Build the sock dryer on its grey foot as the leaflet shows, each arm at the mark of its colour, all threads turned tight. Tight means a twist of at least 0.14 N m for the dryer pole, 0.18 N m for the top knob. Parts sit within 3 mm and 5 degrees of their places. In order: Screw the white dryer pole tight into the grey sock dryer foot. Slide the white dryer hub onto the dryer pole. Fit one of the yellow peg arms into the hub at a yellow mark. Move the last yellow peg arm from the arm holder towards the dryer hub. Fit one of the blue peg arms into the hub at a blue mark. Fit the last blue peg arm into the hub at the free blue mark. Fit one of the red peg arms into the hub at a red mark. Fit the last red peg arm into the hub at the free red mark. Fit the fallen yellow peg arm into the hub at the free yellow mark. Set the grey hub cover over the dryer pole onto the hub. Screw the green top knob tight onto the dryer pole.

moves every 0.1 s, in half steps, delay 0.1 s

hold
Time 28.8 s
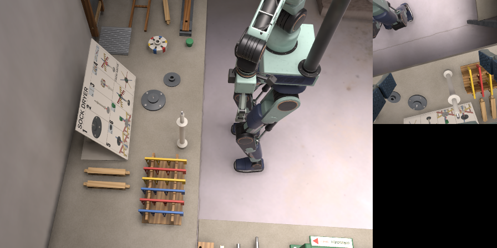C561 R546784427501600500493500400138e585685501

hold
hold
Re490500505
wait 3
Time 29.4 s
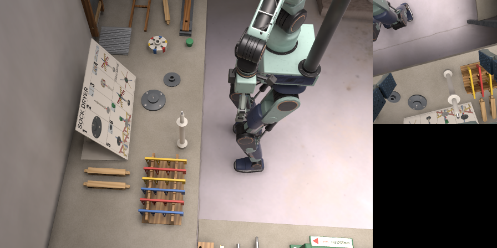C561 R547783427501600500493500400138e583685502

hold
hold
hold
B500503500
B500509500
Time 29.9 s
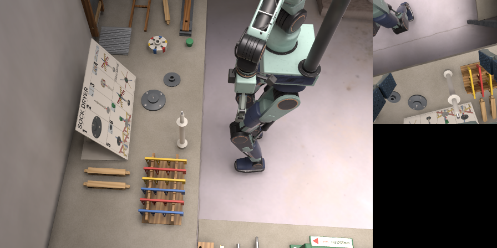C561 R546784427501600500493500400138e583685502

B500516500
B499521500
B499526501
B499530501
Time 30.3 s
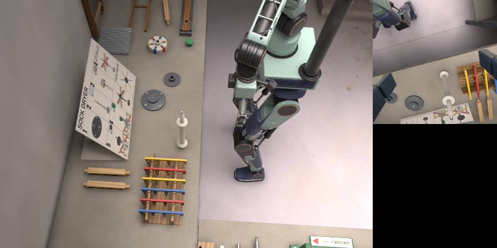C561 R546783422501600500493500400138e583685496

B499533500
B499534500
B499534501
B499533501
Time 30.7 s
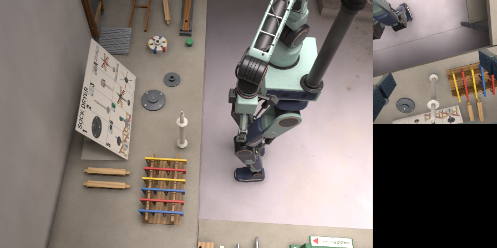C561 R546784407501600500493500400138e583685481

B499531500
B499527500
B500523500
B500518500
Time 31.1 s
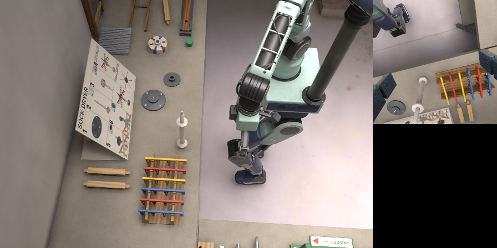C561 R546784394501600500494500400138e582685468

B500513500
B500506501
hold
hold
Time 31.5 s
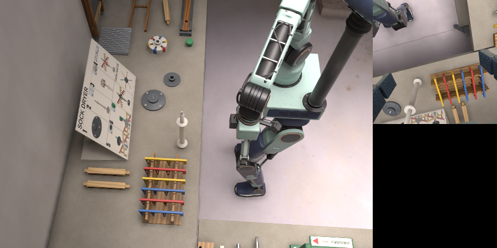C561 R545784386501600500494500400138e582685462

hold
hold
E500498
E500483
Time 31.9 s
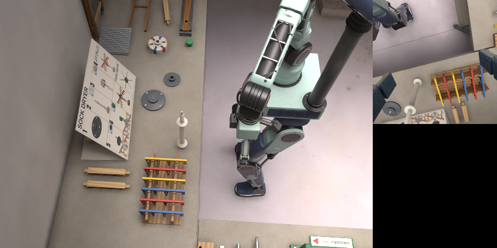C561 R545784387501600500494500400138e582685462

E500458
E500426
E458438
E409462
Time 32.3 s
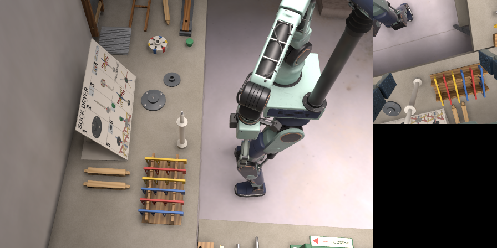C561 R545784387501600500494500400138e582685462

E368485
E350495
E391541
E439579
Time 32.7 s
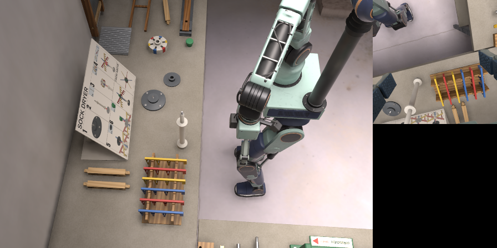C561 R545784387501600500494500400138e582685462

E478597
E493583
E498554
hold
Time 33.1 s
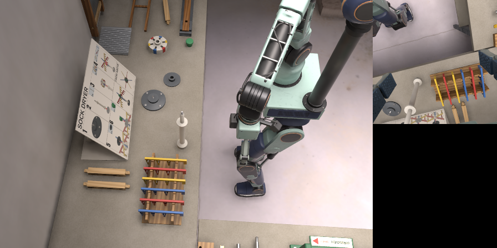C561 R545784387501600500494500400138e582685462

hold
hold
hold
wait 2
R489498507500494500500
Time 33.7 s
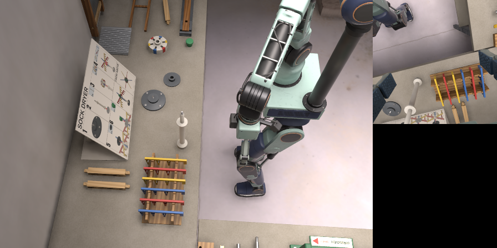C561 R545784387501600500494500400138e582685462

R475496514500488500460
R457496528500480500460
R444496540500472500460
R432496547500468500460
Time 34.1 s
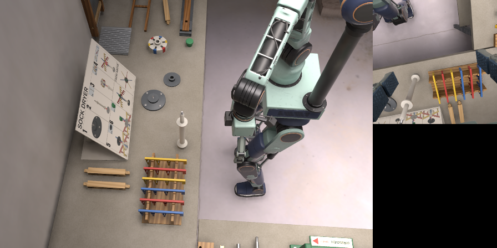C561 R540783390501600500503500400127e581685463

R430498549502466500460
R431502551502466502471
R431504553500466502500
R435506555500464500500
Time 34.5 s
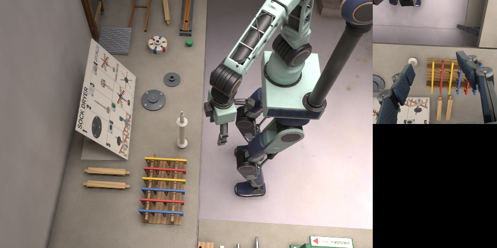C561 R525783401501600500528500404071e579685465

R437508556500464500500
R439512558502466502500
R442516560502466502500
R447520557500466502500
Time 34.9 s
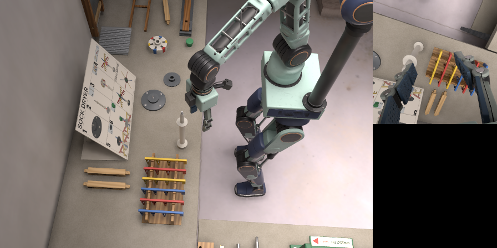C561 R511784413501600500552500415070e575686467

R453522555500468502500
R468520541500476500500
R482516526500486500500
R491510513502494502500
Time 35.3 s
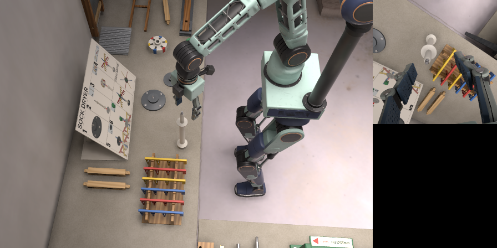C561 R501789425501600499570499429070e570687469

hold
hold
R492516499500500500489
R484538502502500498500
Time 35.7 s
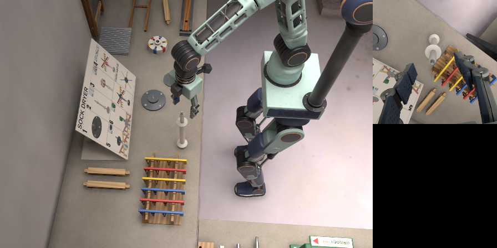C561 R500790426500600500572500431070e570687469

R486558501
R496568498
R502572500
R500572502
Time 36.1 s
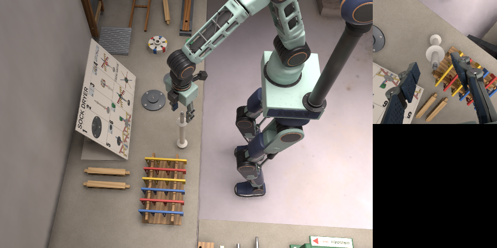C561 R498802426501600501572500431059e563690467

R500562500
R500548500
R500526500
hold
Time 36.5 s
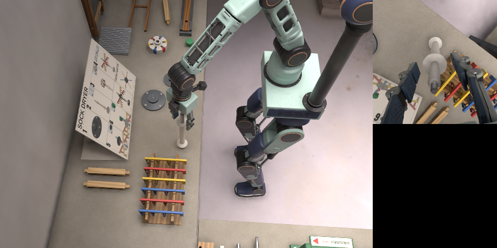C561 R498815426501600501572500431059e556693465

hold
R500498500500500500460
R500500500500500500460
R500500500500500500460
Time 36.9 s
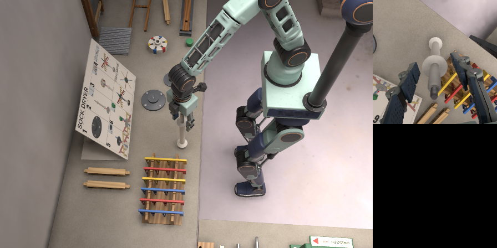C561 R498816426501600501572500431058e556693465

R502500500500500500460
R500500500500500500490
R500500500500500500490
R500500500500500500490
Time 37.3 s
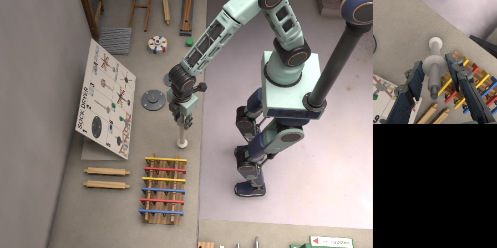C561 R498816426501600501572500431040e556693465

hold
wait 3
R500480500
R500456502500498500500
R495432509500490500500
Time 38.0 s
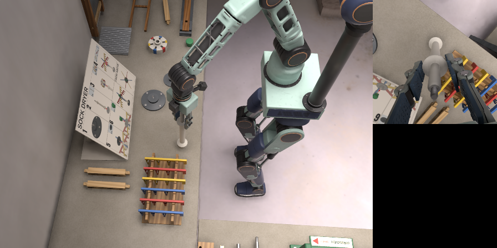C561 R498814426501600501572500431040e557693465

R488418517500480500500
R475424537500472500500
R465436558500466500500
R457452573500464500500
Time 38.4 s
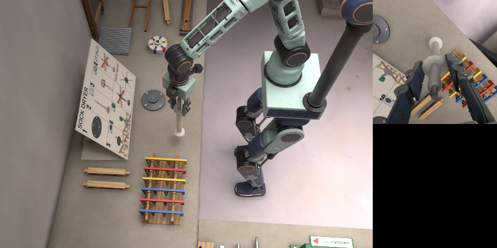C561 R495799431500600501581500442040e563689469

R451464579500464500500
R450478581502464500500
R450490585502464502500
R450502585500464502500
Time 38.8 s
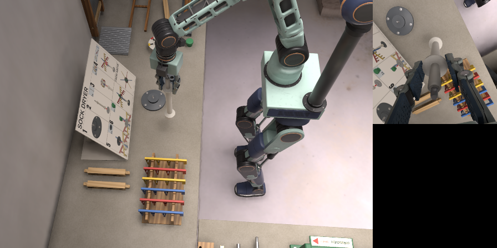C561 R483790450501600501595500469040e562689475

R452510585500462500500
R454520585502462500500
R458530580502464502500
R463540574500466502500
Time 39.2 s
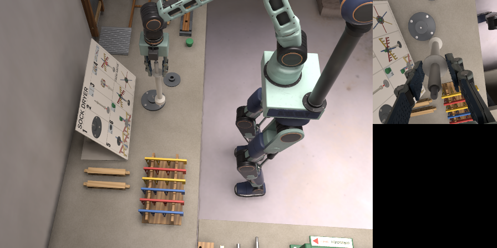C561 R473794469500600501600500497040e555692481

R468544563500468500500
R478538544500476500500
R488526525500486502500
R497512510500494502500
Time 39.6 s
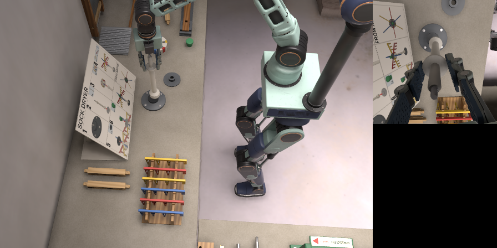C561 R467803481500600500598500518040e548697487

hold
hold
hold
R494508501
R488516501
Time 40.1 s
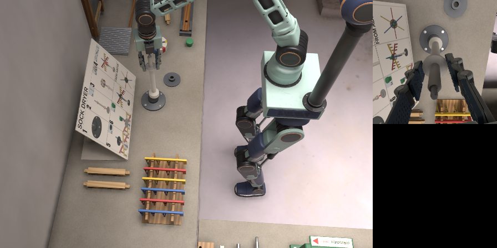C561 R467804482500600500598500519040e548697488

R492514501
R498504500
hold
hold
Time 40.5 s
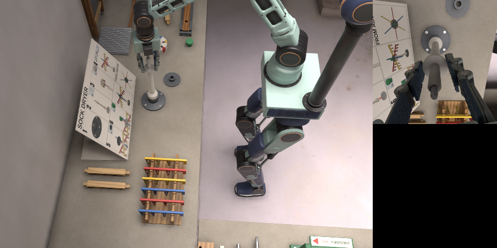C561 R465806482500600500598500519040e545699488

R500504500
R500510500
R500516500
R500518500
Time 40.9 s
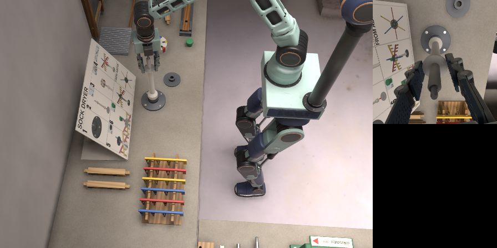C561 R465807482500600500598500519040e545699488

hold
R500502500
hold
hold
R500502502500546500500
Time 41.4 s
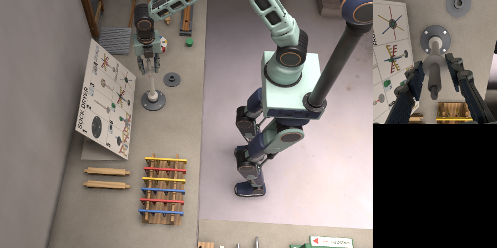C561 R465809481500600500598500519040e544700488

R500502502500592500500
R500502500500608500500
R500502500500612502500
R498502502500612502500
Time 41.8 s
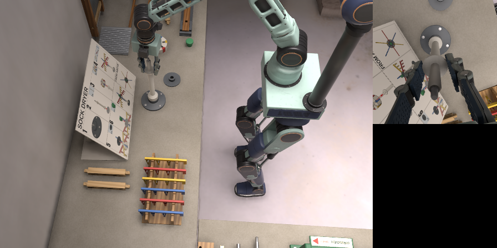C561 R465809481500600500594500466040e544699485

R498502502500610502500
R498502502500608502500
R498502502500608502500
R498502502498610502500
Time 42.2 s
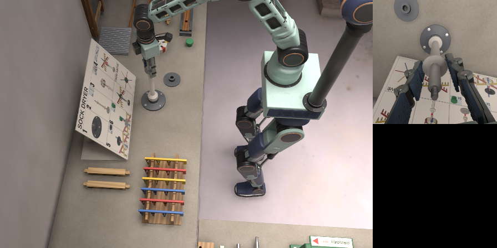C561 R465809481500600500537500407040e544699479

R498502502498610502500
R498502502498608500500
R498502502498610500500
R498502502498610502500
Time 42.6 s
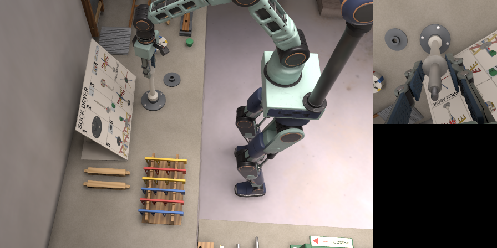C561 R465809481500600500457500410040e544699474

R498502502498610502500
R498502504498610502500
R498500504498610502500
R500500504500610502500
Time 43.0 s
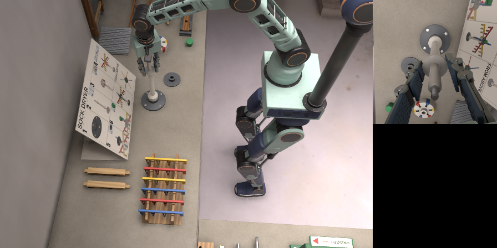C561 R465810481501600500404501471040e543700469

R500500504500610502500
R500500502500610502500
R500500502502610502500
R500500502502608502500
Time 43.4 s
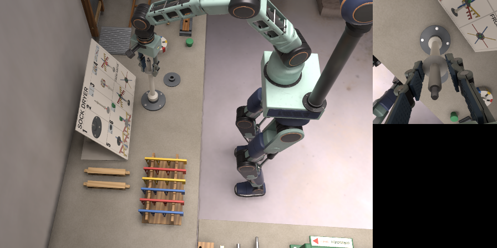C561 R465810481500600499415501553040e543702463

R500500502502600502500
R502500502502564502500
hold
R502500502502502500500
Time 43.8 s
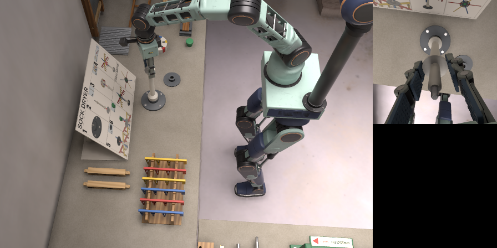C561 R465810481499600499468500595040e542703458

hold
R502502502502500500510
R502502502502500500508
R500500500
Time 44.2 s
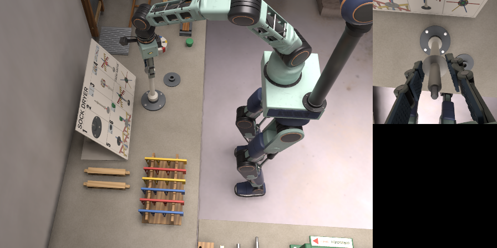C561 R465810482499600499469500595044e543703458

hold
R498500498500492500500
R500500500500454500500
R500500500502416500500
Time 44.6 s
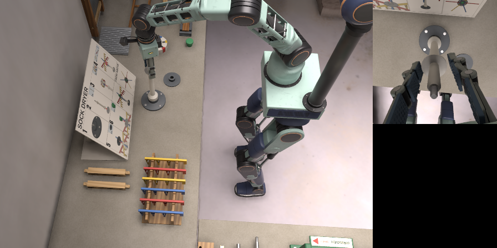C561 R465810482499600500468500595048e543703458

R500500500502400500500
R500500500500396500500
R500498500500398500500
R500500500502398500500
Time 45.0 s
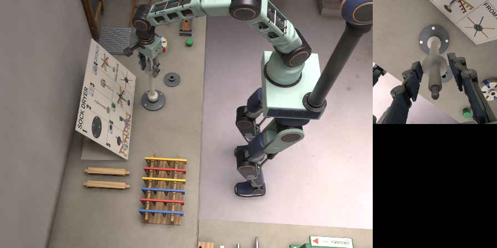C561 R465810481499600500414499550048e543701463

R498500500502398500500
R500500500500396498500
R500500500500398498500
R500500500500398500500
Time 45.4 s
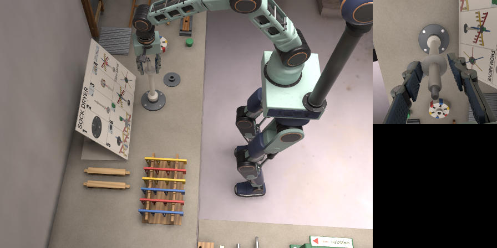C561 R465810481500600500403500474048e544700469

R500500500500396500500
R500500500502396500500
R500500500502396500500
R500500500500398500500
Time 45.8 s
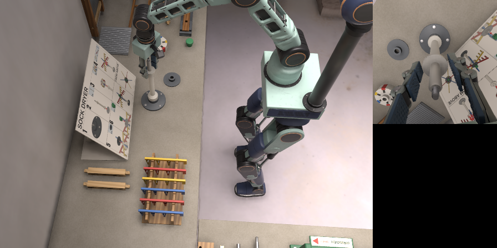C561 R465810481499600500450500413048e544699474

R500500502500398500500
R500500502502398500500
R500500498502396498500
R500500498502396498500
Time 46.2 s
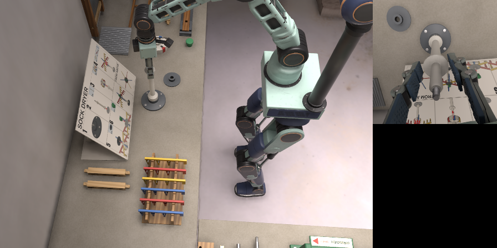C561 R465810482499600500525500403048e544699479

R500500500500398500500
R500500500500398500500
R500500502502398500500
R500500500502398498500
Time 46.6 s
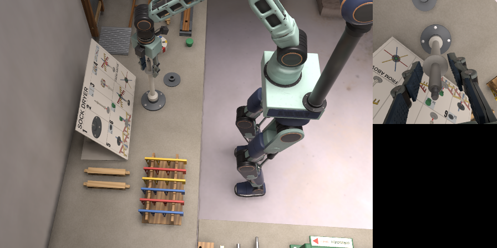C561 R465810481499600500587501451048e544699485

R500500500500396498500e498504516
R498500500500398500500
R500500500502398500500
R500500500502404500500
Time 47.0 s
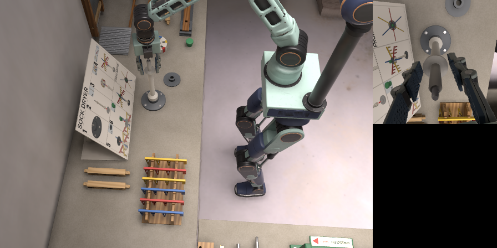C561 R465810481500600500596500526048e544700489

R500502500500440500500
hold
hold
R500500500500500500460
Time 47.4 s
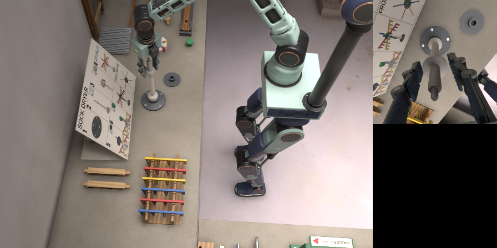C561 R465810481499600500574500567048e544701492

R500500500500500500460
R500500500500500500460
R500500500500502500490
R500500500500508500490
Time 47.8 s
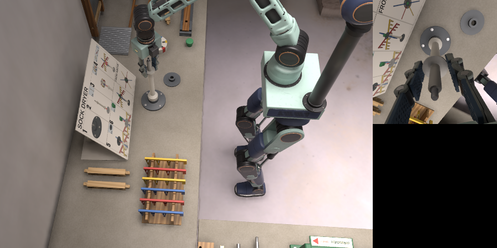C561 R465810481499600500574500567040e544701492

R500500500500546500490
R500500500498588500500
R500500500498606500500
R500500500498608502500
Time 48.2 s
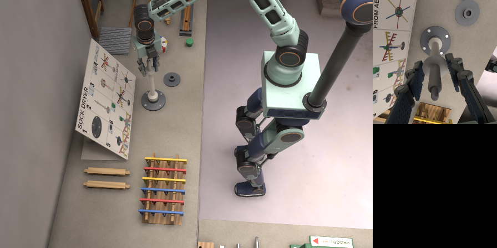C561 R465810481500600500593500538040e544700490

R500500498498610502500
R498500498500610502500
R498500498500608502500
R498498500500610502500
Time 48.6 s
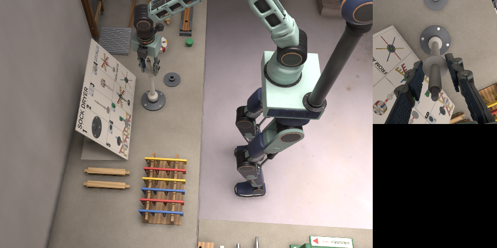C561 R465810481501600500590500457040e544700484

R498498500500608502500
R498498500500608504500
R496498500500610504500
R496498500500610502500
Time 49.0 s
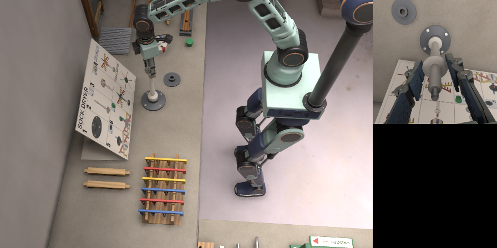C561 R466810481500600500529500404040e544699479

R496498500500610502500
R496500500500610502500
R496500502500610502500
R496500502500608502500
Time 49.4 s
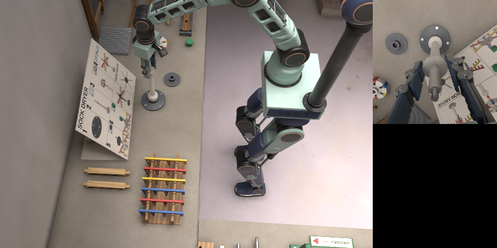C561 R466810481500600500448500415040e543700473

R496500502500610502500
R498500502500610502500
R498500502500610502500
R498500504500608502500
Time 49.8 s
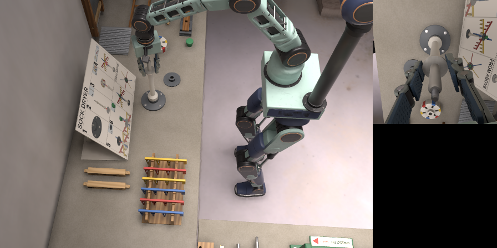C561 R465810481501600500402501481040e543701468

R500500504500610504500
R500500502500610502500
R500500502500610502500
R500500502500608502500
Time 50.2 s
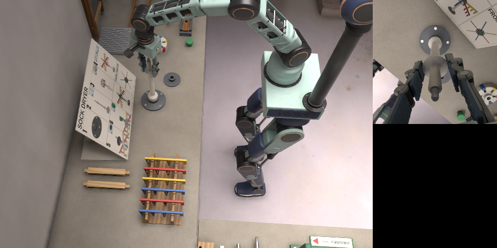C561 R465810481500600499420501560040e542702462

R502500502500608502500
R502500502502602500500
R502500502502564500500
hold
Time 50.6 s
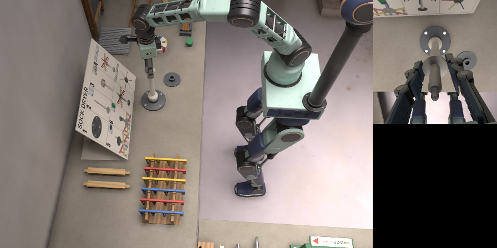C561 R465810481500600500488500599040e542704456

hold
hold
R502500500502500500510
R502500500502500500508
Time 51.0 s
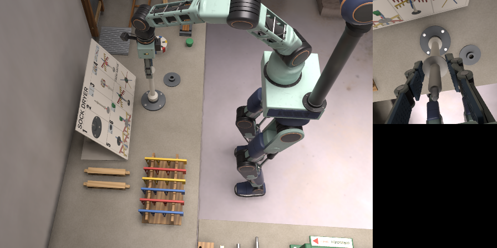C561 R465810481499600500498500600040e542704455

hold
R500500500500498500500
R500500500500474500500
R500500500500430500500
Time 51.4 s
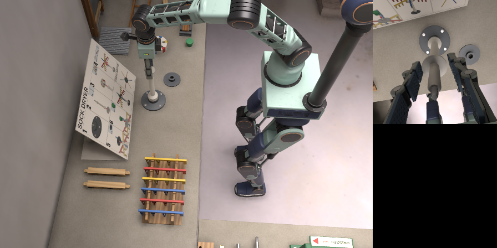C561 R465810482499600500496500600048e542704455

R500500500500400500500
R498498500502392500500
R498498500502392500500
R500500500500390500500
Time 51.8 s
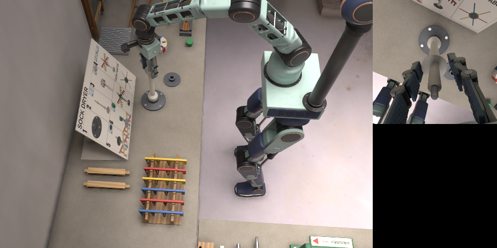C561 R465810481499600500430499571048e543702460

R500500500500392500500
R500500500502392500500
R500500500502392500500
R500500500500390498500
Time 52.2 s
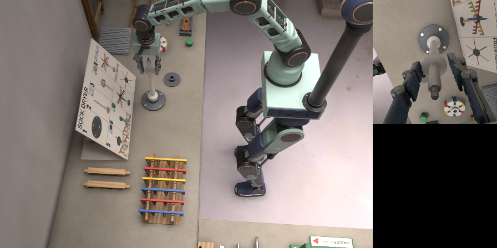C561 R465810481499600501400499496048e543701467

R500500500500392498500
R500500500500392500500
R500500500502392500500
R500500500502392500500
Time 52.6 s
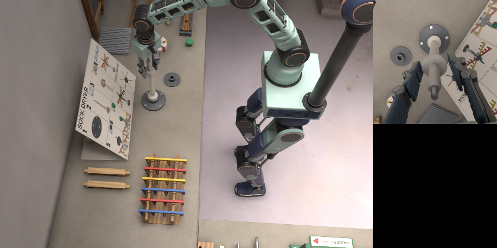C561 R465810481500600500435500424048e544700473

R500500500500392500500
R500500502500390498500
R500500502502390498500
R500500498502390500500
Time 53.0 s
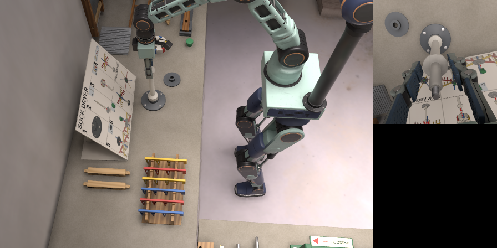C561 R465810482500600500513500401048e544699478

R500500498500392500500
R500500500500392500500
R500500502502392500500e500502516
R500500500502392500500
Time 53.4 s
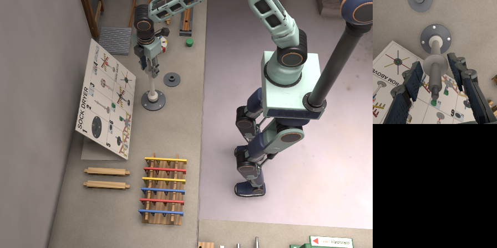C561 R465810481499600500582501443048e544699483

R500500498502392498500
R500500502502392498500
R500500502500392500500
R500500500500392500500
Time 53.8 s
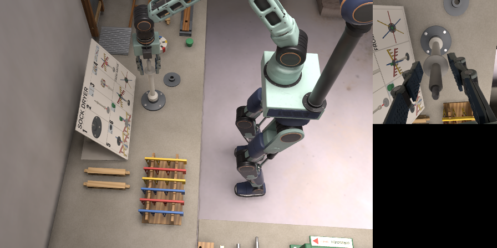C561 R465810481500600501598500522048e544700488

R500500500500414500500
R498502500500460500500
hold
R500500498
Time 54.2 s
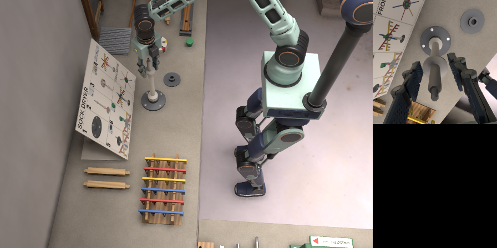C561 R465810482499600500576501565048e544701492

R500498500500500500460
R500500500500500500460
R500500500500502500460
R500500500500500500460
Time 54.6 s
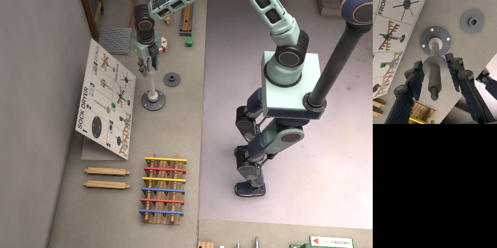C561 R465810481499600500576501565041e544701492

hold
hold
R500500498500526500500
R500500498500570500500
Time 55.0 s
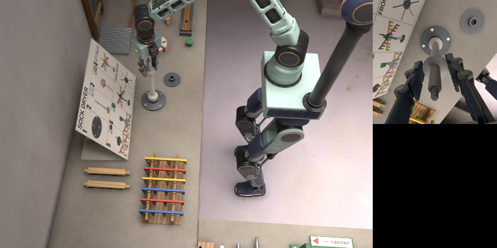C561 R465810482499600500577501564040e544701492

R500500498500600500500
R500500498498608500500
R498500498498608500500
R498500498498610502500
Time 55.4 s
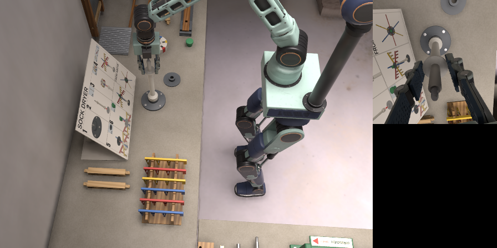C561 R465810482500600500600500495040e544700488

R498500498498610502500
R496500498498610502500
R496500498500610502500
R496500498500610502500
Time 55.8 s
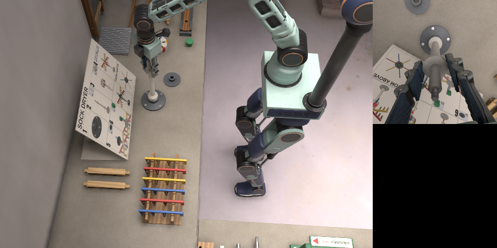C561 R466810482500600500564500423040e544700482

R496500498500610502500
R494500501500610502500
R494500501500608502500
R494500501500610502500
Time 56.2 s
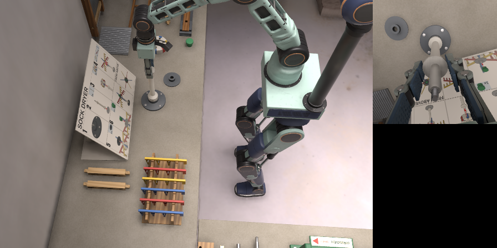C561 R466810481501600500485500401040e544700477

R494500503500610502500
R494500503500610504500
R496500502500610504500
R496500502498610502500
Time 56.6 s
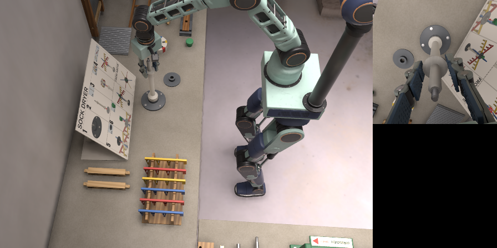C561 R466810481501600500423501436040e543700471

R496500504498610502500
R498500504500610504500
R498500504500610504500
R498500504500610502500e499506466
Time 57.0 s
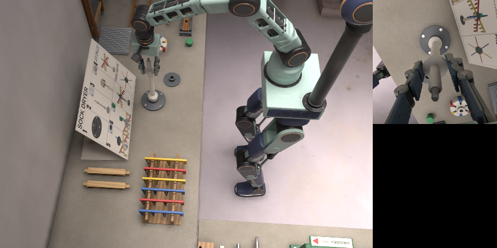C561 R465810481501600500401501514040e543701466

R500500504500610502500
R500500504502610502500
R500500502502608502500
R502502502502610500500
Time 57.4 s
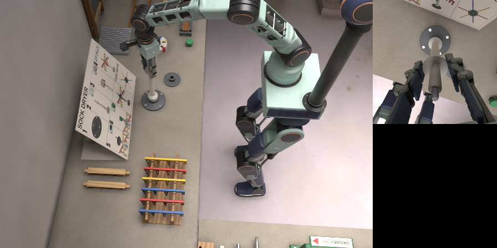C561 R465810481500600499453501588040e542703459

R502500502502584500500
R502500500502540500500
hold
hold
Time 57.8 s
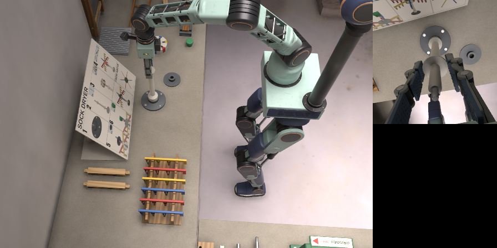C561 R465810481500600500500500600040e542705454

R502500500502500500510
R502500500502500500508
hold
hold
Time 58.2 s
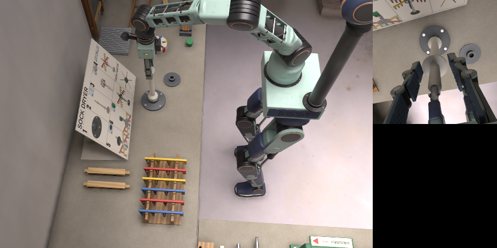C561 R465810481500600500501500600048e542705454

R500500500500492500500
R500500500500452500500
R500500502500412500500
R500500500500396500500
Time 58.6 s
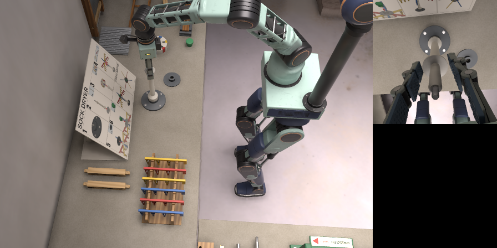C561 R465810481500600500476500597048e542704455

R500500500502390500500
R500500500502392500500
R500500500500390500500
R498500500500390500500
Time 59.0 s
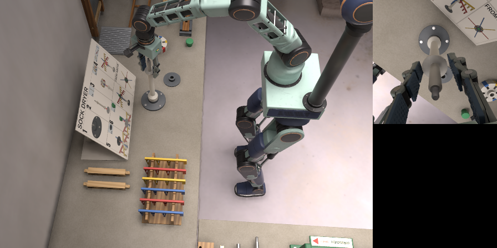C561 R465810481500600500412499548048e543702462

R498500500500390500500
R498498500502392500500
R500498500502392500500
R502500500500390498500
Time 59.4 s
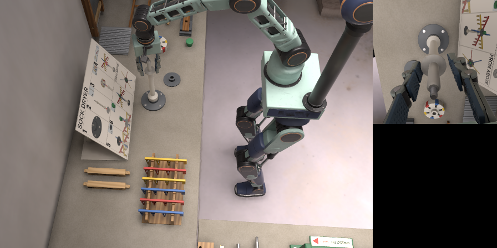C561 R465810481499600500406499467048e543700468

R500502500500392498500
R500500500502392500500
R500500500502392500500
R500500500500390500500
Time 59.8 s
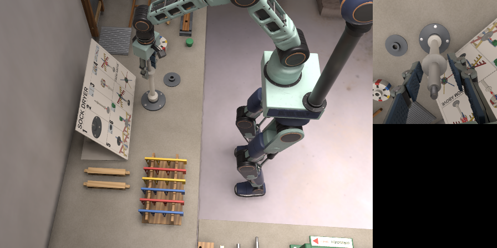C561 R465810481499600501460500408048e544700474

R498500500500392498500
R500500500502390500500
R500500500502392500500
R500500500500390500500
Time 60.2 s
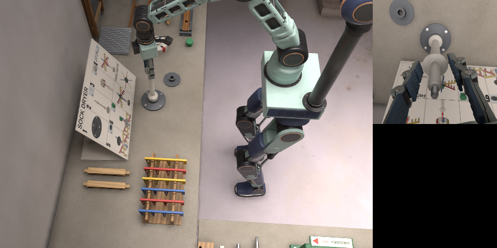C561 R465810481499600500542501409048e544699479

R500500500500392498500
R500500500502392498500
R500500500502392500500
R500500500500392500500
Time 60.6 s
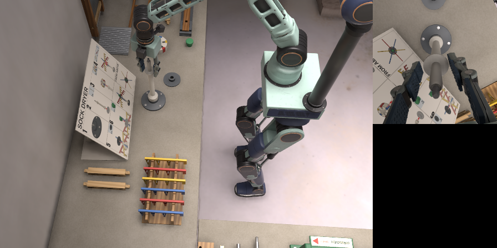C561 R465810481500600500595500469048e544700485

R500500502500400500500
R500502502502438500500
R502502500500478500500
hold
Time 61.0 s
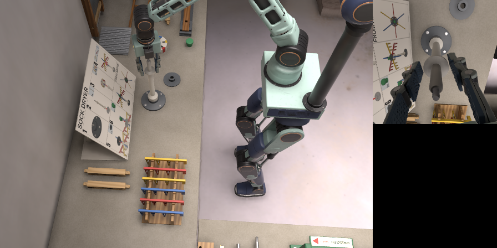C561 R465810481499600500596501527048e544700490

R500500500500500500460
R500500500500500500460
R500500500500500500460
R498500500500502500460
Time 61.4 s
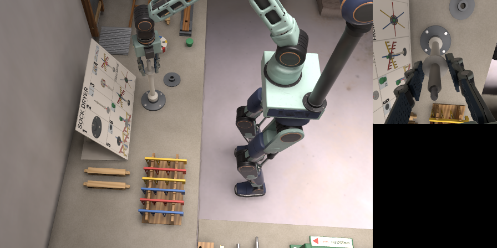C561 R465810481500600500596500528041e544700490

R498500500500508500500
R498500500500546500500
R498500500500588500500
R498500498500606500500
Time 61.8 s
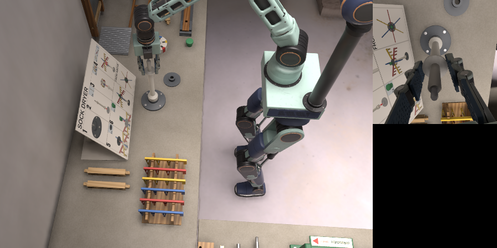C561 R465810481500600500600500504040e544700489

R496500498498610502500
R496500498498610502500
R496500500498610502500
R496500500500612502500
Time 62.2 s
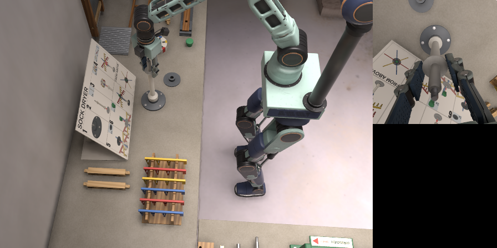C561 R465810481500600500571500429040e544700483

R496500500500612502500
R496500500500610502500
R496500500498610502500
R496500500498610502500
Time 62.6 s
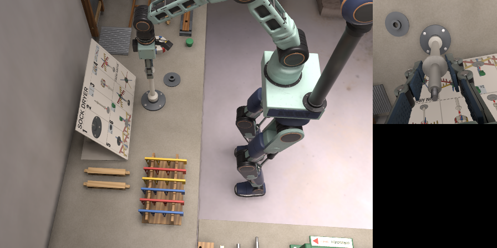C561 R466810481500600500495500400040e543699478

R496500500498610502500
R496500500498612502500e499504468
R496500500498612502500
R496500500498610502500
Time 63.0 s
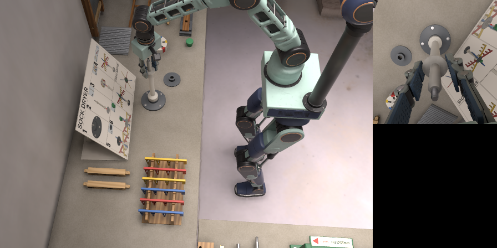C561 R465810481501600500422501437040e543700472

R496500502500610504500
R496500502500610504500
R498500502498610504500
R498500502498612504500
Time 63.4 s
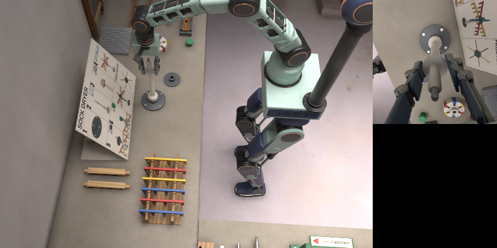C561 R465810481501600500401501515040e542701466

R498500502500612502500
R498500500502610502500
R498500500502610502500
R500500500500608502500
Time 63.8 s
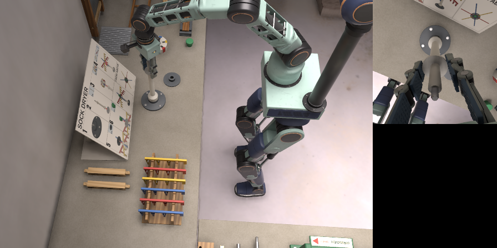C561 R465811481500600499445501584040e542703460

R500500500500600502500
R500500500502564500500
hold
hold
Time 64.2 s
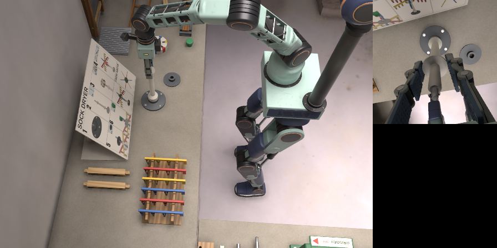C561 R465811481500600500501500600040e542705454

hold
R500500500500500500510
R500500500500500500508
hold
R500500500502500500500
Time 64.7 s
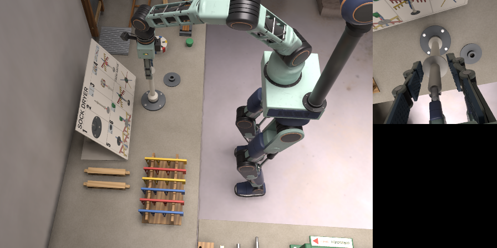C561 R465810481500600499502501600048e541705455

R500500500502476500500
R500500500500434500500
R500500502500408500500
R500500502502398500500
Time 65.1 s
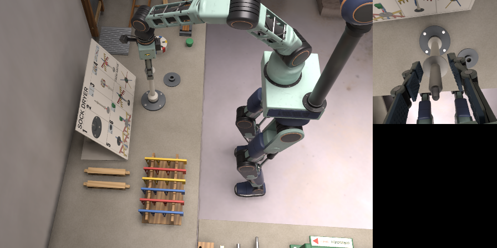C561 R465811481500600500479500598048e542704456

R500500498502398500500
R500500498500398500500
R500500500500398500500
R500498502500398500500
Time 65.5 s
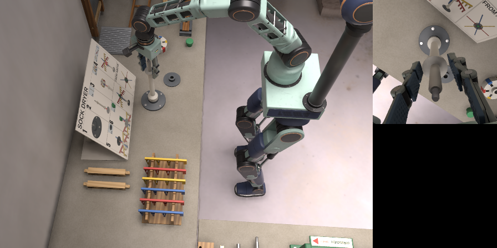C561 R465811481500600500416499554048e543702462

R500500500500398500500
R498500500500398500500
R500500500502396500500
R500500500502398500500
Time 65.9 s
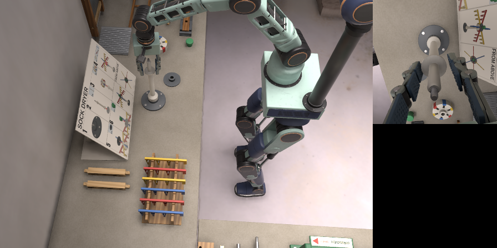C561 R465811481499600500402499479048e543701468

R500500500502398498500
R500500500500400498500
R500500500500398500500
R500500502500398500500
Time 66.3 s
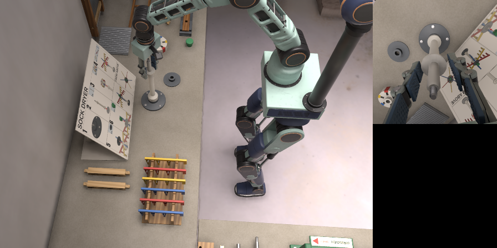C561 R465811481500600500445500417048e543700474

R500500500502398500500
R500500500502398500500
R500500500500398500500
R500500500500398498500
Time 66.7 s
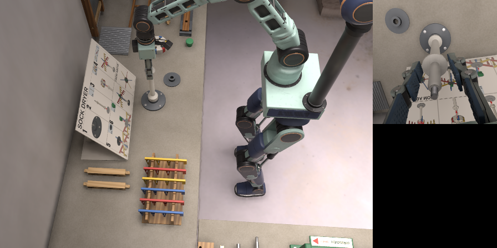C561 R465811481499600500519501402048e544699479

R500500500502396498500
R500500500502398500500
R500500500500398500500
R500500500500398500500
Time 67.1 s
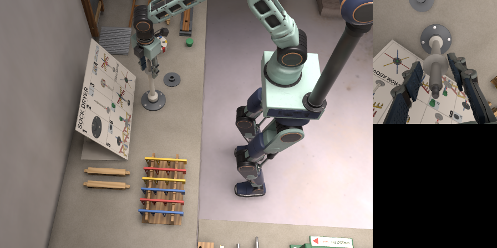C561 R465811481500600500583500444048e544700484

R500500500502398500500
R500500500502398500500
R500500500500420498500
R500500500500462498500
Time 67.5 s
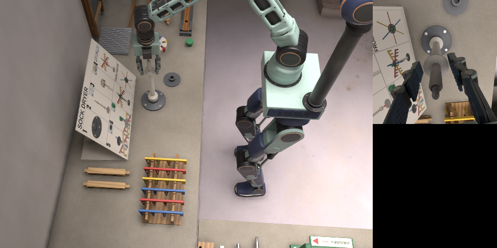C561 R465810481499600500600501509048e544700489

hold
hold
R500500500500502502460
R500500500500502500460
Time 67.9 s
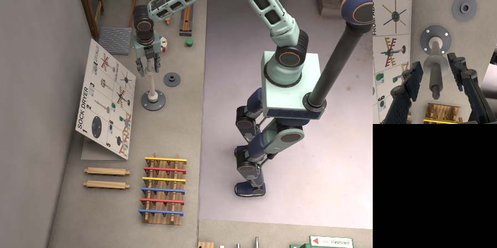C561 R465810481500600500594500535048e543701491

R500500500500500500460
R498502500500500500460
R498502500500500500490
R498502500500500502490
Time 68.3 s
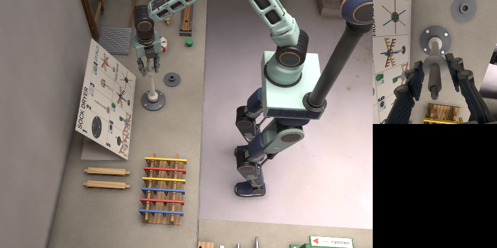C561 R465810481500600500594500535040e543701491

R498502500500524502490
R498502498498568500500
R498502498498598502500
R498502498498608502500
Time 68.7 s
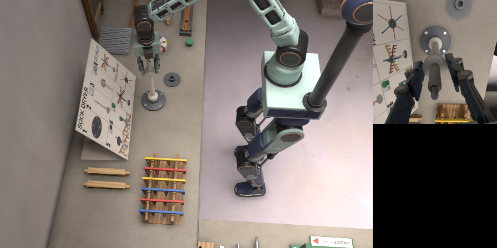C561 R465810481500600500599500512040e543700489

R496502498500608502500
R496500498500610502500
R496500500500608502500
R496500500500608504500
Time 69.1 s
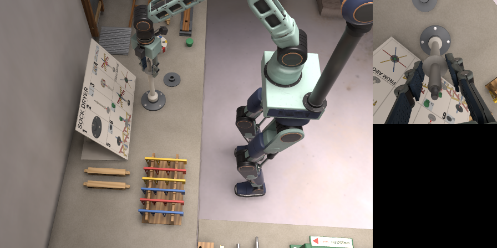C561 R465810481501600500577500436040e543700483

R496500500500610504500
R496500500500610502500
R496500500500610502500e499500466
R496500500500610502500
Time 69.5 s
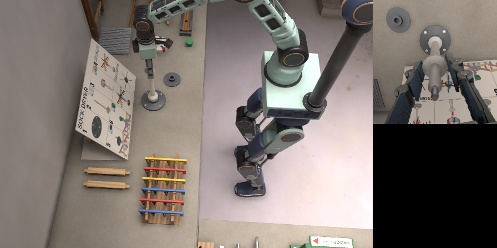C561 R466810481500600500505500400040e543700478

R496500500500608502500
R496502500500610502500
R496502500500610502500
R496502502500610502500
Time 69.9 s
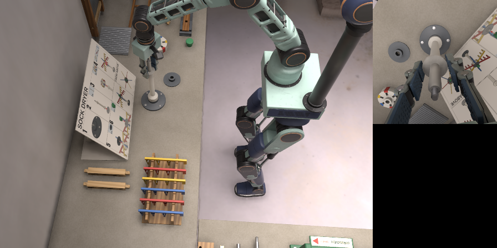C561 R465811481501600500430501428040e543700472

R496502502500610502500
R496502502500610502500
R498502502500608504500
R498502502500610504500
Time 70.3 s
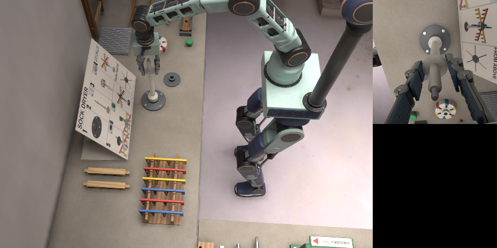C561 R465811481501600500400501502040e542701466

R498502502500610502500
R498502502500608502500
R498502502500608502500
R500502500500608502500
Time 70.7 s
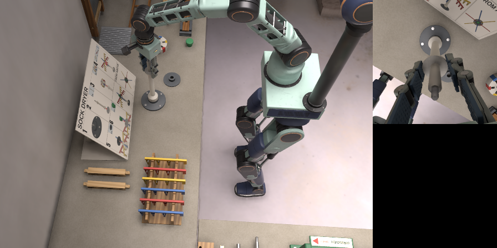C561 R465811481500600499434501575040e542703460

R500502500502586502500
R500502500502542500500
hold
hold
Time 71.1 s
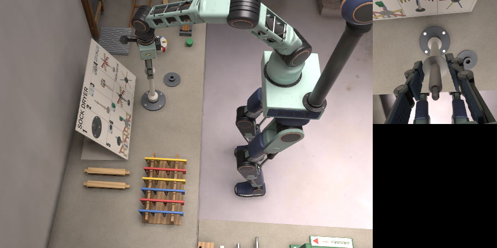C561 R465811481500600500485500599041e542705455

R500500500500504500517
hold
hold
hold
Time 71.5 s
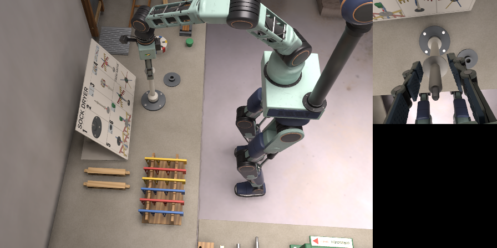C561 R465811481500600500486500599047e542705455

R500498500
R500480500
R502458500
R506444501500498500500
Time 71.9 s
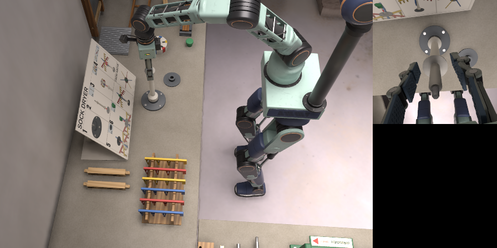C561 R465810481500600500487500599058e542704455

R517442504500492500503
R536456521500480500500
R554472543500468500500
R545498566500464498500
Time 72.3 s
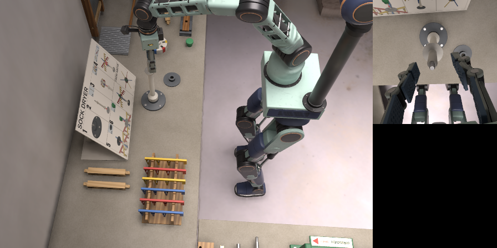C561 R469798483499600501479499598061e549698458

R524522582500462498500
R505538588500462498500
R498544585500462498500
R494548583500462500500
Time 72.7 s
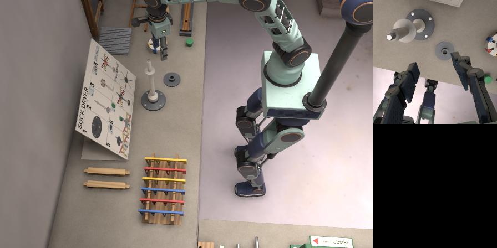C561 R475801500500600500453500588061e550696466

R490550581502462502500
R488552580502462502500
R487554576500462500500
R487556576500462500500
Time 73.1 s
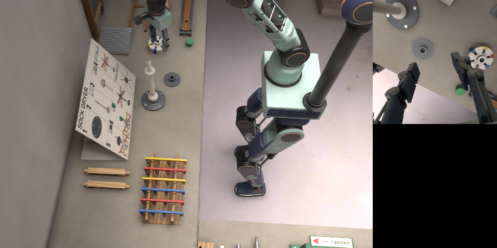C561 R474812518500600500429500571061e540702475

R487558578502462500500
R489558573502462502500
R489558571500462502500
R489560573500462502500
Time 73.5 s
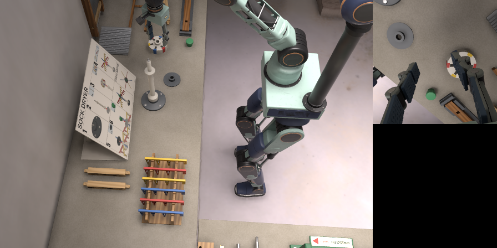C561 R471825534501600500412501547061e531711487

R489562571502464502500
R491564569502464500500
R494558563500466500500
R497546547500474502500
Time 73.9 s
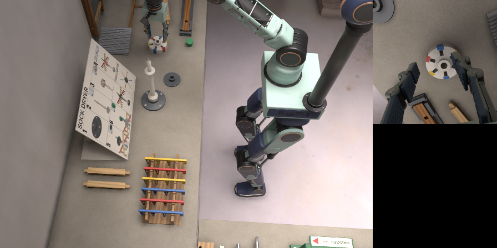C561 R469838550501600500402501521061e525722500

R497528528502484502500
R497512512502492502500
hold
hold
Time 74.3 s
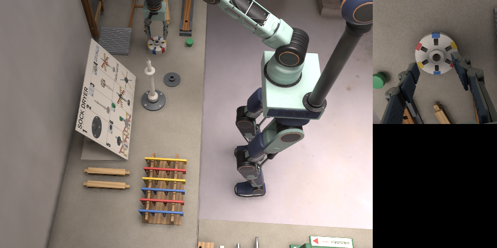C561 R468846557500600500400500506061e523729507

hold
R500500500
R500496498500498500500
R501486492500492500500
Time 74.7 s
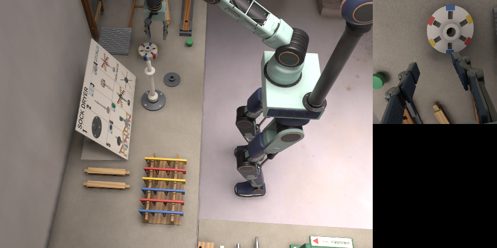C561 R468846557500600500400500506060e523728507

R494478482500484500500
R481474470500476498500
R466482463500470498500
R458506466500468500500
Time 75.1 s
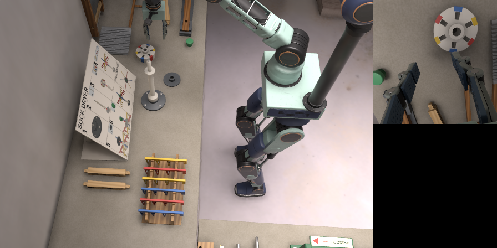C561 R466841554500600500400500495061e524726505

R460526478500472500500
R473530491500480500500
R488522497500488500500
R496510500
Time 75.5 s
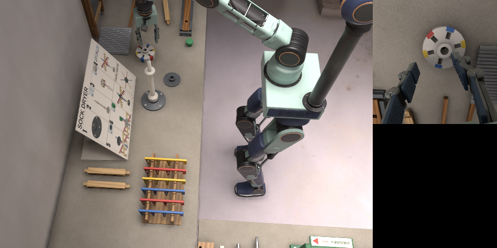C561 R459844548500600500403501476061e521731504

R498502502500498502500
hold
hold
hold
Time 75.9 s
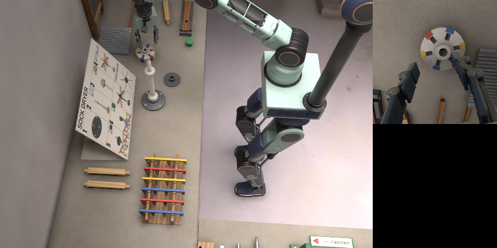C561 R458846548500600500404500472061e520732505

R498490498500496500500
R495484494500490500500
R487488487500484500500
R478500480500480500500
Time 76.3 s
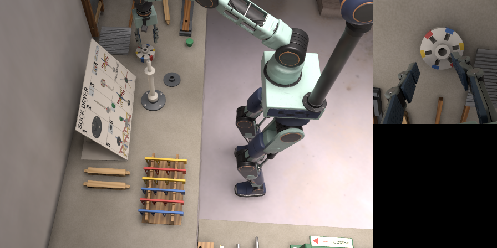C561 R457844548500600500405500468061e521731504

R482510484500482498500
R493514493500488498500
R498510498500494500500
hold
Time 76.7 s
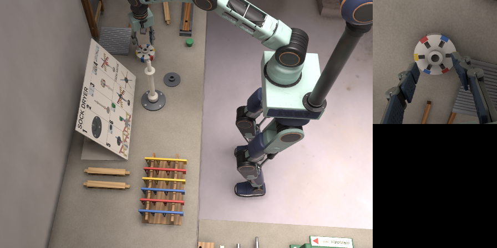C561 R454846545501600500410501457061e519733504

hold
R500518500498500500487
R500538502
R498544502
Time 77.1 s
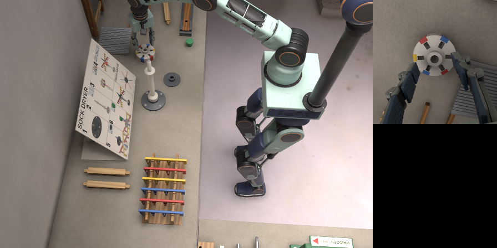C561 R454848545500600500410500456061e519734505

R498538500498500500500
R498522500
hold
R500500500
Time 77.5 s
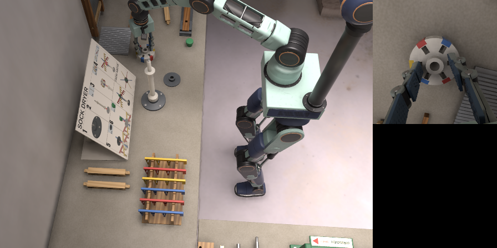C561 R454855545501600498410500456049e517739506

R500500500500500500460
R500500500500500500460
R500500500500500500460
R500500500500500500470
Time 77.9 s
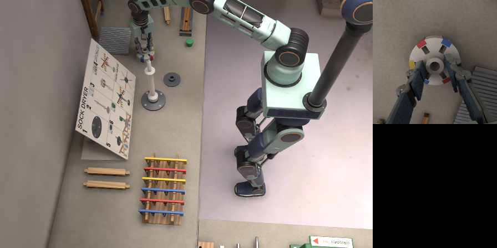C561 R454856545501600499410500456030e517739506

hold
hold
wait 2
R500480500
R500458498
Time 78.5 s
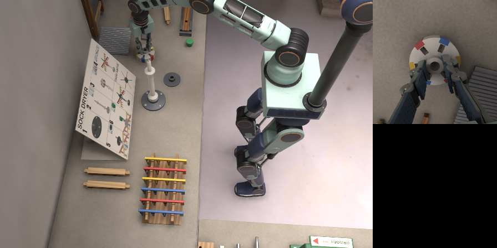C561 R454856545500600499410500456027e517739506

R501432490500508500500
R502416478500518500500
R501406466500524500500
R502406460500528498500
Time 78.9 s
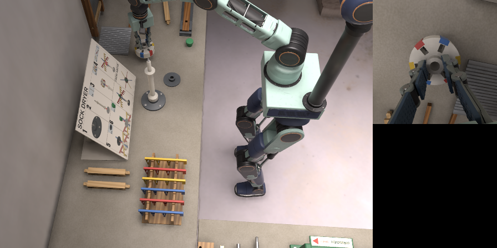C561 R454842543500600499408499462027e520731503

R502408456500528498500
R503410451500526500500
R505410447500526500500
R507412447500528500500
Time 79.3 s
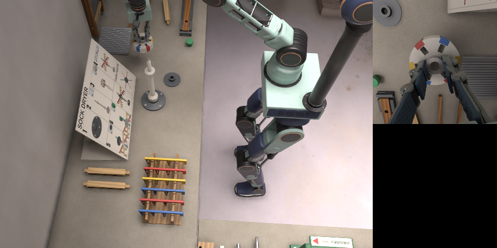C561 R454822533500600499402500482027e526718494

R508414443500528498500
R510418441500526498500
R510420439500526500500
R514422438500526500500
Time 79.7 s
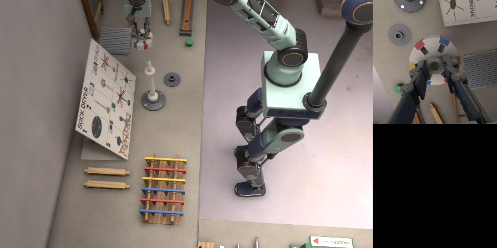C561 R456802521500600500400500503027e533709485

R517424432500526500500
R517428430500526498500
R519438432500524498500
R520448438500522500500
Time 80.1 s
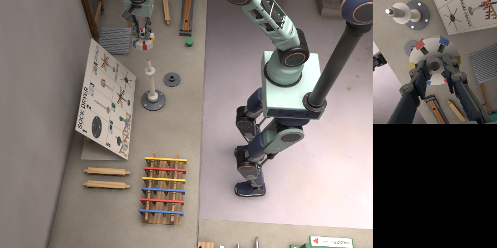C561 R459786506500600500403500523027e542701477

R518466454500516500500
R511480471498510500500
R505492485498506498500
hold
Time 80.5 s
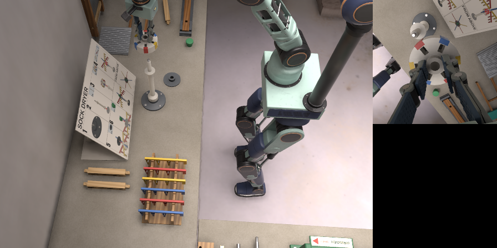C561 R463778496499600501406499534027e548697472

hold
hold
R502500480500504500500
R504500457500508500500
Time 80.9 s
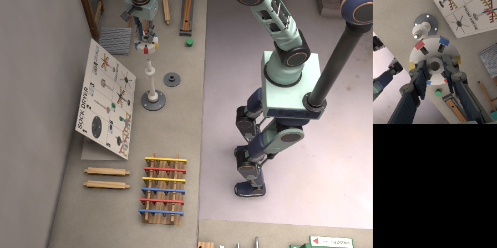C561 R463777495500600500407500536027e548697472

R507500443500510500500
R508504441498512500500
R506514459
R504524480e501502486
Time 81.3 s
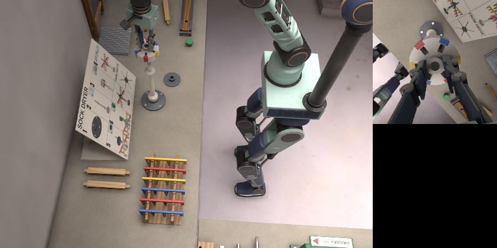C561 R464778484500600500410500543027e550695469

R499530494
R500532498500502500500
R500538500500502500500
R502546500
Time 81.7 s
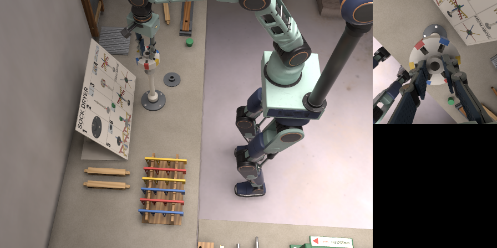C561 R465784481500600499410500544027e550696466

R500554498
R498554498
R498544498
R500530498
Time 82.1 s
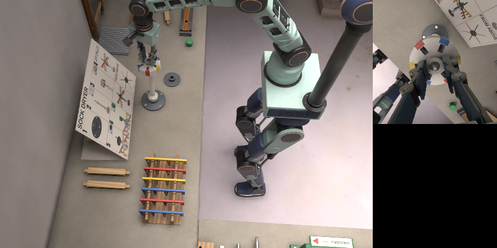C561 R465795481501600499410501544027e547698466

R500516498
hold
hold
R498500498500500500516
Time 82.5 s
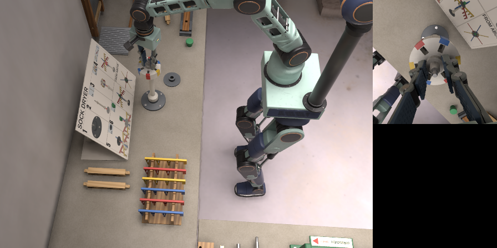C561 R465799481500600499410501545027e546699465

hold
hold
hold
hold
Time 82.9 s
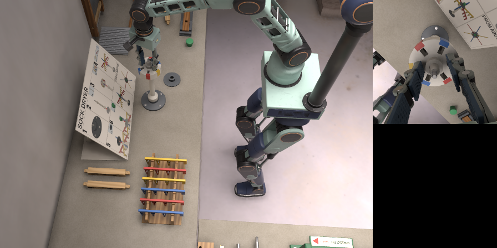C561 R465799481500600499410500544043e546699465

hold
R502498500
R502482500
R500460500500498500500
R498442496500490500500
R499438488500480500500
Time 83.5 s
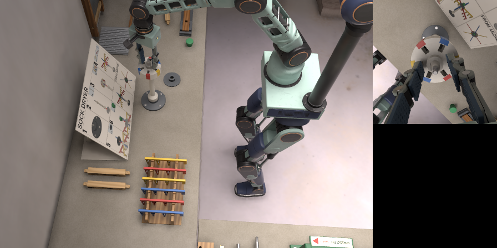C561 R465797481500600499410501544043e547698466

R503450470500470500500
R511466451500464500483
R518488438500464500500
R522510436500464500500
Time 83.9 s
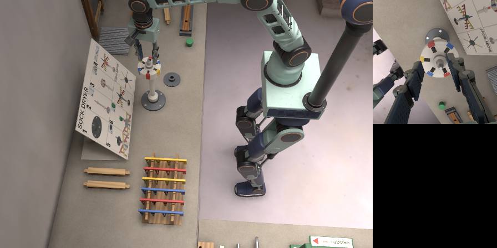C561 R466784474500600499403500524043e552695466

R524524437500464500500
R524530439500464498500
R524534441500464498500
R522536442500464500500
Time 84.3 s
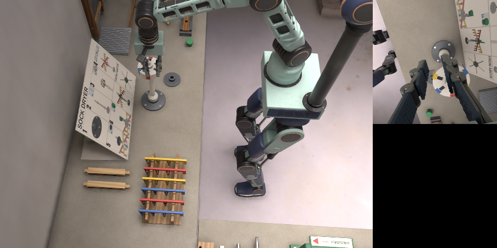C561 R471788461501600499400501497026e556694463

R525538443500464500500
R525540445500464500500
R523542448500464500500
R523542448500464500500
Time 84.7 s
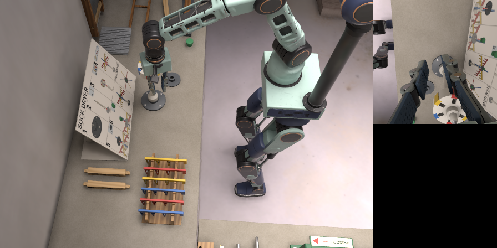C561 R476797448501600500405501469026e557693460

R523542448500464500500
R523544446500464500500
R523544450500466500500
R523544450498464500500
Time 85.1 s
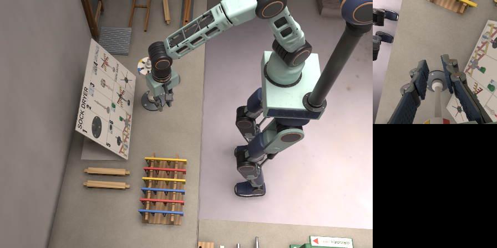C561 R482806436501600501417501444026e556695457

R523544450498464500500
R523546451500464500500
R523546450500464500500
R523546450500464500500
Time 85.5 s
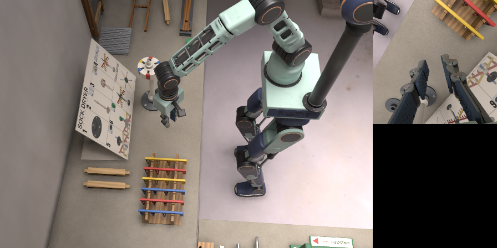C561 R487816425501600501435501424026e554697453

R523546451500464500500
R523548451498464500500
R523548451498466500500
R523548451500466500500
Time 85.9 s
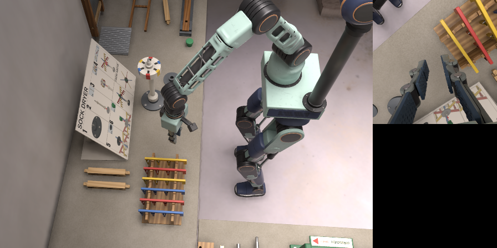C561 R492827414501600500459501409026e551701448

R521546452500464502500
R520546456498464502500
R517536464498474500500
R512524477500482500500
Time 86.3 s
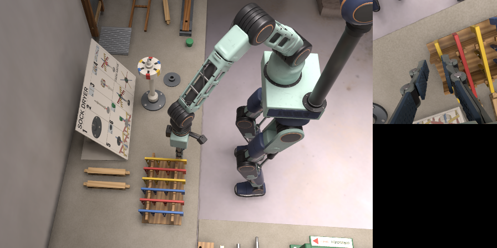C561 R497837404500600500485500401026e548706442

R507512487
hold
hold
hold
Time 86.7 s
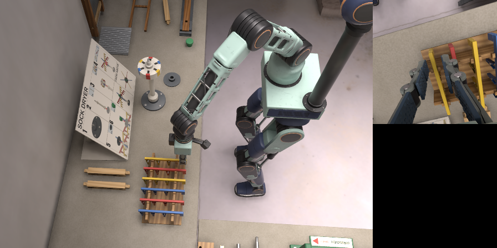C561 R499841401500600500493500400026e547708440

hold
R499516506500500498494
R497532510500500496500
R499542506
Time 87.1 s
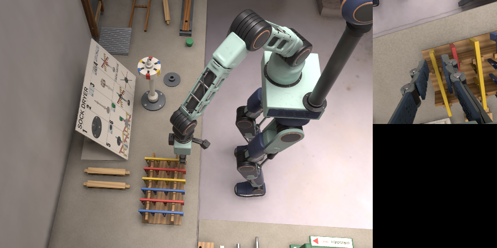C561 R499843402501600500493501400022e546708440

R500538500
R502522500
hold
hold
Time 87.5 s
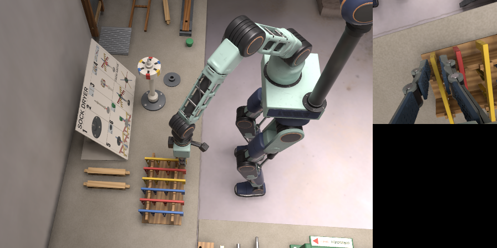C561 R499849402502600500493500400020e542712438

R500500500500500500480
hold
hold
hold
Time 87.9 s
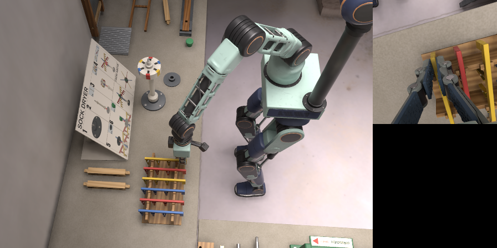C561 R499850402502600500493500400008e542712438

hold
hold
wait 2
R500480500
R500456500
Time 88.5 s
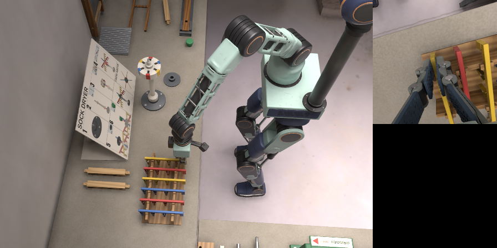C561 R499849402502600500493500400007e542712438

R500434500
R498422502
R487414509500506500500
R474412519500510500500
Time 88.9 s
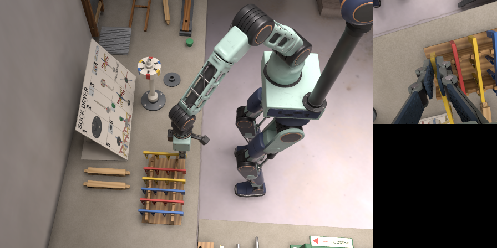C561 R498834402501600500493500400007e548706442

R461416534500512498500
R455422551500514498500
R454430561500514500500
R454436563502514502500
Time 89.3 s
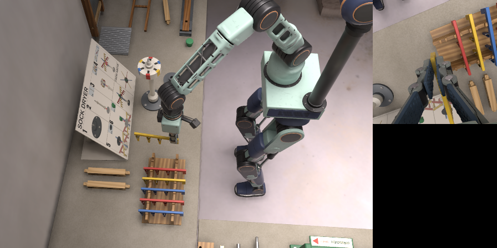C561 R489816411502600499483499402007e552699450

R452440567502514500500
R451444573502514500500
R453448577500512500500
R455452577500512502500
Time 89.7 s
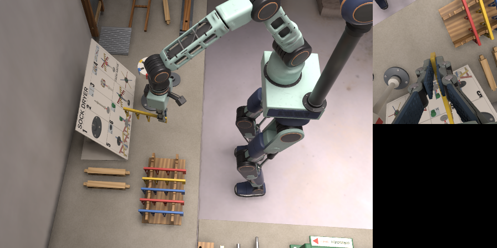C561 R479803426501600500472500404007e552697457

R454454581500514502500
R456458583502514500500
R456462585502514500500
R458466586500514502500
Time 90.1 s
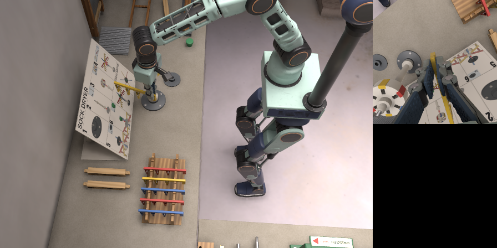C561 R469793444501600500463500407007e551696463

R461472590500512502500
R463476594502514500500
R465486594502514500500
R471496595500512502500
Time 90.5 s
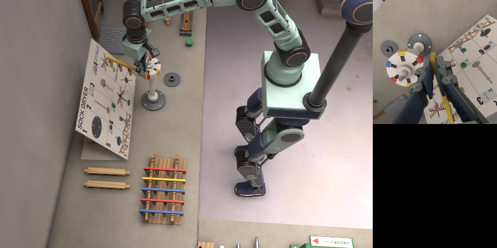C561 R460787465501600500453500412007e547698469

R483508592500512502500
R492516581502512502500
R499522556502508500500
R503520530500504500500
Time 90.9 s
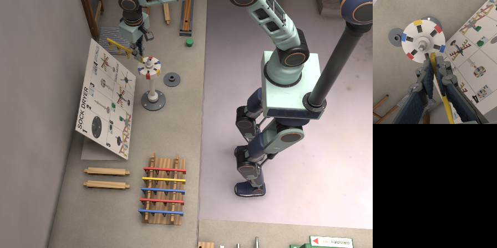C561 R457789484500600500445500416007e543700475

R503512512
hold
hold
hold
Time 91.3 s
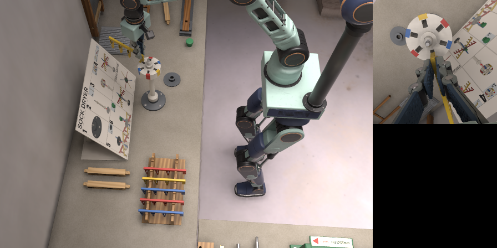C561 R457791486500600500444500417007e543700476

R500510502500502498500
R502520502499504494500
R502520502
R500514500
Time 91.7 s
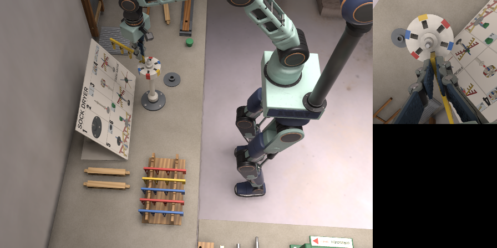C561 R457794486503600499443501418007e541701477

R502514500
R500520500498498500500
R500526498
R500526498500498500500
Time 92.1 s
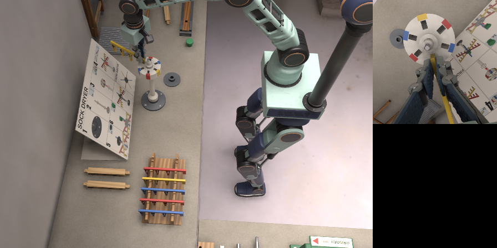C561 R457798486503600499444500417007e540702477

hold
R502504500500498500500
R502502500
hold
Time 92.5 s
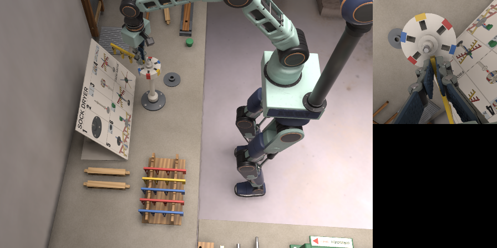C561 R457800486502600499445500417007e539703477

R502502500500500500510
hold
hold
hold
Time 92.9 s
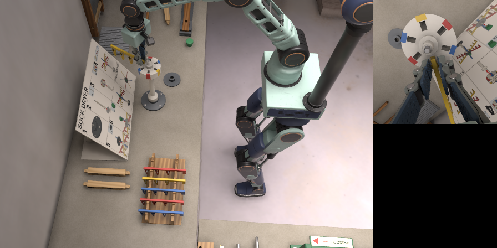C561 R458800486502600499445500417016e540703477

R500502500
R500484500
R498462498
R493438491500498500500
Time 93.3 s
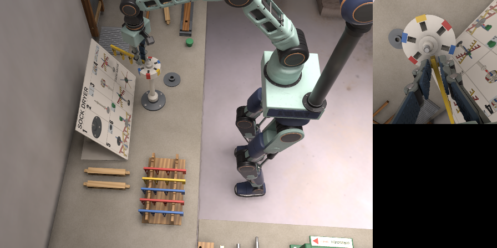C561 R458799486502600499445500417017e540702477

R490428479500494500509
R495440448500490500500
R506462421500488500500
R519492408502488500500
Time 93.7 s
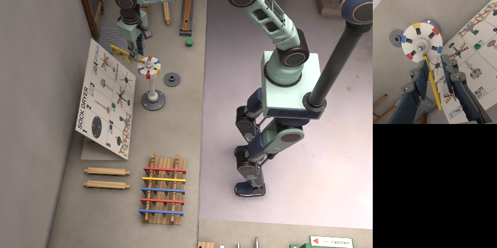C561 R456784478502600499449500414026e542701475

R529520405500488500500
R533536408500490500500
R534544412500490500500
R534548412500488500500
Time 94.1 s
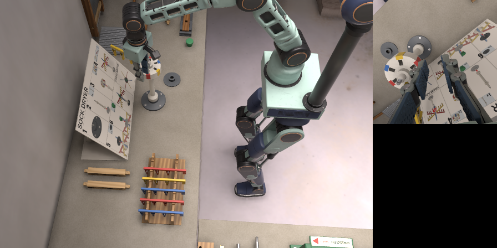C561 R462788460502600500456501410026e546698468

R534550416500488500500
R536552418498488500500
R536554418498488502500
R534556418498488502500
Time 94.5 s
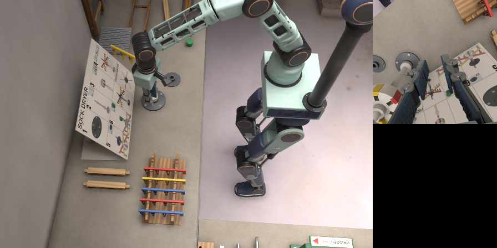C561 R471800439502600500465501406026e548698462

R534556420500488500500
R536556420500490500500
R536556420500490500500
R536556420498488500500
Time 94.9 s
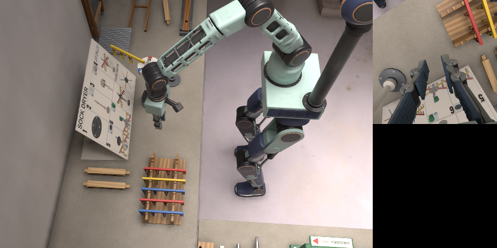C561 R478811423501600500473501404026e548700455

R536558420498488500500
R536556420498488502500
R536556420498488502500
R536554420500490500500
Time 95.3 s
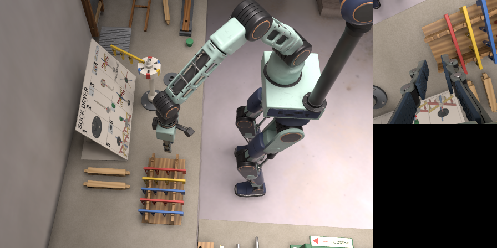C561 R487825404500600500482500402026e547705446

R536554420500490500500
R533550424498490502500
R530544433498490500500
R521532450498492500500
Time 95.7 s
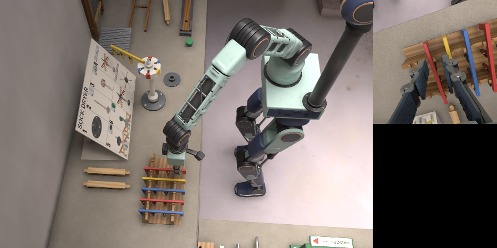C561 R494837387500600500490500400026e546712435

R513520469
R507508485500498500500
hold
R500500500
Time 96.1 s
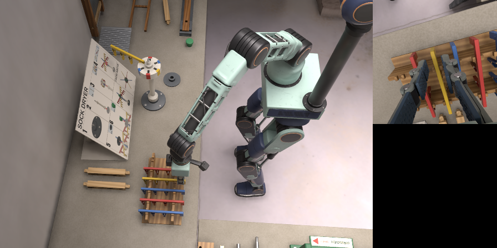C561 R497841381500600501493501400026e545716430

hold
R500502500498500500494
R498512502
R496524504
R496532504
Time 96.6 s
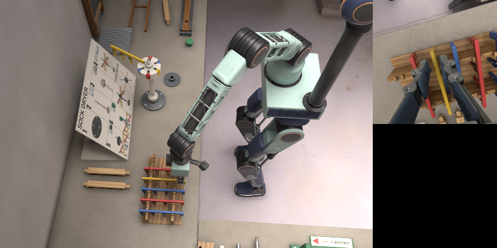C561 R497842381500600500493500400020e545716430

R496536502
R498532500
R500528500
R500516500
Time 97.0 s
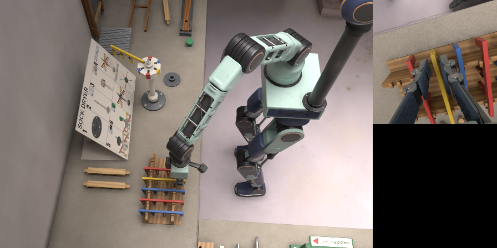C561 R496849381500600500493500400020e542720428

hold
hold
R500500500500500500480
hold
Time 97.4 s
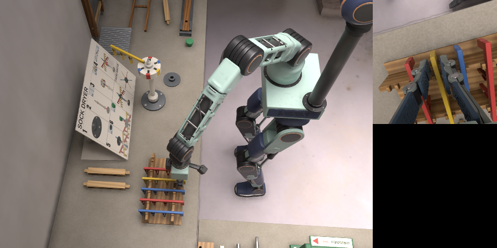C561 R496851381500600500493500400020e542721428

hold
hold
hold
hold
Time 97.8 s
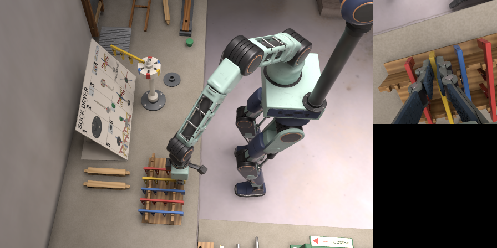C561 R496851381500600500493500400007e542721428

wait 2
R500478500
R500454500
R502434502
R500426502502496500500
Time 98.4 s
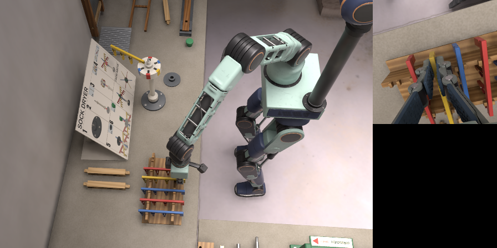C561 R496847381500600500493500400007e543719429

R499432508502484500500
R497444514500472500500
R494452523500468500500
R491454529502464500500
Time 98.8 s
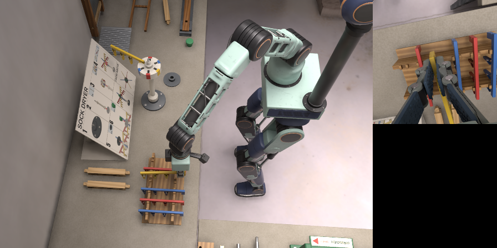C561 R496832383500600500505500400007e547711435

R489458535502462500500
R490462539500464500500
R490464541500464498500
R488464539502464498500
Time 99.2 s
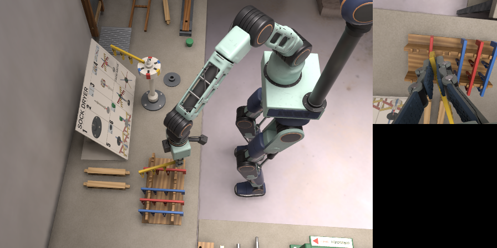C561 R494823390500600500532500405007e548705443

R486466542502464500500
R488468541500464500500
R486470544500464500500
R486470544502462500500
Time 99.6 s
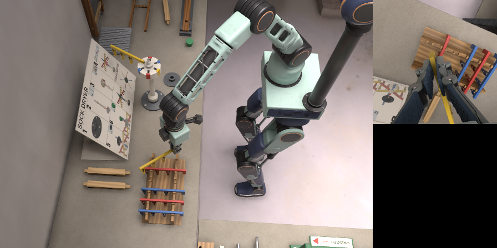C561 R491815399500600500557500418007e549701451

R486472546502462500500
R486472546500464500500
R487472548500464500500
R487472548502464500500
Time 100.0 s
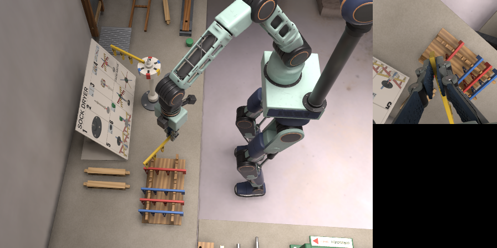C561 R488808409500600500578500437007e550698458

R487474548502464500500
R486476546500464500500
R487476548500462500500
R489478547502464498500
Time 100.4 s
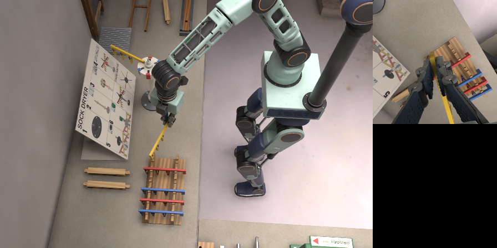C561 R485803418500600500591500458007e552695465

R487478550502464500500
R487478550500464500500
R487480550500464500500
R487480550502462500500
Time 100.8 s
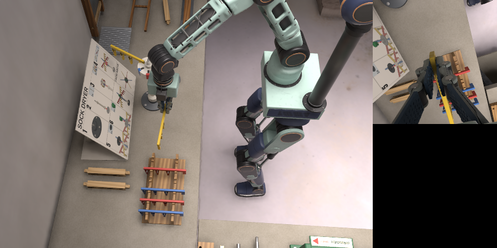C561 R482797431500600500599500488007e553694470

R487482550502462500500
R489482551500464500500
R487484554500464500500
R489486551502464500500
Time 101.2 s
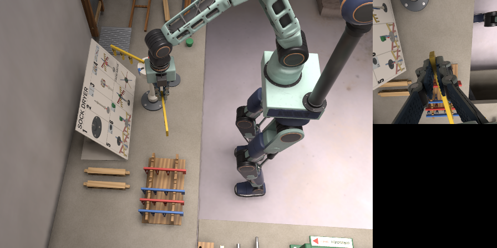C561 R479793442500600500599500517007e555692475

R489488551502464500500
R489488551500464500500
R487490554500462498500
R489492553502464500500
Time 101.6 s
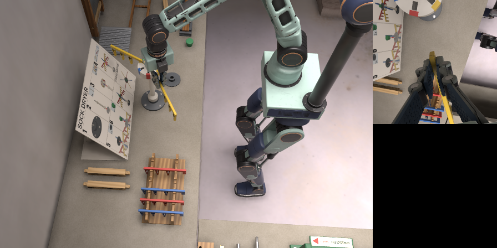C561 R477790453500600500590500544007e556692480

R491496553502464500500
R493496555500462500500
R491502555500464500500
R493506555500464500500
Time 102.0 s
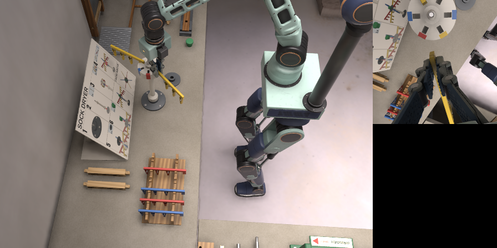C561 R475789465500600500574500567007e556692485

R496510545502470500500
R499510532502478500500
R500506516500488500500
R498502504500496500500
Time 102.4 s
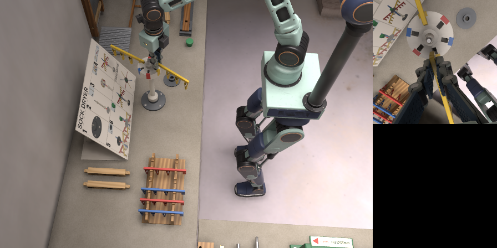C561 R474791475500600501557500582007e556693489

hold
hold
R500508502498498496500
R500516502493498495500
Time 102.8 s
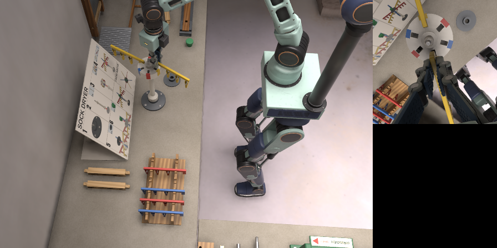C561 R473791476500600501555499583007e556693489

R498518502
R498514502
R500516500
R500518498
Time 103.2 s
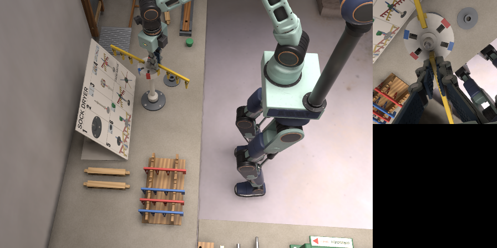C561 R473795476502600498555501584007e554694490

R500522498
R502528500
R500530500
R498526502498502496500
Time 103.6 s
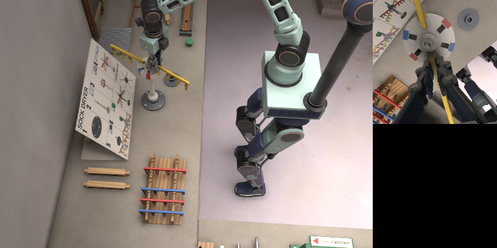C561 R473796476501600499555501584007e553694490

hold
hold
R494510505500500500510
R494510505500500500509
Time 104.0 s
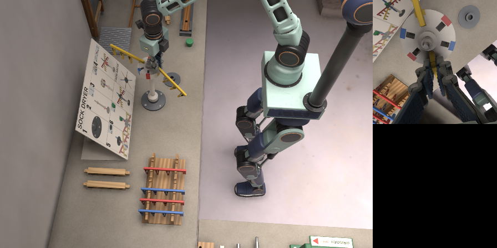C561 R474799475502600498555501583007e552695491

hold
R500502500
R500500500
R500482500
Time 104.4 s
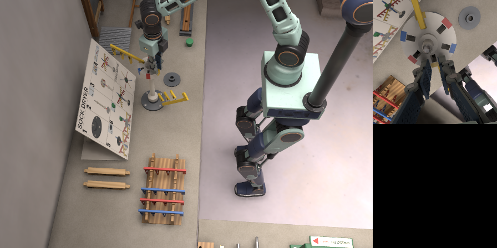C561 R473799476502600498555501583016e552695491

R502462498500502500500
R504454483500514500500
R507458467500528500500
R507474453500534500500
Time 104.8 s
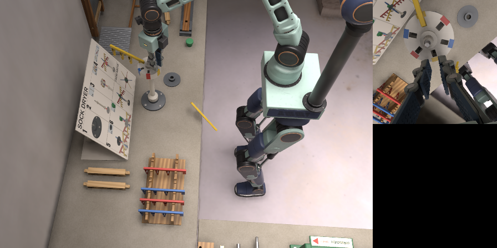C561 R474793475502600497559501581017e555694490

R511488445500536500509
R512500441500536500500
R512508441500536500500
R512512443500536500500
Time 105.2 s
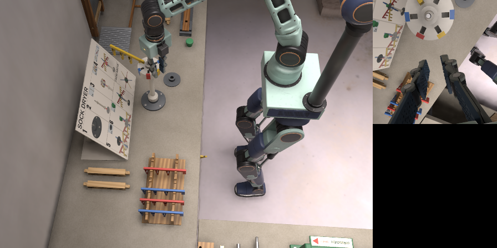C561 R476789463501600497579501562026e557692484

R513516445500536500500
R512518443500538500500
R512522443500538500500
R511522445500536500500
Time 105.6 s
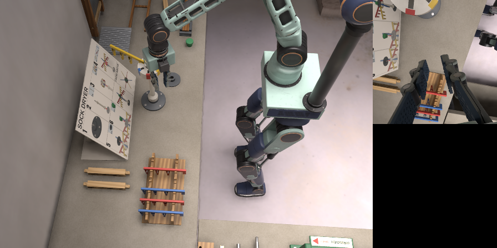C561 R479793450501600498593500537026e556692479

R511524447498536500500
R511524447498536500500
R511526447500538500500
R511528447500538500500
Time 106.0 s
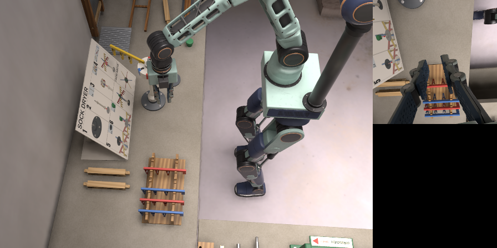C561 R481798438500600498599500510026e554693475

R511528447500536500500
R511528449500536500500
R511528449500536502500
R511528447500538502500
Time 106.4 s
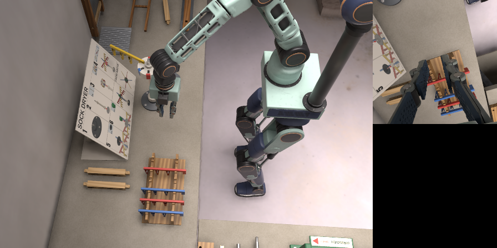C561 R484804427500600499598500482026e552695468

R511530449498538500500
R511532449498536500500
R511530451500536500500
R511530449500536500500
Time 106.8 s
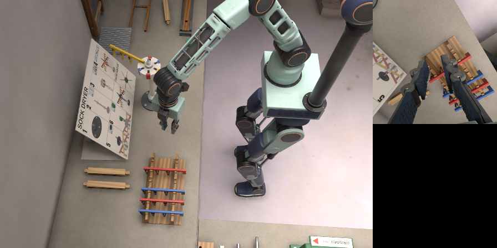C561 R486811415499600499589500455026e549698461

R511532449500536500500
R511532449498538500500
R511532451498538500500
R509532451500536500500
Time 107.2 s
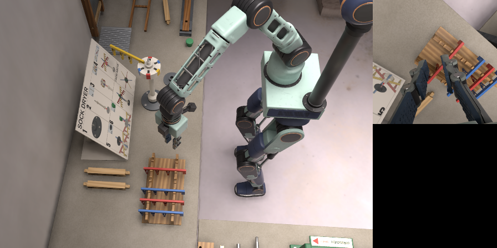C561 R489818404499600500573500432026e547702453

R509534451500536500500
R511536449498538500500
R511534451498536500500
R511534451500536500500
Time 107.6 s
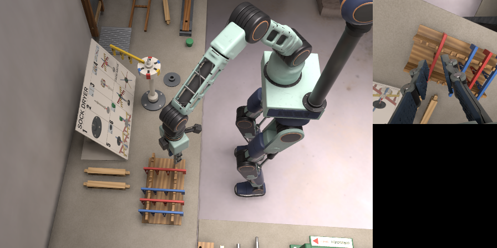C561 R491825394500600500554500416026e545707444

R509534453500538500500
R509534451498536500500
R511534453498536500500
R511536453500536500500
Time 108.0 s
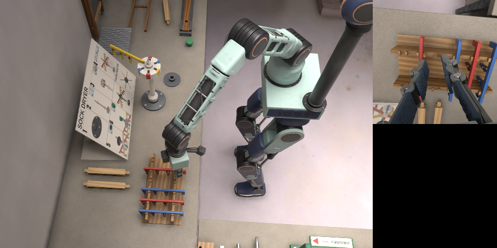C561 R493833382500600500525500403026e545713434

R509536453500534500500
R506530461498530500500
R505522471498524500500
R503510486
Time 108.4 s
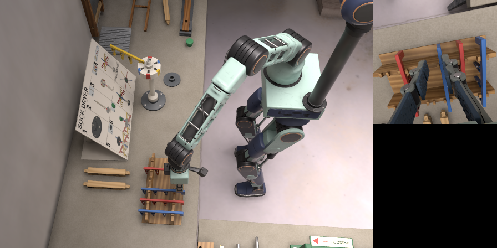C561 R495841372500600500499500400026e545720426

R502504496500504500500
hold
hold
R502514500500500500494
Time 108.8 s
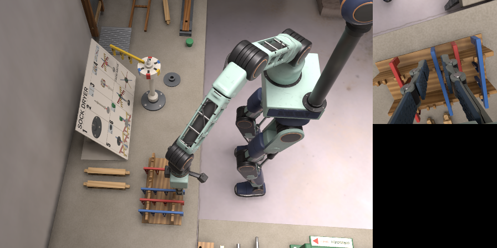C561 R496842371500600500493500400026e545722424

R502528500
R502534500500500498500
R502530500
R502518500
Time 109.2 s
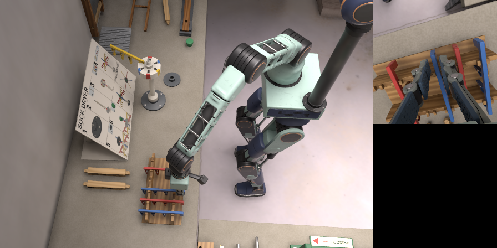C561 R496847371501600500493500400020e544725423

hold
hold
R500500500500500500480
hold
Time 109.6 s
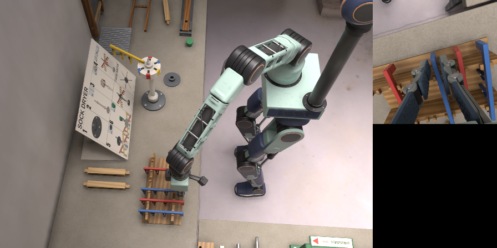C561 R497850371501600500493500400020e543726422

hold
hold
hold
hold
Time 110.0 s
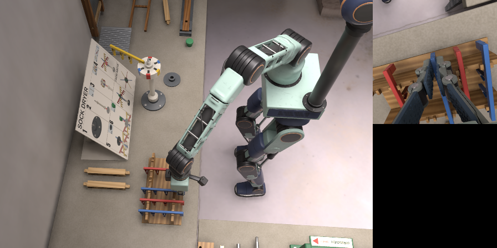C561 R497850371501600500493500400007e543726422

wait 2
R500478500
R500456500
R500434502
R500422502500502500500
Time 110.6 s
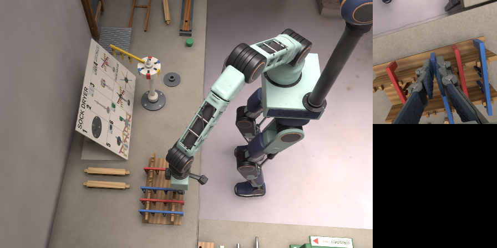C561 R497845370501600500493500400007e544723423

R495422513500516500500
R492432525500530500500
R491440531500534498500
R487440535500536500500
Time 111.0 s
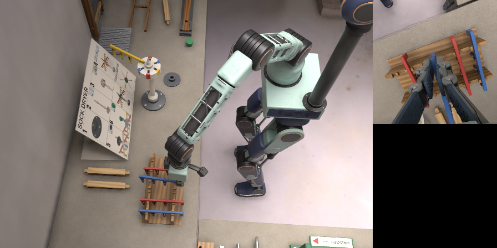C561 R496829373501600499481500402007e549714428

R488442539500536500500
R486444542500536500500
R486444544502536498500
R486446544502538500500
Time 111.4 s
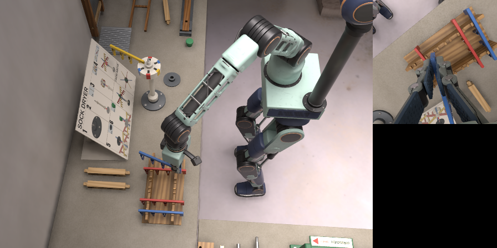C561 R493816382501600499455499411007e553707434

R486448544500536500500
R489448547500536500500
R487450550502536500500
R487452550502536500500
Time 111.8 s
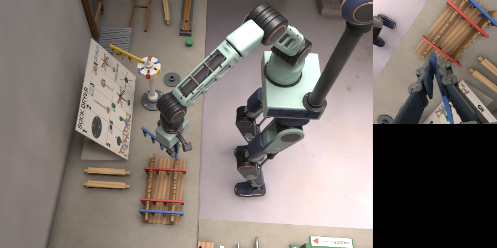C561 R490804392501600499432499427007e556701440

R485456552500536500500
R485456556500538500500
R485456556500538500500
R487460555502536500500
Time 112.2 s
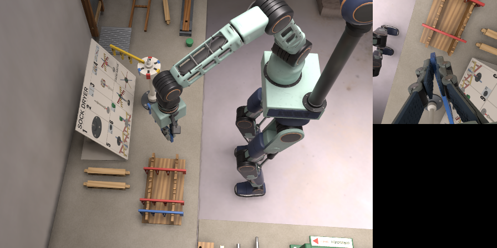C561 R487793403500600499414499449007e560697446

R488462557502536500500
R488466559500536500500
R486468562500536500500
R486470564502536498500
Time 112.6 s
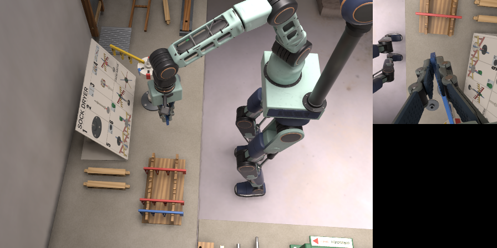C561 R484786414500600499404499472007e563693451

R486474564502536500500
R486478566500536500500
R487480568500536500500
R487482570502536500500
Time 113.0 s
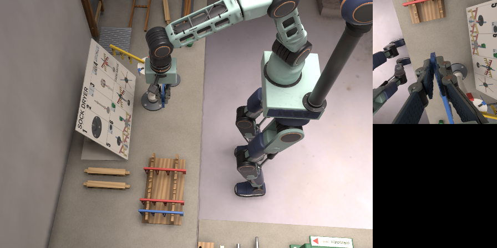C561 R481779430500600499400500503007e564691456

R488488567502536500500
R489492569500536500500e501498508
R489498569500536500500
R489502569502536500500
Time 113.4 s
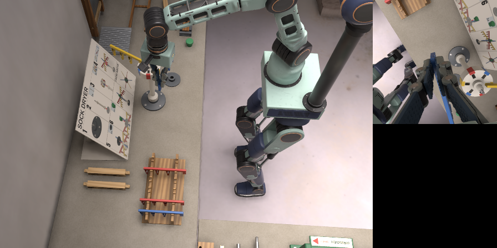C561 R478776445500600499405500530007e564691459

R489508569502536500500
R491512569502538500500
R493516569502538500500
R492520567500536500500
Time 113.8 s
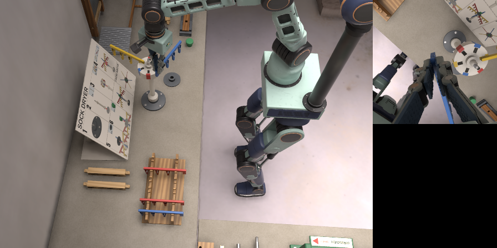C561 R476778461500600500417500556007e563691461

R492526567500536500500
R494532563500536500500
R496536559502536500500
R495538557502534500500
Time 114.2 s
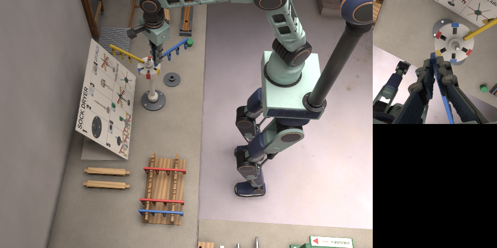C561 R474783475500600499436501577007e559692463

R498534542500528500500
R499526528500520502500
R499514512502510502500
hold
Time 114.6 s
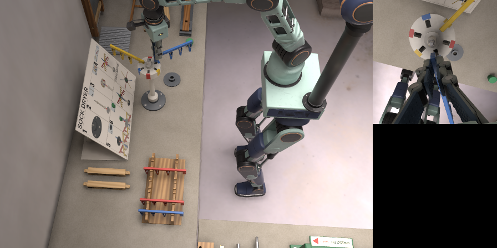C561 R474791485500600499454501589007e555694464

hold
hold
R500508500498498500500
R498516500496496500500
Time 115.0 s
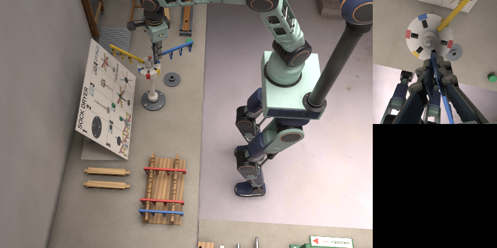C561 R474791486500600501455499589007e555694463

R498518502
R498514500
R500516498
R500520500
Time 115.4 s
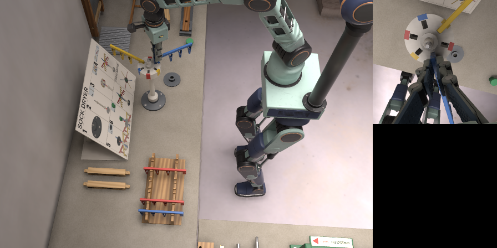C561 R473795486500600499454501589007e553695464

R500524500500502500500
R500524500500504500500
R500514498
hold
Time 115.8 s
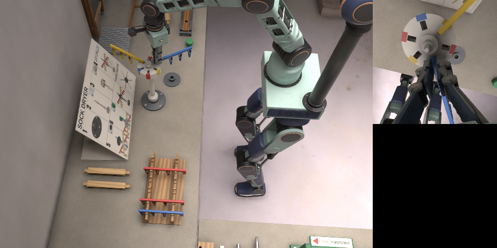C561 R473799486500600499455501589007e552696463

R500502500
R500502500
hold
R500502500500500500510
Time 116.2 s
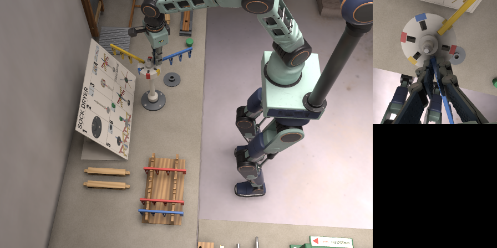C561 R473800486500600499455501590007e552696463

hold
hold
hold
R500496500
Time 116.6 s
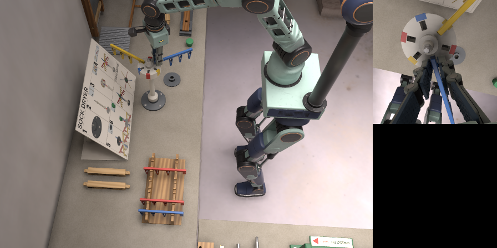C561 R473800486499600499455501590016e552696463

R500476500
R506458495500494500500
R519448484500482500500
R529454469500470498500
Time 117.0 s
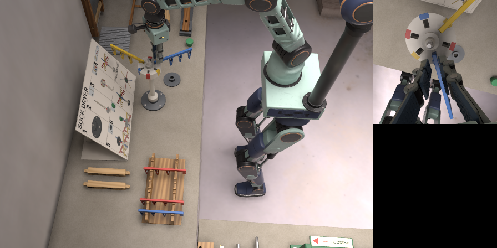C561 R474794485499600499452501588017e554694464

R533474449500464498500
R530492435500464500509
R525504427500464500500
R521510430502464500500
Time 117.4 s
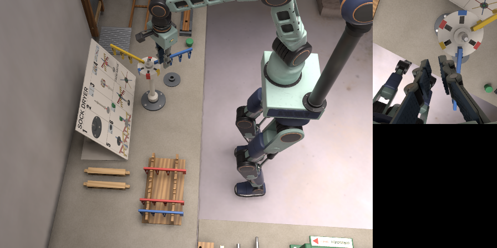C561 R481788473500600499431501572020e563690464

R517516430500462500500
R517518430500462498500
R515520430500464498500
R515524428500464500500
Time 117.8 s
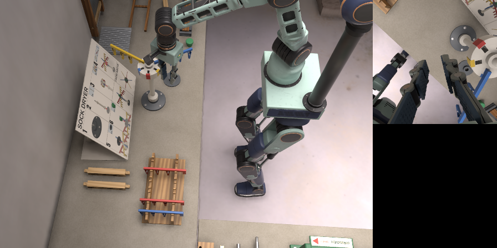C561 R485792457500600500413500549026e567689462

R515524430500464500500
R513524430498464500500
R511526429498464500500
R509526429500462500500
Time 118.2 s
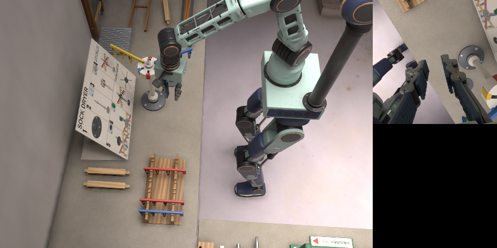C561 R488798442501600500403501524026e567690459

R509526429500462500500
R509528431498464500500
R510530433498464500500
R509530431500462500500
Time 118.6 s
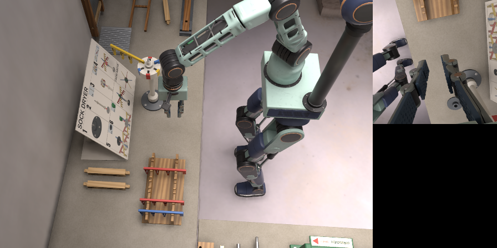C561 R491804426501600500400501495026e564692453

R507528431500464500500
R505528431500464502500
R505530431498464502500
R508532433498464500500
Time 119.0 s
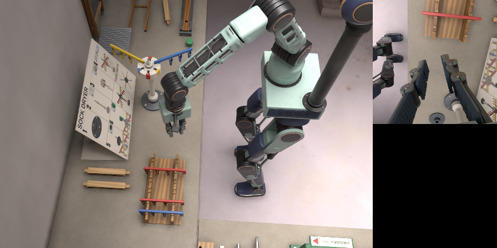C561 R492809413500600501404500471026e561696447

R506532433500464500500
R505532431500462500500
R505530431498462500500
R503532431498464500500
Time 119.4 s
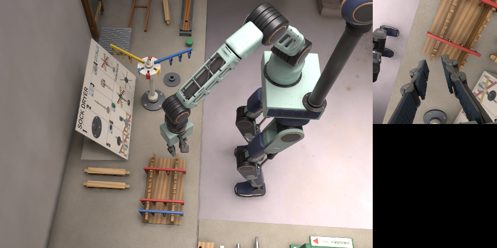C561 R494817396501600501419501442026e556702439

R504532433500464502500
R505534431500462502500
R503534431498464500500
R502534434498464500500
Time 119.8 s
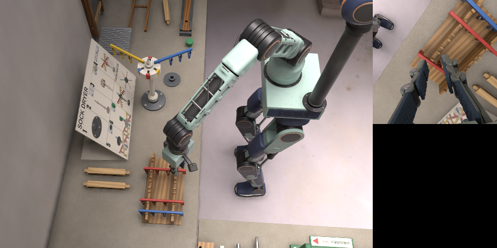C561 R495825380500600501438501421026e552709432

R502534434498464500500
R502532434500464500500
R501534432500462500500
R501536432498462502500
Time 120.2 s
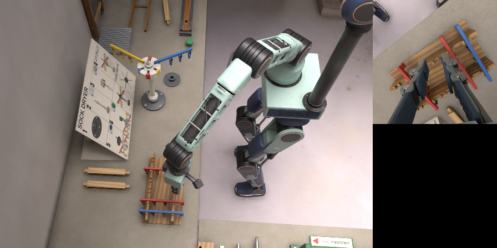C561 R495832366501600501463501407026e548719424

R502536434498464502500
R500532440498468500500
R500526456498476500500
R499516472498484500500
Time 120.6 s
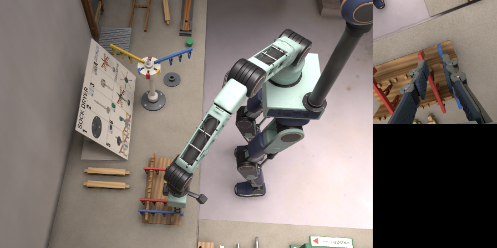C561 R495840352501600501488501401026e545733416

hold
R500502496
R500500500500500502500
hold
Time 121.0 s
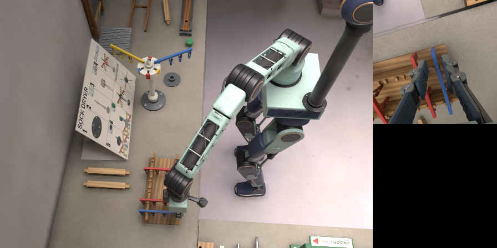C561 R495841350500600500493500400026e544737414

R500500500
R498506500500500500494
R500520500
R502534500
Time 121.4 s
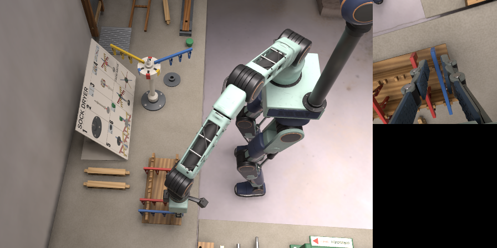C561 R495842350500600500493500400021e544737414

R502538500498498500500
R500532502
R500514502
hold
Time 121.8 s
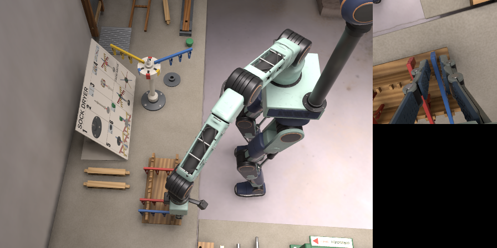C561 R495849350500600500494500400020e543740413

hold
R500500500500500500480
hold
hold
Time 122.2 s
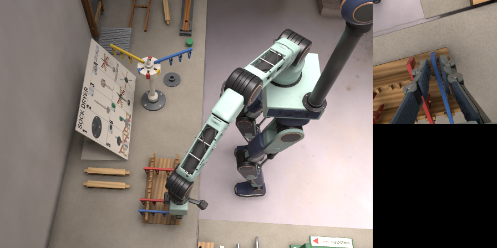C561 R495849350500600500494499400020e543740413

hold
hold
hold
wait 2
R500478500
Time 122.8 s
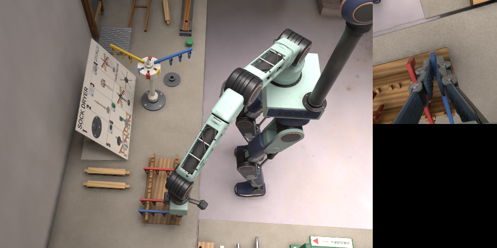C561 R495849350500600500494500400007e543740413

R500454500
R500432500
R499420506
R493418529502496498500
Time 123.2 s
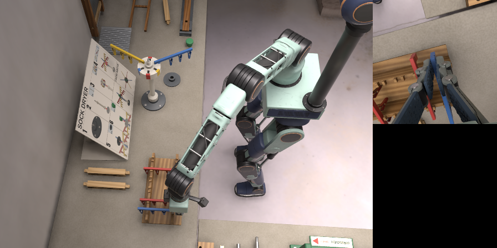C561 R495840350500600499494499400007e545735415

R485422556502490498500
R477430577500488500500
R474436585500490500500
R475444589502490500500
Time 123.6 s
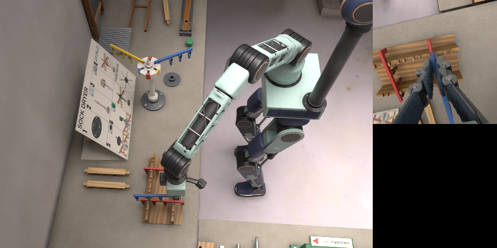C561 R492823360500600499500499400007e546721424

R473448589502488500500
R473450589502488500500
R473450593502490498500
R471454595502490498500
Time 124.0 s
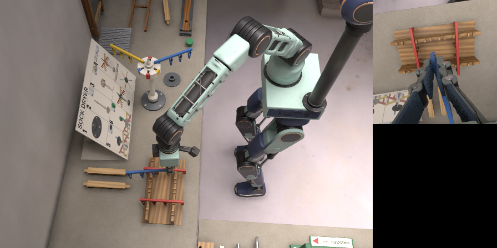C561 R486811380499600499509499400007e547709437

R469456595502488500500
R471458597502488500500
R471462597502490500500
R469464597502490500500
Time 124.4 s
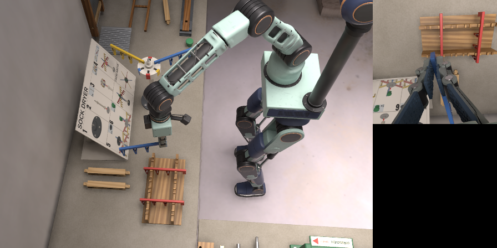C561 R480801401500600499517499402007e548702450

R469466597502488500500
R470468599500488500500
R470472599500490500500
R470476601502490500500
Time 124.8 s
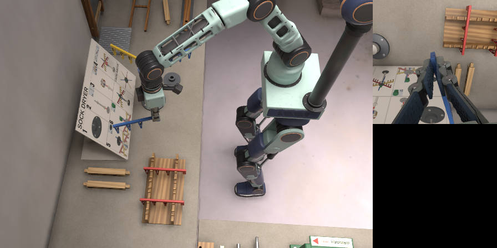C561 R473794422500600499526499403007e549698460

R470480601502488500500
R468482602502488502500
R468486602500490502500
R470492601500490500500
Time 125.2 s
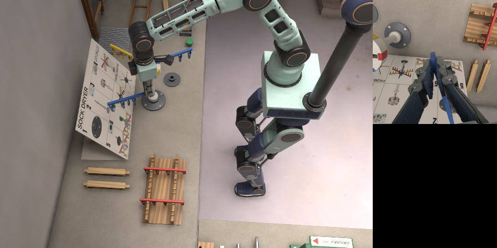C561 R466789445500600499534499406007e549697468

R470500601502490500500
R469508597502490500500
R472512587500490500500
R480514562500492500500
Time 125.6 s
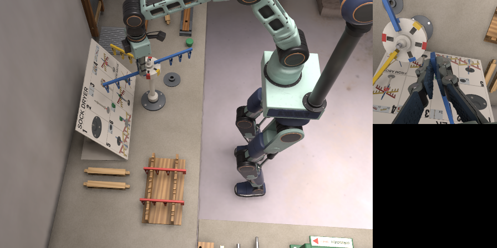C561 R459789467500600499541499409007e545699476

R490512537
R496506517502498502500
R498502504
hold
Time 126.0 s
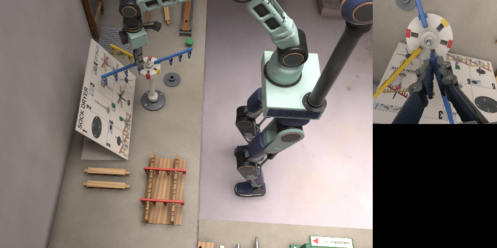C561 R456791477500600499545499411007e542700480

hold
R502510500
R502518500500500498500
R502518500
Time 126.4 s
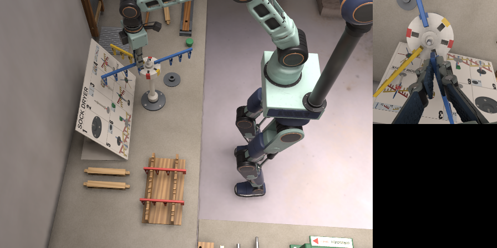C561 R456792477500600499545500411007e542700479

R500516500
R500516500
R500520500
R500522500500502500500
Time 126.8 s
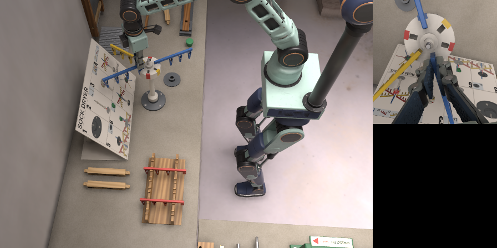C561 R457796477501600499545499411007e541701479

R500524500
R500516500
hold
hold
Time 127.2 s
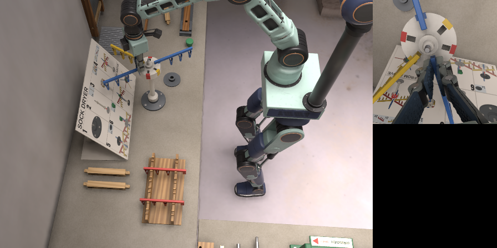C561 R457800477501600499544499410007e540702479

R500502500500500500510
hold
hold
hold
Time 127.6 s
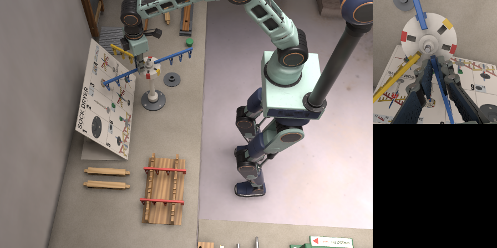C561 R457800477500600499544499410016e540702479

hold
R500488500
R502470498
R506454483500504500500
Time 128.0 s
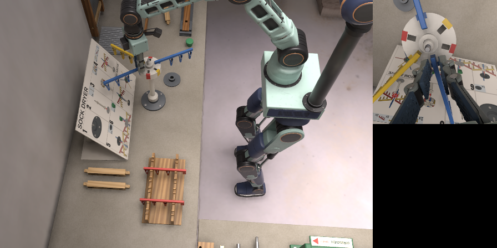C561 R457798477501600499544499410017e540702479

R514450460500508500509
R524468435500512500500
R536496416500512500500
R539520410500514500500
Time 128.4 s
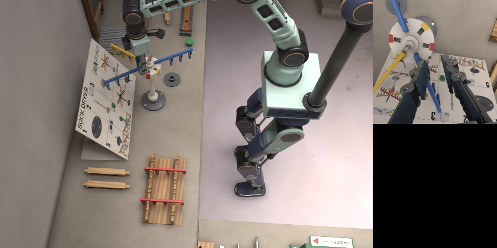C561 R461790467500600499538499408026e545699476

R541530410500514500500
R540536412500514500500
R540540414500514500500
R540546416500514500500
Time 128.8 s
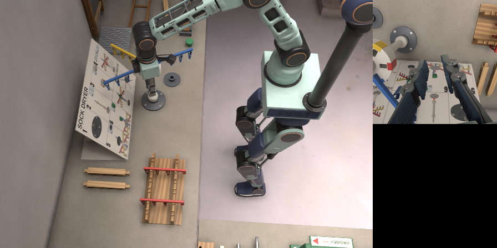C561 R470797447500600500528500404026e549696469

R538548418498512500500
R538550418498512500500
R538552420498514500500e500510458
R539556422500514500500
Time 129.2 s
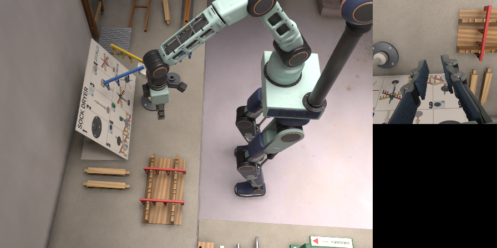C561 R478806431500600500520500402026e550697462

R539560422500514500500
R539562424498514500500
R537560428498514500500
R537562428498514500500
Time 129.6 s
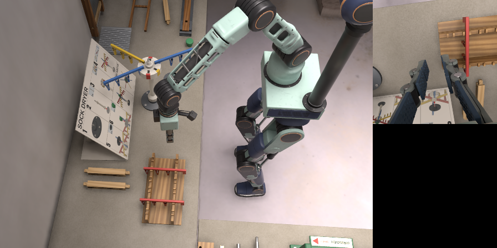C561 R487821412500600500507500400026e549701452

R537566428498512500500
R536564434500512500500
R531558443500512500500
R524546457498510500500
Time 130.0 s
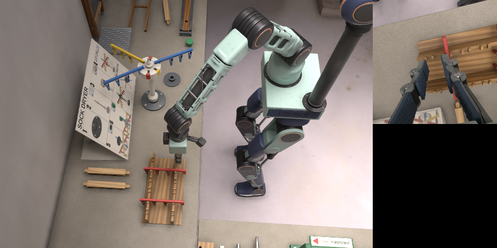C561 R495835397500600501497501400026e547707440

R513530473
R507514487498502500500
hold
R500500500
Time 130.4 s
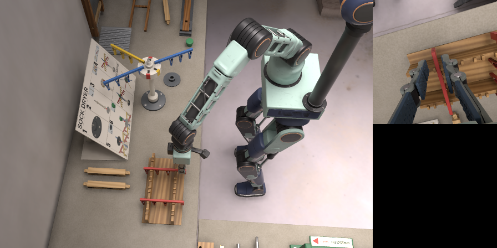C561 R498841392500600500493500400026e547711435

hold
R500502500500500500494
R500514500
R498528500
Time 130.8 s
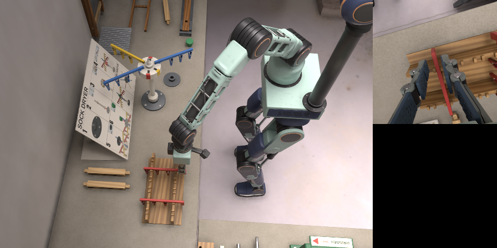C561 R498842392500600500493500400022e547711435

R498536500
R498538500
R500524500
R500508500
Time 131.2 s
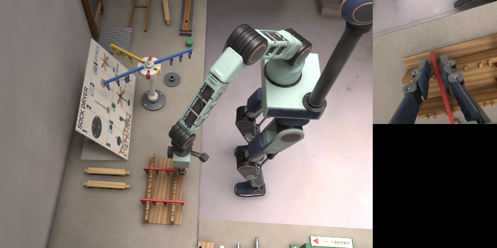C561 R498848392500600500493500400020e544715433

hold
R500500500498498500480
hold
R500500500500500500500
hold
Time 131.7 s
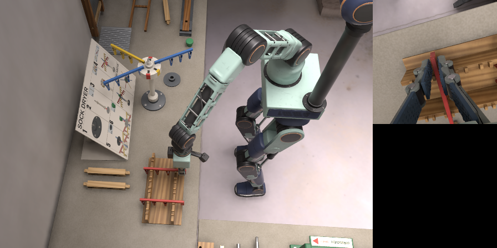C561 R498850392500600499494499400008e543716433

hold
hold
hold
hold
R500478500
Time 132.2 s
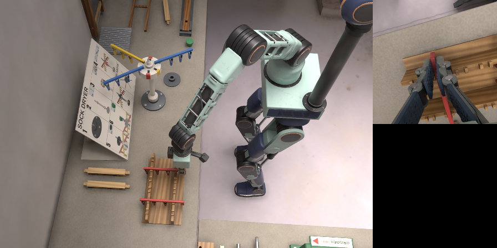C561 R498850391500600499494499400007e543716432

R500454500
R500430500
R498418500500504500500
R490406503500516500500
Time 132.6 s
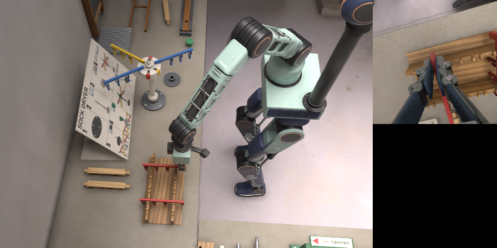C561 R498838391500600499494499400007e547711435

R482398506500526500500
R479398516502532498500
R480400526502534498500
R483400536500534500500
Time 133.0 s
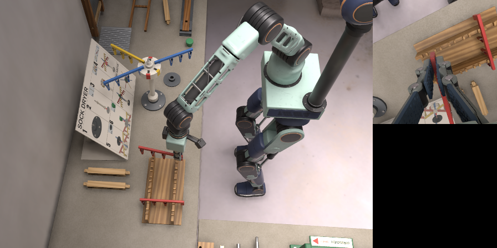C561 R494816394500600499473499404007e553703441

R484404546500534500500
R485408556500534500500
R484414564502534500500
R485420572502532500500
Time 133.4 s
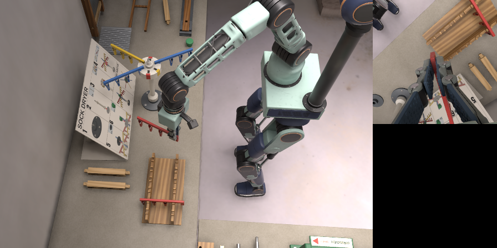C561 R490795405499600499449499414007e560695449

R487426578500532498500
R486434586500534498500
R485442590502534500500
R481452594502534500500
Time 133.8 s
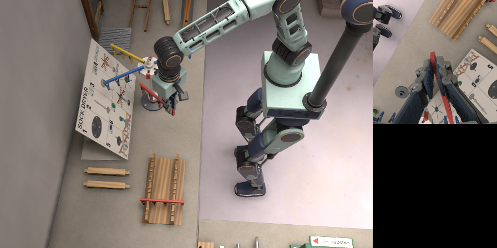C561 R487779422500600499429499429007e566690458

R480462600502534500500
R480474602500532500500
R478484603500532500500
R476498605502532500500
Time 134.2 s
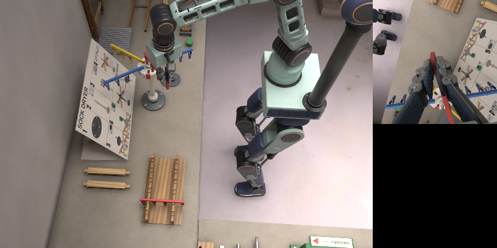C561 R483771444499600499414499450007e568688464

R472510605502534500500
R472522601502534500500
R469530597502534500500
R467542594502532500500
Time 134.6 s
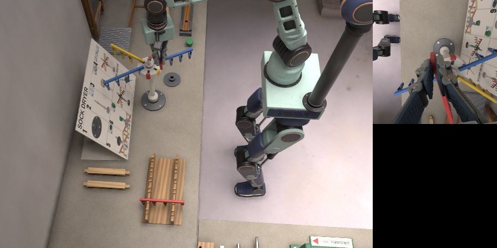C561 R477774467500600499404500473007e565689468

R465552590500532500500
R465556578500532502500
R468556565502528502500
R476544545502520502500
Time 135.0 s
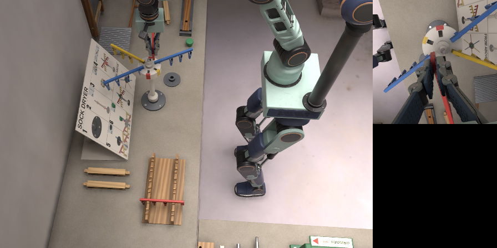C561 R469786486501600499400501498007e555693470

R482530524500514502500
R491512511
hold
hold
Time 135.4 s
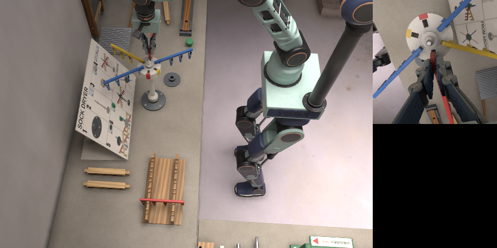C561 R466791491500600500400500506007e549696471

hold
hold
R500510500
R498518500498500498500
R498520500
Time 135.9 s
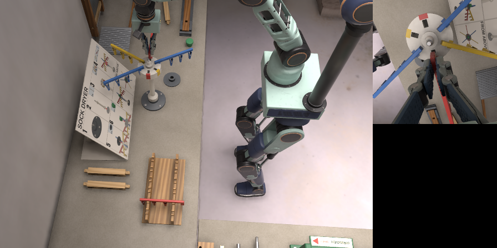C561 R466792491500600500400500506007e549697471

R498516500498500500500
R500516500
R500518500
R500524498
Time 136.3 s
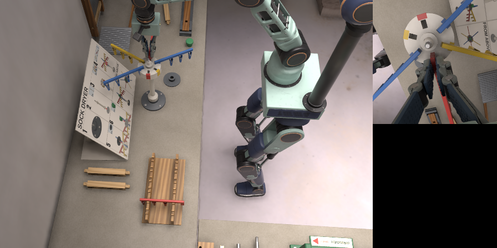C561 R466796491500600498400500506007e547698472

R500524498
R502516500
hold
hold
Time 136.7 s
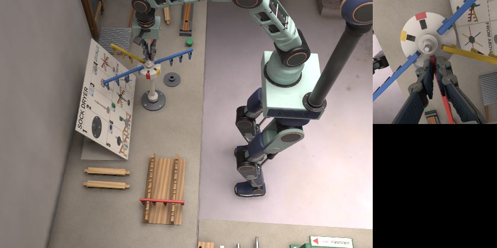C561 R466800491500600498400500506007e546698471

R500504498
R500504498500500500510
hold
hold
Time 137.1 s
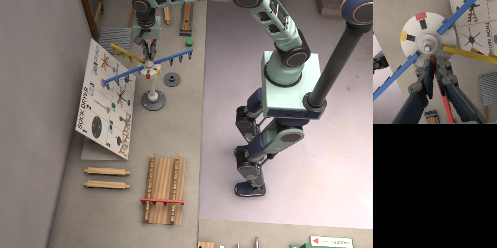C561 R466800491500600498400500506009e546698471

hold
R500502498
R500484498
R500460498500498498500
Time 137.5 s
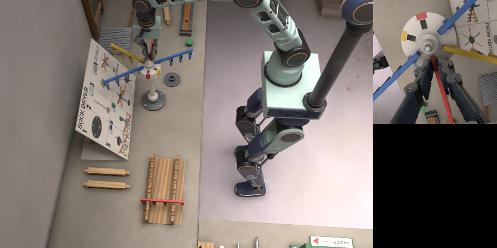C561 R466800491500600498400500506017e546698471

R497430492500490500500
R496418480502480500509
R503430449502472500500
R512450420500468500500
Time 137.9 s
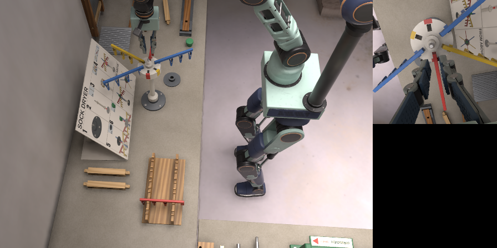C561 R465785487500600499400500496022e549696472

R523482403500468500500
R530512397500468498500
R530532399500470498500
R529540401500470500500
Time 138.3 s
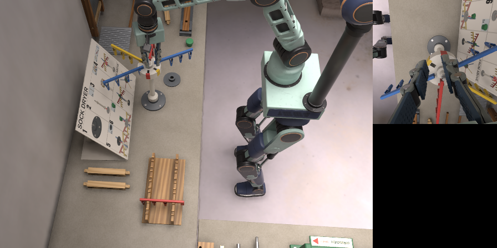C561 R471783466500600499404500472026e556693467

R529544403500468500500
R529548403500468500500
R527550405500470500500
R527552407498470500500e497508464
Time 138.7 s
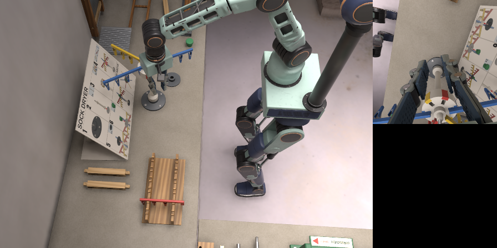C561 R477793445501600500414500450026e558693462

R527554407498468500500
R525554407500468500500
R523554409500470500500
R523554407500470500500
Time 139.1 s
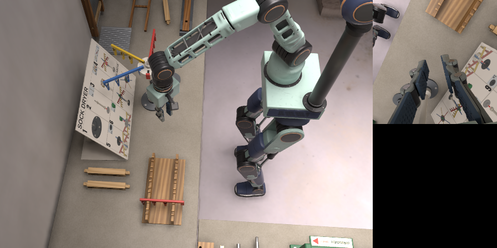C561 R483805424501600500428501431026e557695454

R523554407498468500500
R523556405498468500500
R521556406498470502500
R521554408500470502500
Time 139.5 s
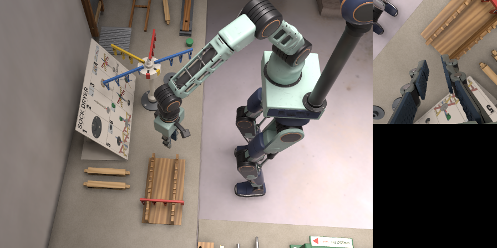C561 R488817403501600500447501415026e553701445

R519552408500468500500
R517552406498468500500
R517554404498468500500
R517552404498470502500
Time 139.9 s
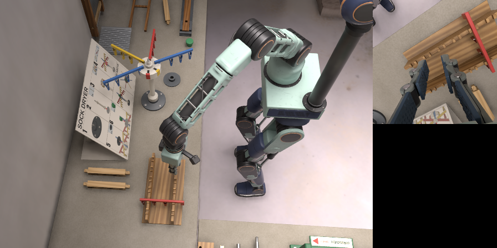C561 R492829383501600501469501405026e549711433

R515548408498472502500
R512542416498474500500
R508532437498480500500
R504520461498486502500
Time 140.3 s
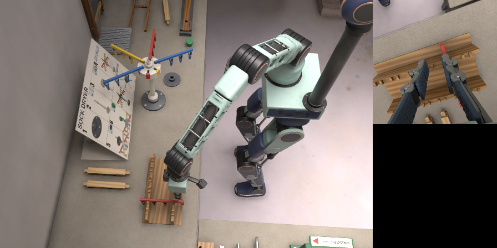C561 R495839364501600501489501401026e546724422

R502508482
hold
hold
hold
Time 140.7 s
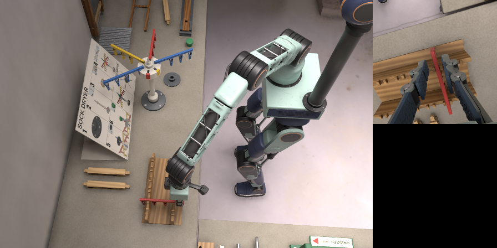C561 R496841360500600500493500400026e545728419

hold
hold
R500516500500500498494
R500534500
R500542500500500498500
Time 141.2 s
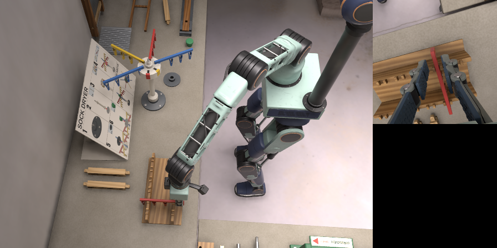C561 R496842360500600500493500400024e545728419

R500536500500500498500
R500522500
R500506500
hold
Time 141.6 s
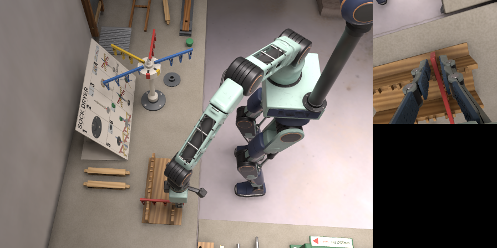C561 R496850360502600500493500400020e543733417

R500498500500500500480
R500500500
hold
hold
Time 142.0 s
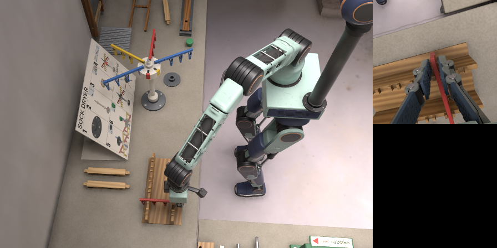C561 R496850360502600500493500400010e543733417

hold
hold
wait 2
R500478500
R500456500
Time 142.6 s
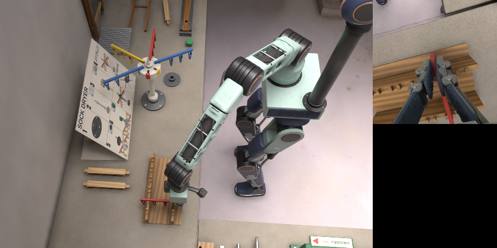C561 R496850360502600500493500400007e543733417

R500434500
R498422504500498500500
R492418525500484500500
R487422550500472500500
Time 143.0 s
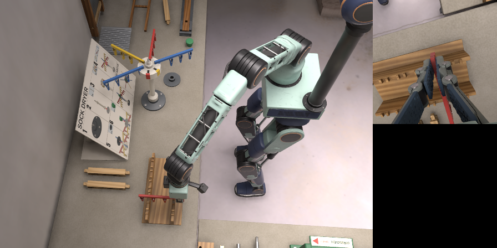C561 R496839360502600499493500400007e545725420

R481430568502466500500
R478436579502464498500
R476444585502464498500
R475448589502464500500
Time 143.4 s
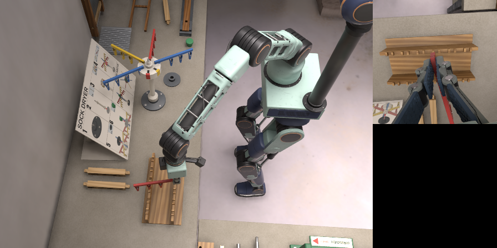C561 R492820374501600500518499402007e546713432

R476452589502464500500
R477454589502464500500
R475454591502464500500
R475456593500464500500
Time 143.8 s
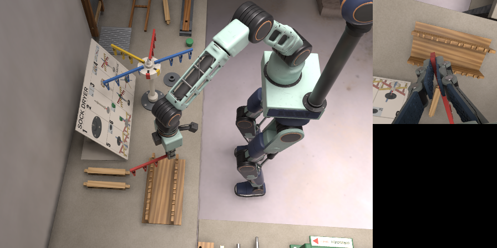C561 R486809393501600500545500410007e547704446

R473460593500462500500
R473462593502464500500
R475466593502464500500
R473468595502464500500
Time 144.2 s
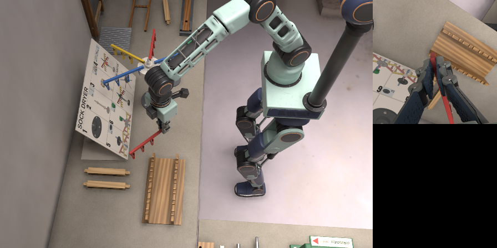C561 R481800414501600500568499426007e550698458

R473470597502464500500
R473472595502464500500
R473476597500462500500
R473480599500464500500
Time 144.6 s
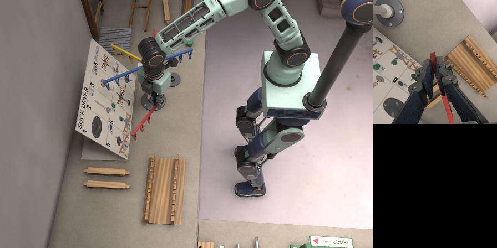C561 R475793435501600500585500448007e551695468

R472484601502464502500
R472488599502464502500
R475496593500464500500
R478504585500468500500
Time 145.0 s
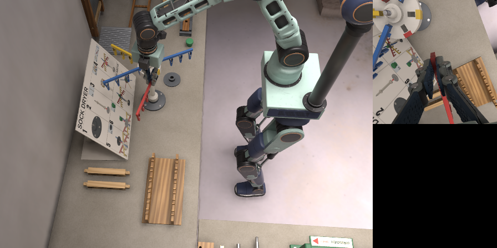C561 R469790457500600500596500473007e551695476

R482508562502478500500
R490508537502486500500
R496506517
R498502504500498502500
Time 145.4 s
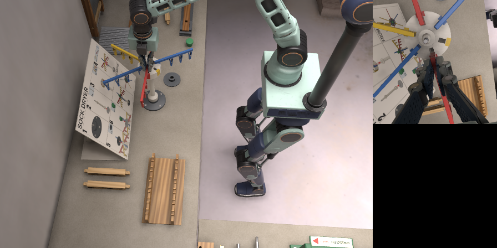C561 R465791471500600500600500491007e549696482

hold
hold
R500508500498500498500
R500516502496498496500
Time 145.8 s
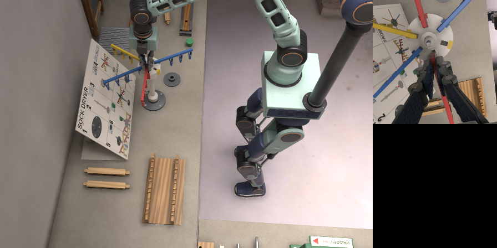C561 R465791472500600500600500492007e549696482

R498516502
R498514502
R500516500
R502520500
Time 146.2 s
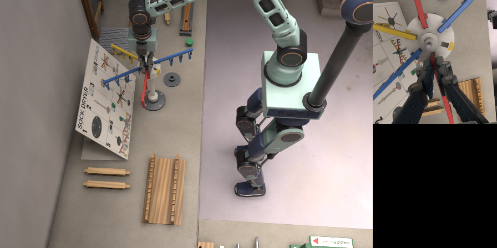C561 R464795472501600498600499493007e547697483

R502522500
R500522500500498500500
R500514500
hold
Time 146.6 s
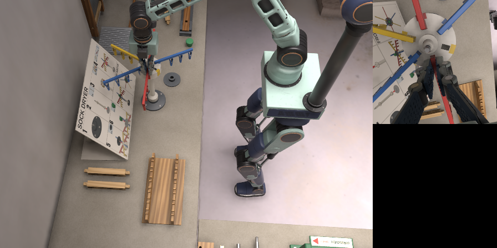C561 R465799472501600498600499494007e546698483

hold
hold
R500502500500500500510
hold
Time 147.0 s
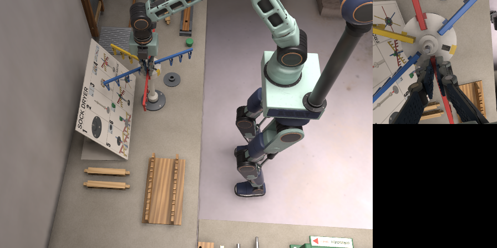C561 R465800472501600498600499494007e546698483

hold
hold
R500500500
R500482500
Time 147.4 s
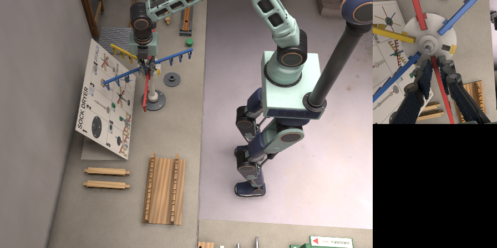C561 R465800472501600499600499494017e546698483

R500464500498502500500
R504458498500514500500
R510464495500526500523
R515474488500532500500
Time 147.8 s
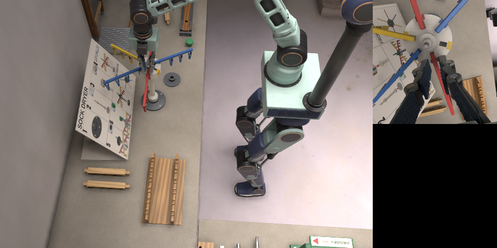C561 R465793472501600498599499487017e548697483

R523480484500536500500
R528486481500538500500
R530490481500538500500
R530496481500538500500
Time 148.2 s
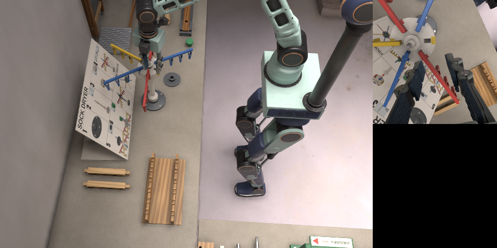C561 R471788468500600498592499460040e554693480

R530500481500538500500
R530502481500536500500
R530504481500538498500
R530506481500538498500
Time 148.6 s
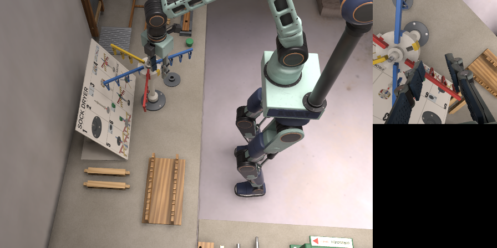C561 R477788464499600499576500435040e560690478

R530508483500536500500
R532508483500538500500
R531508485500538500500
R530512483500536498500
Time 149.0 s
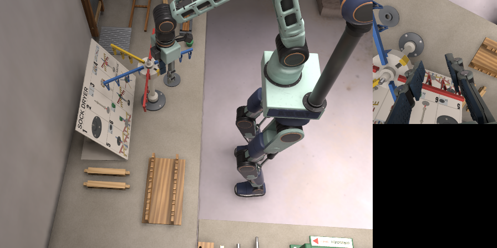C561 R483790461499600499558500418040e565688476

R530512483500536500500
R531512485500538500500
R531514487500538498500
R529516485500538498500
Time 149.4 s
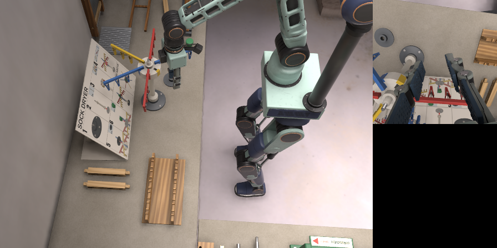C561 R491793457499600500529500404040e570686475

R529516485500538500500
R529516487500538500500
R529518487500536500500
R527520487500536498500
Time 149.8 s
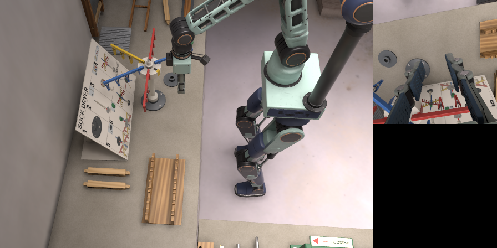C561 R497796454500600500500500400040e573685474

R527520489500536498500
R525518492500534500500
R521516492500528500500
R512510495500516500500
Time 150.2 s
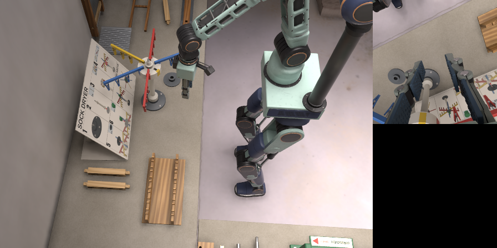C561 R503801451500600500474500404040e575685473

hold
hold
hold
B499501500
B496504500
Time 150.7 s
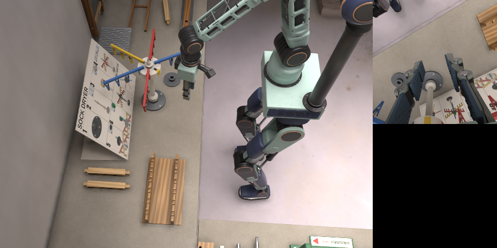C561 R504802451500600500470500405040e576685473

B492510500
B487516500
B483520500
B479524500
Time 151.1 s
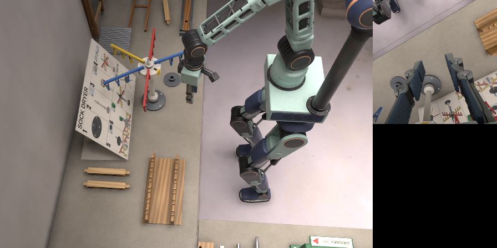C561 R508802446500600500470500405040e579685469

B476528500
B474531500
B472533500
B470535500
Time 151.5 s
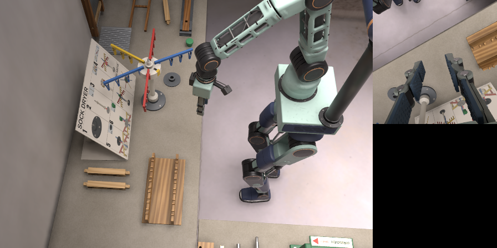C561 R516802434500600500470500405040e588685456

B470536500
B470536500
R500500500 B470536499
B471534499
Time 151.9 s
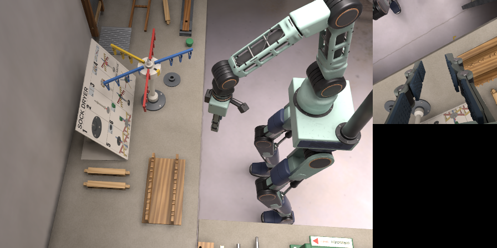C561 R530802416500600500470500405040e601685440

B473532500
B476529500
B479525500
B482521500
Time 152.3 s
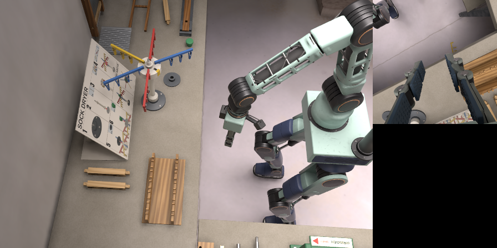C561 R540801403500600501470500405040e612685425

B485517500
B490512500
B495506500
hold
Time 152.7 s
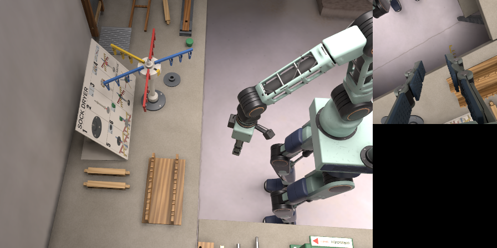C561 R546801394500600501470501405040e618685416

hold
hold
hold
hold
R500502500
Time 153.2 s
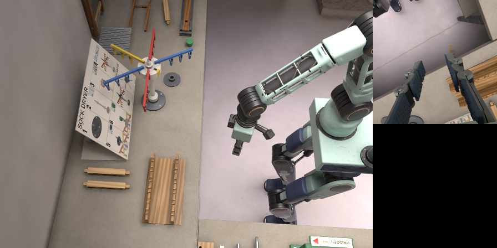C561 R546801394500600500470500405040e618685416

R500508500e500508500
R500516500e500516500
R500520500e502522500
R500526500e502528500
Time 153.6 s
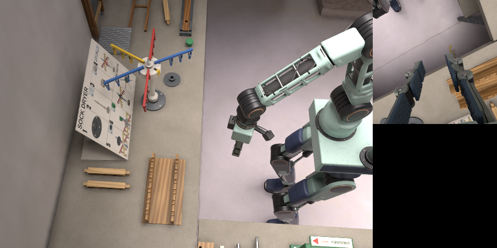C561 R546804394500600500470500405040e618687416

R500532500e502534500
R500538500e500538500
R500544500e498540500
R500550500e496542500
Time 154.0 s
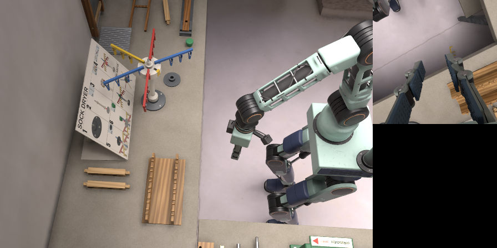C561 R546812394500600500469500405040e618694416

R500548500e496542500
R500544500e498542500
R500540500e502540500
R500540500e502540500
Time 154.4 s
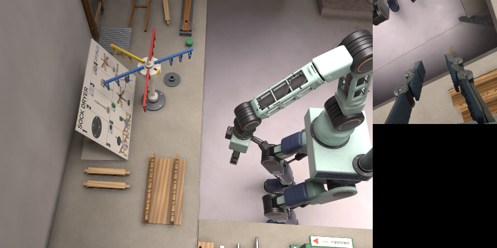C561 R546822394500600500470500405040e617703416

R500540500e502540500
R500540500e500540500
R500540500e500540500
R500538500e500540500
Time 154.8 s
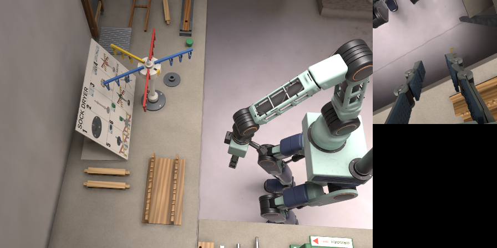C561 R546831394500600500470500405040e617712416

R500538500e502540500
R500540500e500540500
R500540500e500540500
R500540500e500540500
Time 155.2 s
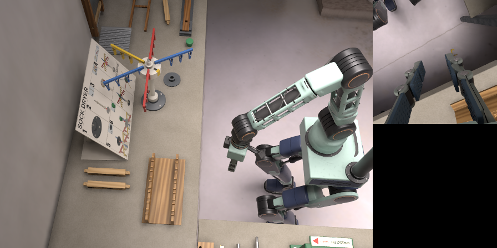C561 R546840394500600500470500405040e617721416

R500542500e500540500
R500540500e500540500
R500538500e500540500
R500538500e500540500
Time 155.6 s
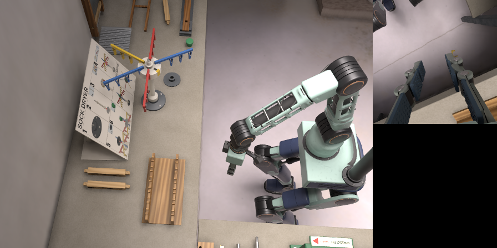C561 R546849394500600500469500405040e617730416

R500540500e500540500
R500538500e500540500
R500538500e502540500
R500542500e500542500
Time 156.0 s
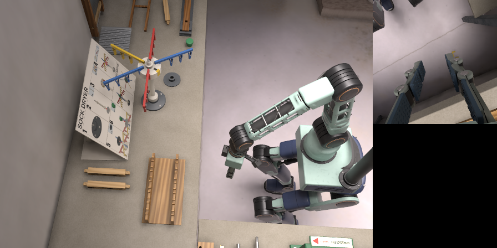C561 R546858394500600500470500405040e617739416

R500540500e500542500
R500542500e500542500
R500544500e500542500
R500540500e500540500
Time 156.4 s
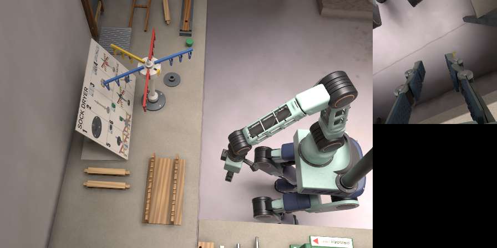C561 R546867394500600500470500405040e617748416

R500540500e500540500
R500540500e500540500
R500542500e500540500
R500540500e500540500
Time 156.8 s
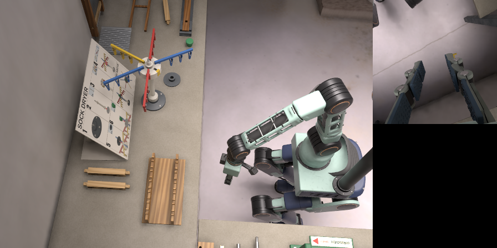C561 R546875394500600500469500405040e617757416

R500538500e500540500
R500538500e500540500
R500540500e500540500
R500540500e500540500
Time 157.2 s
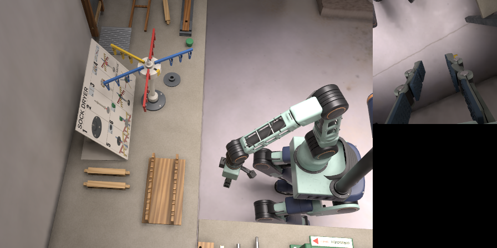C561 R546885394500600500470500405040e617766416

R500538500e500540500
R500538500e500540500
R500540500e500540500
R500538500e502540500
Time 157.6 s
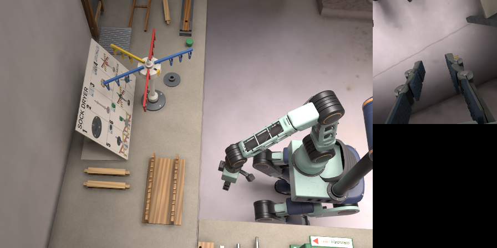C561 R546894394500600500470500405040e617775416

R500532500e504540502
R500526498e506536501
R500518500e504524502
R500512500e500512500
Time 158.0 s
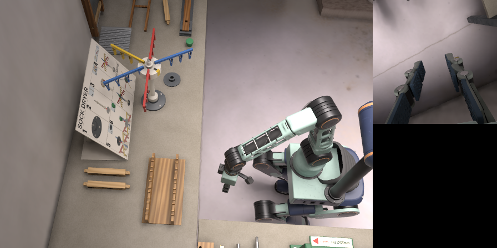C561 R546900394500600500470500405040e618783416

R500506500e498504500
R500504500
hold
hold
R498522500
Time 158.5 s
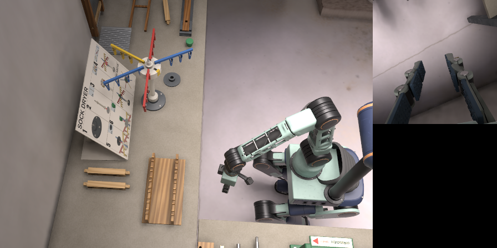C561 R546901394500600500470500405040e618785416

R496548498
R494576497
R491594495
R489604495
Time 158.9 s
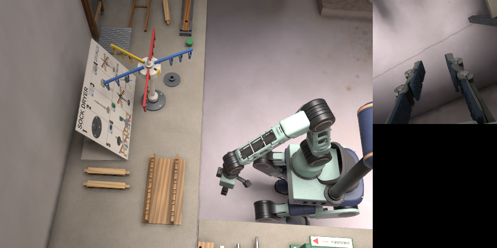C561 R545911394500600500469501405040e612787415

R489606495
R487608495
R487608495
R487606495498502502500
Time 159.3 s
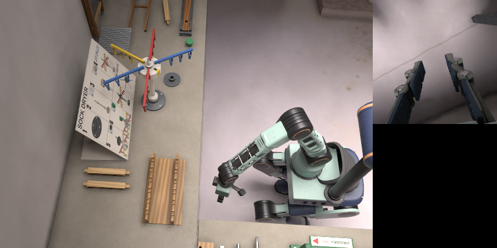C561 R543935393501600501469501405040e594795410

R487606495
R487608495
R487606495
R483606494
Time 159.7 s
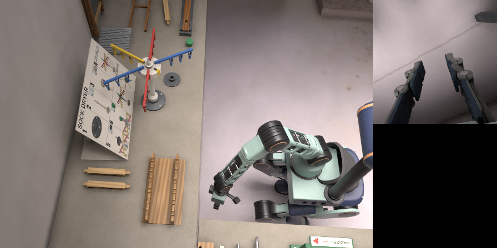C561 R541958392500600500468500405040e577809405

R483606494
R483606494
R481606494
R479604492
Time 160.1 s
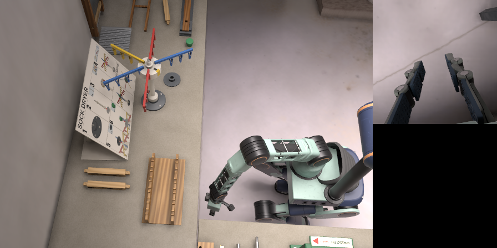C561 R537982391500600500468500405040e563828400

R481606492
R479606492
R479606494
R481604494
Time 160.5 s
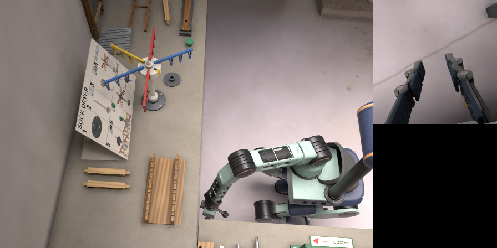C561 R533999389500600500468500405040e555851396

R483602494
R485592495
R490582497
R492576499
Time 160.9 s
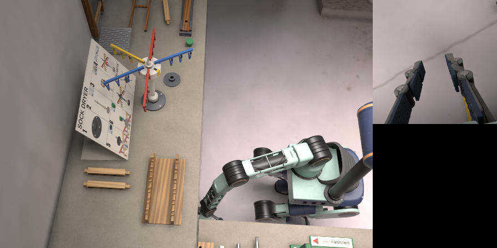C561 R529999388501600500468501405040e552874395

R492574499
R494574499
R496572500
R496562500
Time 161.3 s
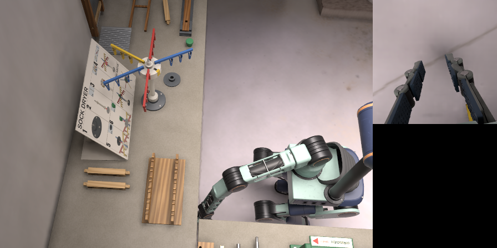C561 R528999388500600500468500405040e554892396

R498548500
R498526498
R498508500
hold
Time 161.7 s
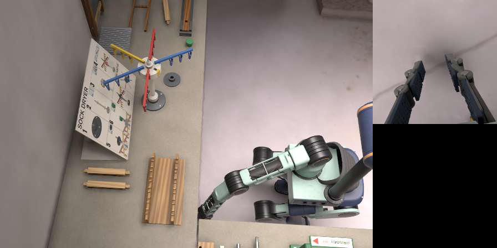C561 R527999388500600500468500405040e557904398

hold
B501500500
B507500500
B519500500
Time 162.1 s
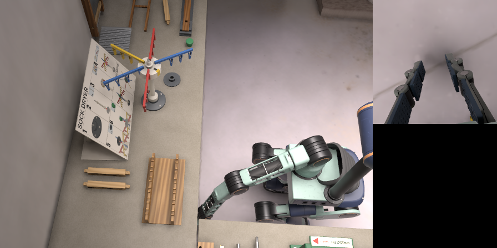C561 R527999388500600500468500405040e557904398

B533500500
B545500500
B553500500
B559499500
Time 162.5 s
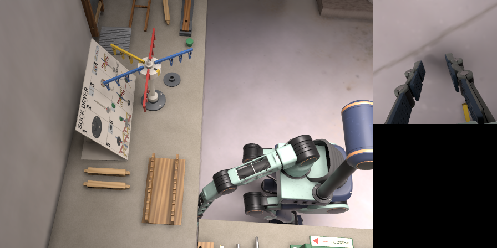C561 R511999389499600500468500405040e544904398

B561499500
B561500500
B556500501
B549500501
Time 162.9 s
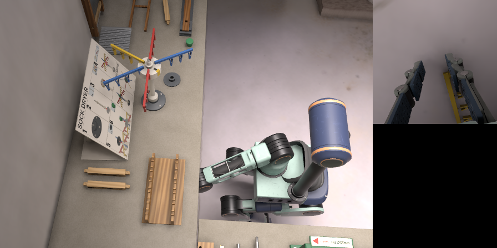C561 R484999391500600500468500405040e518904400

B540500500
B528500500
B514500500
R500500500500500500500
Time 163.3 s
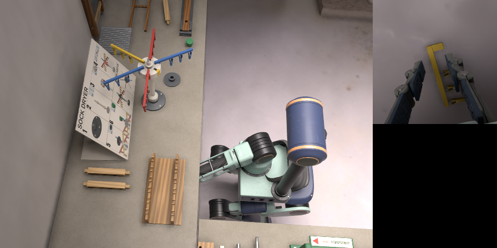C561 R468999392500600500468500405040e500904401

hold
hold
hold
hold
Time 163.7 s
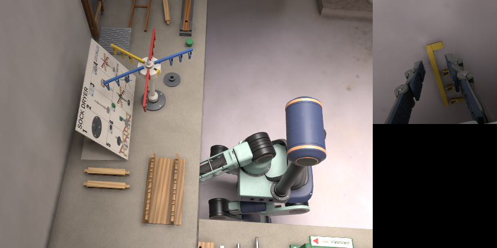C561 R469999392500600500468500405040e499904401

R500512502500500504488
R498524504503500508500
R499532506503500508500
R497532508503500510500
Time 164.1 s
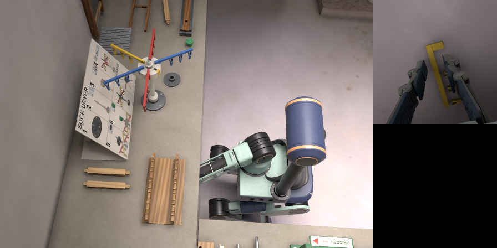C561 R468999392497600501469500405028e500906400

R499532508503500510500
R498528504503500508500
R498516502503500506500
hold
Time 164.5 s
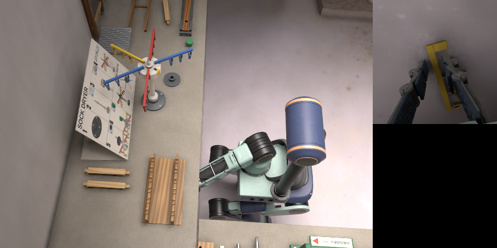C561 R468999394491600503468500405028e504913398

hold
hold
R498506500500500500492
R498512500
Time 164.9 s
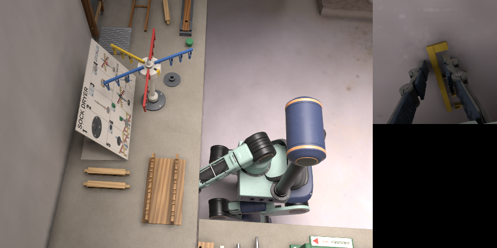C561 R468999394490599504468500405028e505914397

R500514502
R498512502500502500500
R500512502500502500490
R500512502500502500490
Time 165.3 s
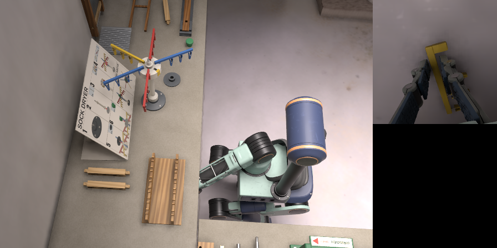C561 R468999394491600503468500405020e506916398

R500512502500500502491
R502510502500500502494
R502510502500500500494
R502510502500500500494
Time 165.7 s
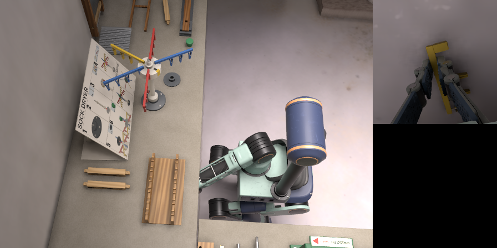C561 R467999394491600503468500405011e506916398

hold
hold
R502498502
R502484502
R500470500
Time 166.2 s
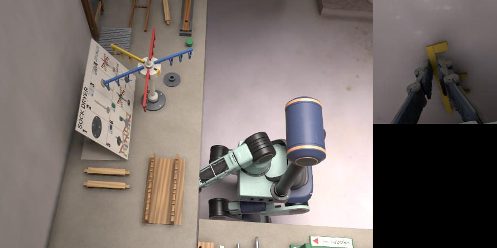C561 R468999394491599503468500405011e505916399

R500462500
R500464500
R500470500
R500484500
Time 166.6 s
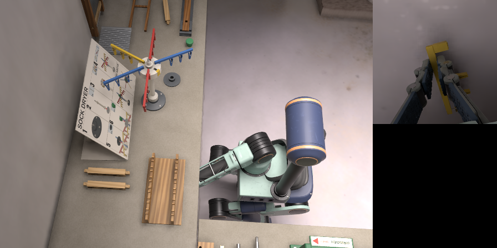C561 R468999394490599503468500405011e502907397

hold
R500500500
hold
B499500500
B492500500
B481500500
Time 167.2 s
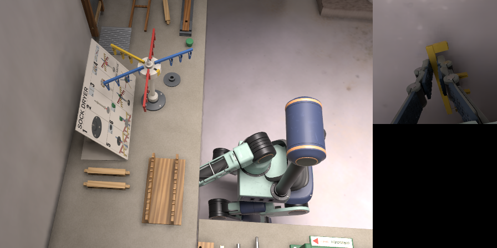C561 R468999394491599503468500405011e501905396

R500500500500500502500 B468500500
B456500500
B447500499
B441501499
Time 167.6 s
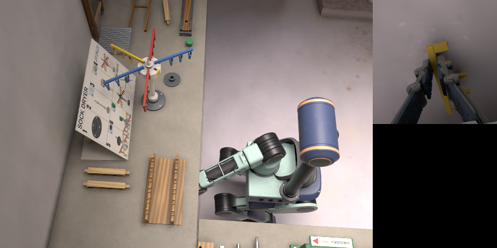C561 R480999393490599503468500405011e514905395

B439501500
B440500500
B445500499
B451500499
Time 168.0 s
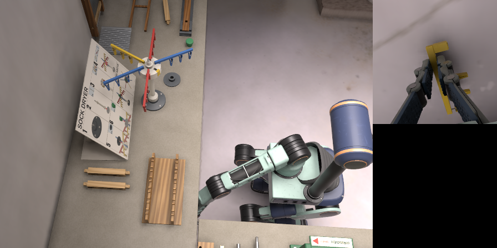C561 R507999391490599503468500405011e540905393

B460500500
B473500500
B486500500
R500500500500500498500
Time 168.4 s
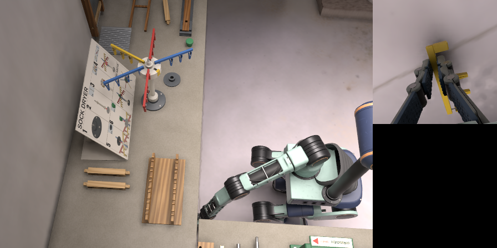C561 R525999390490599503468500405011e558905392

hold
hold
hold
hold
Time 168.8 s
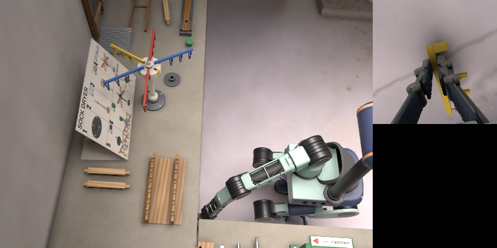C561 R526999390490599503468500405011e559905393

R504478500500500498500
R506456501497500494500
R508432501497500490500
R514418501497500488500
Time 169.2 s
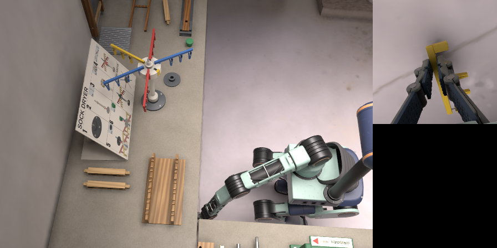C561 R526999390492600503468500405011e557899393

R512412503497502490500
R515418505497508490500
R515424505499522494500
R515432505500532496500
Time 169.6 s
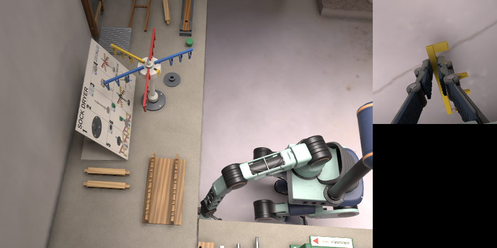C561 R529999391499600500465500406011e552880397

R515436507500536498500
R513436507500536500500
R513434507500536500500
R515434507500538498500
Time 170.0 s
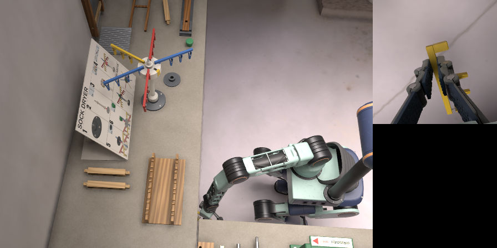C561 R532999392499600500442500419011e552864397

R515436507500536498500
R515436507500536498500
R515436507500536500500
R513436509500536500500
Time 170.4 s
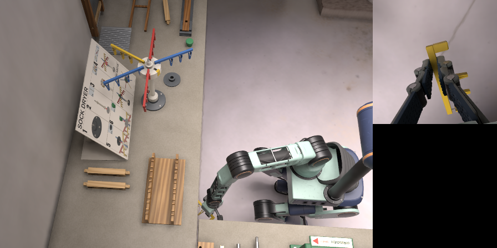C561 R535999394500600500421500438011e555849397

R513434509500536498500
R513436509500536498500
R513436509500538500500
R513436509500538500500
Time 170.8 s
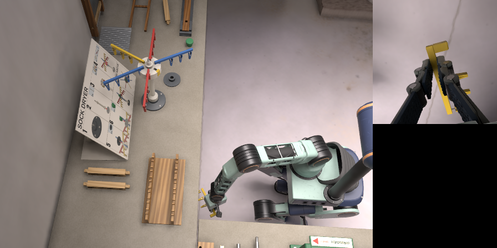C561 R538991396500600500407500462011e560835397

R511434509502536498500
R511434509502536498500
R511436511500536500500
R511436513500536500500
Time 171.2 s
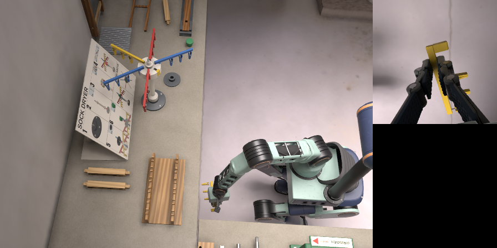C561 R541977397500600500400500490011e568822396

R511436511500536498500
R511436511500536498500
R511436511500536500500
R513436511500536500500
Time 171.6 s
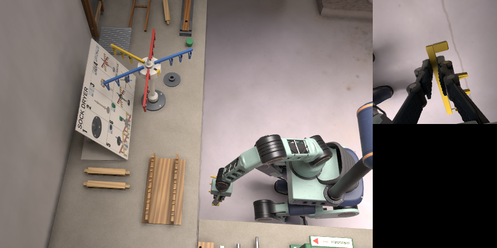C561 R543962400500600500402500518011e578811395

R513436511502536498500
R511436511502536498500e552464495
R509444509500532500500
R507456507500524500500
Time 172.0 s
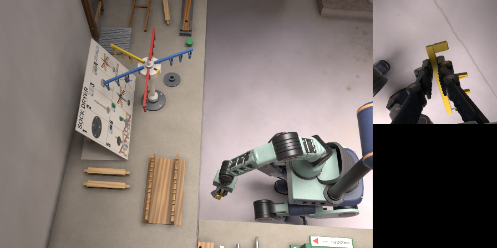C561 R545949402500600500409500542011e590802394

R504474504500514498500
hold
hold
hold
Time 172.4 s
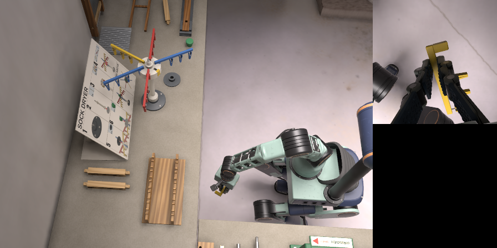C561 R547941403500600499417500555011e595798394

hold
hold
hold
R498500500
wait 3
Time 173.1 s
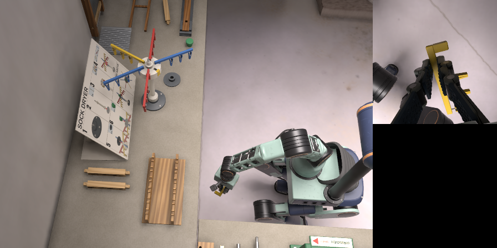C561 R547941403500600500416500555011e595798394

hold
R500494500
R500488500e502488496
R500480500e498480496
R500476500502500500500e498472498
R500470500e498468500
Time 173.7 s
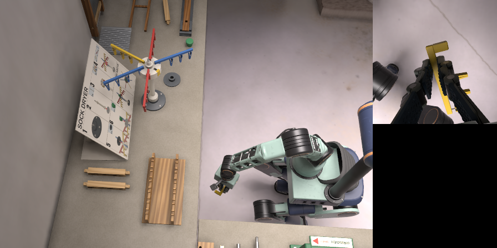C561 R546939404500600500417500555011e595796394

R500464500e500462498
R500456500e502458500
R500452500e506456501
R500450500e508456501
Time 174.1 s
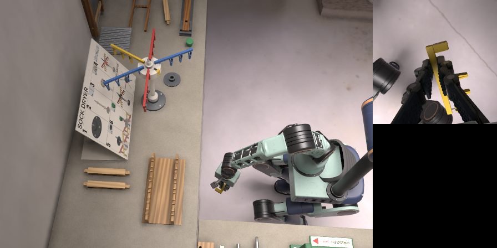C561 R546931404500600500417500555011e595788394

R500456500e504460500
R500460500e500460500
R500460500e500460500
R500460500e500460500
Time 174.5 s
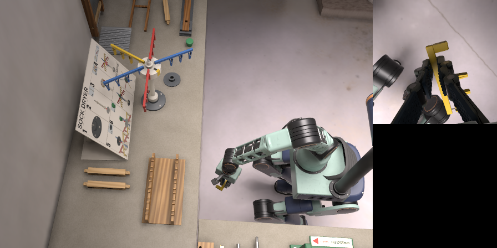C561 R546920404500600500416500555011e596778394

R500462500e498460498
R500462500e498460498
R500460500e500460500
R500460500e500460500
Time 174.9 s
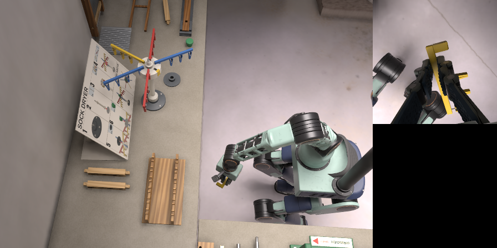C561 R546912404500600500417500555011e596769394

R500458500e500458500
R500460500e500458500
R500458500e502458500
R500458500e502460500
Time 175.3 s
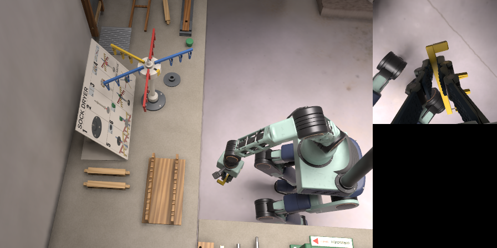C561 R546903404500600500417500555011e596760394

R500460500e500460500
R500462500e498460500
R500462500e498460500
R500458500e502458500
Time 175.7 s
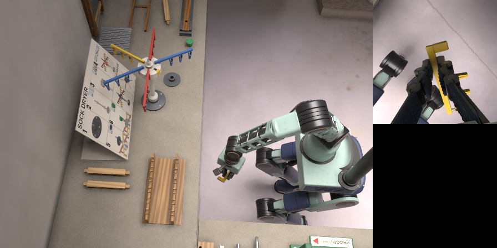C561 R546894404500600500417500555011e596751394

R500458500e502460500
R500460500e500460500
R500462500e498460498
R500458500e500458498
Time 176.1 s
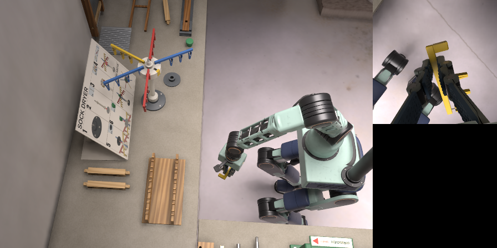C561 R546884404500600500417500555011e597742394

R500458500e500458500
R500458500e500460500
R500462500e498460500
R500460500e498460500
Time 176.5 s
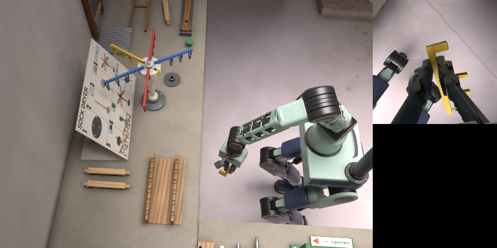C561 R547875404500600500417500555011e596733394

R500460500e500460500
R500458500e502460500
R500460500e502460500
R500462500e500462500
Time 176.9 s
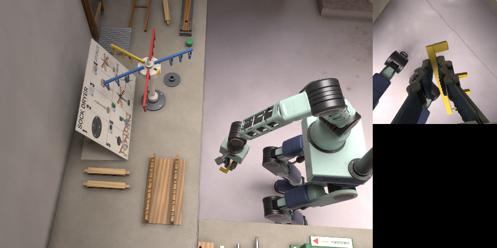C561 R547868404500600500417500555011e596724394

R500462500e500462500
R500462500e498462500
R500460500e500460500
R500462500e500462498
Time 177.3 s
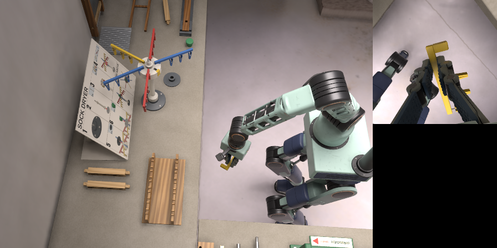C561 R547858404500600500417500555011e596716394

R500462500e500462498
R500462500e498462500
R500462500e498460500
R500466500e496462498
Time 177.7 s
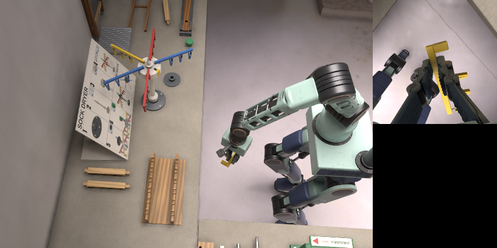C561 R547849404500600500417500555011e596707394

R500470500e492466499
R500476500e494472499
R500484500e498482498
R500490500e500490500
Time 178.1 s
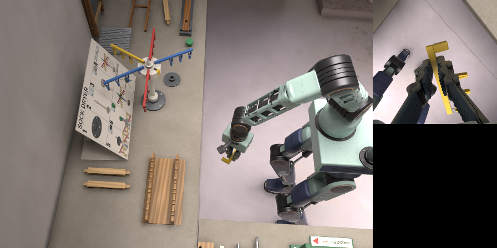C561 R547843404500600500417500555011e595700394

Re502496502
hold
hold
hold
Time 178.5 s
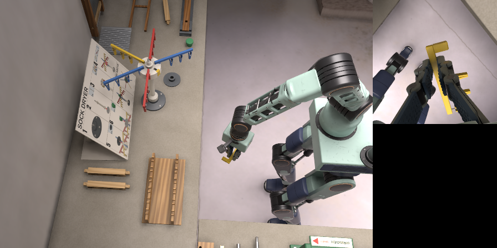C561 R547842404500600500417500555011e595698394

R483504510
R462508520
R441512532502500498500
R426516542504500498500
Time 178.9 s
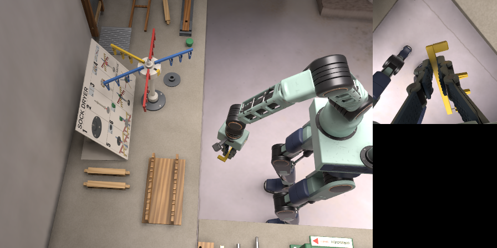C561 R541843406501600500416500555011e592700394

R416518547504500500500
R414518547504500500500
R414518547504500500500
R412518547506500499500
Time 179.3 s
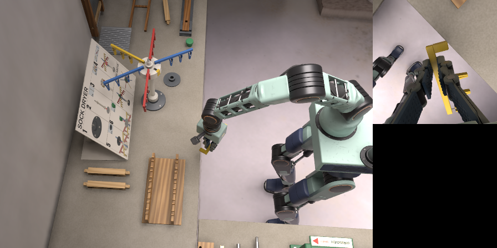C561 R523847417503600503417501555011e579710395

R414518547
R414520545504500500500
R422522542504500500500
R429522537504500500500
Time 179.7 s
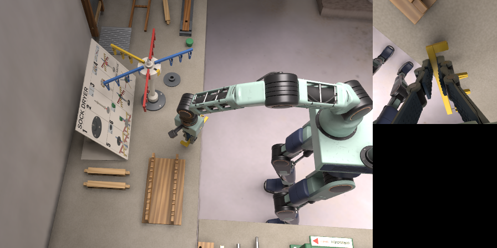C561 R504852427505600506417501555011e566724398

R445522530
R458524522
R467526515
R473528511
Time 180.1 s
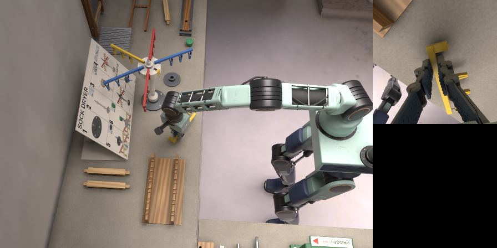C561 R493857433505600508417500555011e558736403

R483528508
R492524503500500500516
R498512500
hold
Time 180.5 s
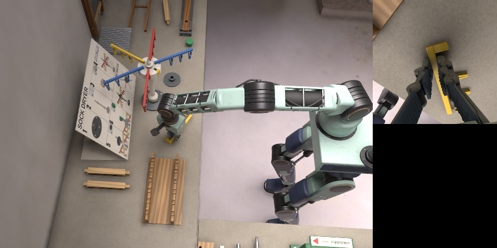C561 R489863434506600507417501555014e555743405

hold
R500498500500500502500
R500492502496500504500
R502486504491500507500
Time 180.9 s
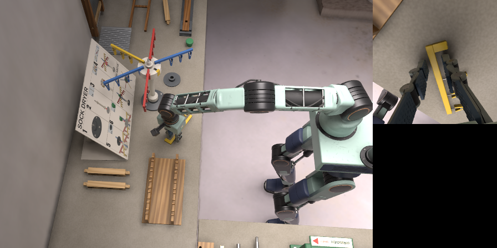C561 R489863434505600507417500555027e555743405

R505488506481500512500
R504494504474500517500
R503496506472500517500
R503498506472500517500
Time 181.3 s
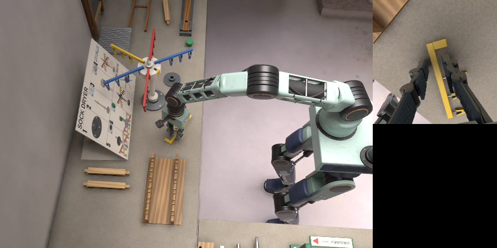C561 R490860435494600492417500555027e557735414

R505498508470500519500
R505498508470500519500
R505498508472500519500
R505498506472500519500
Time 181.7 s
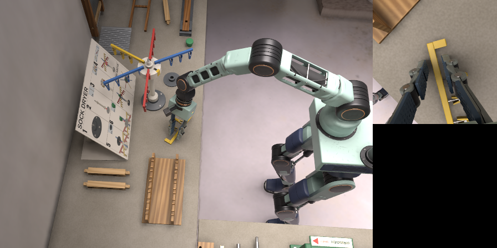C561 R491860436481594471417500555027e560730432

R505498508470498519500
R505498508470498519500
R505498508472500519500
R505498506474500517500
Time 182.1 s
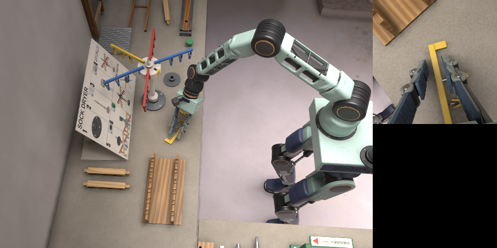C561 R492860438468582452417500555027e564731453

R502498504483500510500
hold
hold
R502502498500500500500
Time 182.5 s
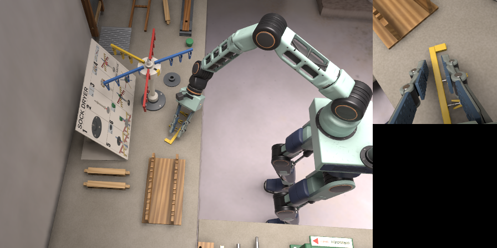C561 R492859439463574444417500555027e567735463

hold
hold
R500506500500500500495
R500514500
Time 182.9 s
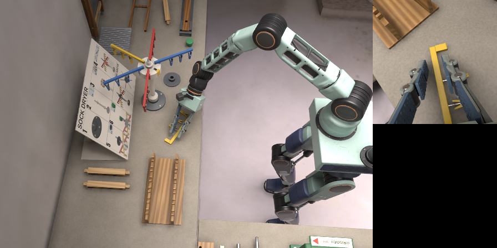C561 R492859438463574444417500555027e568735463

R500516500
R500514498
hold
R498502500
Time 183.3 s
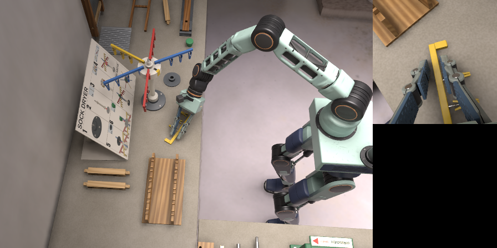C561 R492862438463574444417500555022e567738464

R498502500500500500478
hold
hold
hold
hold
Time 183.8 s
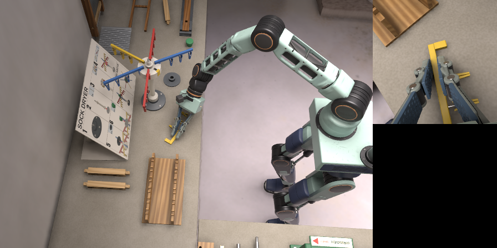C561 R492862438463574444417500555011e567738464

hold
hold
hold
R504482498
R506460497500502500500
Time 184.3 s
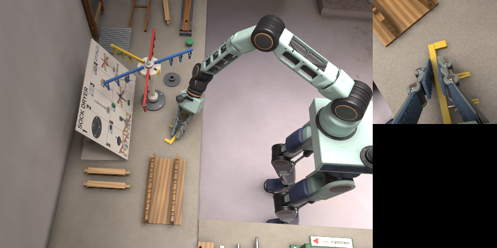C561 R492862438463574444417500555011e567738464

R506446495496504498500
R504446496488508497500
R504450498479514494500
R502452500471518495500
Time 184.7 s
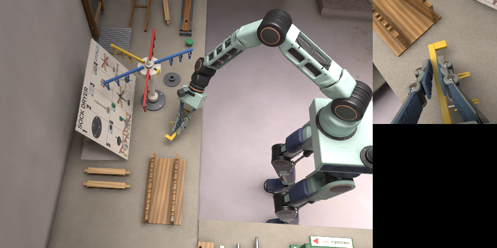C561 R493851437461571442420504560011e570730463

R502452498469520495500
R500452498469522495500
R500452498471520495500
R502452498469520495500
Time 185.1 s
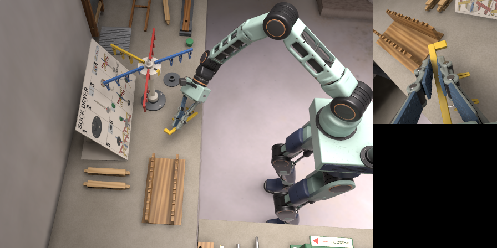C561 R493840437453559434431522569011e575728467

R500452500469520493500
R500452500469520493500
R500454500471520495500
R500454502471522495500
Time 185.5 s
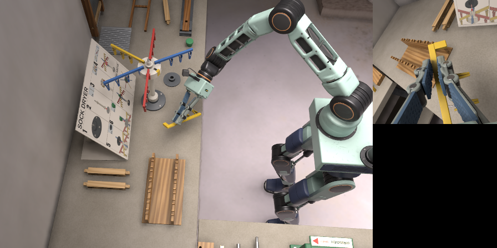C561 R493830437445546430443541571011e580725471

R500454504469522495500
R501456506469520495500
R499458510469520495500
R499458512471520495500
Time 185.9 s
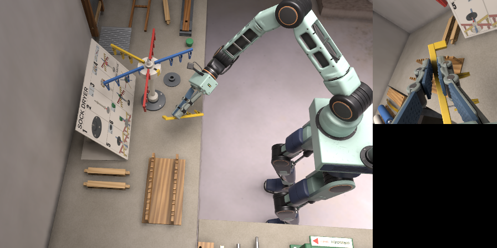C561 R493819438435533431457559568011e585723474

R499460514471520495500
R500462516471520495500
R498462520471522495500
R498462522471522495500
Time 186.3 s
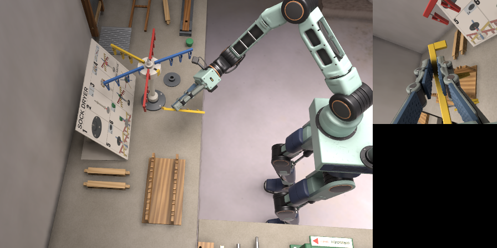C561 R493811442426521436470575559011e590721477

R501464526469520495500
R499466528469520495500
R497468532471520495500
R497468534471520495500
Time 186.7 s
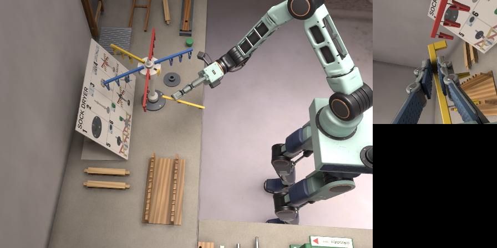C561 R493803448417511446482588544011e594719479

R500470536469522495500
R500472536471522495500
R498470536471520495500
R498470536471520495500
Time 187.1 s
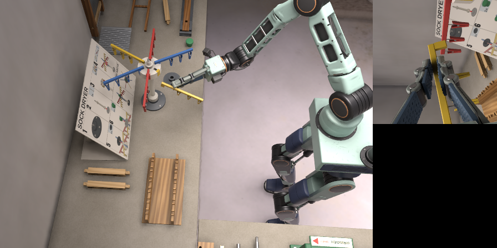C561 R493796456409504458492596526011e599717481

R496474537469522495500
R494480537471520495500
R488488537478516496500
R482494538483512496500
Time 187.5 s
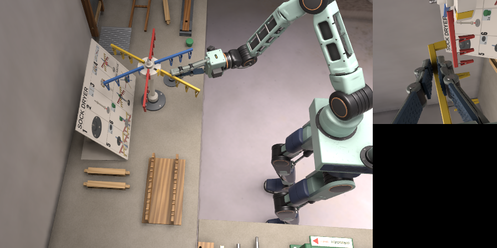C561 R491791464404500472498600505011e603715481

R478504538
R476512537
R475516533
R479516526
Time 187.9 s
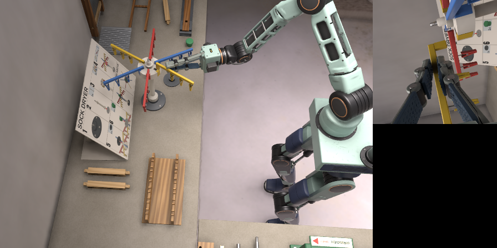C561 R486792472403500476500600500011e602717483

R487510515
hold
R500500500
hold
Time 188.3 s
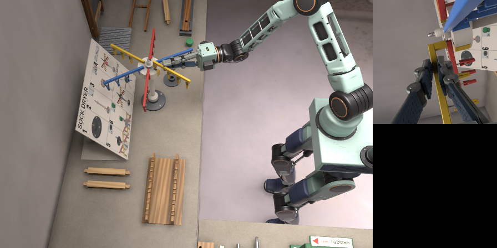C561 R484794475403500476500600500011e600721485

hold
R498508498500502500500
R498516496
R498512498498502498500
R500504500
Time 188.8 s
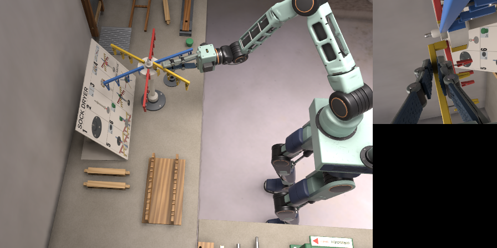C561 R484796475403500477500600500011e599722485

hold
hold
hold
R500504500502500500500
R500508502502498500500
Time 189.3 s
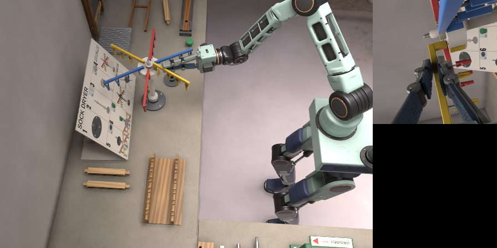C561 R484796475403501477501600499011e599722485

R500512502
R500514502
hold
hold
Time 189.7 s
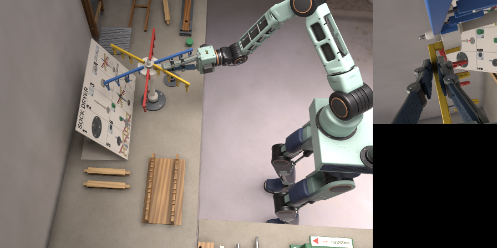C561 R484799475403501476501600500011e599724486

hold
hold
R500508500
R500516500
R500518500
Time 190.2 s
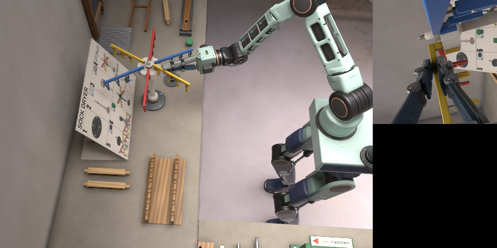C561 R484799475403501476501600500011e598724486

R500516500
R500510500
hold
hold
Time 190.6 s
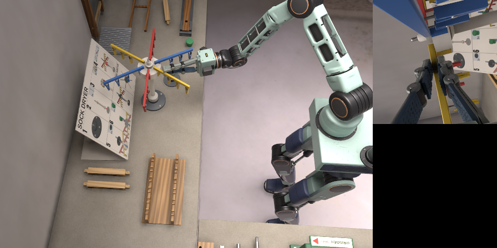C561 R484803475403501476501600500011e597727487

hold
R500500500500500500515
hold
hold
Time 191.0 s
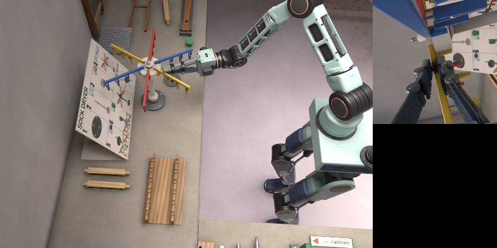C561 R484803475403501476501600500017e597727487

hold
R510500503e500494496
R527498505
R539496508
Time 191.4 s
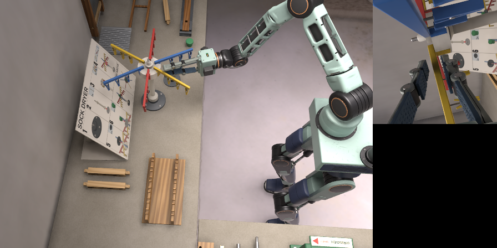C561 R485803475403501476501600500026e597726487

R545496512
R549496509
R557494506
R555496505506496499530
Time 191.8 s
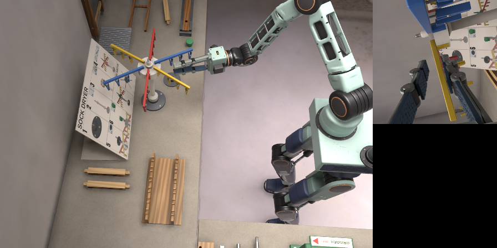C561 R496802477403501477501600500026e602723488

R539502506514490499500
R525508508522484500500
R521512508528478499500
R521514510530478497500
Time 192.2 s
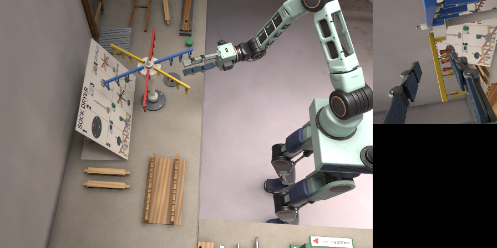C561 R504802478405504470501599510053e607720488

R521516510530478497500
R519516508530478497500
R519516510530478497500
R521516510530478497500
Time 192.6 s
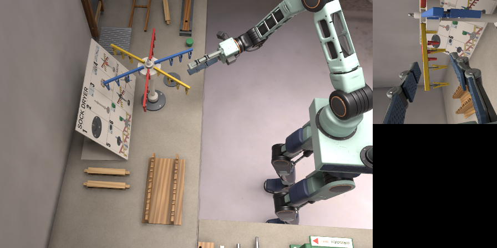C561 R509806481412516455499594535056e607719487

R521516510530478497500
R519516510530478497500
R519516512530478497500
R521516512530478499500
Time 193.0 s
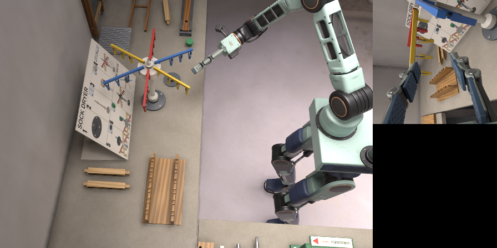C561 R513810483421529446493583555056e606718485

R521514510530478499500
R521516510532478497500
R519516512530478497500
R519516512530478497500
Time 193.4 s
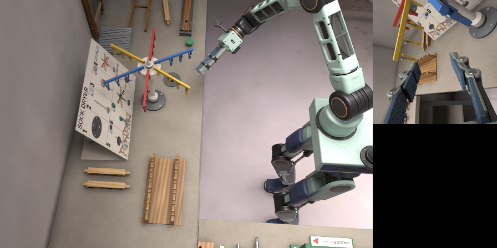C561 R518813485431543442483568571056e604716483

R521516512530478497500
R521514512530478497500
R521516512530478497500
R519516510530478497500
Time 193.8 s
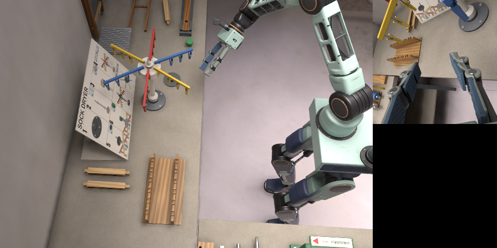C561 R523817488442558443471551581056e603714480

R519516512530480497500
R519516512532478499500
R521516512530478497500
R521514512530478497500
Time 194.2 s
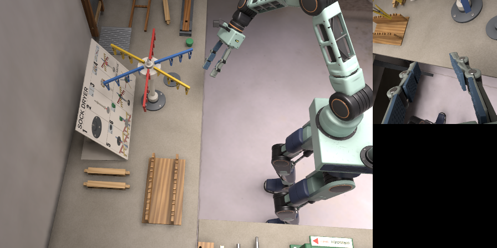C561 R527820491452571449458532585056e601711476

R519514512530478497500
R521516512530478497500
R519516512530478497500
R519514512530480497500
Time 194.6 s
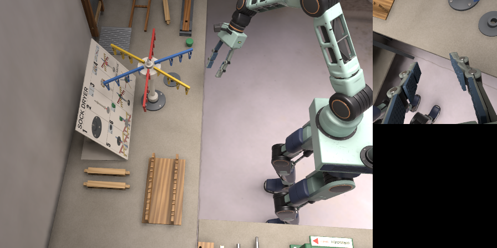C561 R532824493461583459444514582056e601707471

R519514512530480497500
R517512510524484498500
hold
R500500500502498500500
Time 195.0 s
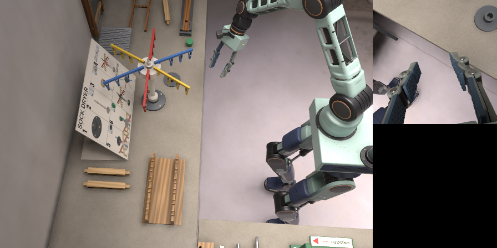C561 R535826496467590471434500575056e601704466

hold
R500500500
B502498500
B506494500
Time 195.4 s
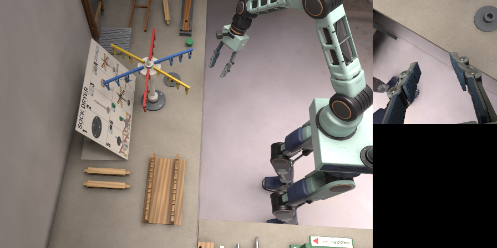C561 R535826496467590471434500575056e601704466

B510487500
B515480500
B520475500
B523471500
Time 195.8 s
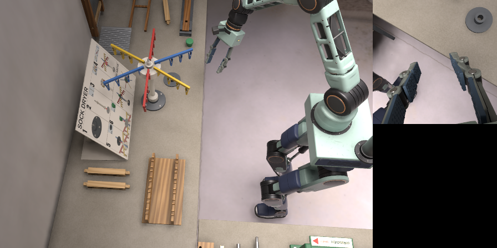C561 R531826503467590471434500575056e597704472

B525468500
B526466500
B526466500
B524469500
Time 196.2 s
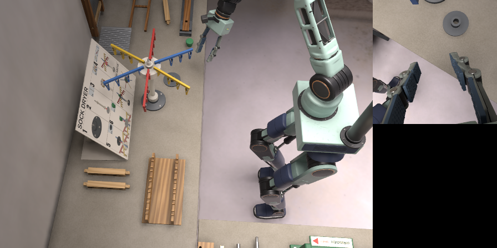C561 R520826518467590471434500575056e587704486

B522472500
B518477500
B514482500
B509488500
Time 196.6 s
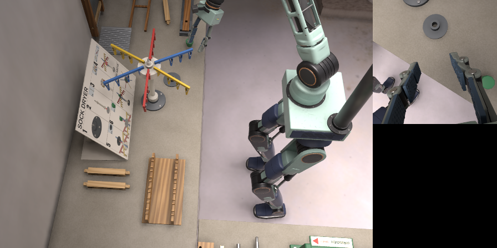C561 R512826530467590471434500575056e578704499

hold
hold
hold
hold
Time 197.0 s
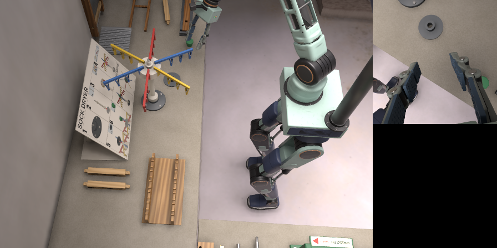C561 R511826532467590471434500575056e576704503

hold
hold
R507504485
R507512471500502500500
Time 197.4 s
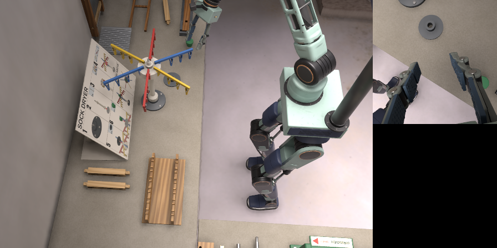C561 R511826532467590471434500575056e576704502

R489528453500504500500
R466546443500506500500
R444558445500506500500
R431562455500506500500
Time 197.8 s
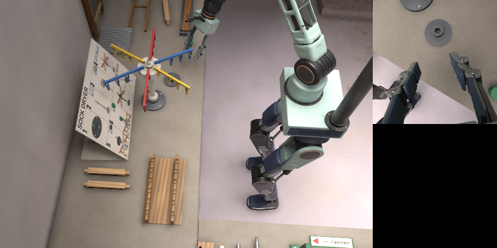C561 R507834521466590472436500577056e574704501

R428562465500506500500
R435560474500506502500
R454548483
R475534488502504502500
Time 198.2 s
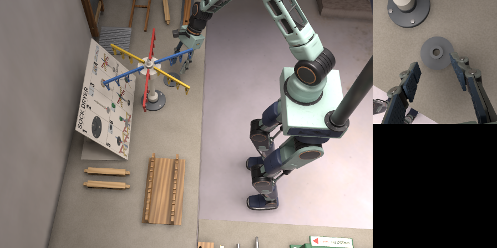C561 R492848514465590473439501580056e562713503

R487518495
R498506500500500500500
hold
hold
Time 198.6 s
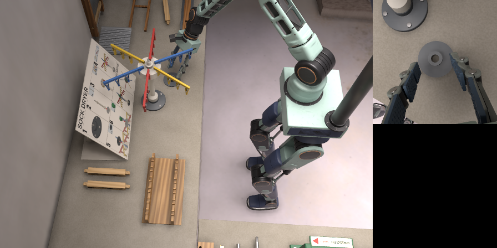C561 R490851513465590474440500580056e559717503

hold
hold
hold
R502498500
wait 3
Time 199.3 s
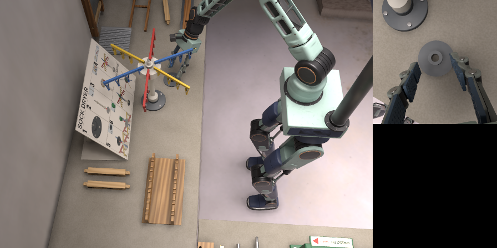C561 R490851513465590474440500580056e559717503

R496512496500500500491
R491524495
R489532491
R489534491
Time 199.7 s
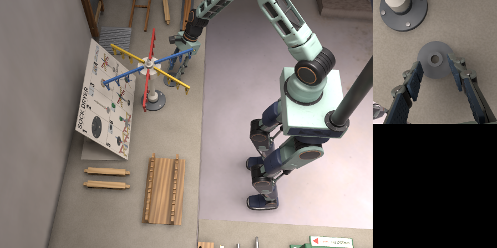C561 R489854512465590474440500580047e558719504

R489530491498502500500
R491526493
R494514497
hold
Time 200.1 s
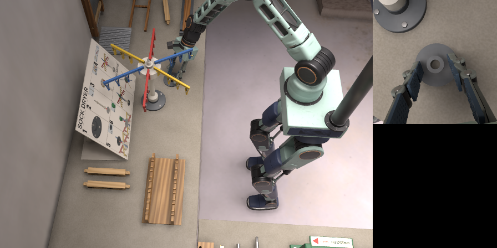C561 R487861510465590473441501581047e555724506

R500500500
R502500500500500502460
R500500502500500500460
R500500502500500500460
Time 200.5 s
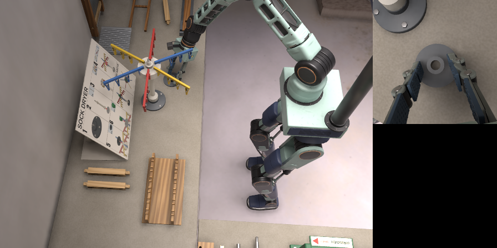C561 R487861510464589473441501581043e555724507

R500500500500500500462
hold
hold
hold
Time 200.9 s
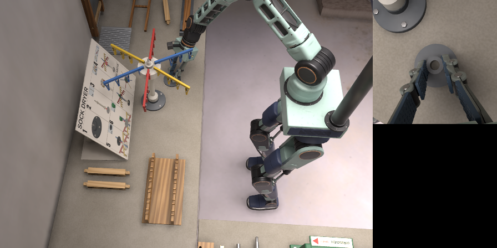C561 R487861510464590473441501581027e555724506

hold
R507484505
R513464511500498500500
R522440516500492500500
R528424515500484500500
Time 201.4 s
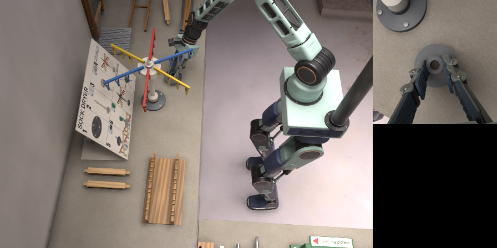C561 R489855512465589473440500580027e557721506

R523410514500480500500
R517404512500478498500
R507402509500476498500
R501402506500476498500
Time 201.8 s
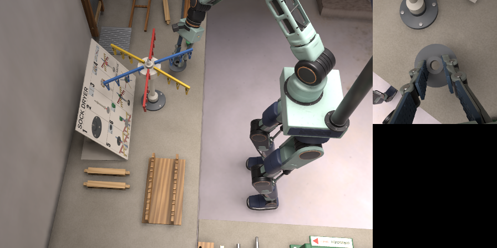C561 R493835515469590468428500570027e564711500

R492402499500476498500
R485402495500476500500
R481404488500478500500
R476406482500478500500
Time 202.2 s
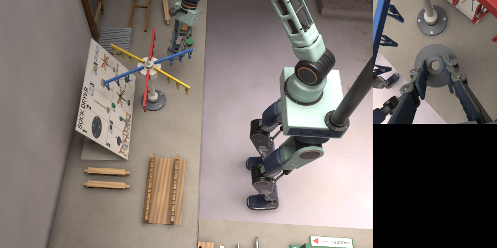C561 R491813515475590464417500556027e568704495

R469410475500476500500
R463414468500476500500
R460424458498478500500
R457432448498478500500
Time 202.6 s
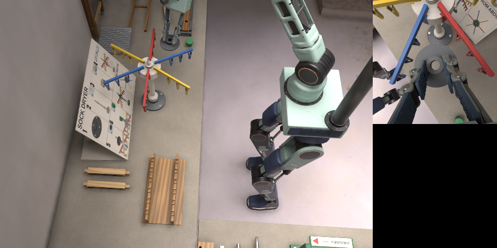C561 R484794509482590461409500541027e567702491

R456448442500480500500
R460464442500482500500
R471482453500486500500
R483494470500492500500
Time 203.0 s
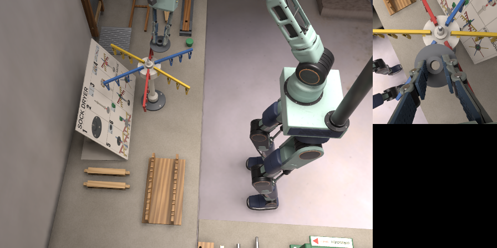C561 R476783497489590458404500526027e562705487

R493500487498496500500e498504504
Re503502508
R500500502
hold
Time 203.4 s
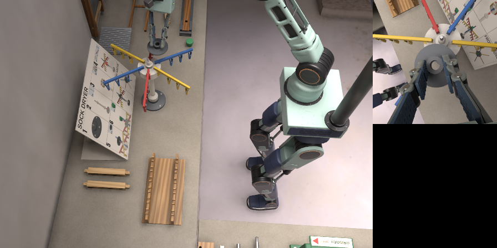C561 R474783494490590458403500524027e560706487

hold
hold
R488500485
R475500468498500500500
R465500455
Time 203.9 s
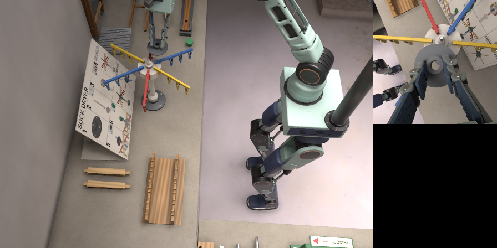C561 R473783493490590457403500524027e560706487

R463502451498500500500
R472510463
R484518480
R495526492
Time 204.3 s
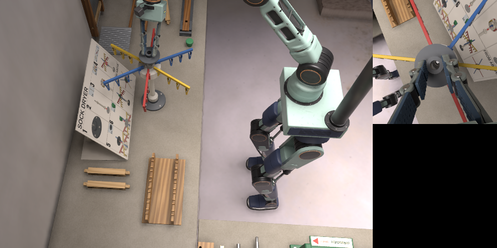C561 R466784484490589456403501524027e555709484

R500530498
R500528500
R500526500
R500524500
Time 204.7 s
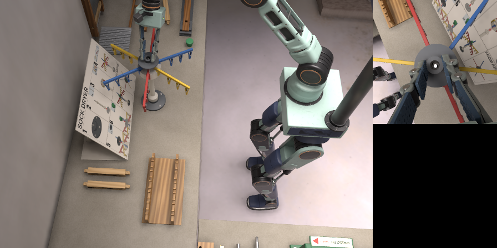C561 R465790482490589456403501524027e554710484

R500522498
R500512498
hold
hold
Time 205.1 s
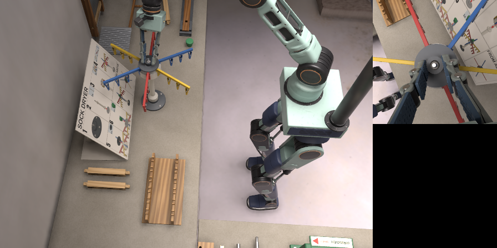C561 R465794483490589456403501524027e553711485

R500502498498500500516
hold
R500502500
hold
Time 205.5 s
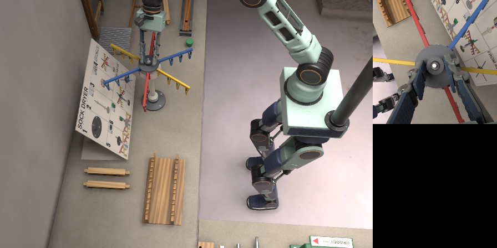C561 R465794482490589455403501524038e554711485

hold
R500486500
R502466502
R518452516504494500500
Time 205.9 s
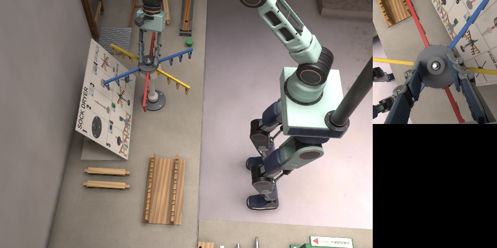C561 R466794482490589455403501524043e554711485

R538454534510486497519
R552480555512480497500
R559510570512476497500
R560534580512476497500
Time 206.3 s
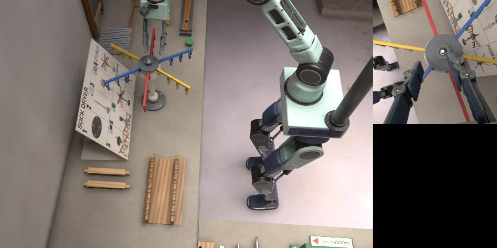C561 R473785489494592460401500515050e557707485

R556542579512478499500
R552550577512478499500
R548554576512476501500
R544560576512476501500
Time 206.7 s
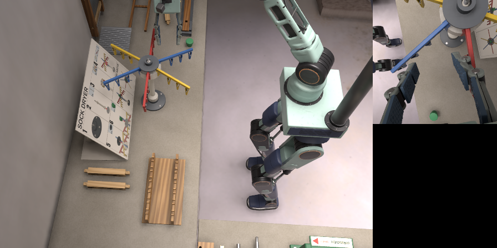C561 R485794507501595468400501497062e560707489

R542562576514478501500
R538566575514478501500
R533566573512478503500
R531568571512478503500
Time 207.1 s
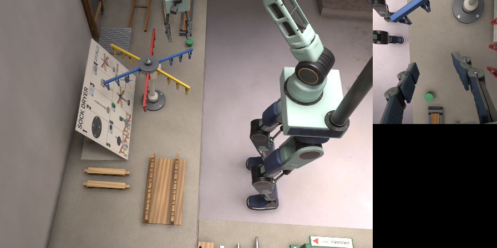C561 R495808523505597477402501480062e561709494

R529570571512478503500e503520532
R525570570513478505500
R523574570513478505500
R519578568513476507500
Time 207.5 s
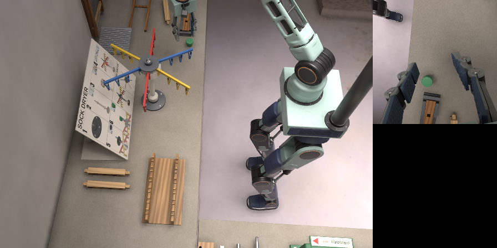C561 R501823539506599487407500463062e561714502

R517578569513476507500
R513574565511478507500
R508568558511482505500
R504554542509486505500
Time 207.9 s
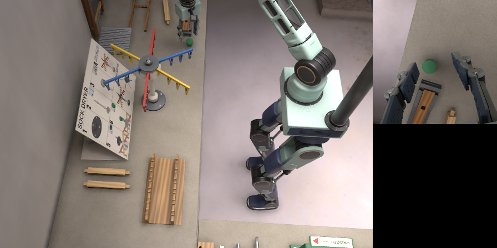C561 R505840554502600495415500447062e560722509

R503536526506490503500
R501518512
hold
hold
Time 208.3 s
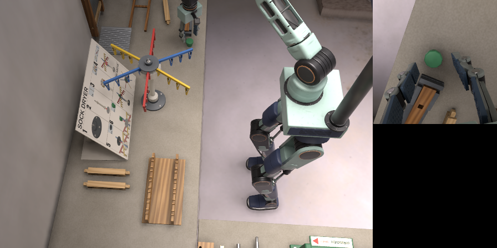C561 R506849561501600500419500441062e559727513

hold
R502512504500500500494
R505526508
R505538506498500500500
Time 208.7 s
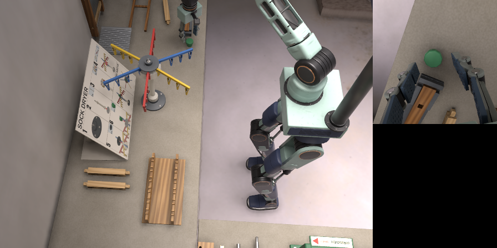C561 R506850561500600500419500441059e559728513

R502542502
R500540500
R500532500
R500518500
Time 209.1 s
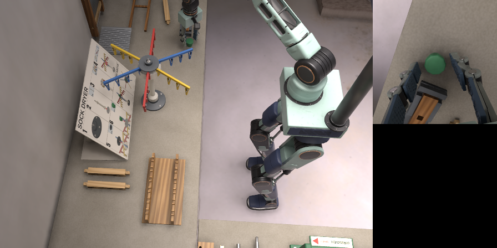C561 R506859562500600499419500441056e557733516

R500504500
hold
R500500500500500500460
R500500500500500500460
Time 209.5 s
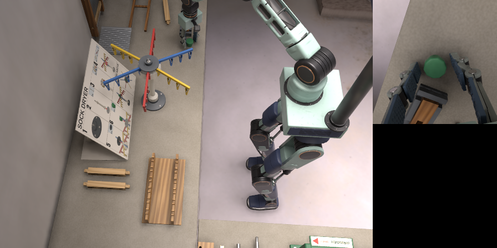C561 R506861561500600499419500441056e557734516

R500500500500500500460
R500500500500500500460
R500500500500500500463
hold
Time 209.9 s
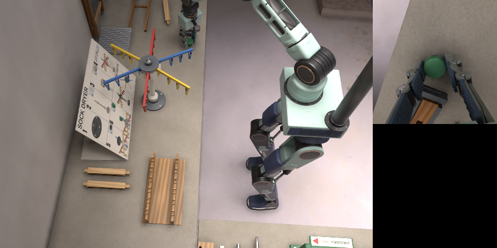C561 R506861561500600499419500441036e556734516

hold
hold
R500478500
R500456498500498500500
R495436488500484500500
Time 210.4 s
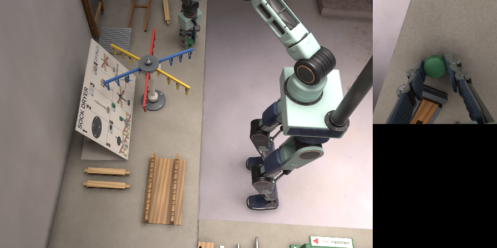C561 R506860561500600499419500441036e557733516

R489428475500472500500
R483424468500466500500
R480426460500462498500
R478430458500462498500
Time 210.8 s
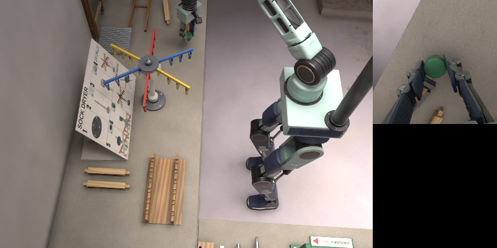C561 R504844557500600500431500427036e560723511

R475432456500464498500
R473432454500462500500
R473434454500462500500
R473436452498464498500
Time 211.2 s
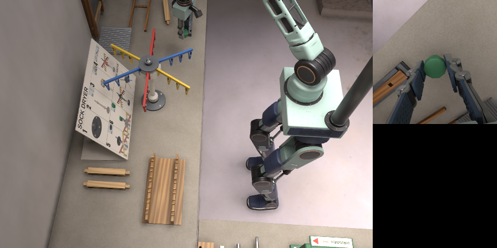C561 R499828547500600501455501411036e563715505

R471438451498464498500e508482483
R469440449500462500500e508482483
R471440449500462500500
R469442447500464500500
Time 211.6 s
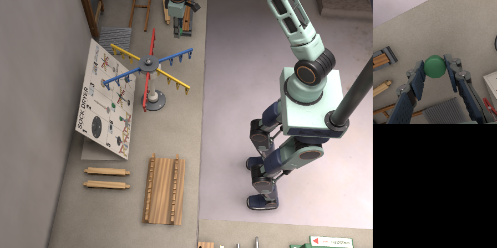C561 R492815537500600500483500402036e565710500

R466444445500464500500
R466448443500462500500
R466448441500462498500
R466450441498464498500
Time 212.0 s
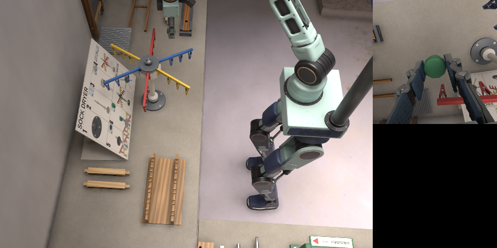C561 R485802524500600501511501401036e565706495

R466454441498464500500
R464456439500464500500
R464458437500464500500
R461462434500462500500
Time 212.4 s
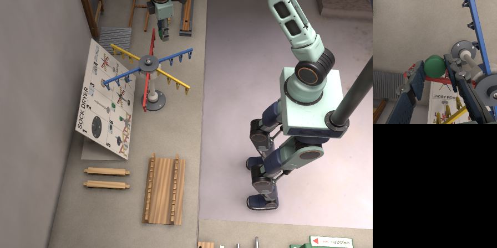C561 R478791511500600500538500408036e562706490

R461466434500462500500
R459470432500462500500
R459476432500464500500
R459484430500464500500
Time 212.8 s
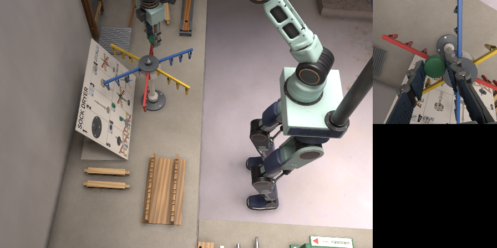C561 R469783497500600501564500423036e556709486

R461492432500466500500
R471502447498472500500
R480510466500482502500
R490508485500492502500
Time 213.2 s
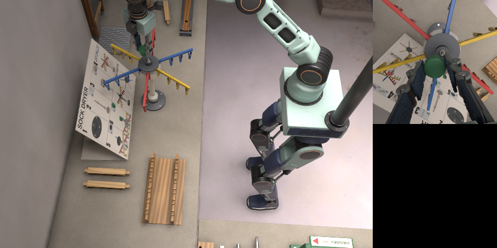C561 R461781482501600500581500441036e549714480

hold
R502500500498500500500
hold
R502500502
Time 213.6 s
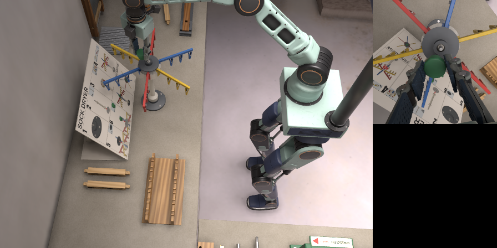C561 R460782480500600500583500444036e548714479

R514502503
R529506505
R529510505
R519516504
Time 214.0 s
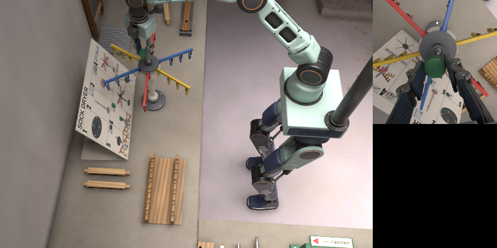C561 R463783481500600500583500444036e551711480

R508512501
R502504500
hold
hold
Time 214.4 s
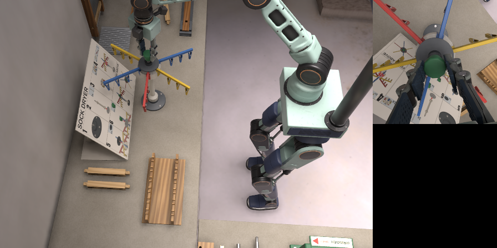C561 R466785481500600500583500444036e554709481

R498506500
R498510500
R498514500
R500514500
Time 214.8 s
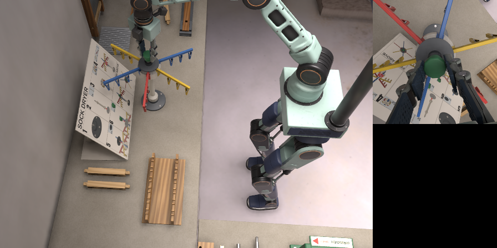C561 R465787481500600500583500444036e553710481

R500510500
hold
hold
R500504500500546500500
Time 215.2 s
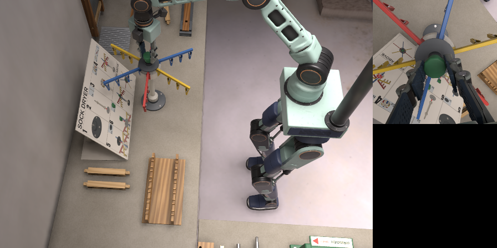C561 R465788481500600500583500444036e553710481

R500504500500592502500e501494490
R500504500500610502500
R498504500498612502500
R498504500500610500500
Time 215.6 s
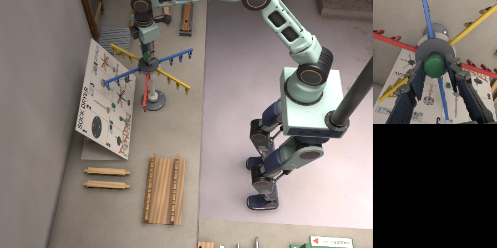C561 R465788481500600500542500409036e553709479

R500504500500612500500
R500504500498612502500
R500504500498610502500
R498504500498610500500
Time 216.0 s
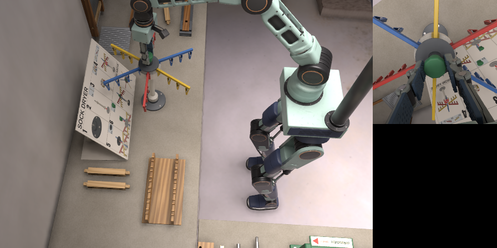C561 R465788481499600500461500408036e553708475

R498502500498612500500
R500502500498612502500
R500502500498612502500
R500502500498610502500
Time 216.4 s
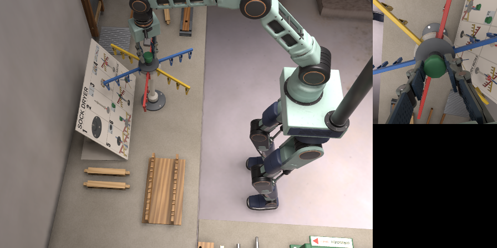C561 R465788481500600500406500467036e552708470

R500502500498610502500
R500502500500610502500e501496488
R500502500500610502500
R500502502500610502500
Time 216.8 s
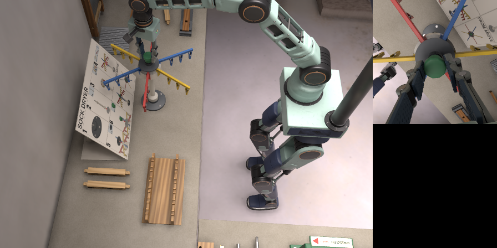C561 R465788481500600500412501548036e551708466

R500502500500602502500
R500502500500562502500
R500502500500522502500
hold
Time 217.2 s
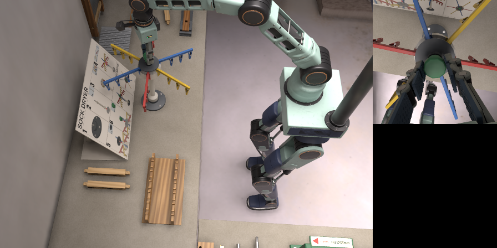C561 R465788481500600499463501593036e551708463

hold
R500502500502498500510
R500502500502498500509
hold
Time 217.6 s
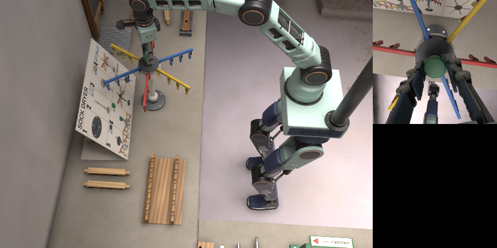C561 R465788481499600499465500594036e551708463

R500498500500500500500
R500498500500492500500
R500500500500456500500
R500500500500416500500
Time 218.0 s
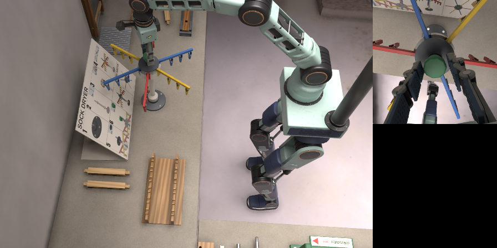C561 R465789481500600500462500593045e551708463

R500500500502398500500
R500500502502394500500
R500500500500394500500
R500500500500396500500
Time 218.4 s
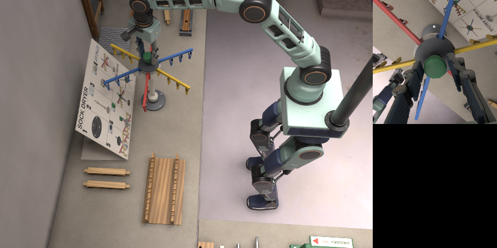C561 R465789481500600500411500546045e552707466

R500500500502396500500
R500500500502394500500
R500500500500394498500
R500500500500396498500
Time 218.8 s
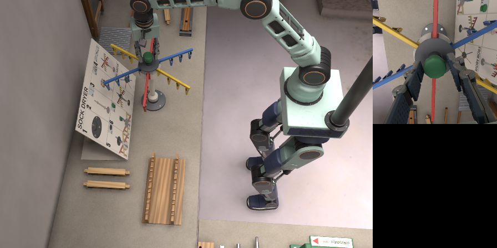C561 R465789481499600500405499467045e553707470

R500500500500394500500e503504526
R500500500502396500500
R500500502502396500500
R500500500500396500500
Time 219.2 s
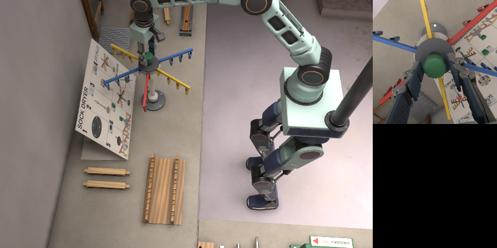C561 R465789481500600500458500409045e553708475

R500500500500396498500
R500500500502396500500
R498502500502396500500
R500500500500396500500
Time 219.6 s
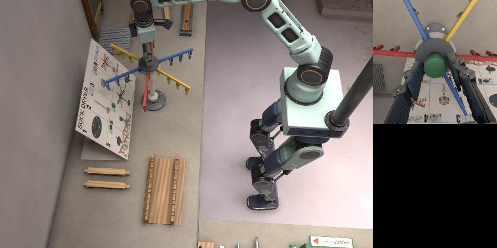C561 R465789481500600500535500406045e553709479

R500500500500394498500
R500500500502394498500e498510524
R500500500502394500500
R500502500500396500500
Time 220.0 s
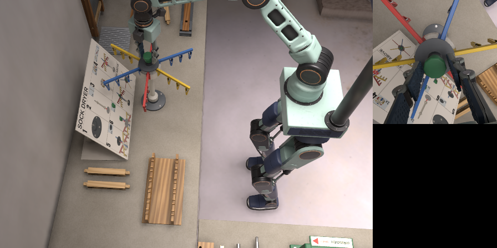C561 R465789481500600500592500460045e553711483

R500502500500396500500
R500500500500396500500
R500500500502396500500
R500500500502402500500
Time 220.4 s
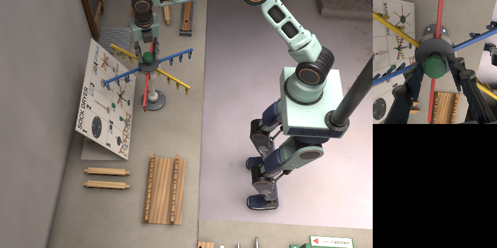C561 R465789481500600500592501538045e553712488

R500500500500440498500
R500500500500480500500
hold
R500500498500500500460
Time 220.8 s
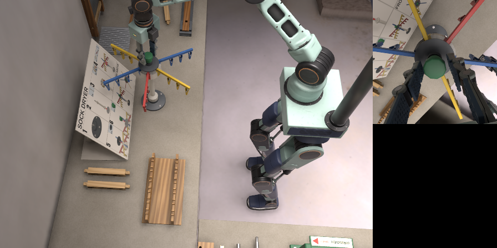C561 R465789481500600500565500576045e553714490

R500500500500500500460
R500500500500500500460
R500500500500500500463
R500500500500508500500
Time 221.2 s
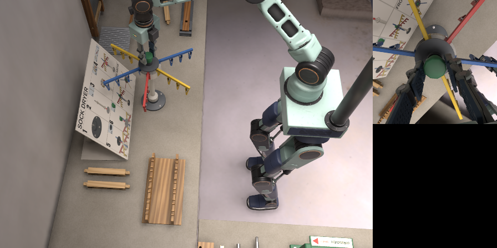C561 R465789481499600500565500576036e553713490

R500500500500546500500
R500500500498588500500e499496488
R500500500498606500500
R500500500498610500500
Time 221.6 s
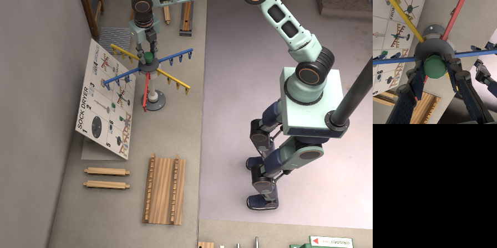C561 R465789481500600500587500550036e553713488

R500500500500610502500
R500500500500610502500
R500500500500610502500
R500500500500608502500
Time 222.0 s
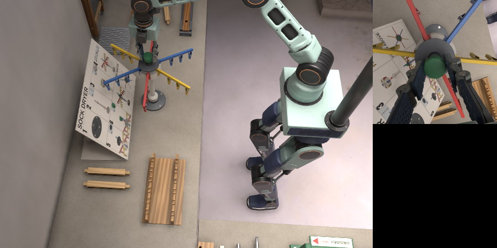C561 R465789481500600500595500469036e553711483

R500500500500610502500
R500500500500610502500e501494486
R500498500500608502500
R500498500500610502500
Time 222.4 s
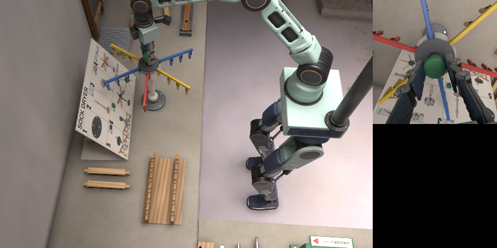C561 R465789481500600500550500413036e553709479

R500498500500610500500
R500498500500610500500
R500498500500610502500
R500498500500610502500
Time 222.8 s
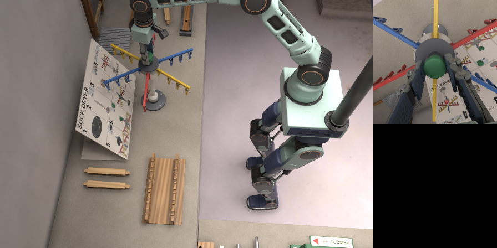C561 R465789481500600500460500408036e553708475

R500498500498610500500
R500498500498610500500
R500498500498610502500
R500498500500610502500
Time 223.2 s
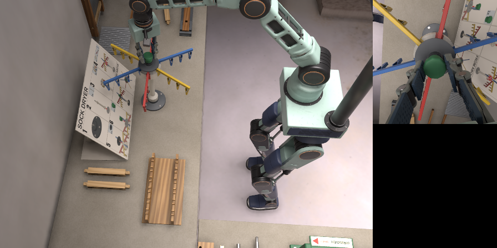C561 R465789481501600500405500468036e552708470

R500498500500610502500
R500498500500608502500
R500498500500610502500e501496488
R500498500500610502500
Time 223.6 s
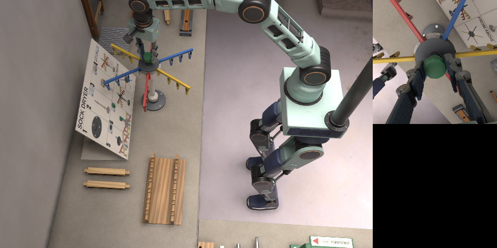C561 R465789481501600499413501549036e551708466

R500498500500608502500
R500498500500602502500
R500498500500564500500
R500498500500522500500
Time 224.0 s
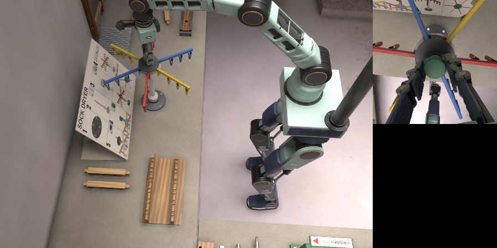C561 R465789481500600499475501597036e551708462

hold
hold
hold
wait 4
R502498500502500500510
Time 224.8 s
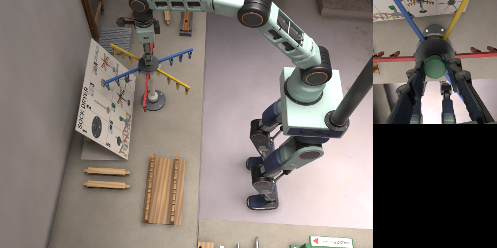C561 R465789481500600499485501599036e551708462

R502498500502500500509
R500498498500500500500
R500500500
R500502502500474500500
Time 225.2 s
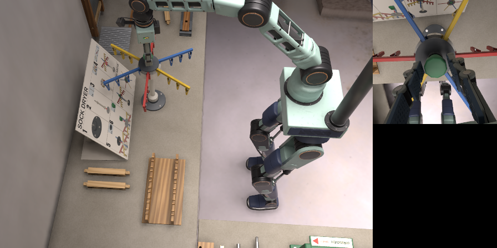C561 R465789481500600500485500599045e551708462

R500500500500430500500
R500500500500402500500
R500500500502394500500
R500500500502390500500
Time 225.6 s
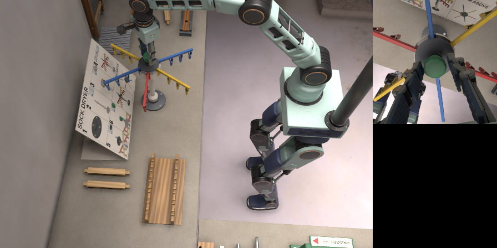C561 R465789481500600500436500577045e551708464

R500500500500390500500
R500500500500392498500
R500500500502390500500
R500500500502390500500
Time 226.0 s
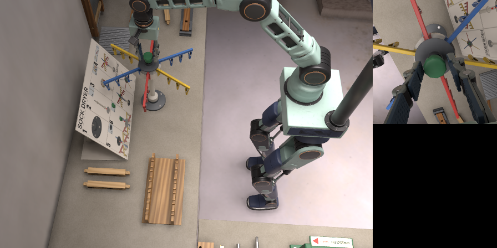C561 R465789481500600500400500504045e552707468

R502500500500390500500
R500500500500392498500e503504528
R500500500502390498500
R500500500500392500500
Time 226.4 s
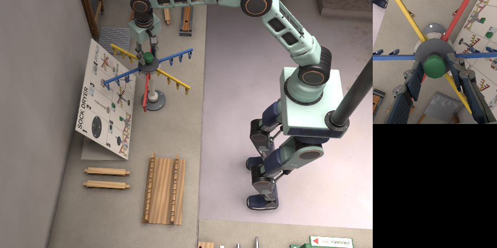C561 R465789481500600500430500428045e553708472

R500500500500392500500
R500500502502392500500
R498502500502392500500
R500500500500390498500
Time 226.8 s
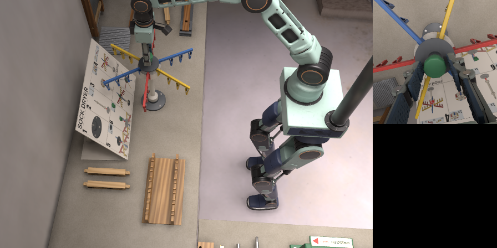C561 R465789481499600500506500400045e553708477

R500500500500390498500
R500500500500392500500
R500500500502392500500
R500500500502390500500e500510524
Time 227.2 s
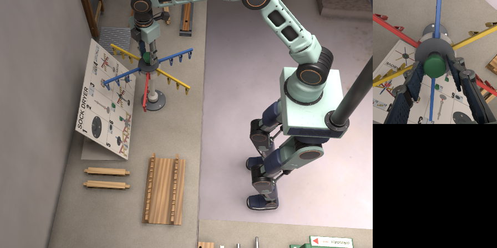C561 R465789481500600499571500429045e553710481

R500500500502390500500
R500502502500392500500
R500500500500392498500
R500500498502390500500
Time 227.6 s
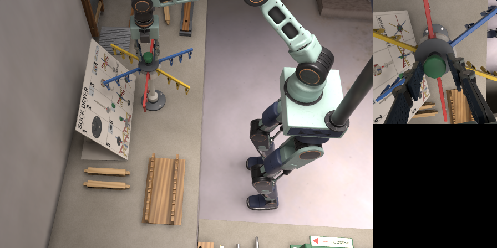C561 R465789481500600500599500515045e553711486

R500500500502390500500
R500500500500418500500
R498500500500460500500
hold
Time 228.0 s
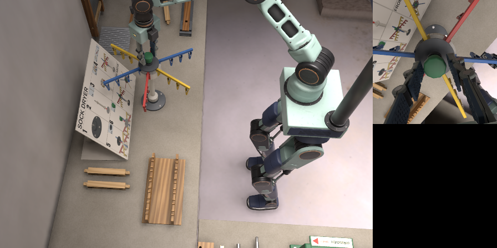C561 R465789481499600500567501574045e553713489

hold
R500500500500500500460
R500502500500500500460
R500500500500500500460
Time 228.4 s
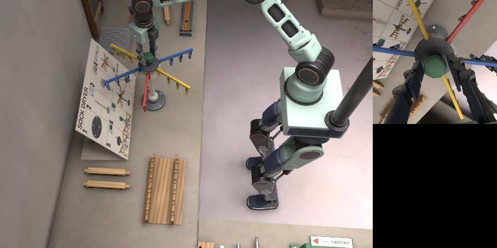C561 R465789481499600500566500576042e553714489

R500500500500500500463
hold
hold
R500500500500526500500
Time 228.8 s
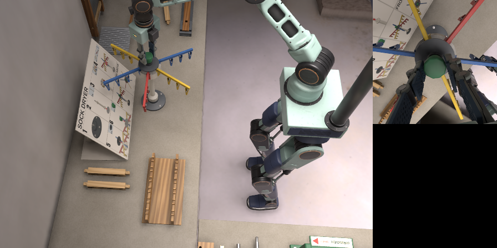C561 R465789481499600500566500575036e553714489

R500500500498570500500
R500500500498600500500e499494488
R500500498498608500500
R500500498498608500500
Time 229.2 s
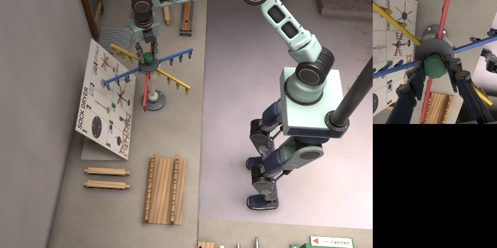C561 R465789481500600500596500529036e553713487

R500500500500610502500
R500500500500610502500
R500500500498608502500
R500500500500608502500
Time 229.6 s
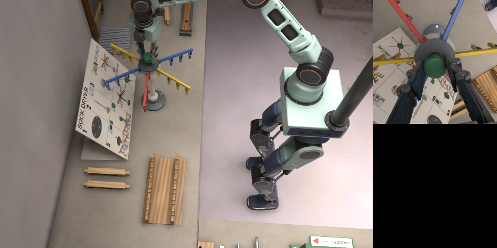C561 R465789481500600500586500449036e553711483

R500500498500610502500
R500500500500608500500
R500500500500610500500
R500500500500610502500
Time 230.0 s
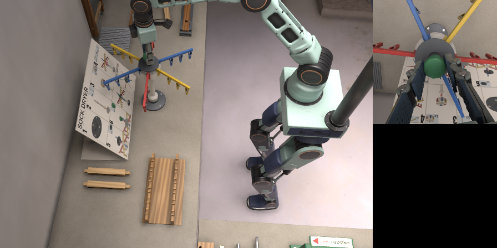C561 R465789481500600500520500402036e553709478

R500500500500608502500e501496488
R500500500498610500500
R500500500498610500500
R500500498500608502500
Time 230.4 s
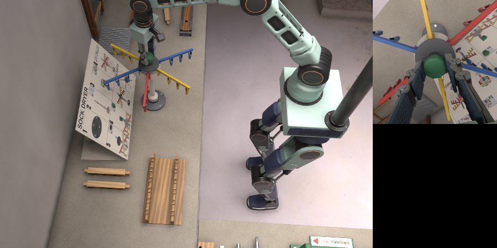C561 R465789481500600500441500420036e553708474

R500500500498610502500
R500500500498612502500
R500500500498610502500
R500500500498608502500
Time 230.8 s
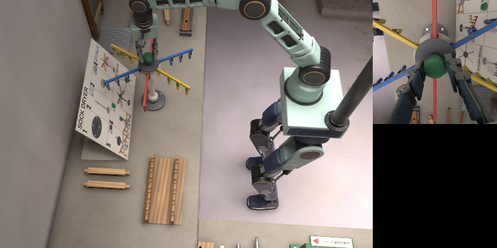C561 R465789481500600500401500490036e552708470

R500500500500610502500
R500500500500610502500
R500500500500608502500
R500500500500608502500
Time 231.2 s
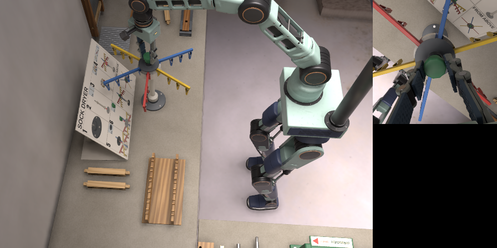C561 R465789481500600499419501559036e551708465

R500500500500608502500
R500498500500584500500
R500498500502542500500
hold
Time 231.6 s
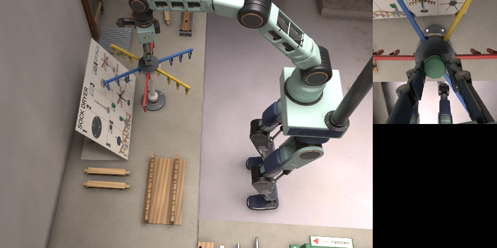C561 R465789481500600499484501599036e551708461

hold
R500498500500500500510
R502498500500500500509
hold
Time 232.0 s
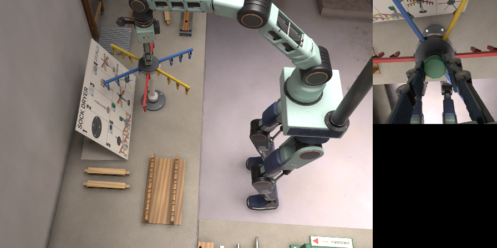C561 R465789481500600499486501599039e551708461

hold
R498502500502492500500
R498502500502454500500
R500500500500412500500e504496524
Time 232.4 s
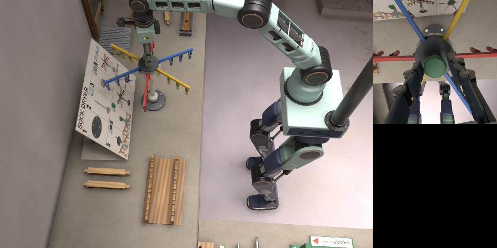C561 R465789481500600500479500598045e551708461

R500500500500394500500
R500500502500392500500
R500500500502392500500
R500500500502390500500
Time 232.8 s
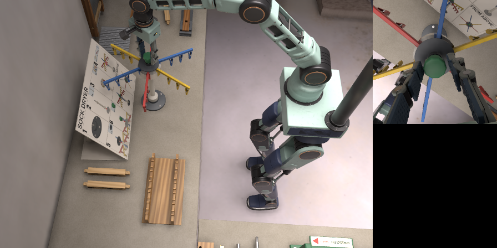C561 R465789481500600500416500553045e551707465

R502500498500392500500
R500500500500390498500
R500500500502392498500
R500500500502392500500
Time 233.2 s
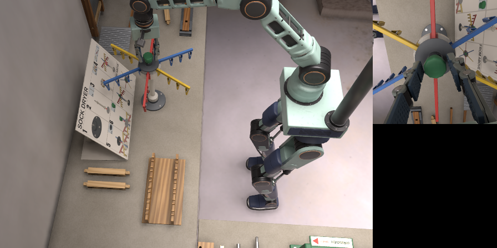C561 R465789481500600500404500473045e552707469

R500500500500392500500
R500500500500390500500
R500502500500392498500e501506526
R500500500502390498500
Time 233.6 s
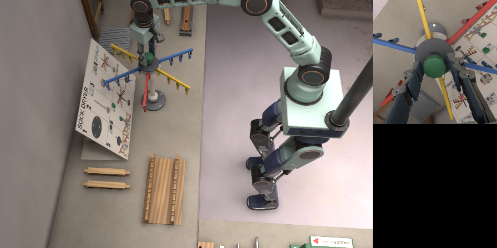C561 R465789481499600500454500411045e553708473

R500500502502390500500
R500500500500392500500
R500500500500392500500
R498500500500392500500
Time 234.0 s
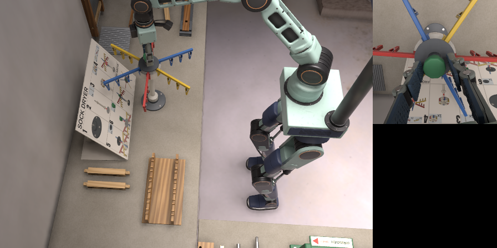C561 R465789481500600500535500406045e553709478

R500500500502392498500
R500500500502390500500e498510524
R500500500500392500500
R500500500500390500500
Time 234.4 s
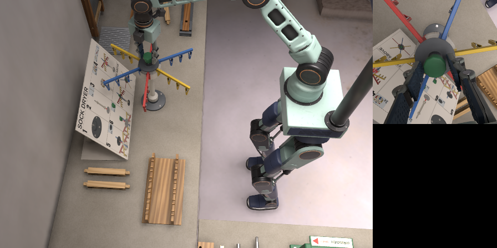C561 R465789481499600500593500464045e553710483

R500502498502392500500
R500502500502392500500
R500500500502392498500
R500500502500400498500
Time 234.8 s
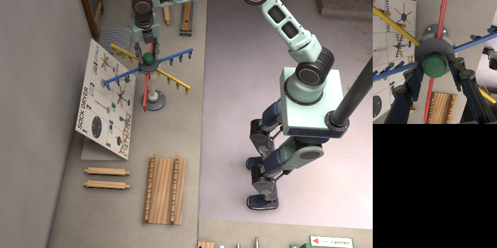C561 R465789481499600500590501544045e553712487

R500500500500438500500
R500500500500478500500
hold
R498500500500500500460
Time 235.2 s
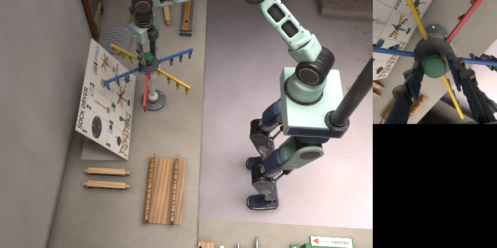C561 R465789481500600500566500575045e553714489

R500500500500502500460
R502500500500502500460
R500500500500500500490
R500500500500508500490
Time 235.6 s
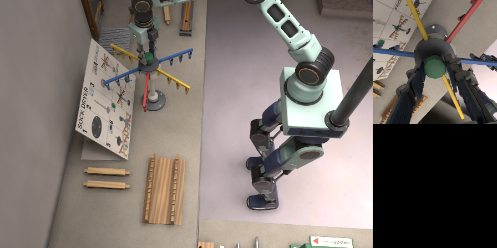C561 R465789481500600500567500574036e553714489

R500500498500546500490
R500500498500588500500e501494488
R500500498500606502500
R500500500498608502500
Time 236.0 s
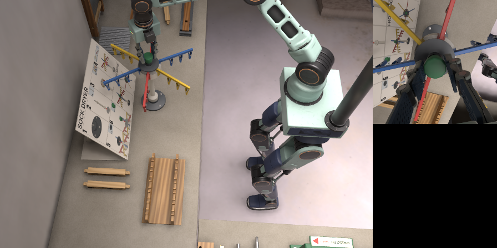C561 R465789481500600500592500538036e553713488

R500500498498610502500
R500500498498608502500
R500500498498608502500
R500500498500610502500
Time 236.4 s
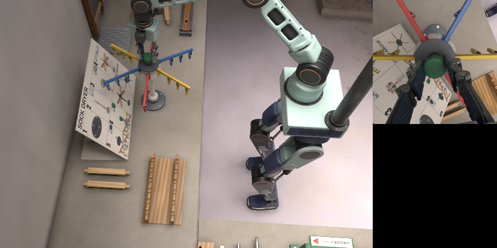C561 R465789481500600500591500458036e553711483

R500500498500610502500
R500500500500608502500
R500500500500610502500
R498500500500612502500e501496486
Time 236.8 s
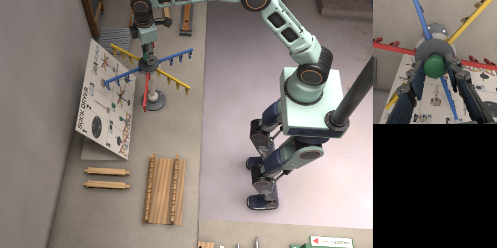C561 R465789481500600499529499404036e553709479

R498500500500608500500
R500500500500610500500
R500500500500610502500
R500500500500608502500
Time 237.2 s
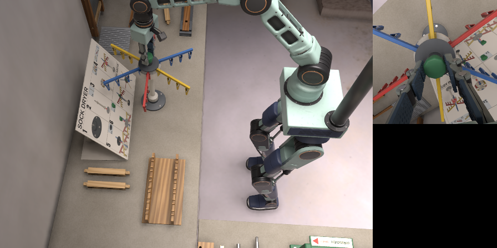C561 R465789481500600500449500414036e553708475

R500500500498610500500
R500500500498610500500
R500500500498610502500
R500500500500610502500
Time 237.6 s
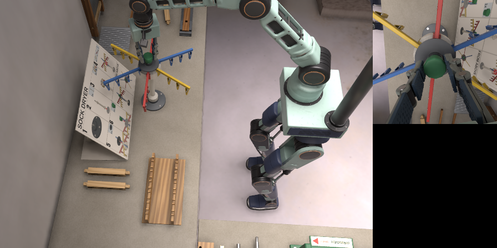C561 R465789481500600500402500480036e552708470

R500500500500610502500
R500500500500608502500
R500500500500610502500
R500500500500610502500
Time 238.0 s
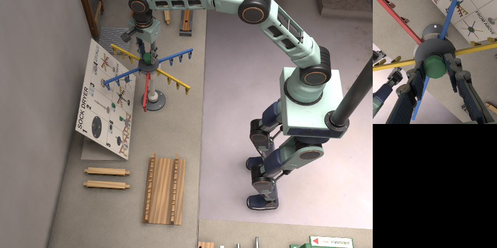C561 R465789481500600500420501559036e551708466

R500500500500610502500e501496486
R502500500500600502500
R502500500500562502500
R502498500500522500500
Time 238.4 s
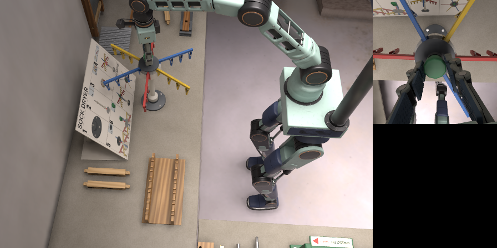C561 R465789481499600499483501599036e551708462

hold
hold
R502498500502500500510
R502498500502500500509
hold
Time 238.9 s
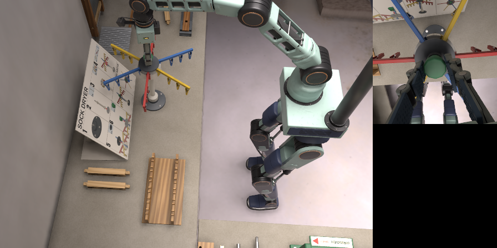C561 R465789481499600500487500599036e551708461

hold
R498502500500492500500
R498502500500456500500
R500500500500418498500
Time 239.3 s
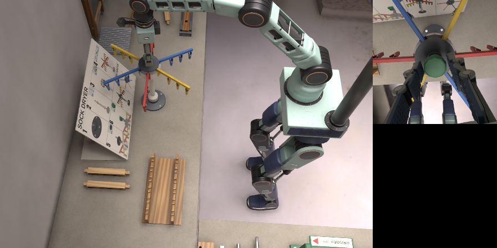C561 R465789481499600500485500599045e551707461

R500500500500400498500
R500500500500398500500
R500500500500398500500
R500500500502398500500
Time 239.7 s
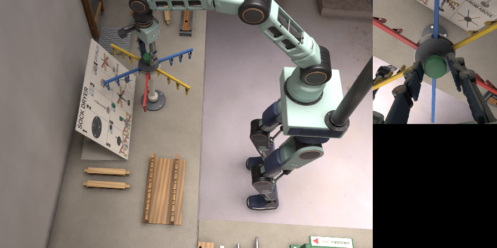C561 R465789481500600500425500566045e551708465

R500500500502398500500
R500500500500396500500
R500500502500396500500
R500500500500396500500
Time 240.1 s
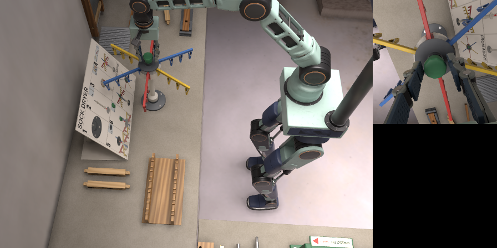C561 R465789481500600500400500494045e552707469

R500500498500396500500e502504524
R500500500502398500500
R500500502502398500500
R500500500500398498500
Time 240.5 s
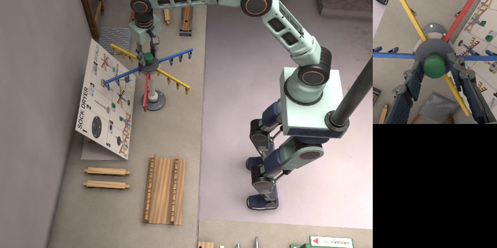C561 R465789481499600500434499425045e553708473

R500500500500396498500
R500500500502396500500
R500500500502396500500
R500500500500396500500
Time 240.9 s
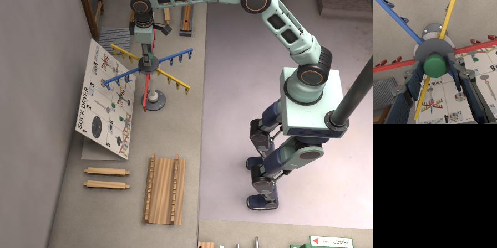C561 R465789481500600500506500400045e553709477

R498500500500398500500e501508526
R500500500502398500500
R500500500502396500500
R500500500500398498500
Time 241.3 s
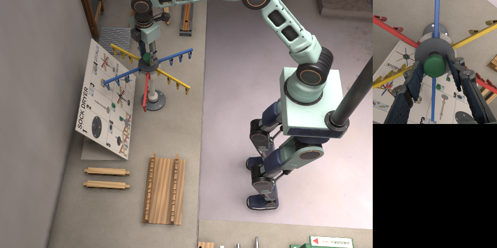C561 R465789481499600500569500427045e553710482

R500500500500396498500
R500502500502396500500
R500502500502398500500
R500500500500398500500
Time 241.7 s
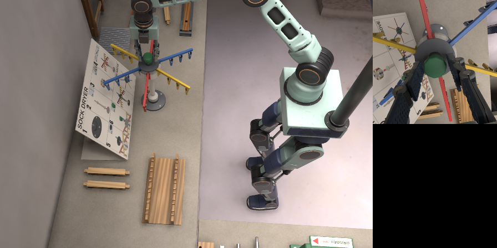C561 R465789481500600500600500507045e553712486

R500500500500398500500
R500500500500404500500e498512524
R500500500502442500500
R500500500500480500500
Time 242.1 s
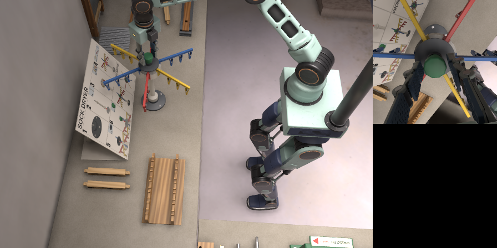C561 R465789481499600500573501568045e553714490

hold
R500500500500500500460
R500502500500502500460
R500500500500502500460
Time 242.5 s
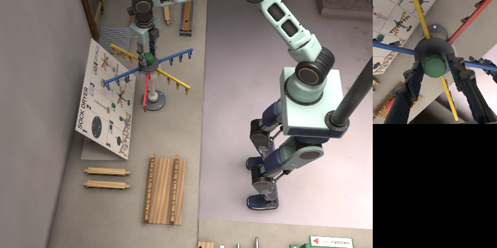C561 R465789481499600500560501580044e553714491

R500500500500500500463
R500500500500508500500
R500500500500546500500
R500500500500586500500
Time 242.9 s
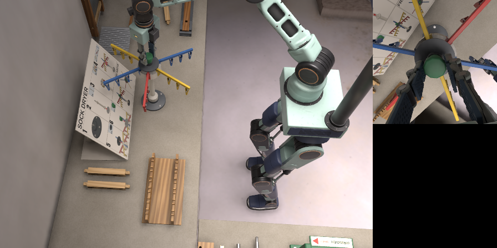C561 R465789481499600500561501580036e553714491

R500500500500604500500
R500500500500608500500
R500500500498608500500
R500500500498608502500
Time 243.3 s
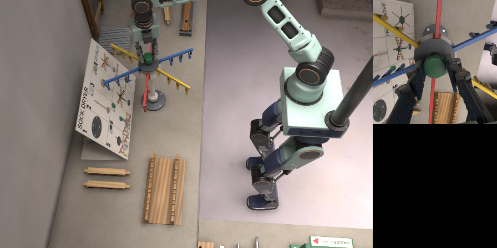C561 R465789481500600500598500517036e553712486

R500500500500608502500
R500500500500608500500e500494484
R500500500500608502500
R500500500500608502500
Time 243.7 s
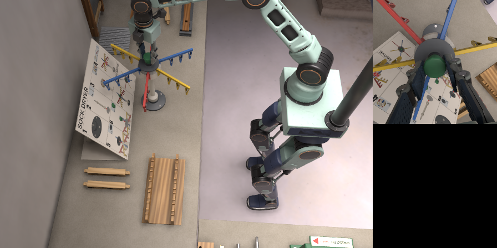C561 R465789481500600500580500440036e553710482

R500500500500610500500
R500500500500608500500
R500500500500608502500
R500500500500608502500
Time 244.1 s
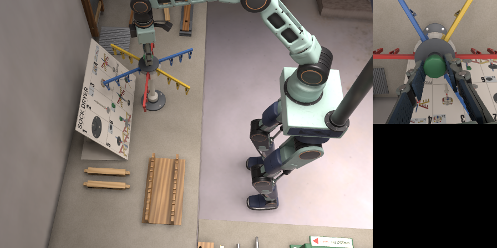C561 R465790481500600500510500401036e553709477

R500500500498610500500
R500500498498608500500
R500500498498608500500
R500500500498608502500e501498488
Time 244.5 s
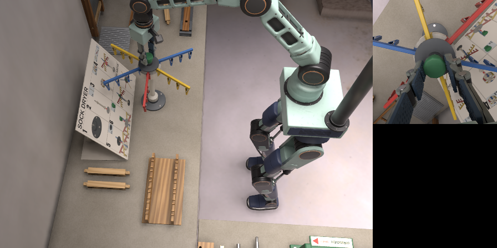C561 R465790481500600500434500425036e552708472

R500500500498608502500
R500500500498608502500
R500500498500608502500
R500500498500608502500
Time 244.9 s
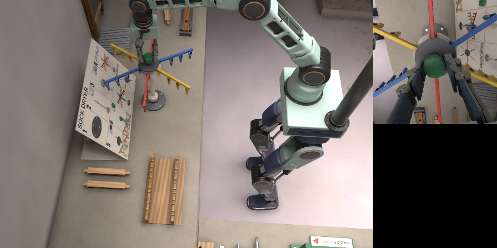C561 R465790481501600500400501498036e551708469

R500500500500610502500
R500500500500608502500
R500500500500606502500
R500500498500600502500
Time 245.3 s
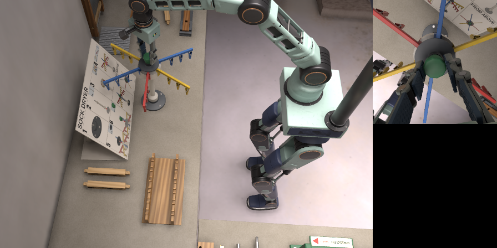C561 R465790481500600499430501572036e551708464

R500498498502564502500
hold
hold
R500498500500504500500
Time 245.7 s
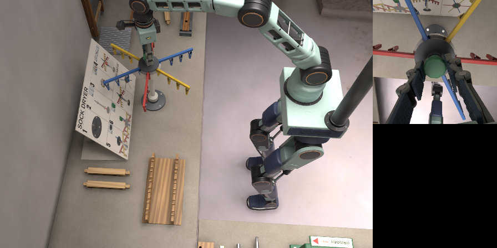C561 R465790481500600500471500596036e551708462

hold
R500498500500502500518
hold
hold
hold
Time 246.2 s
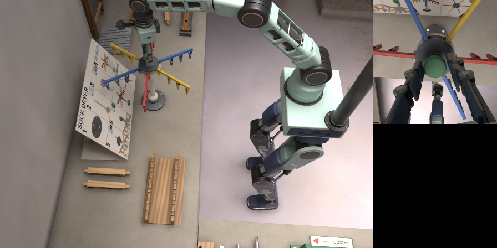C561 R465789481500600499471500596048e551708462

R500498500500500500540
R502484500500500500540
R502466500500500500540
R506448499
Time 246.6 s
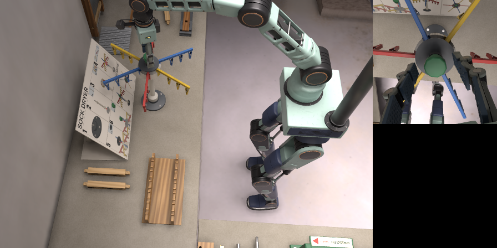C561 R465788481500600499472500596071e551708462

R514434499
R524428496
R532432495
R530448495
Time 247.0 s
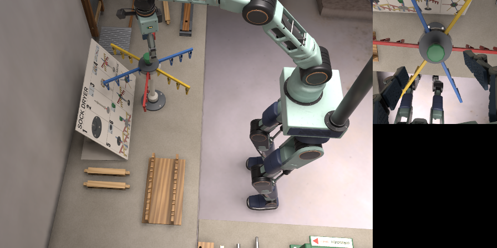C561 R468775481499600500472500596099e555704461

R524466498
R512484499
hold
hold
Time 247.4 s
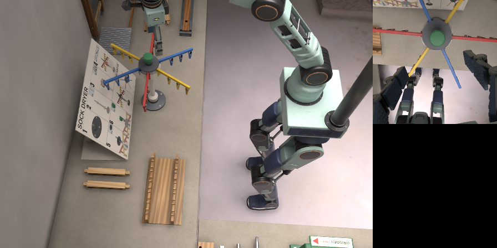C561 R473766480499600500472500596099e560700461

hold
hold
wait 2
R500502500
hold
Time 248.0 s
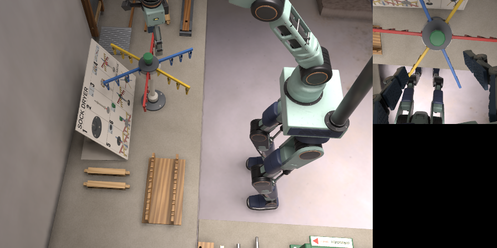C561 R473766480500600500472500596099e559701461

hold
hold
hold
hold
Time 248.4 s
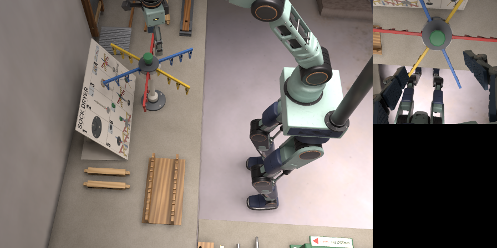C561 R473766480500600499472500596099e559701461

hold
hold
hold
hold
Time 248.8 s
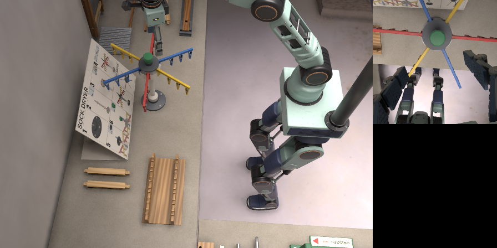C561 R473766480500600499472500596099e559701461

done
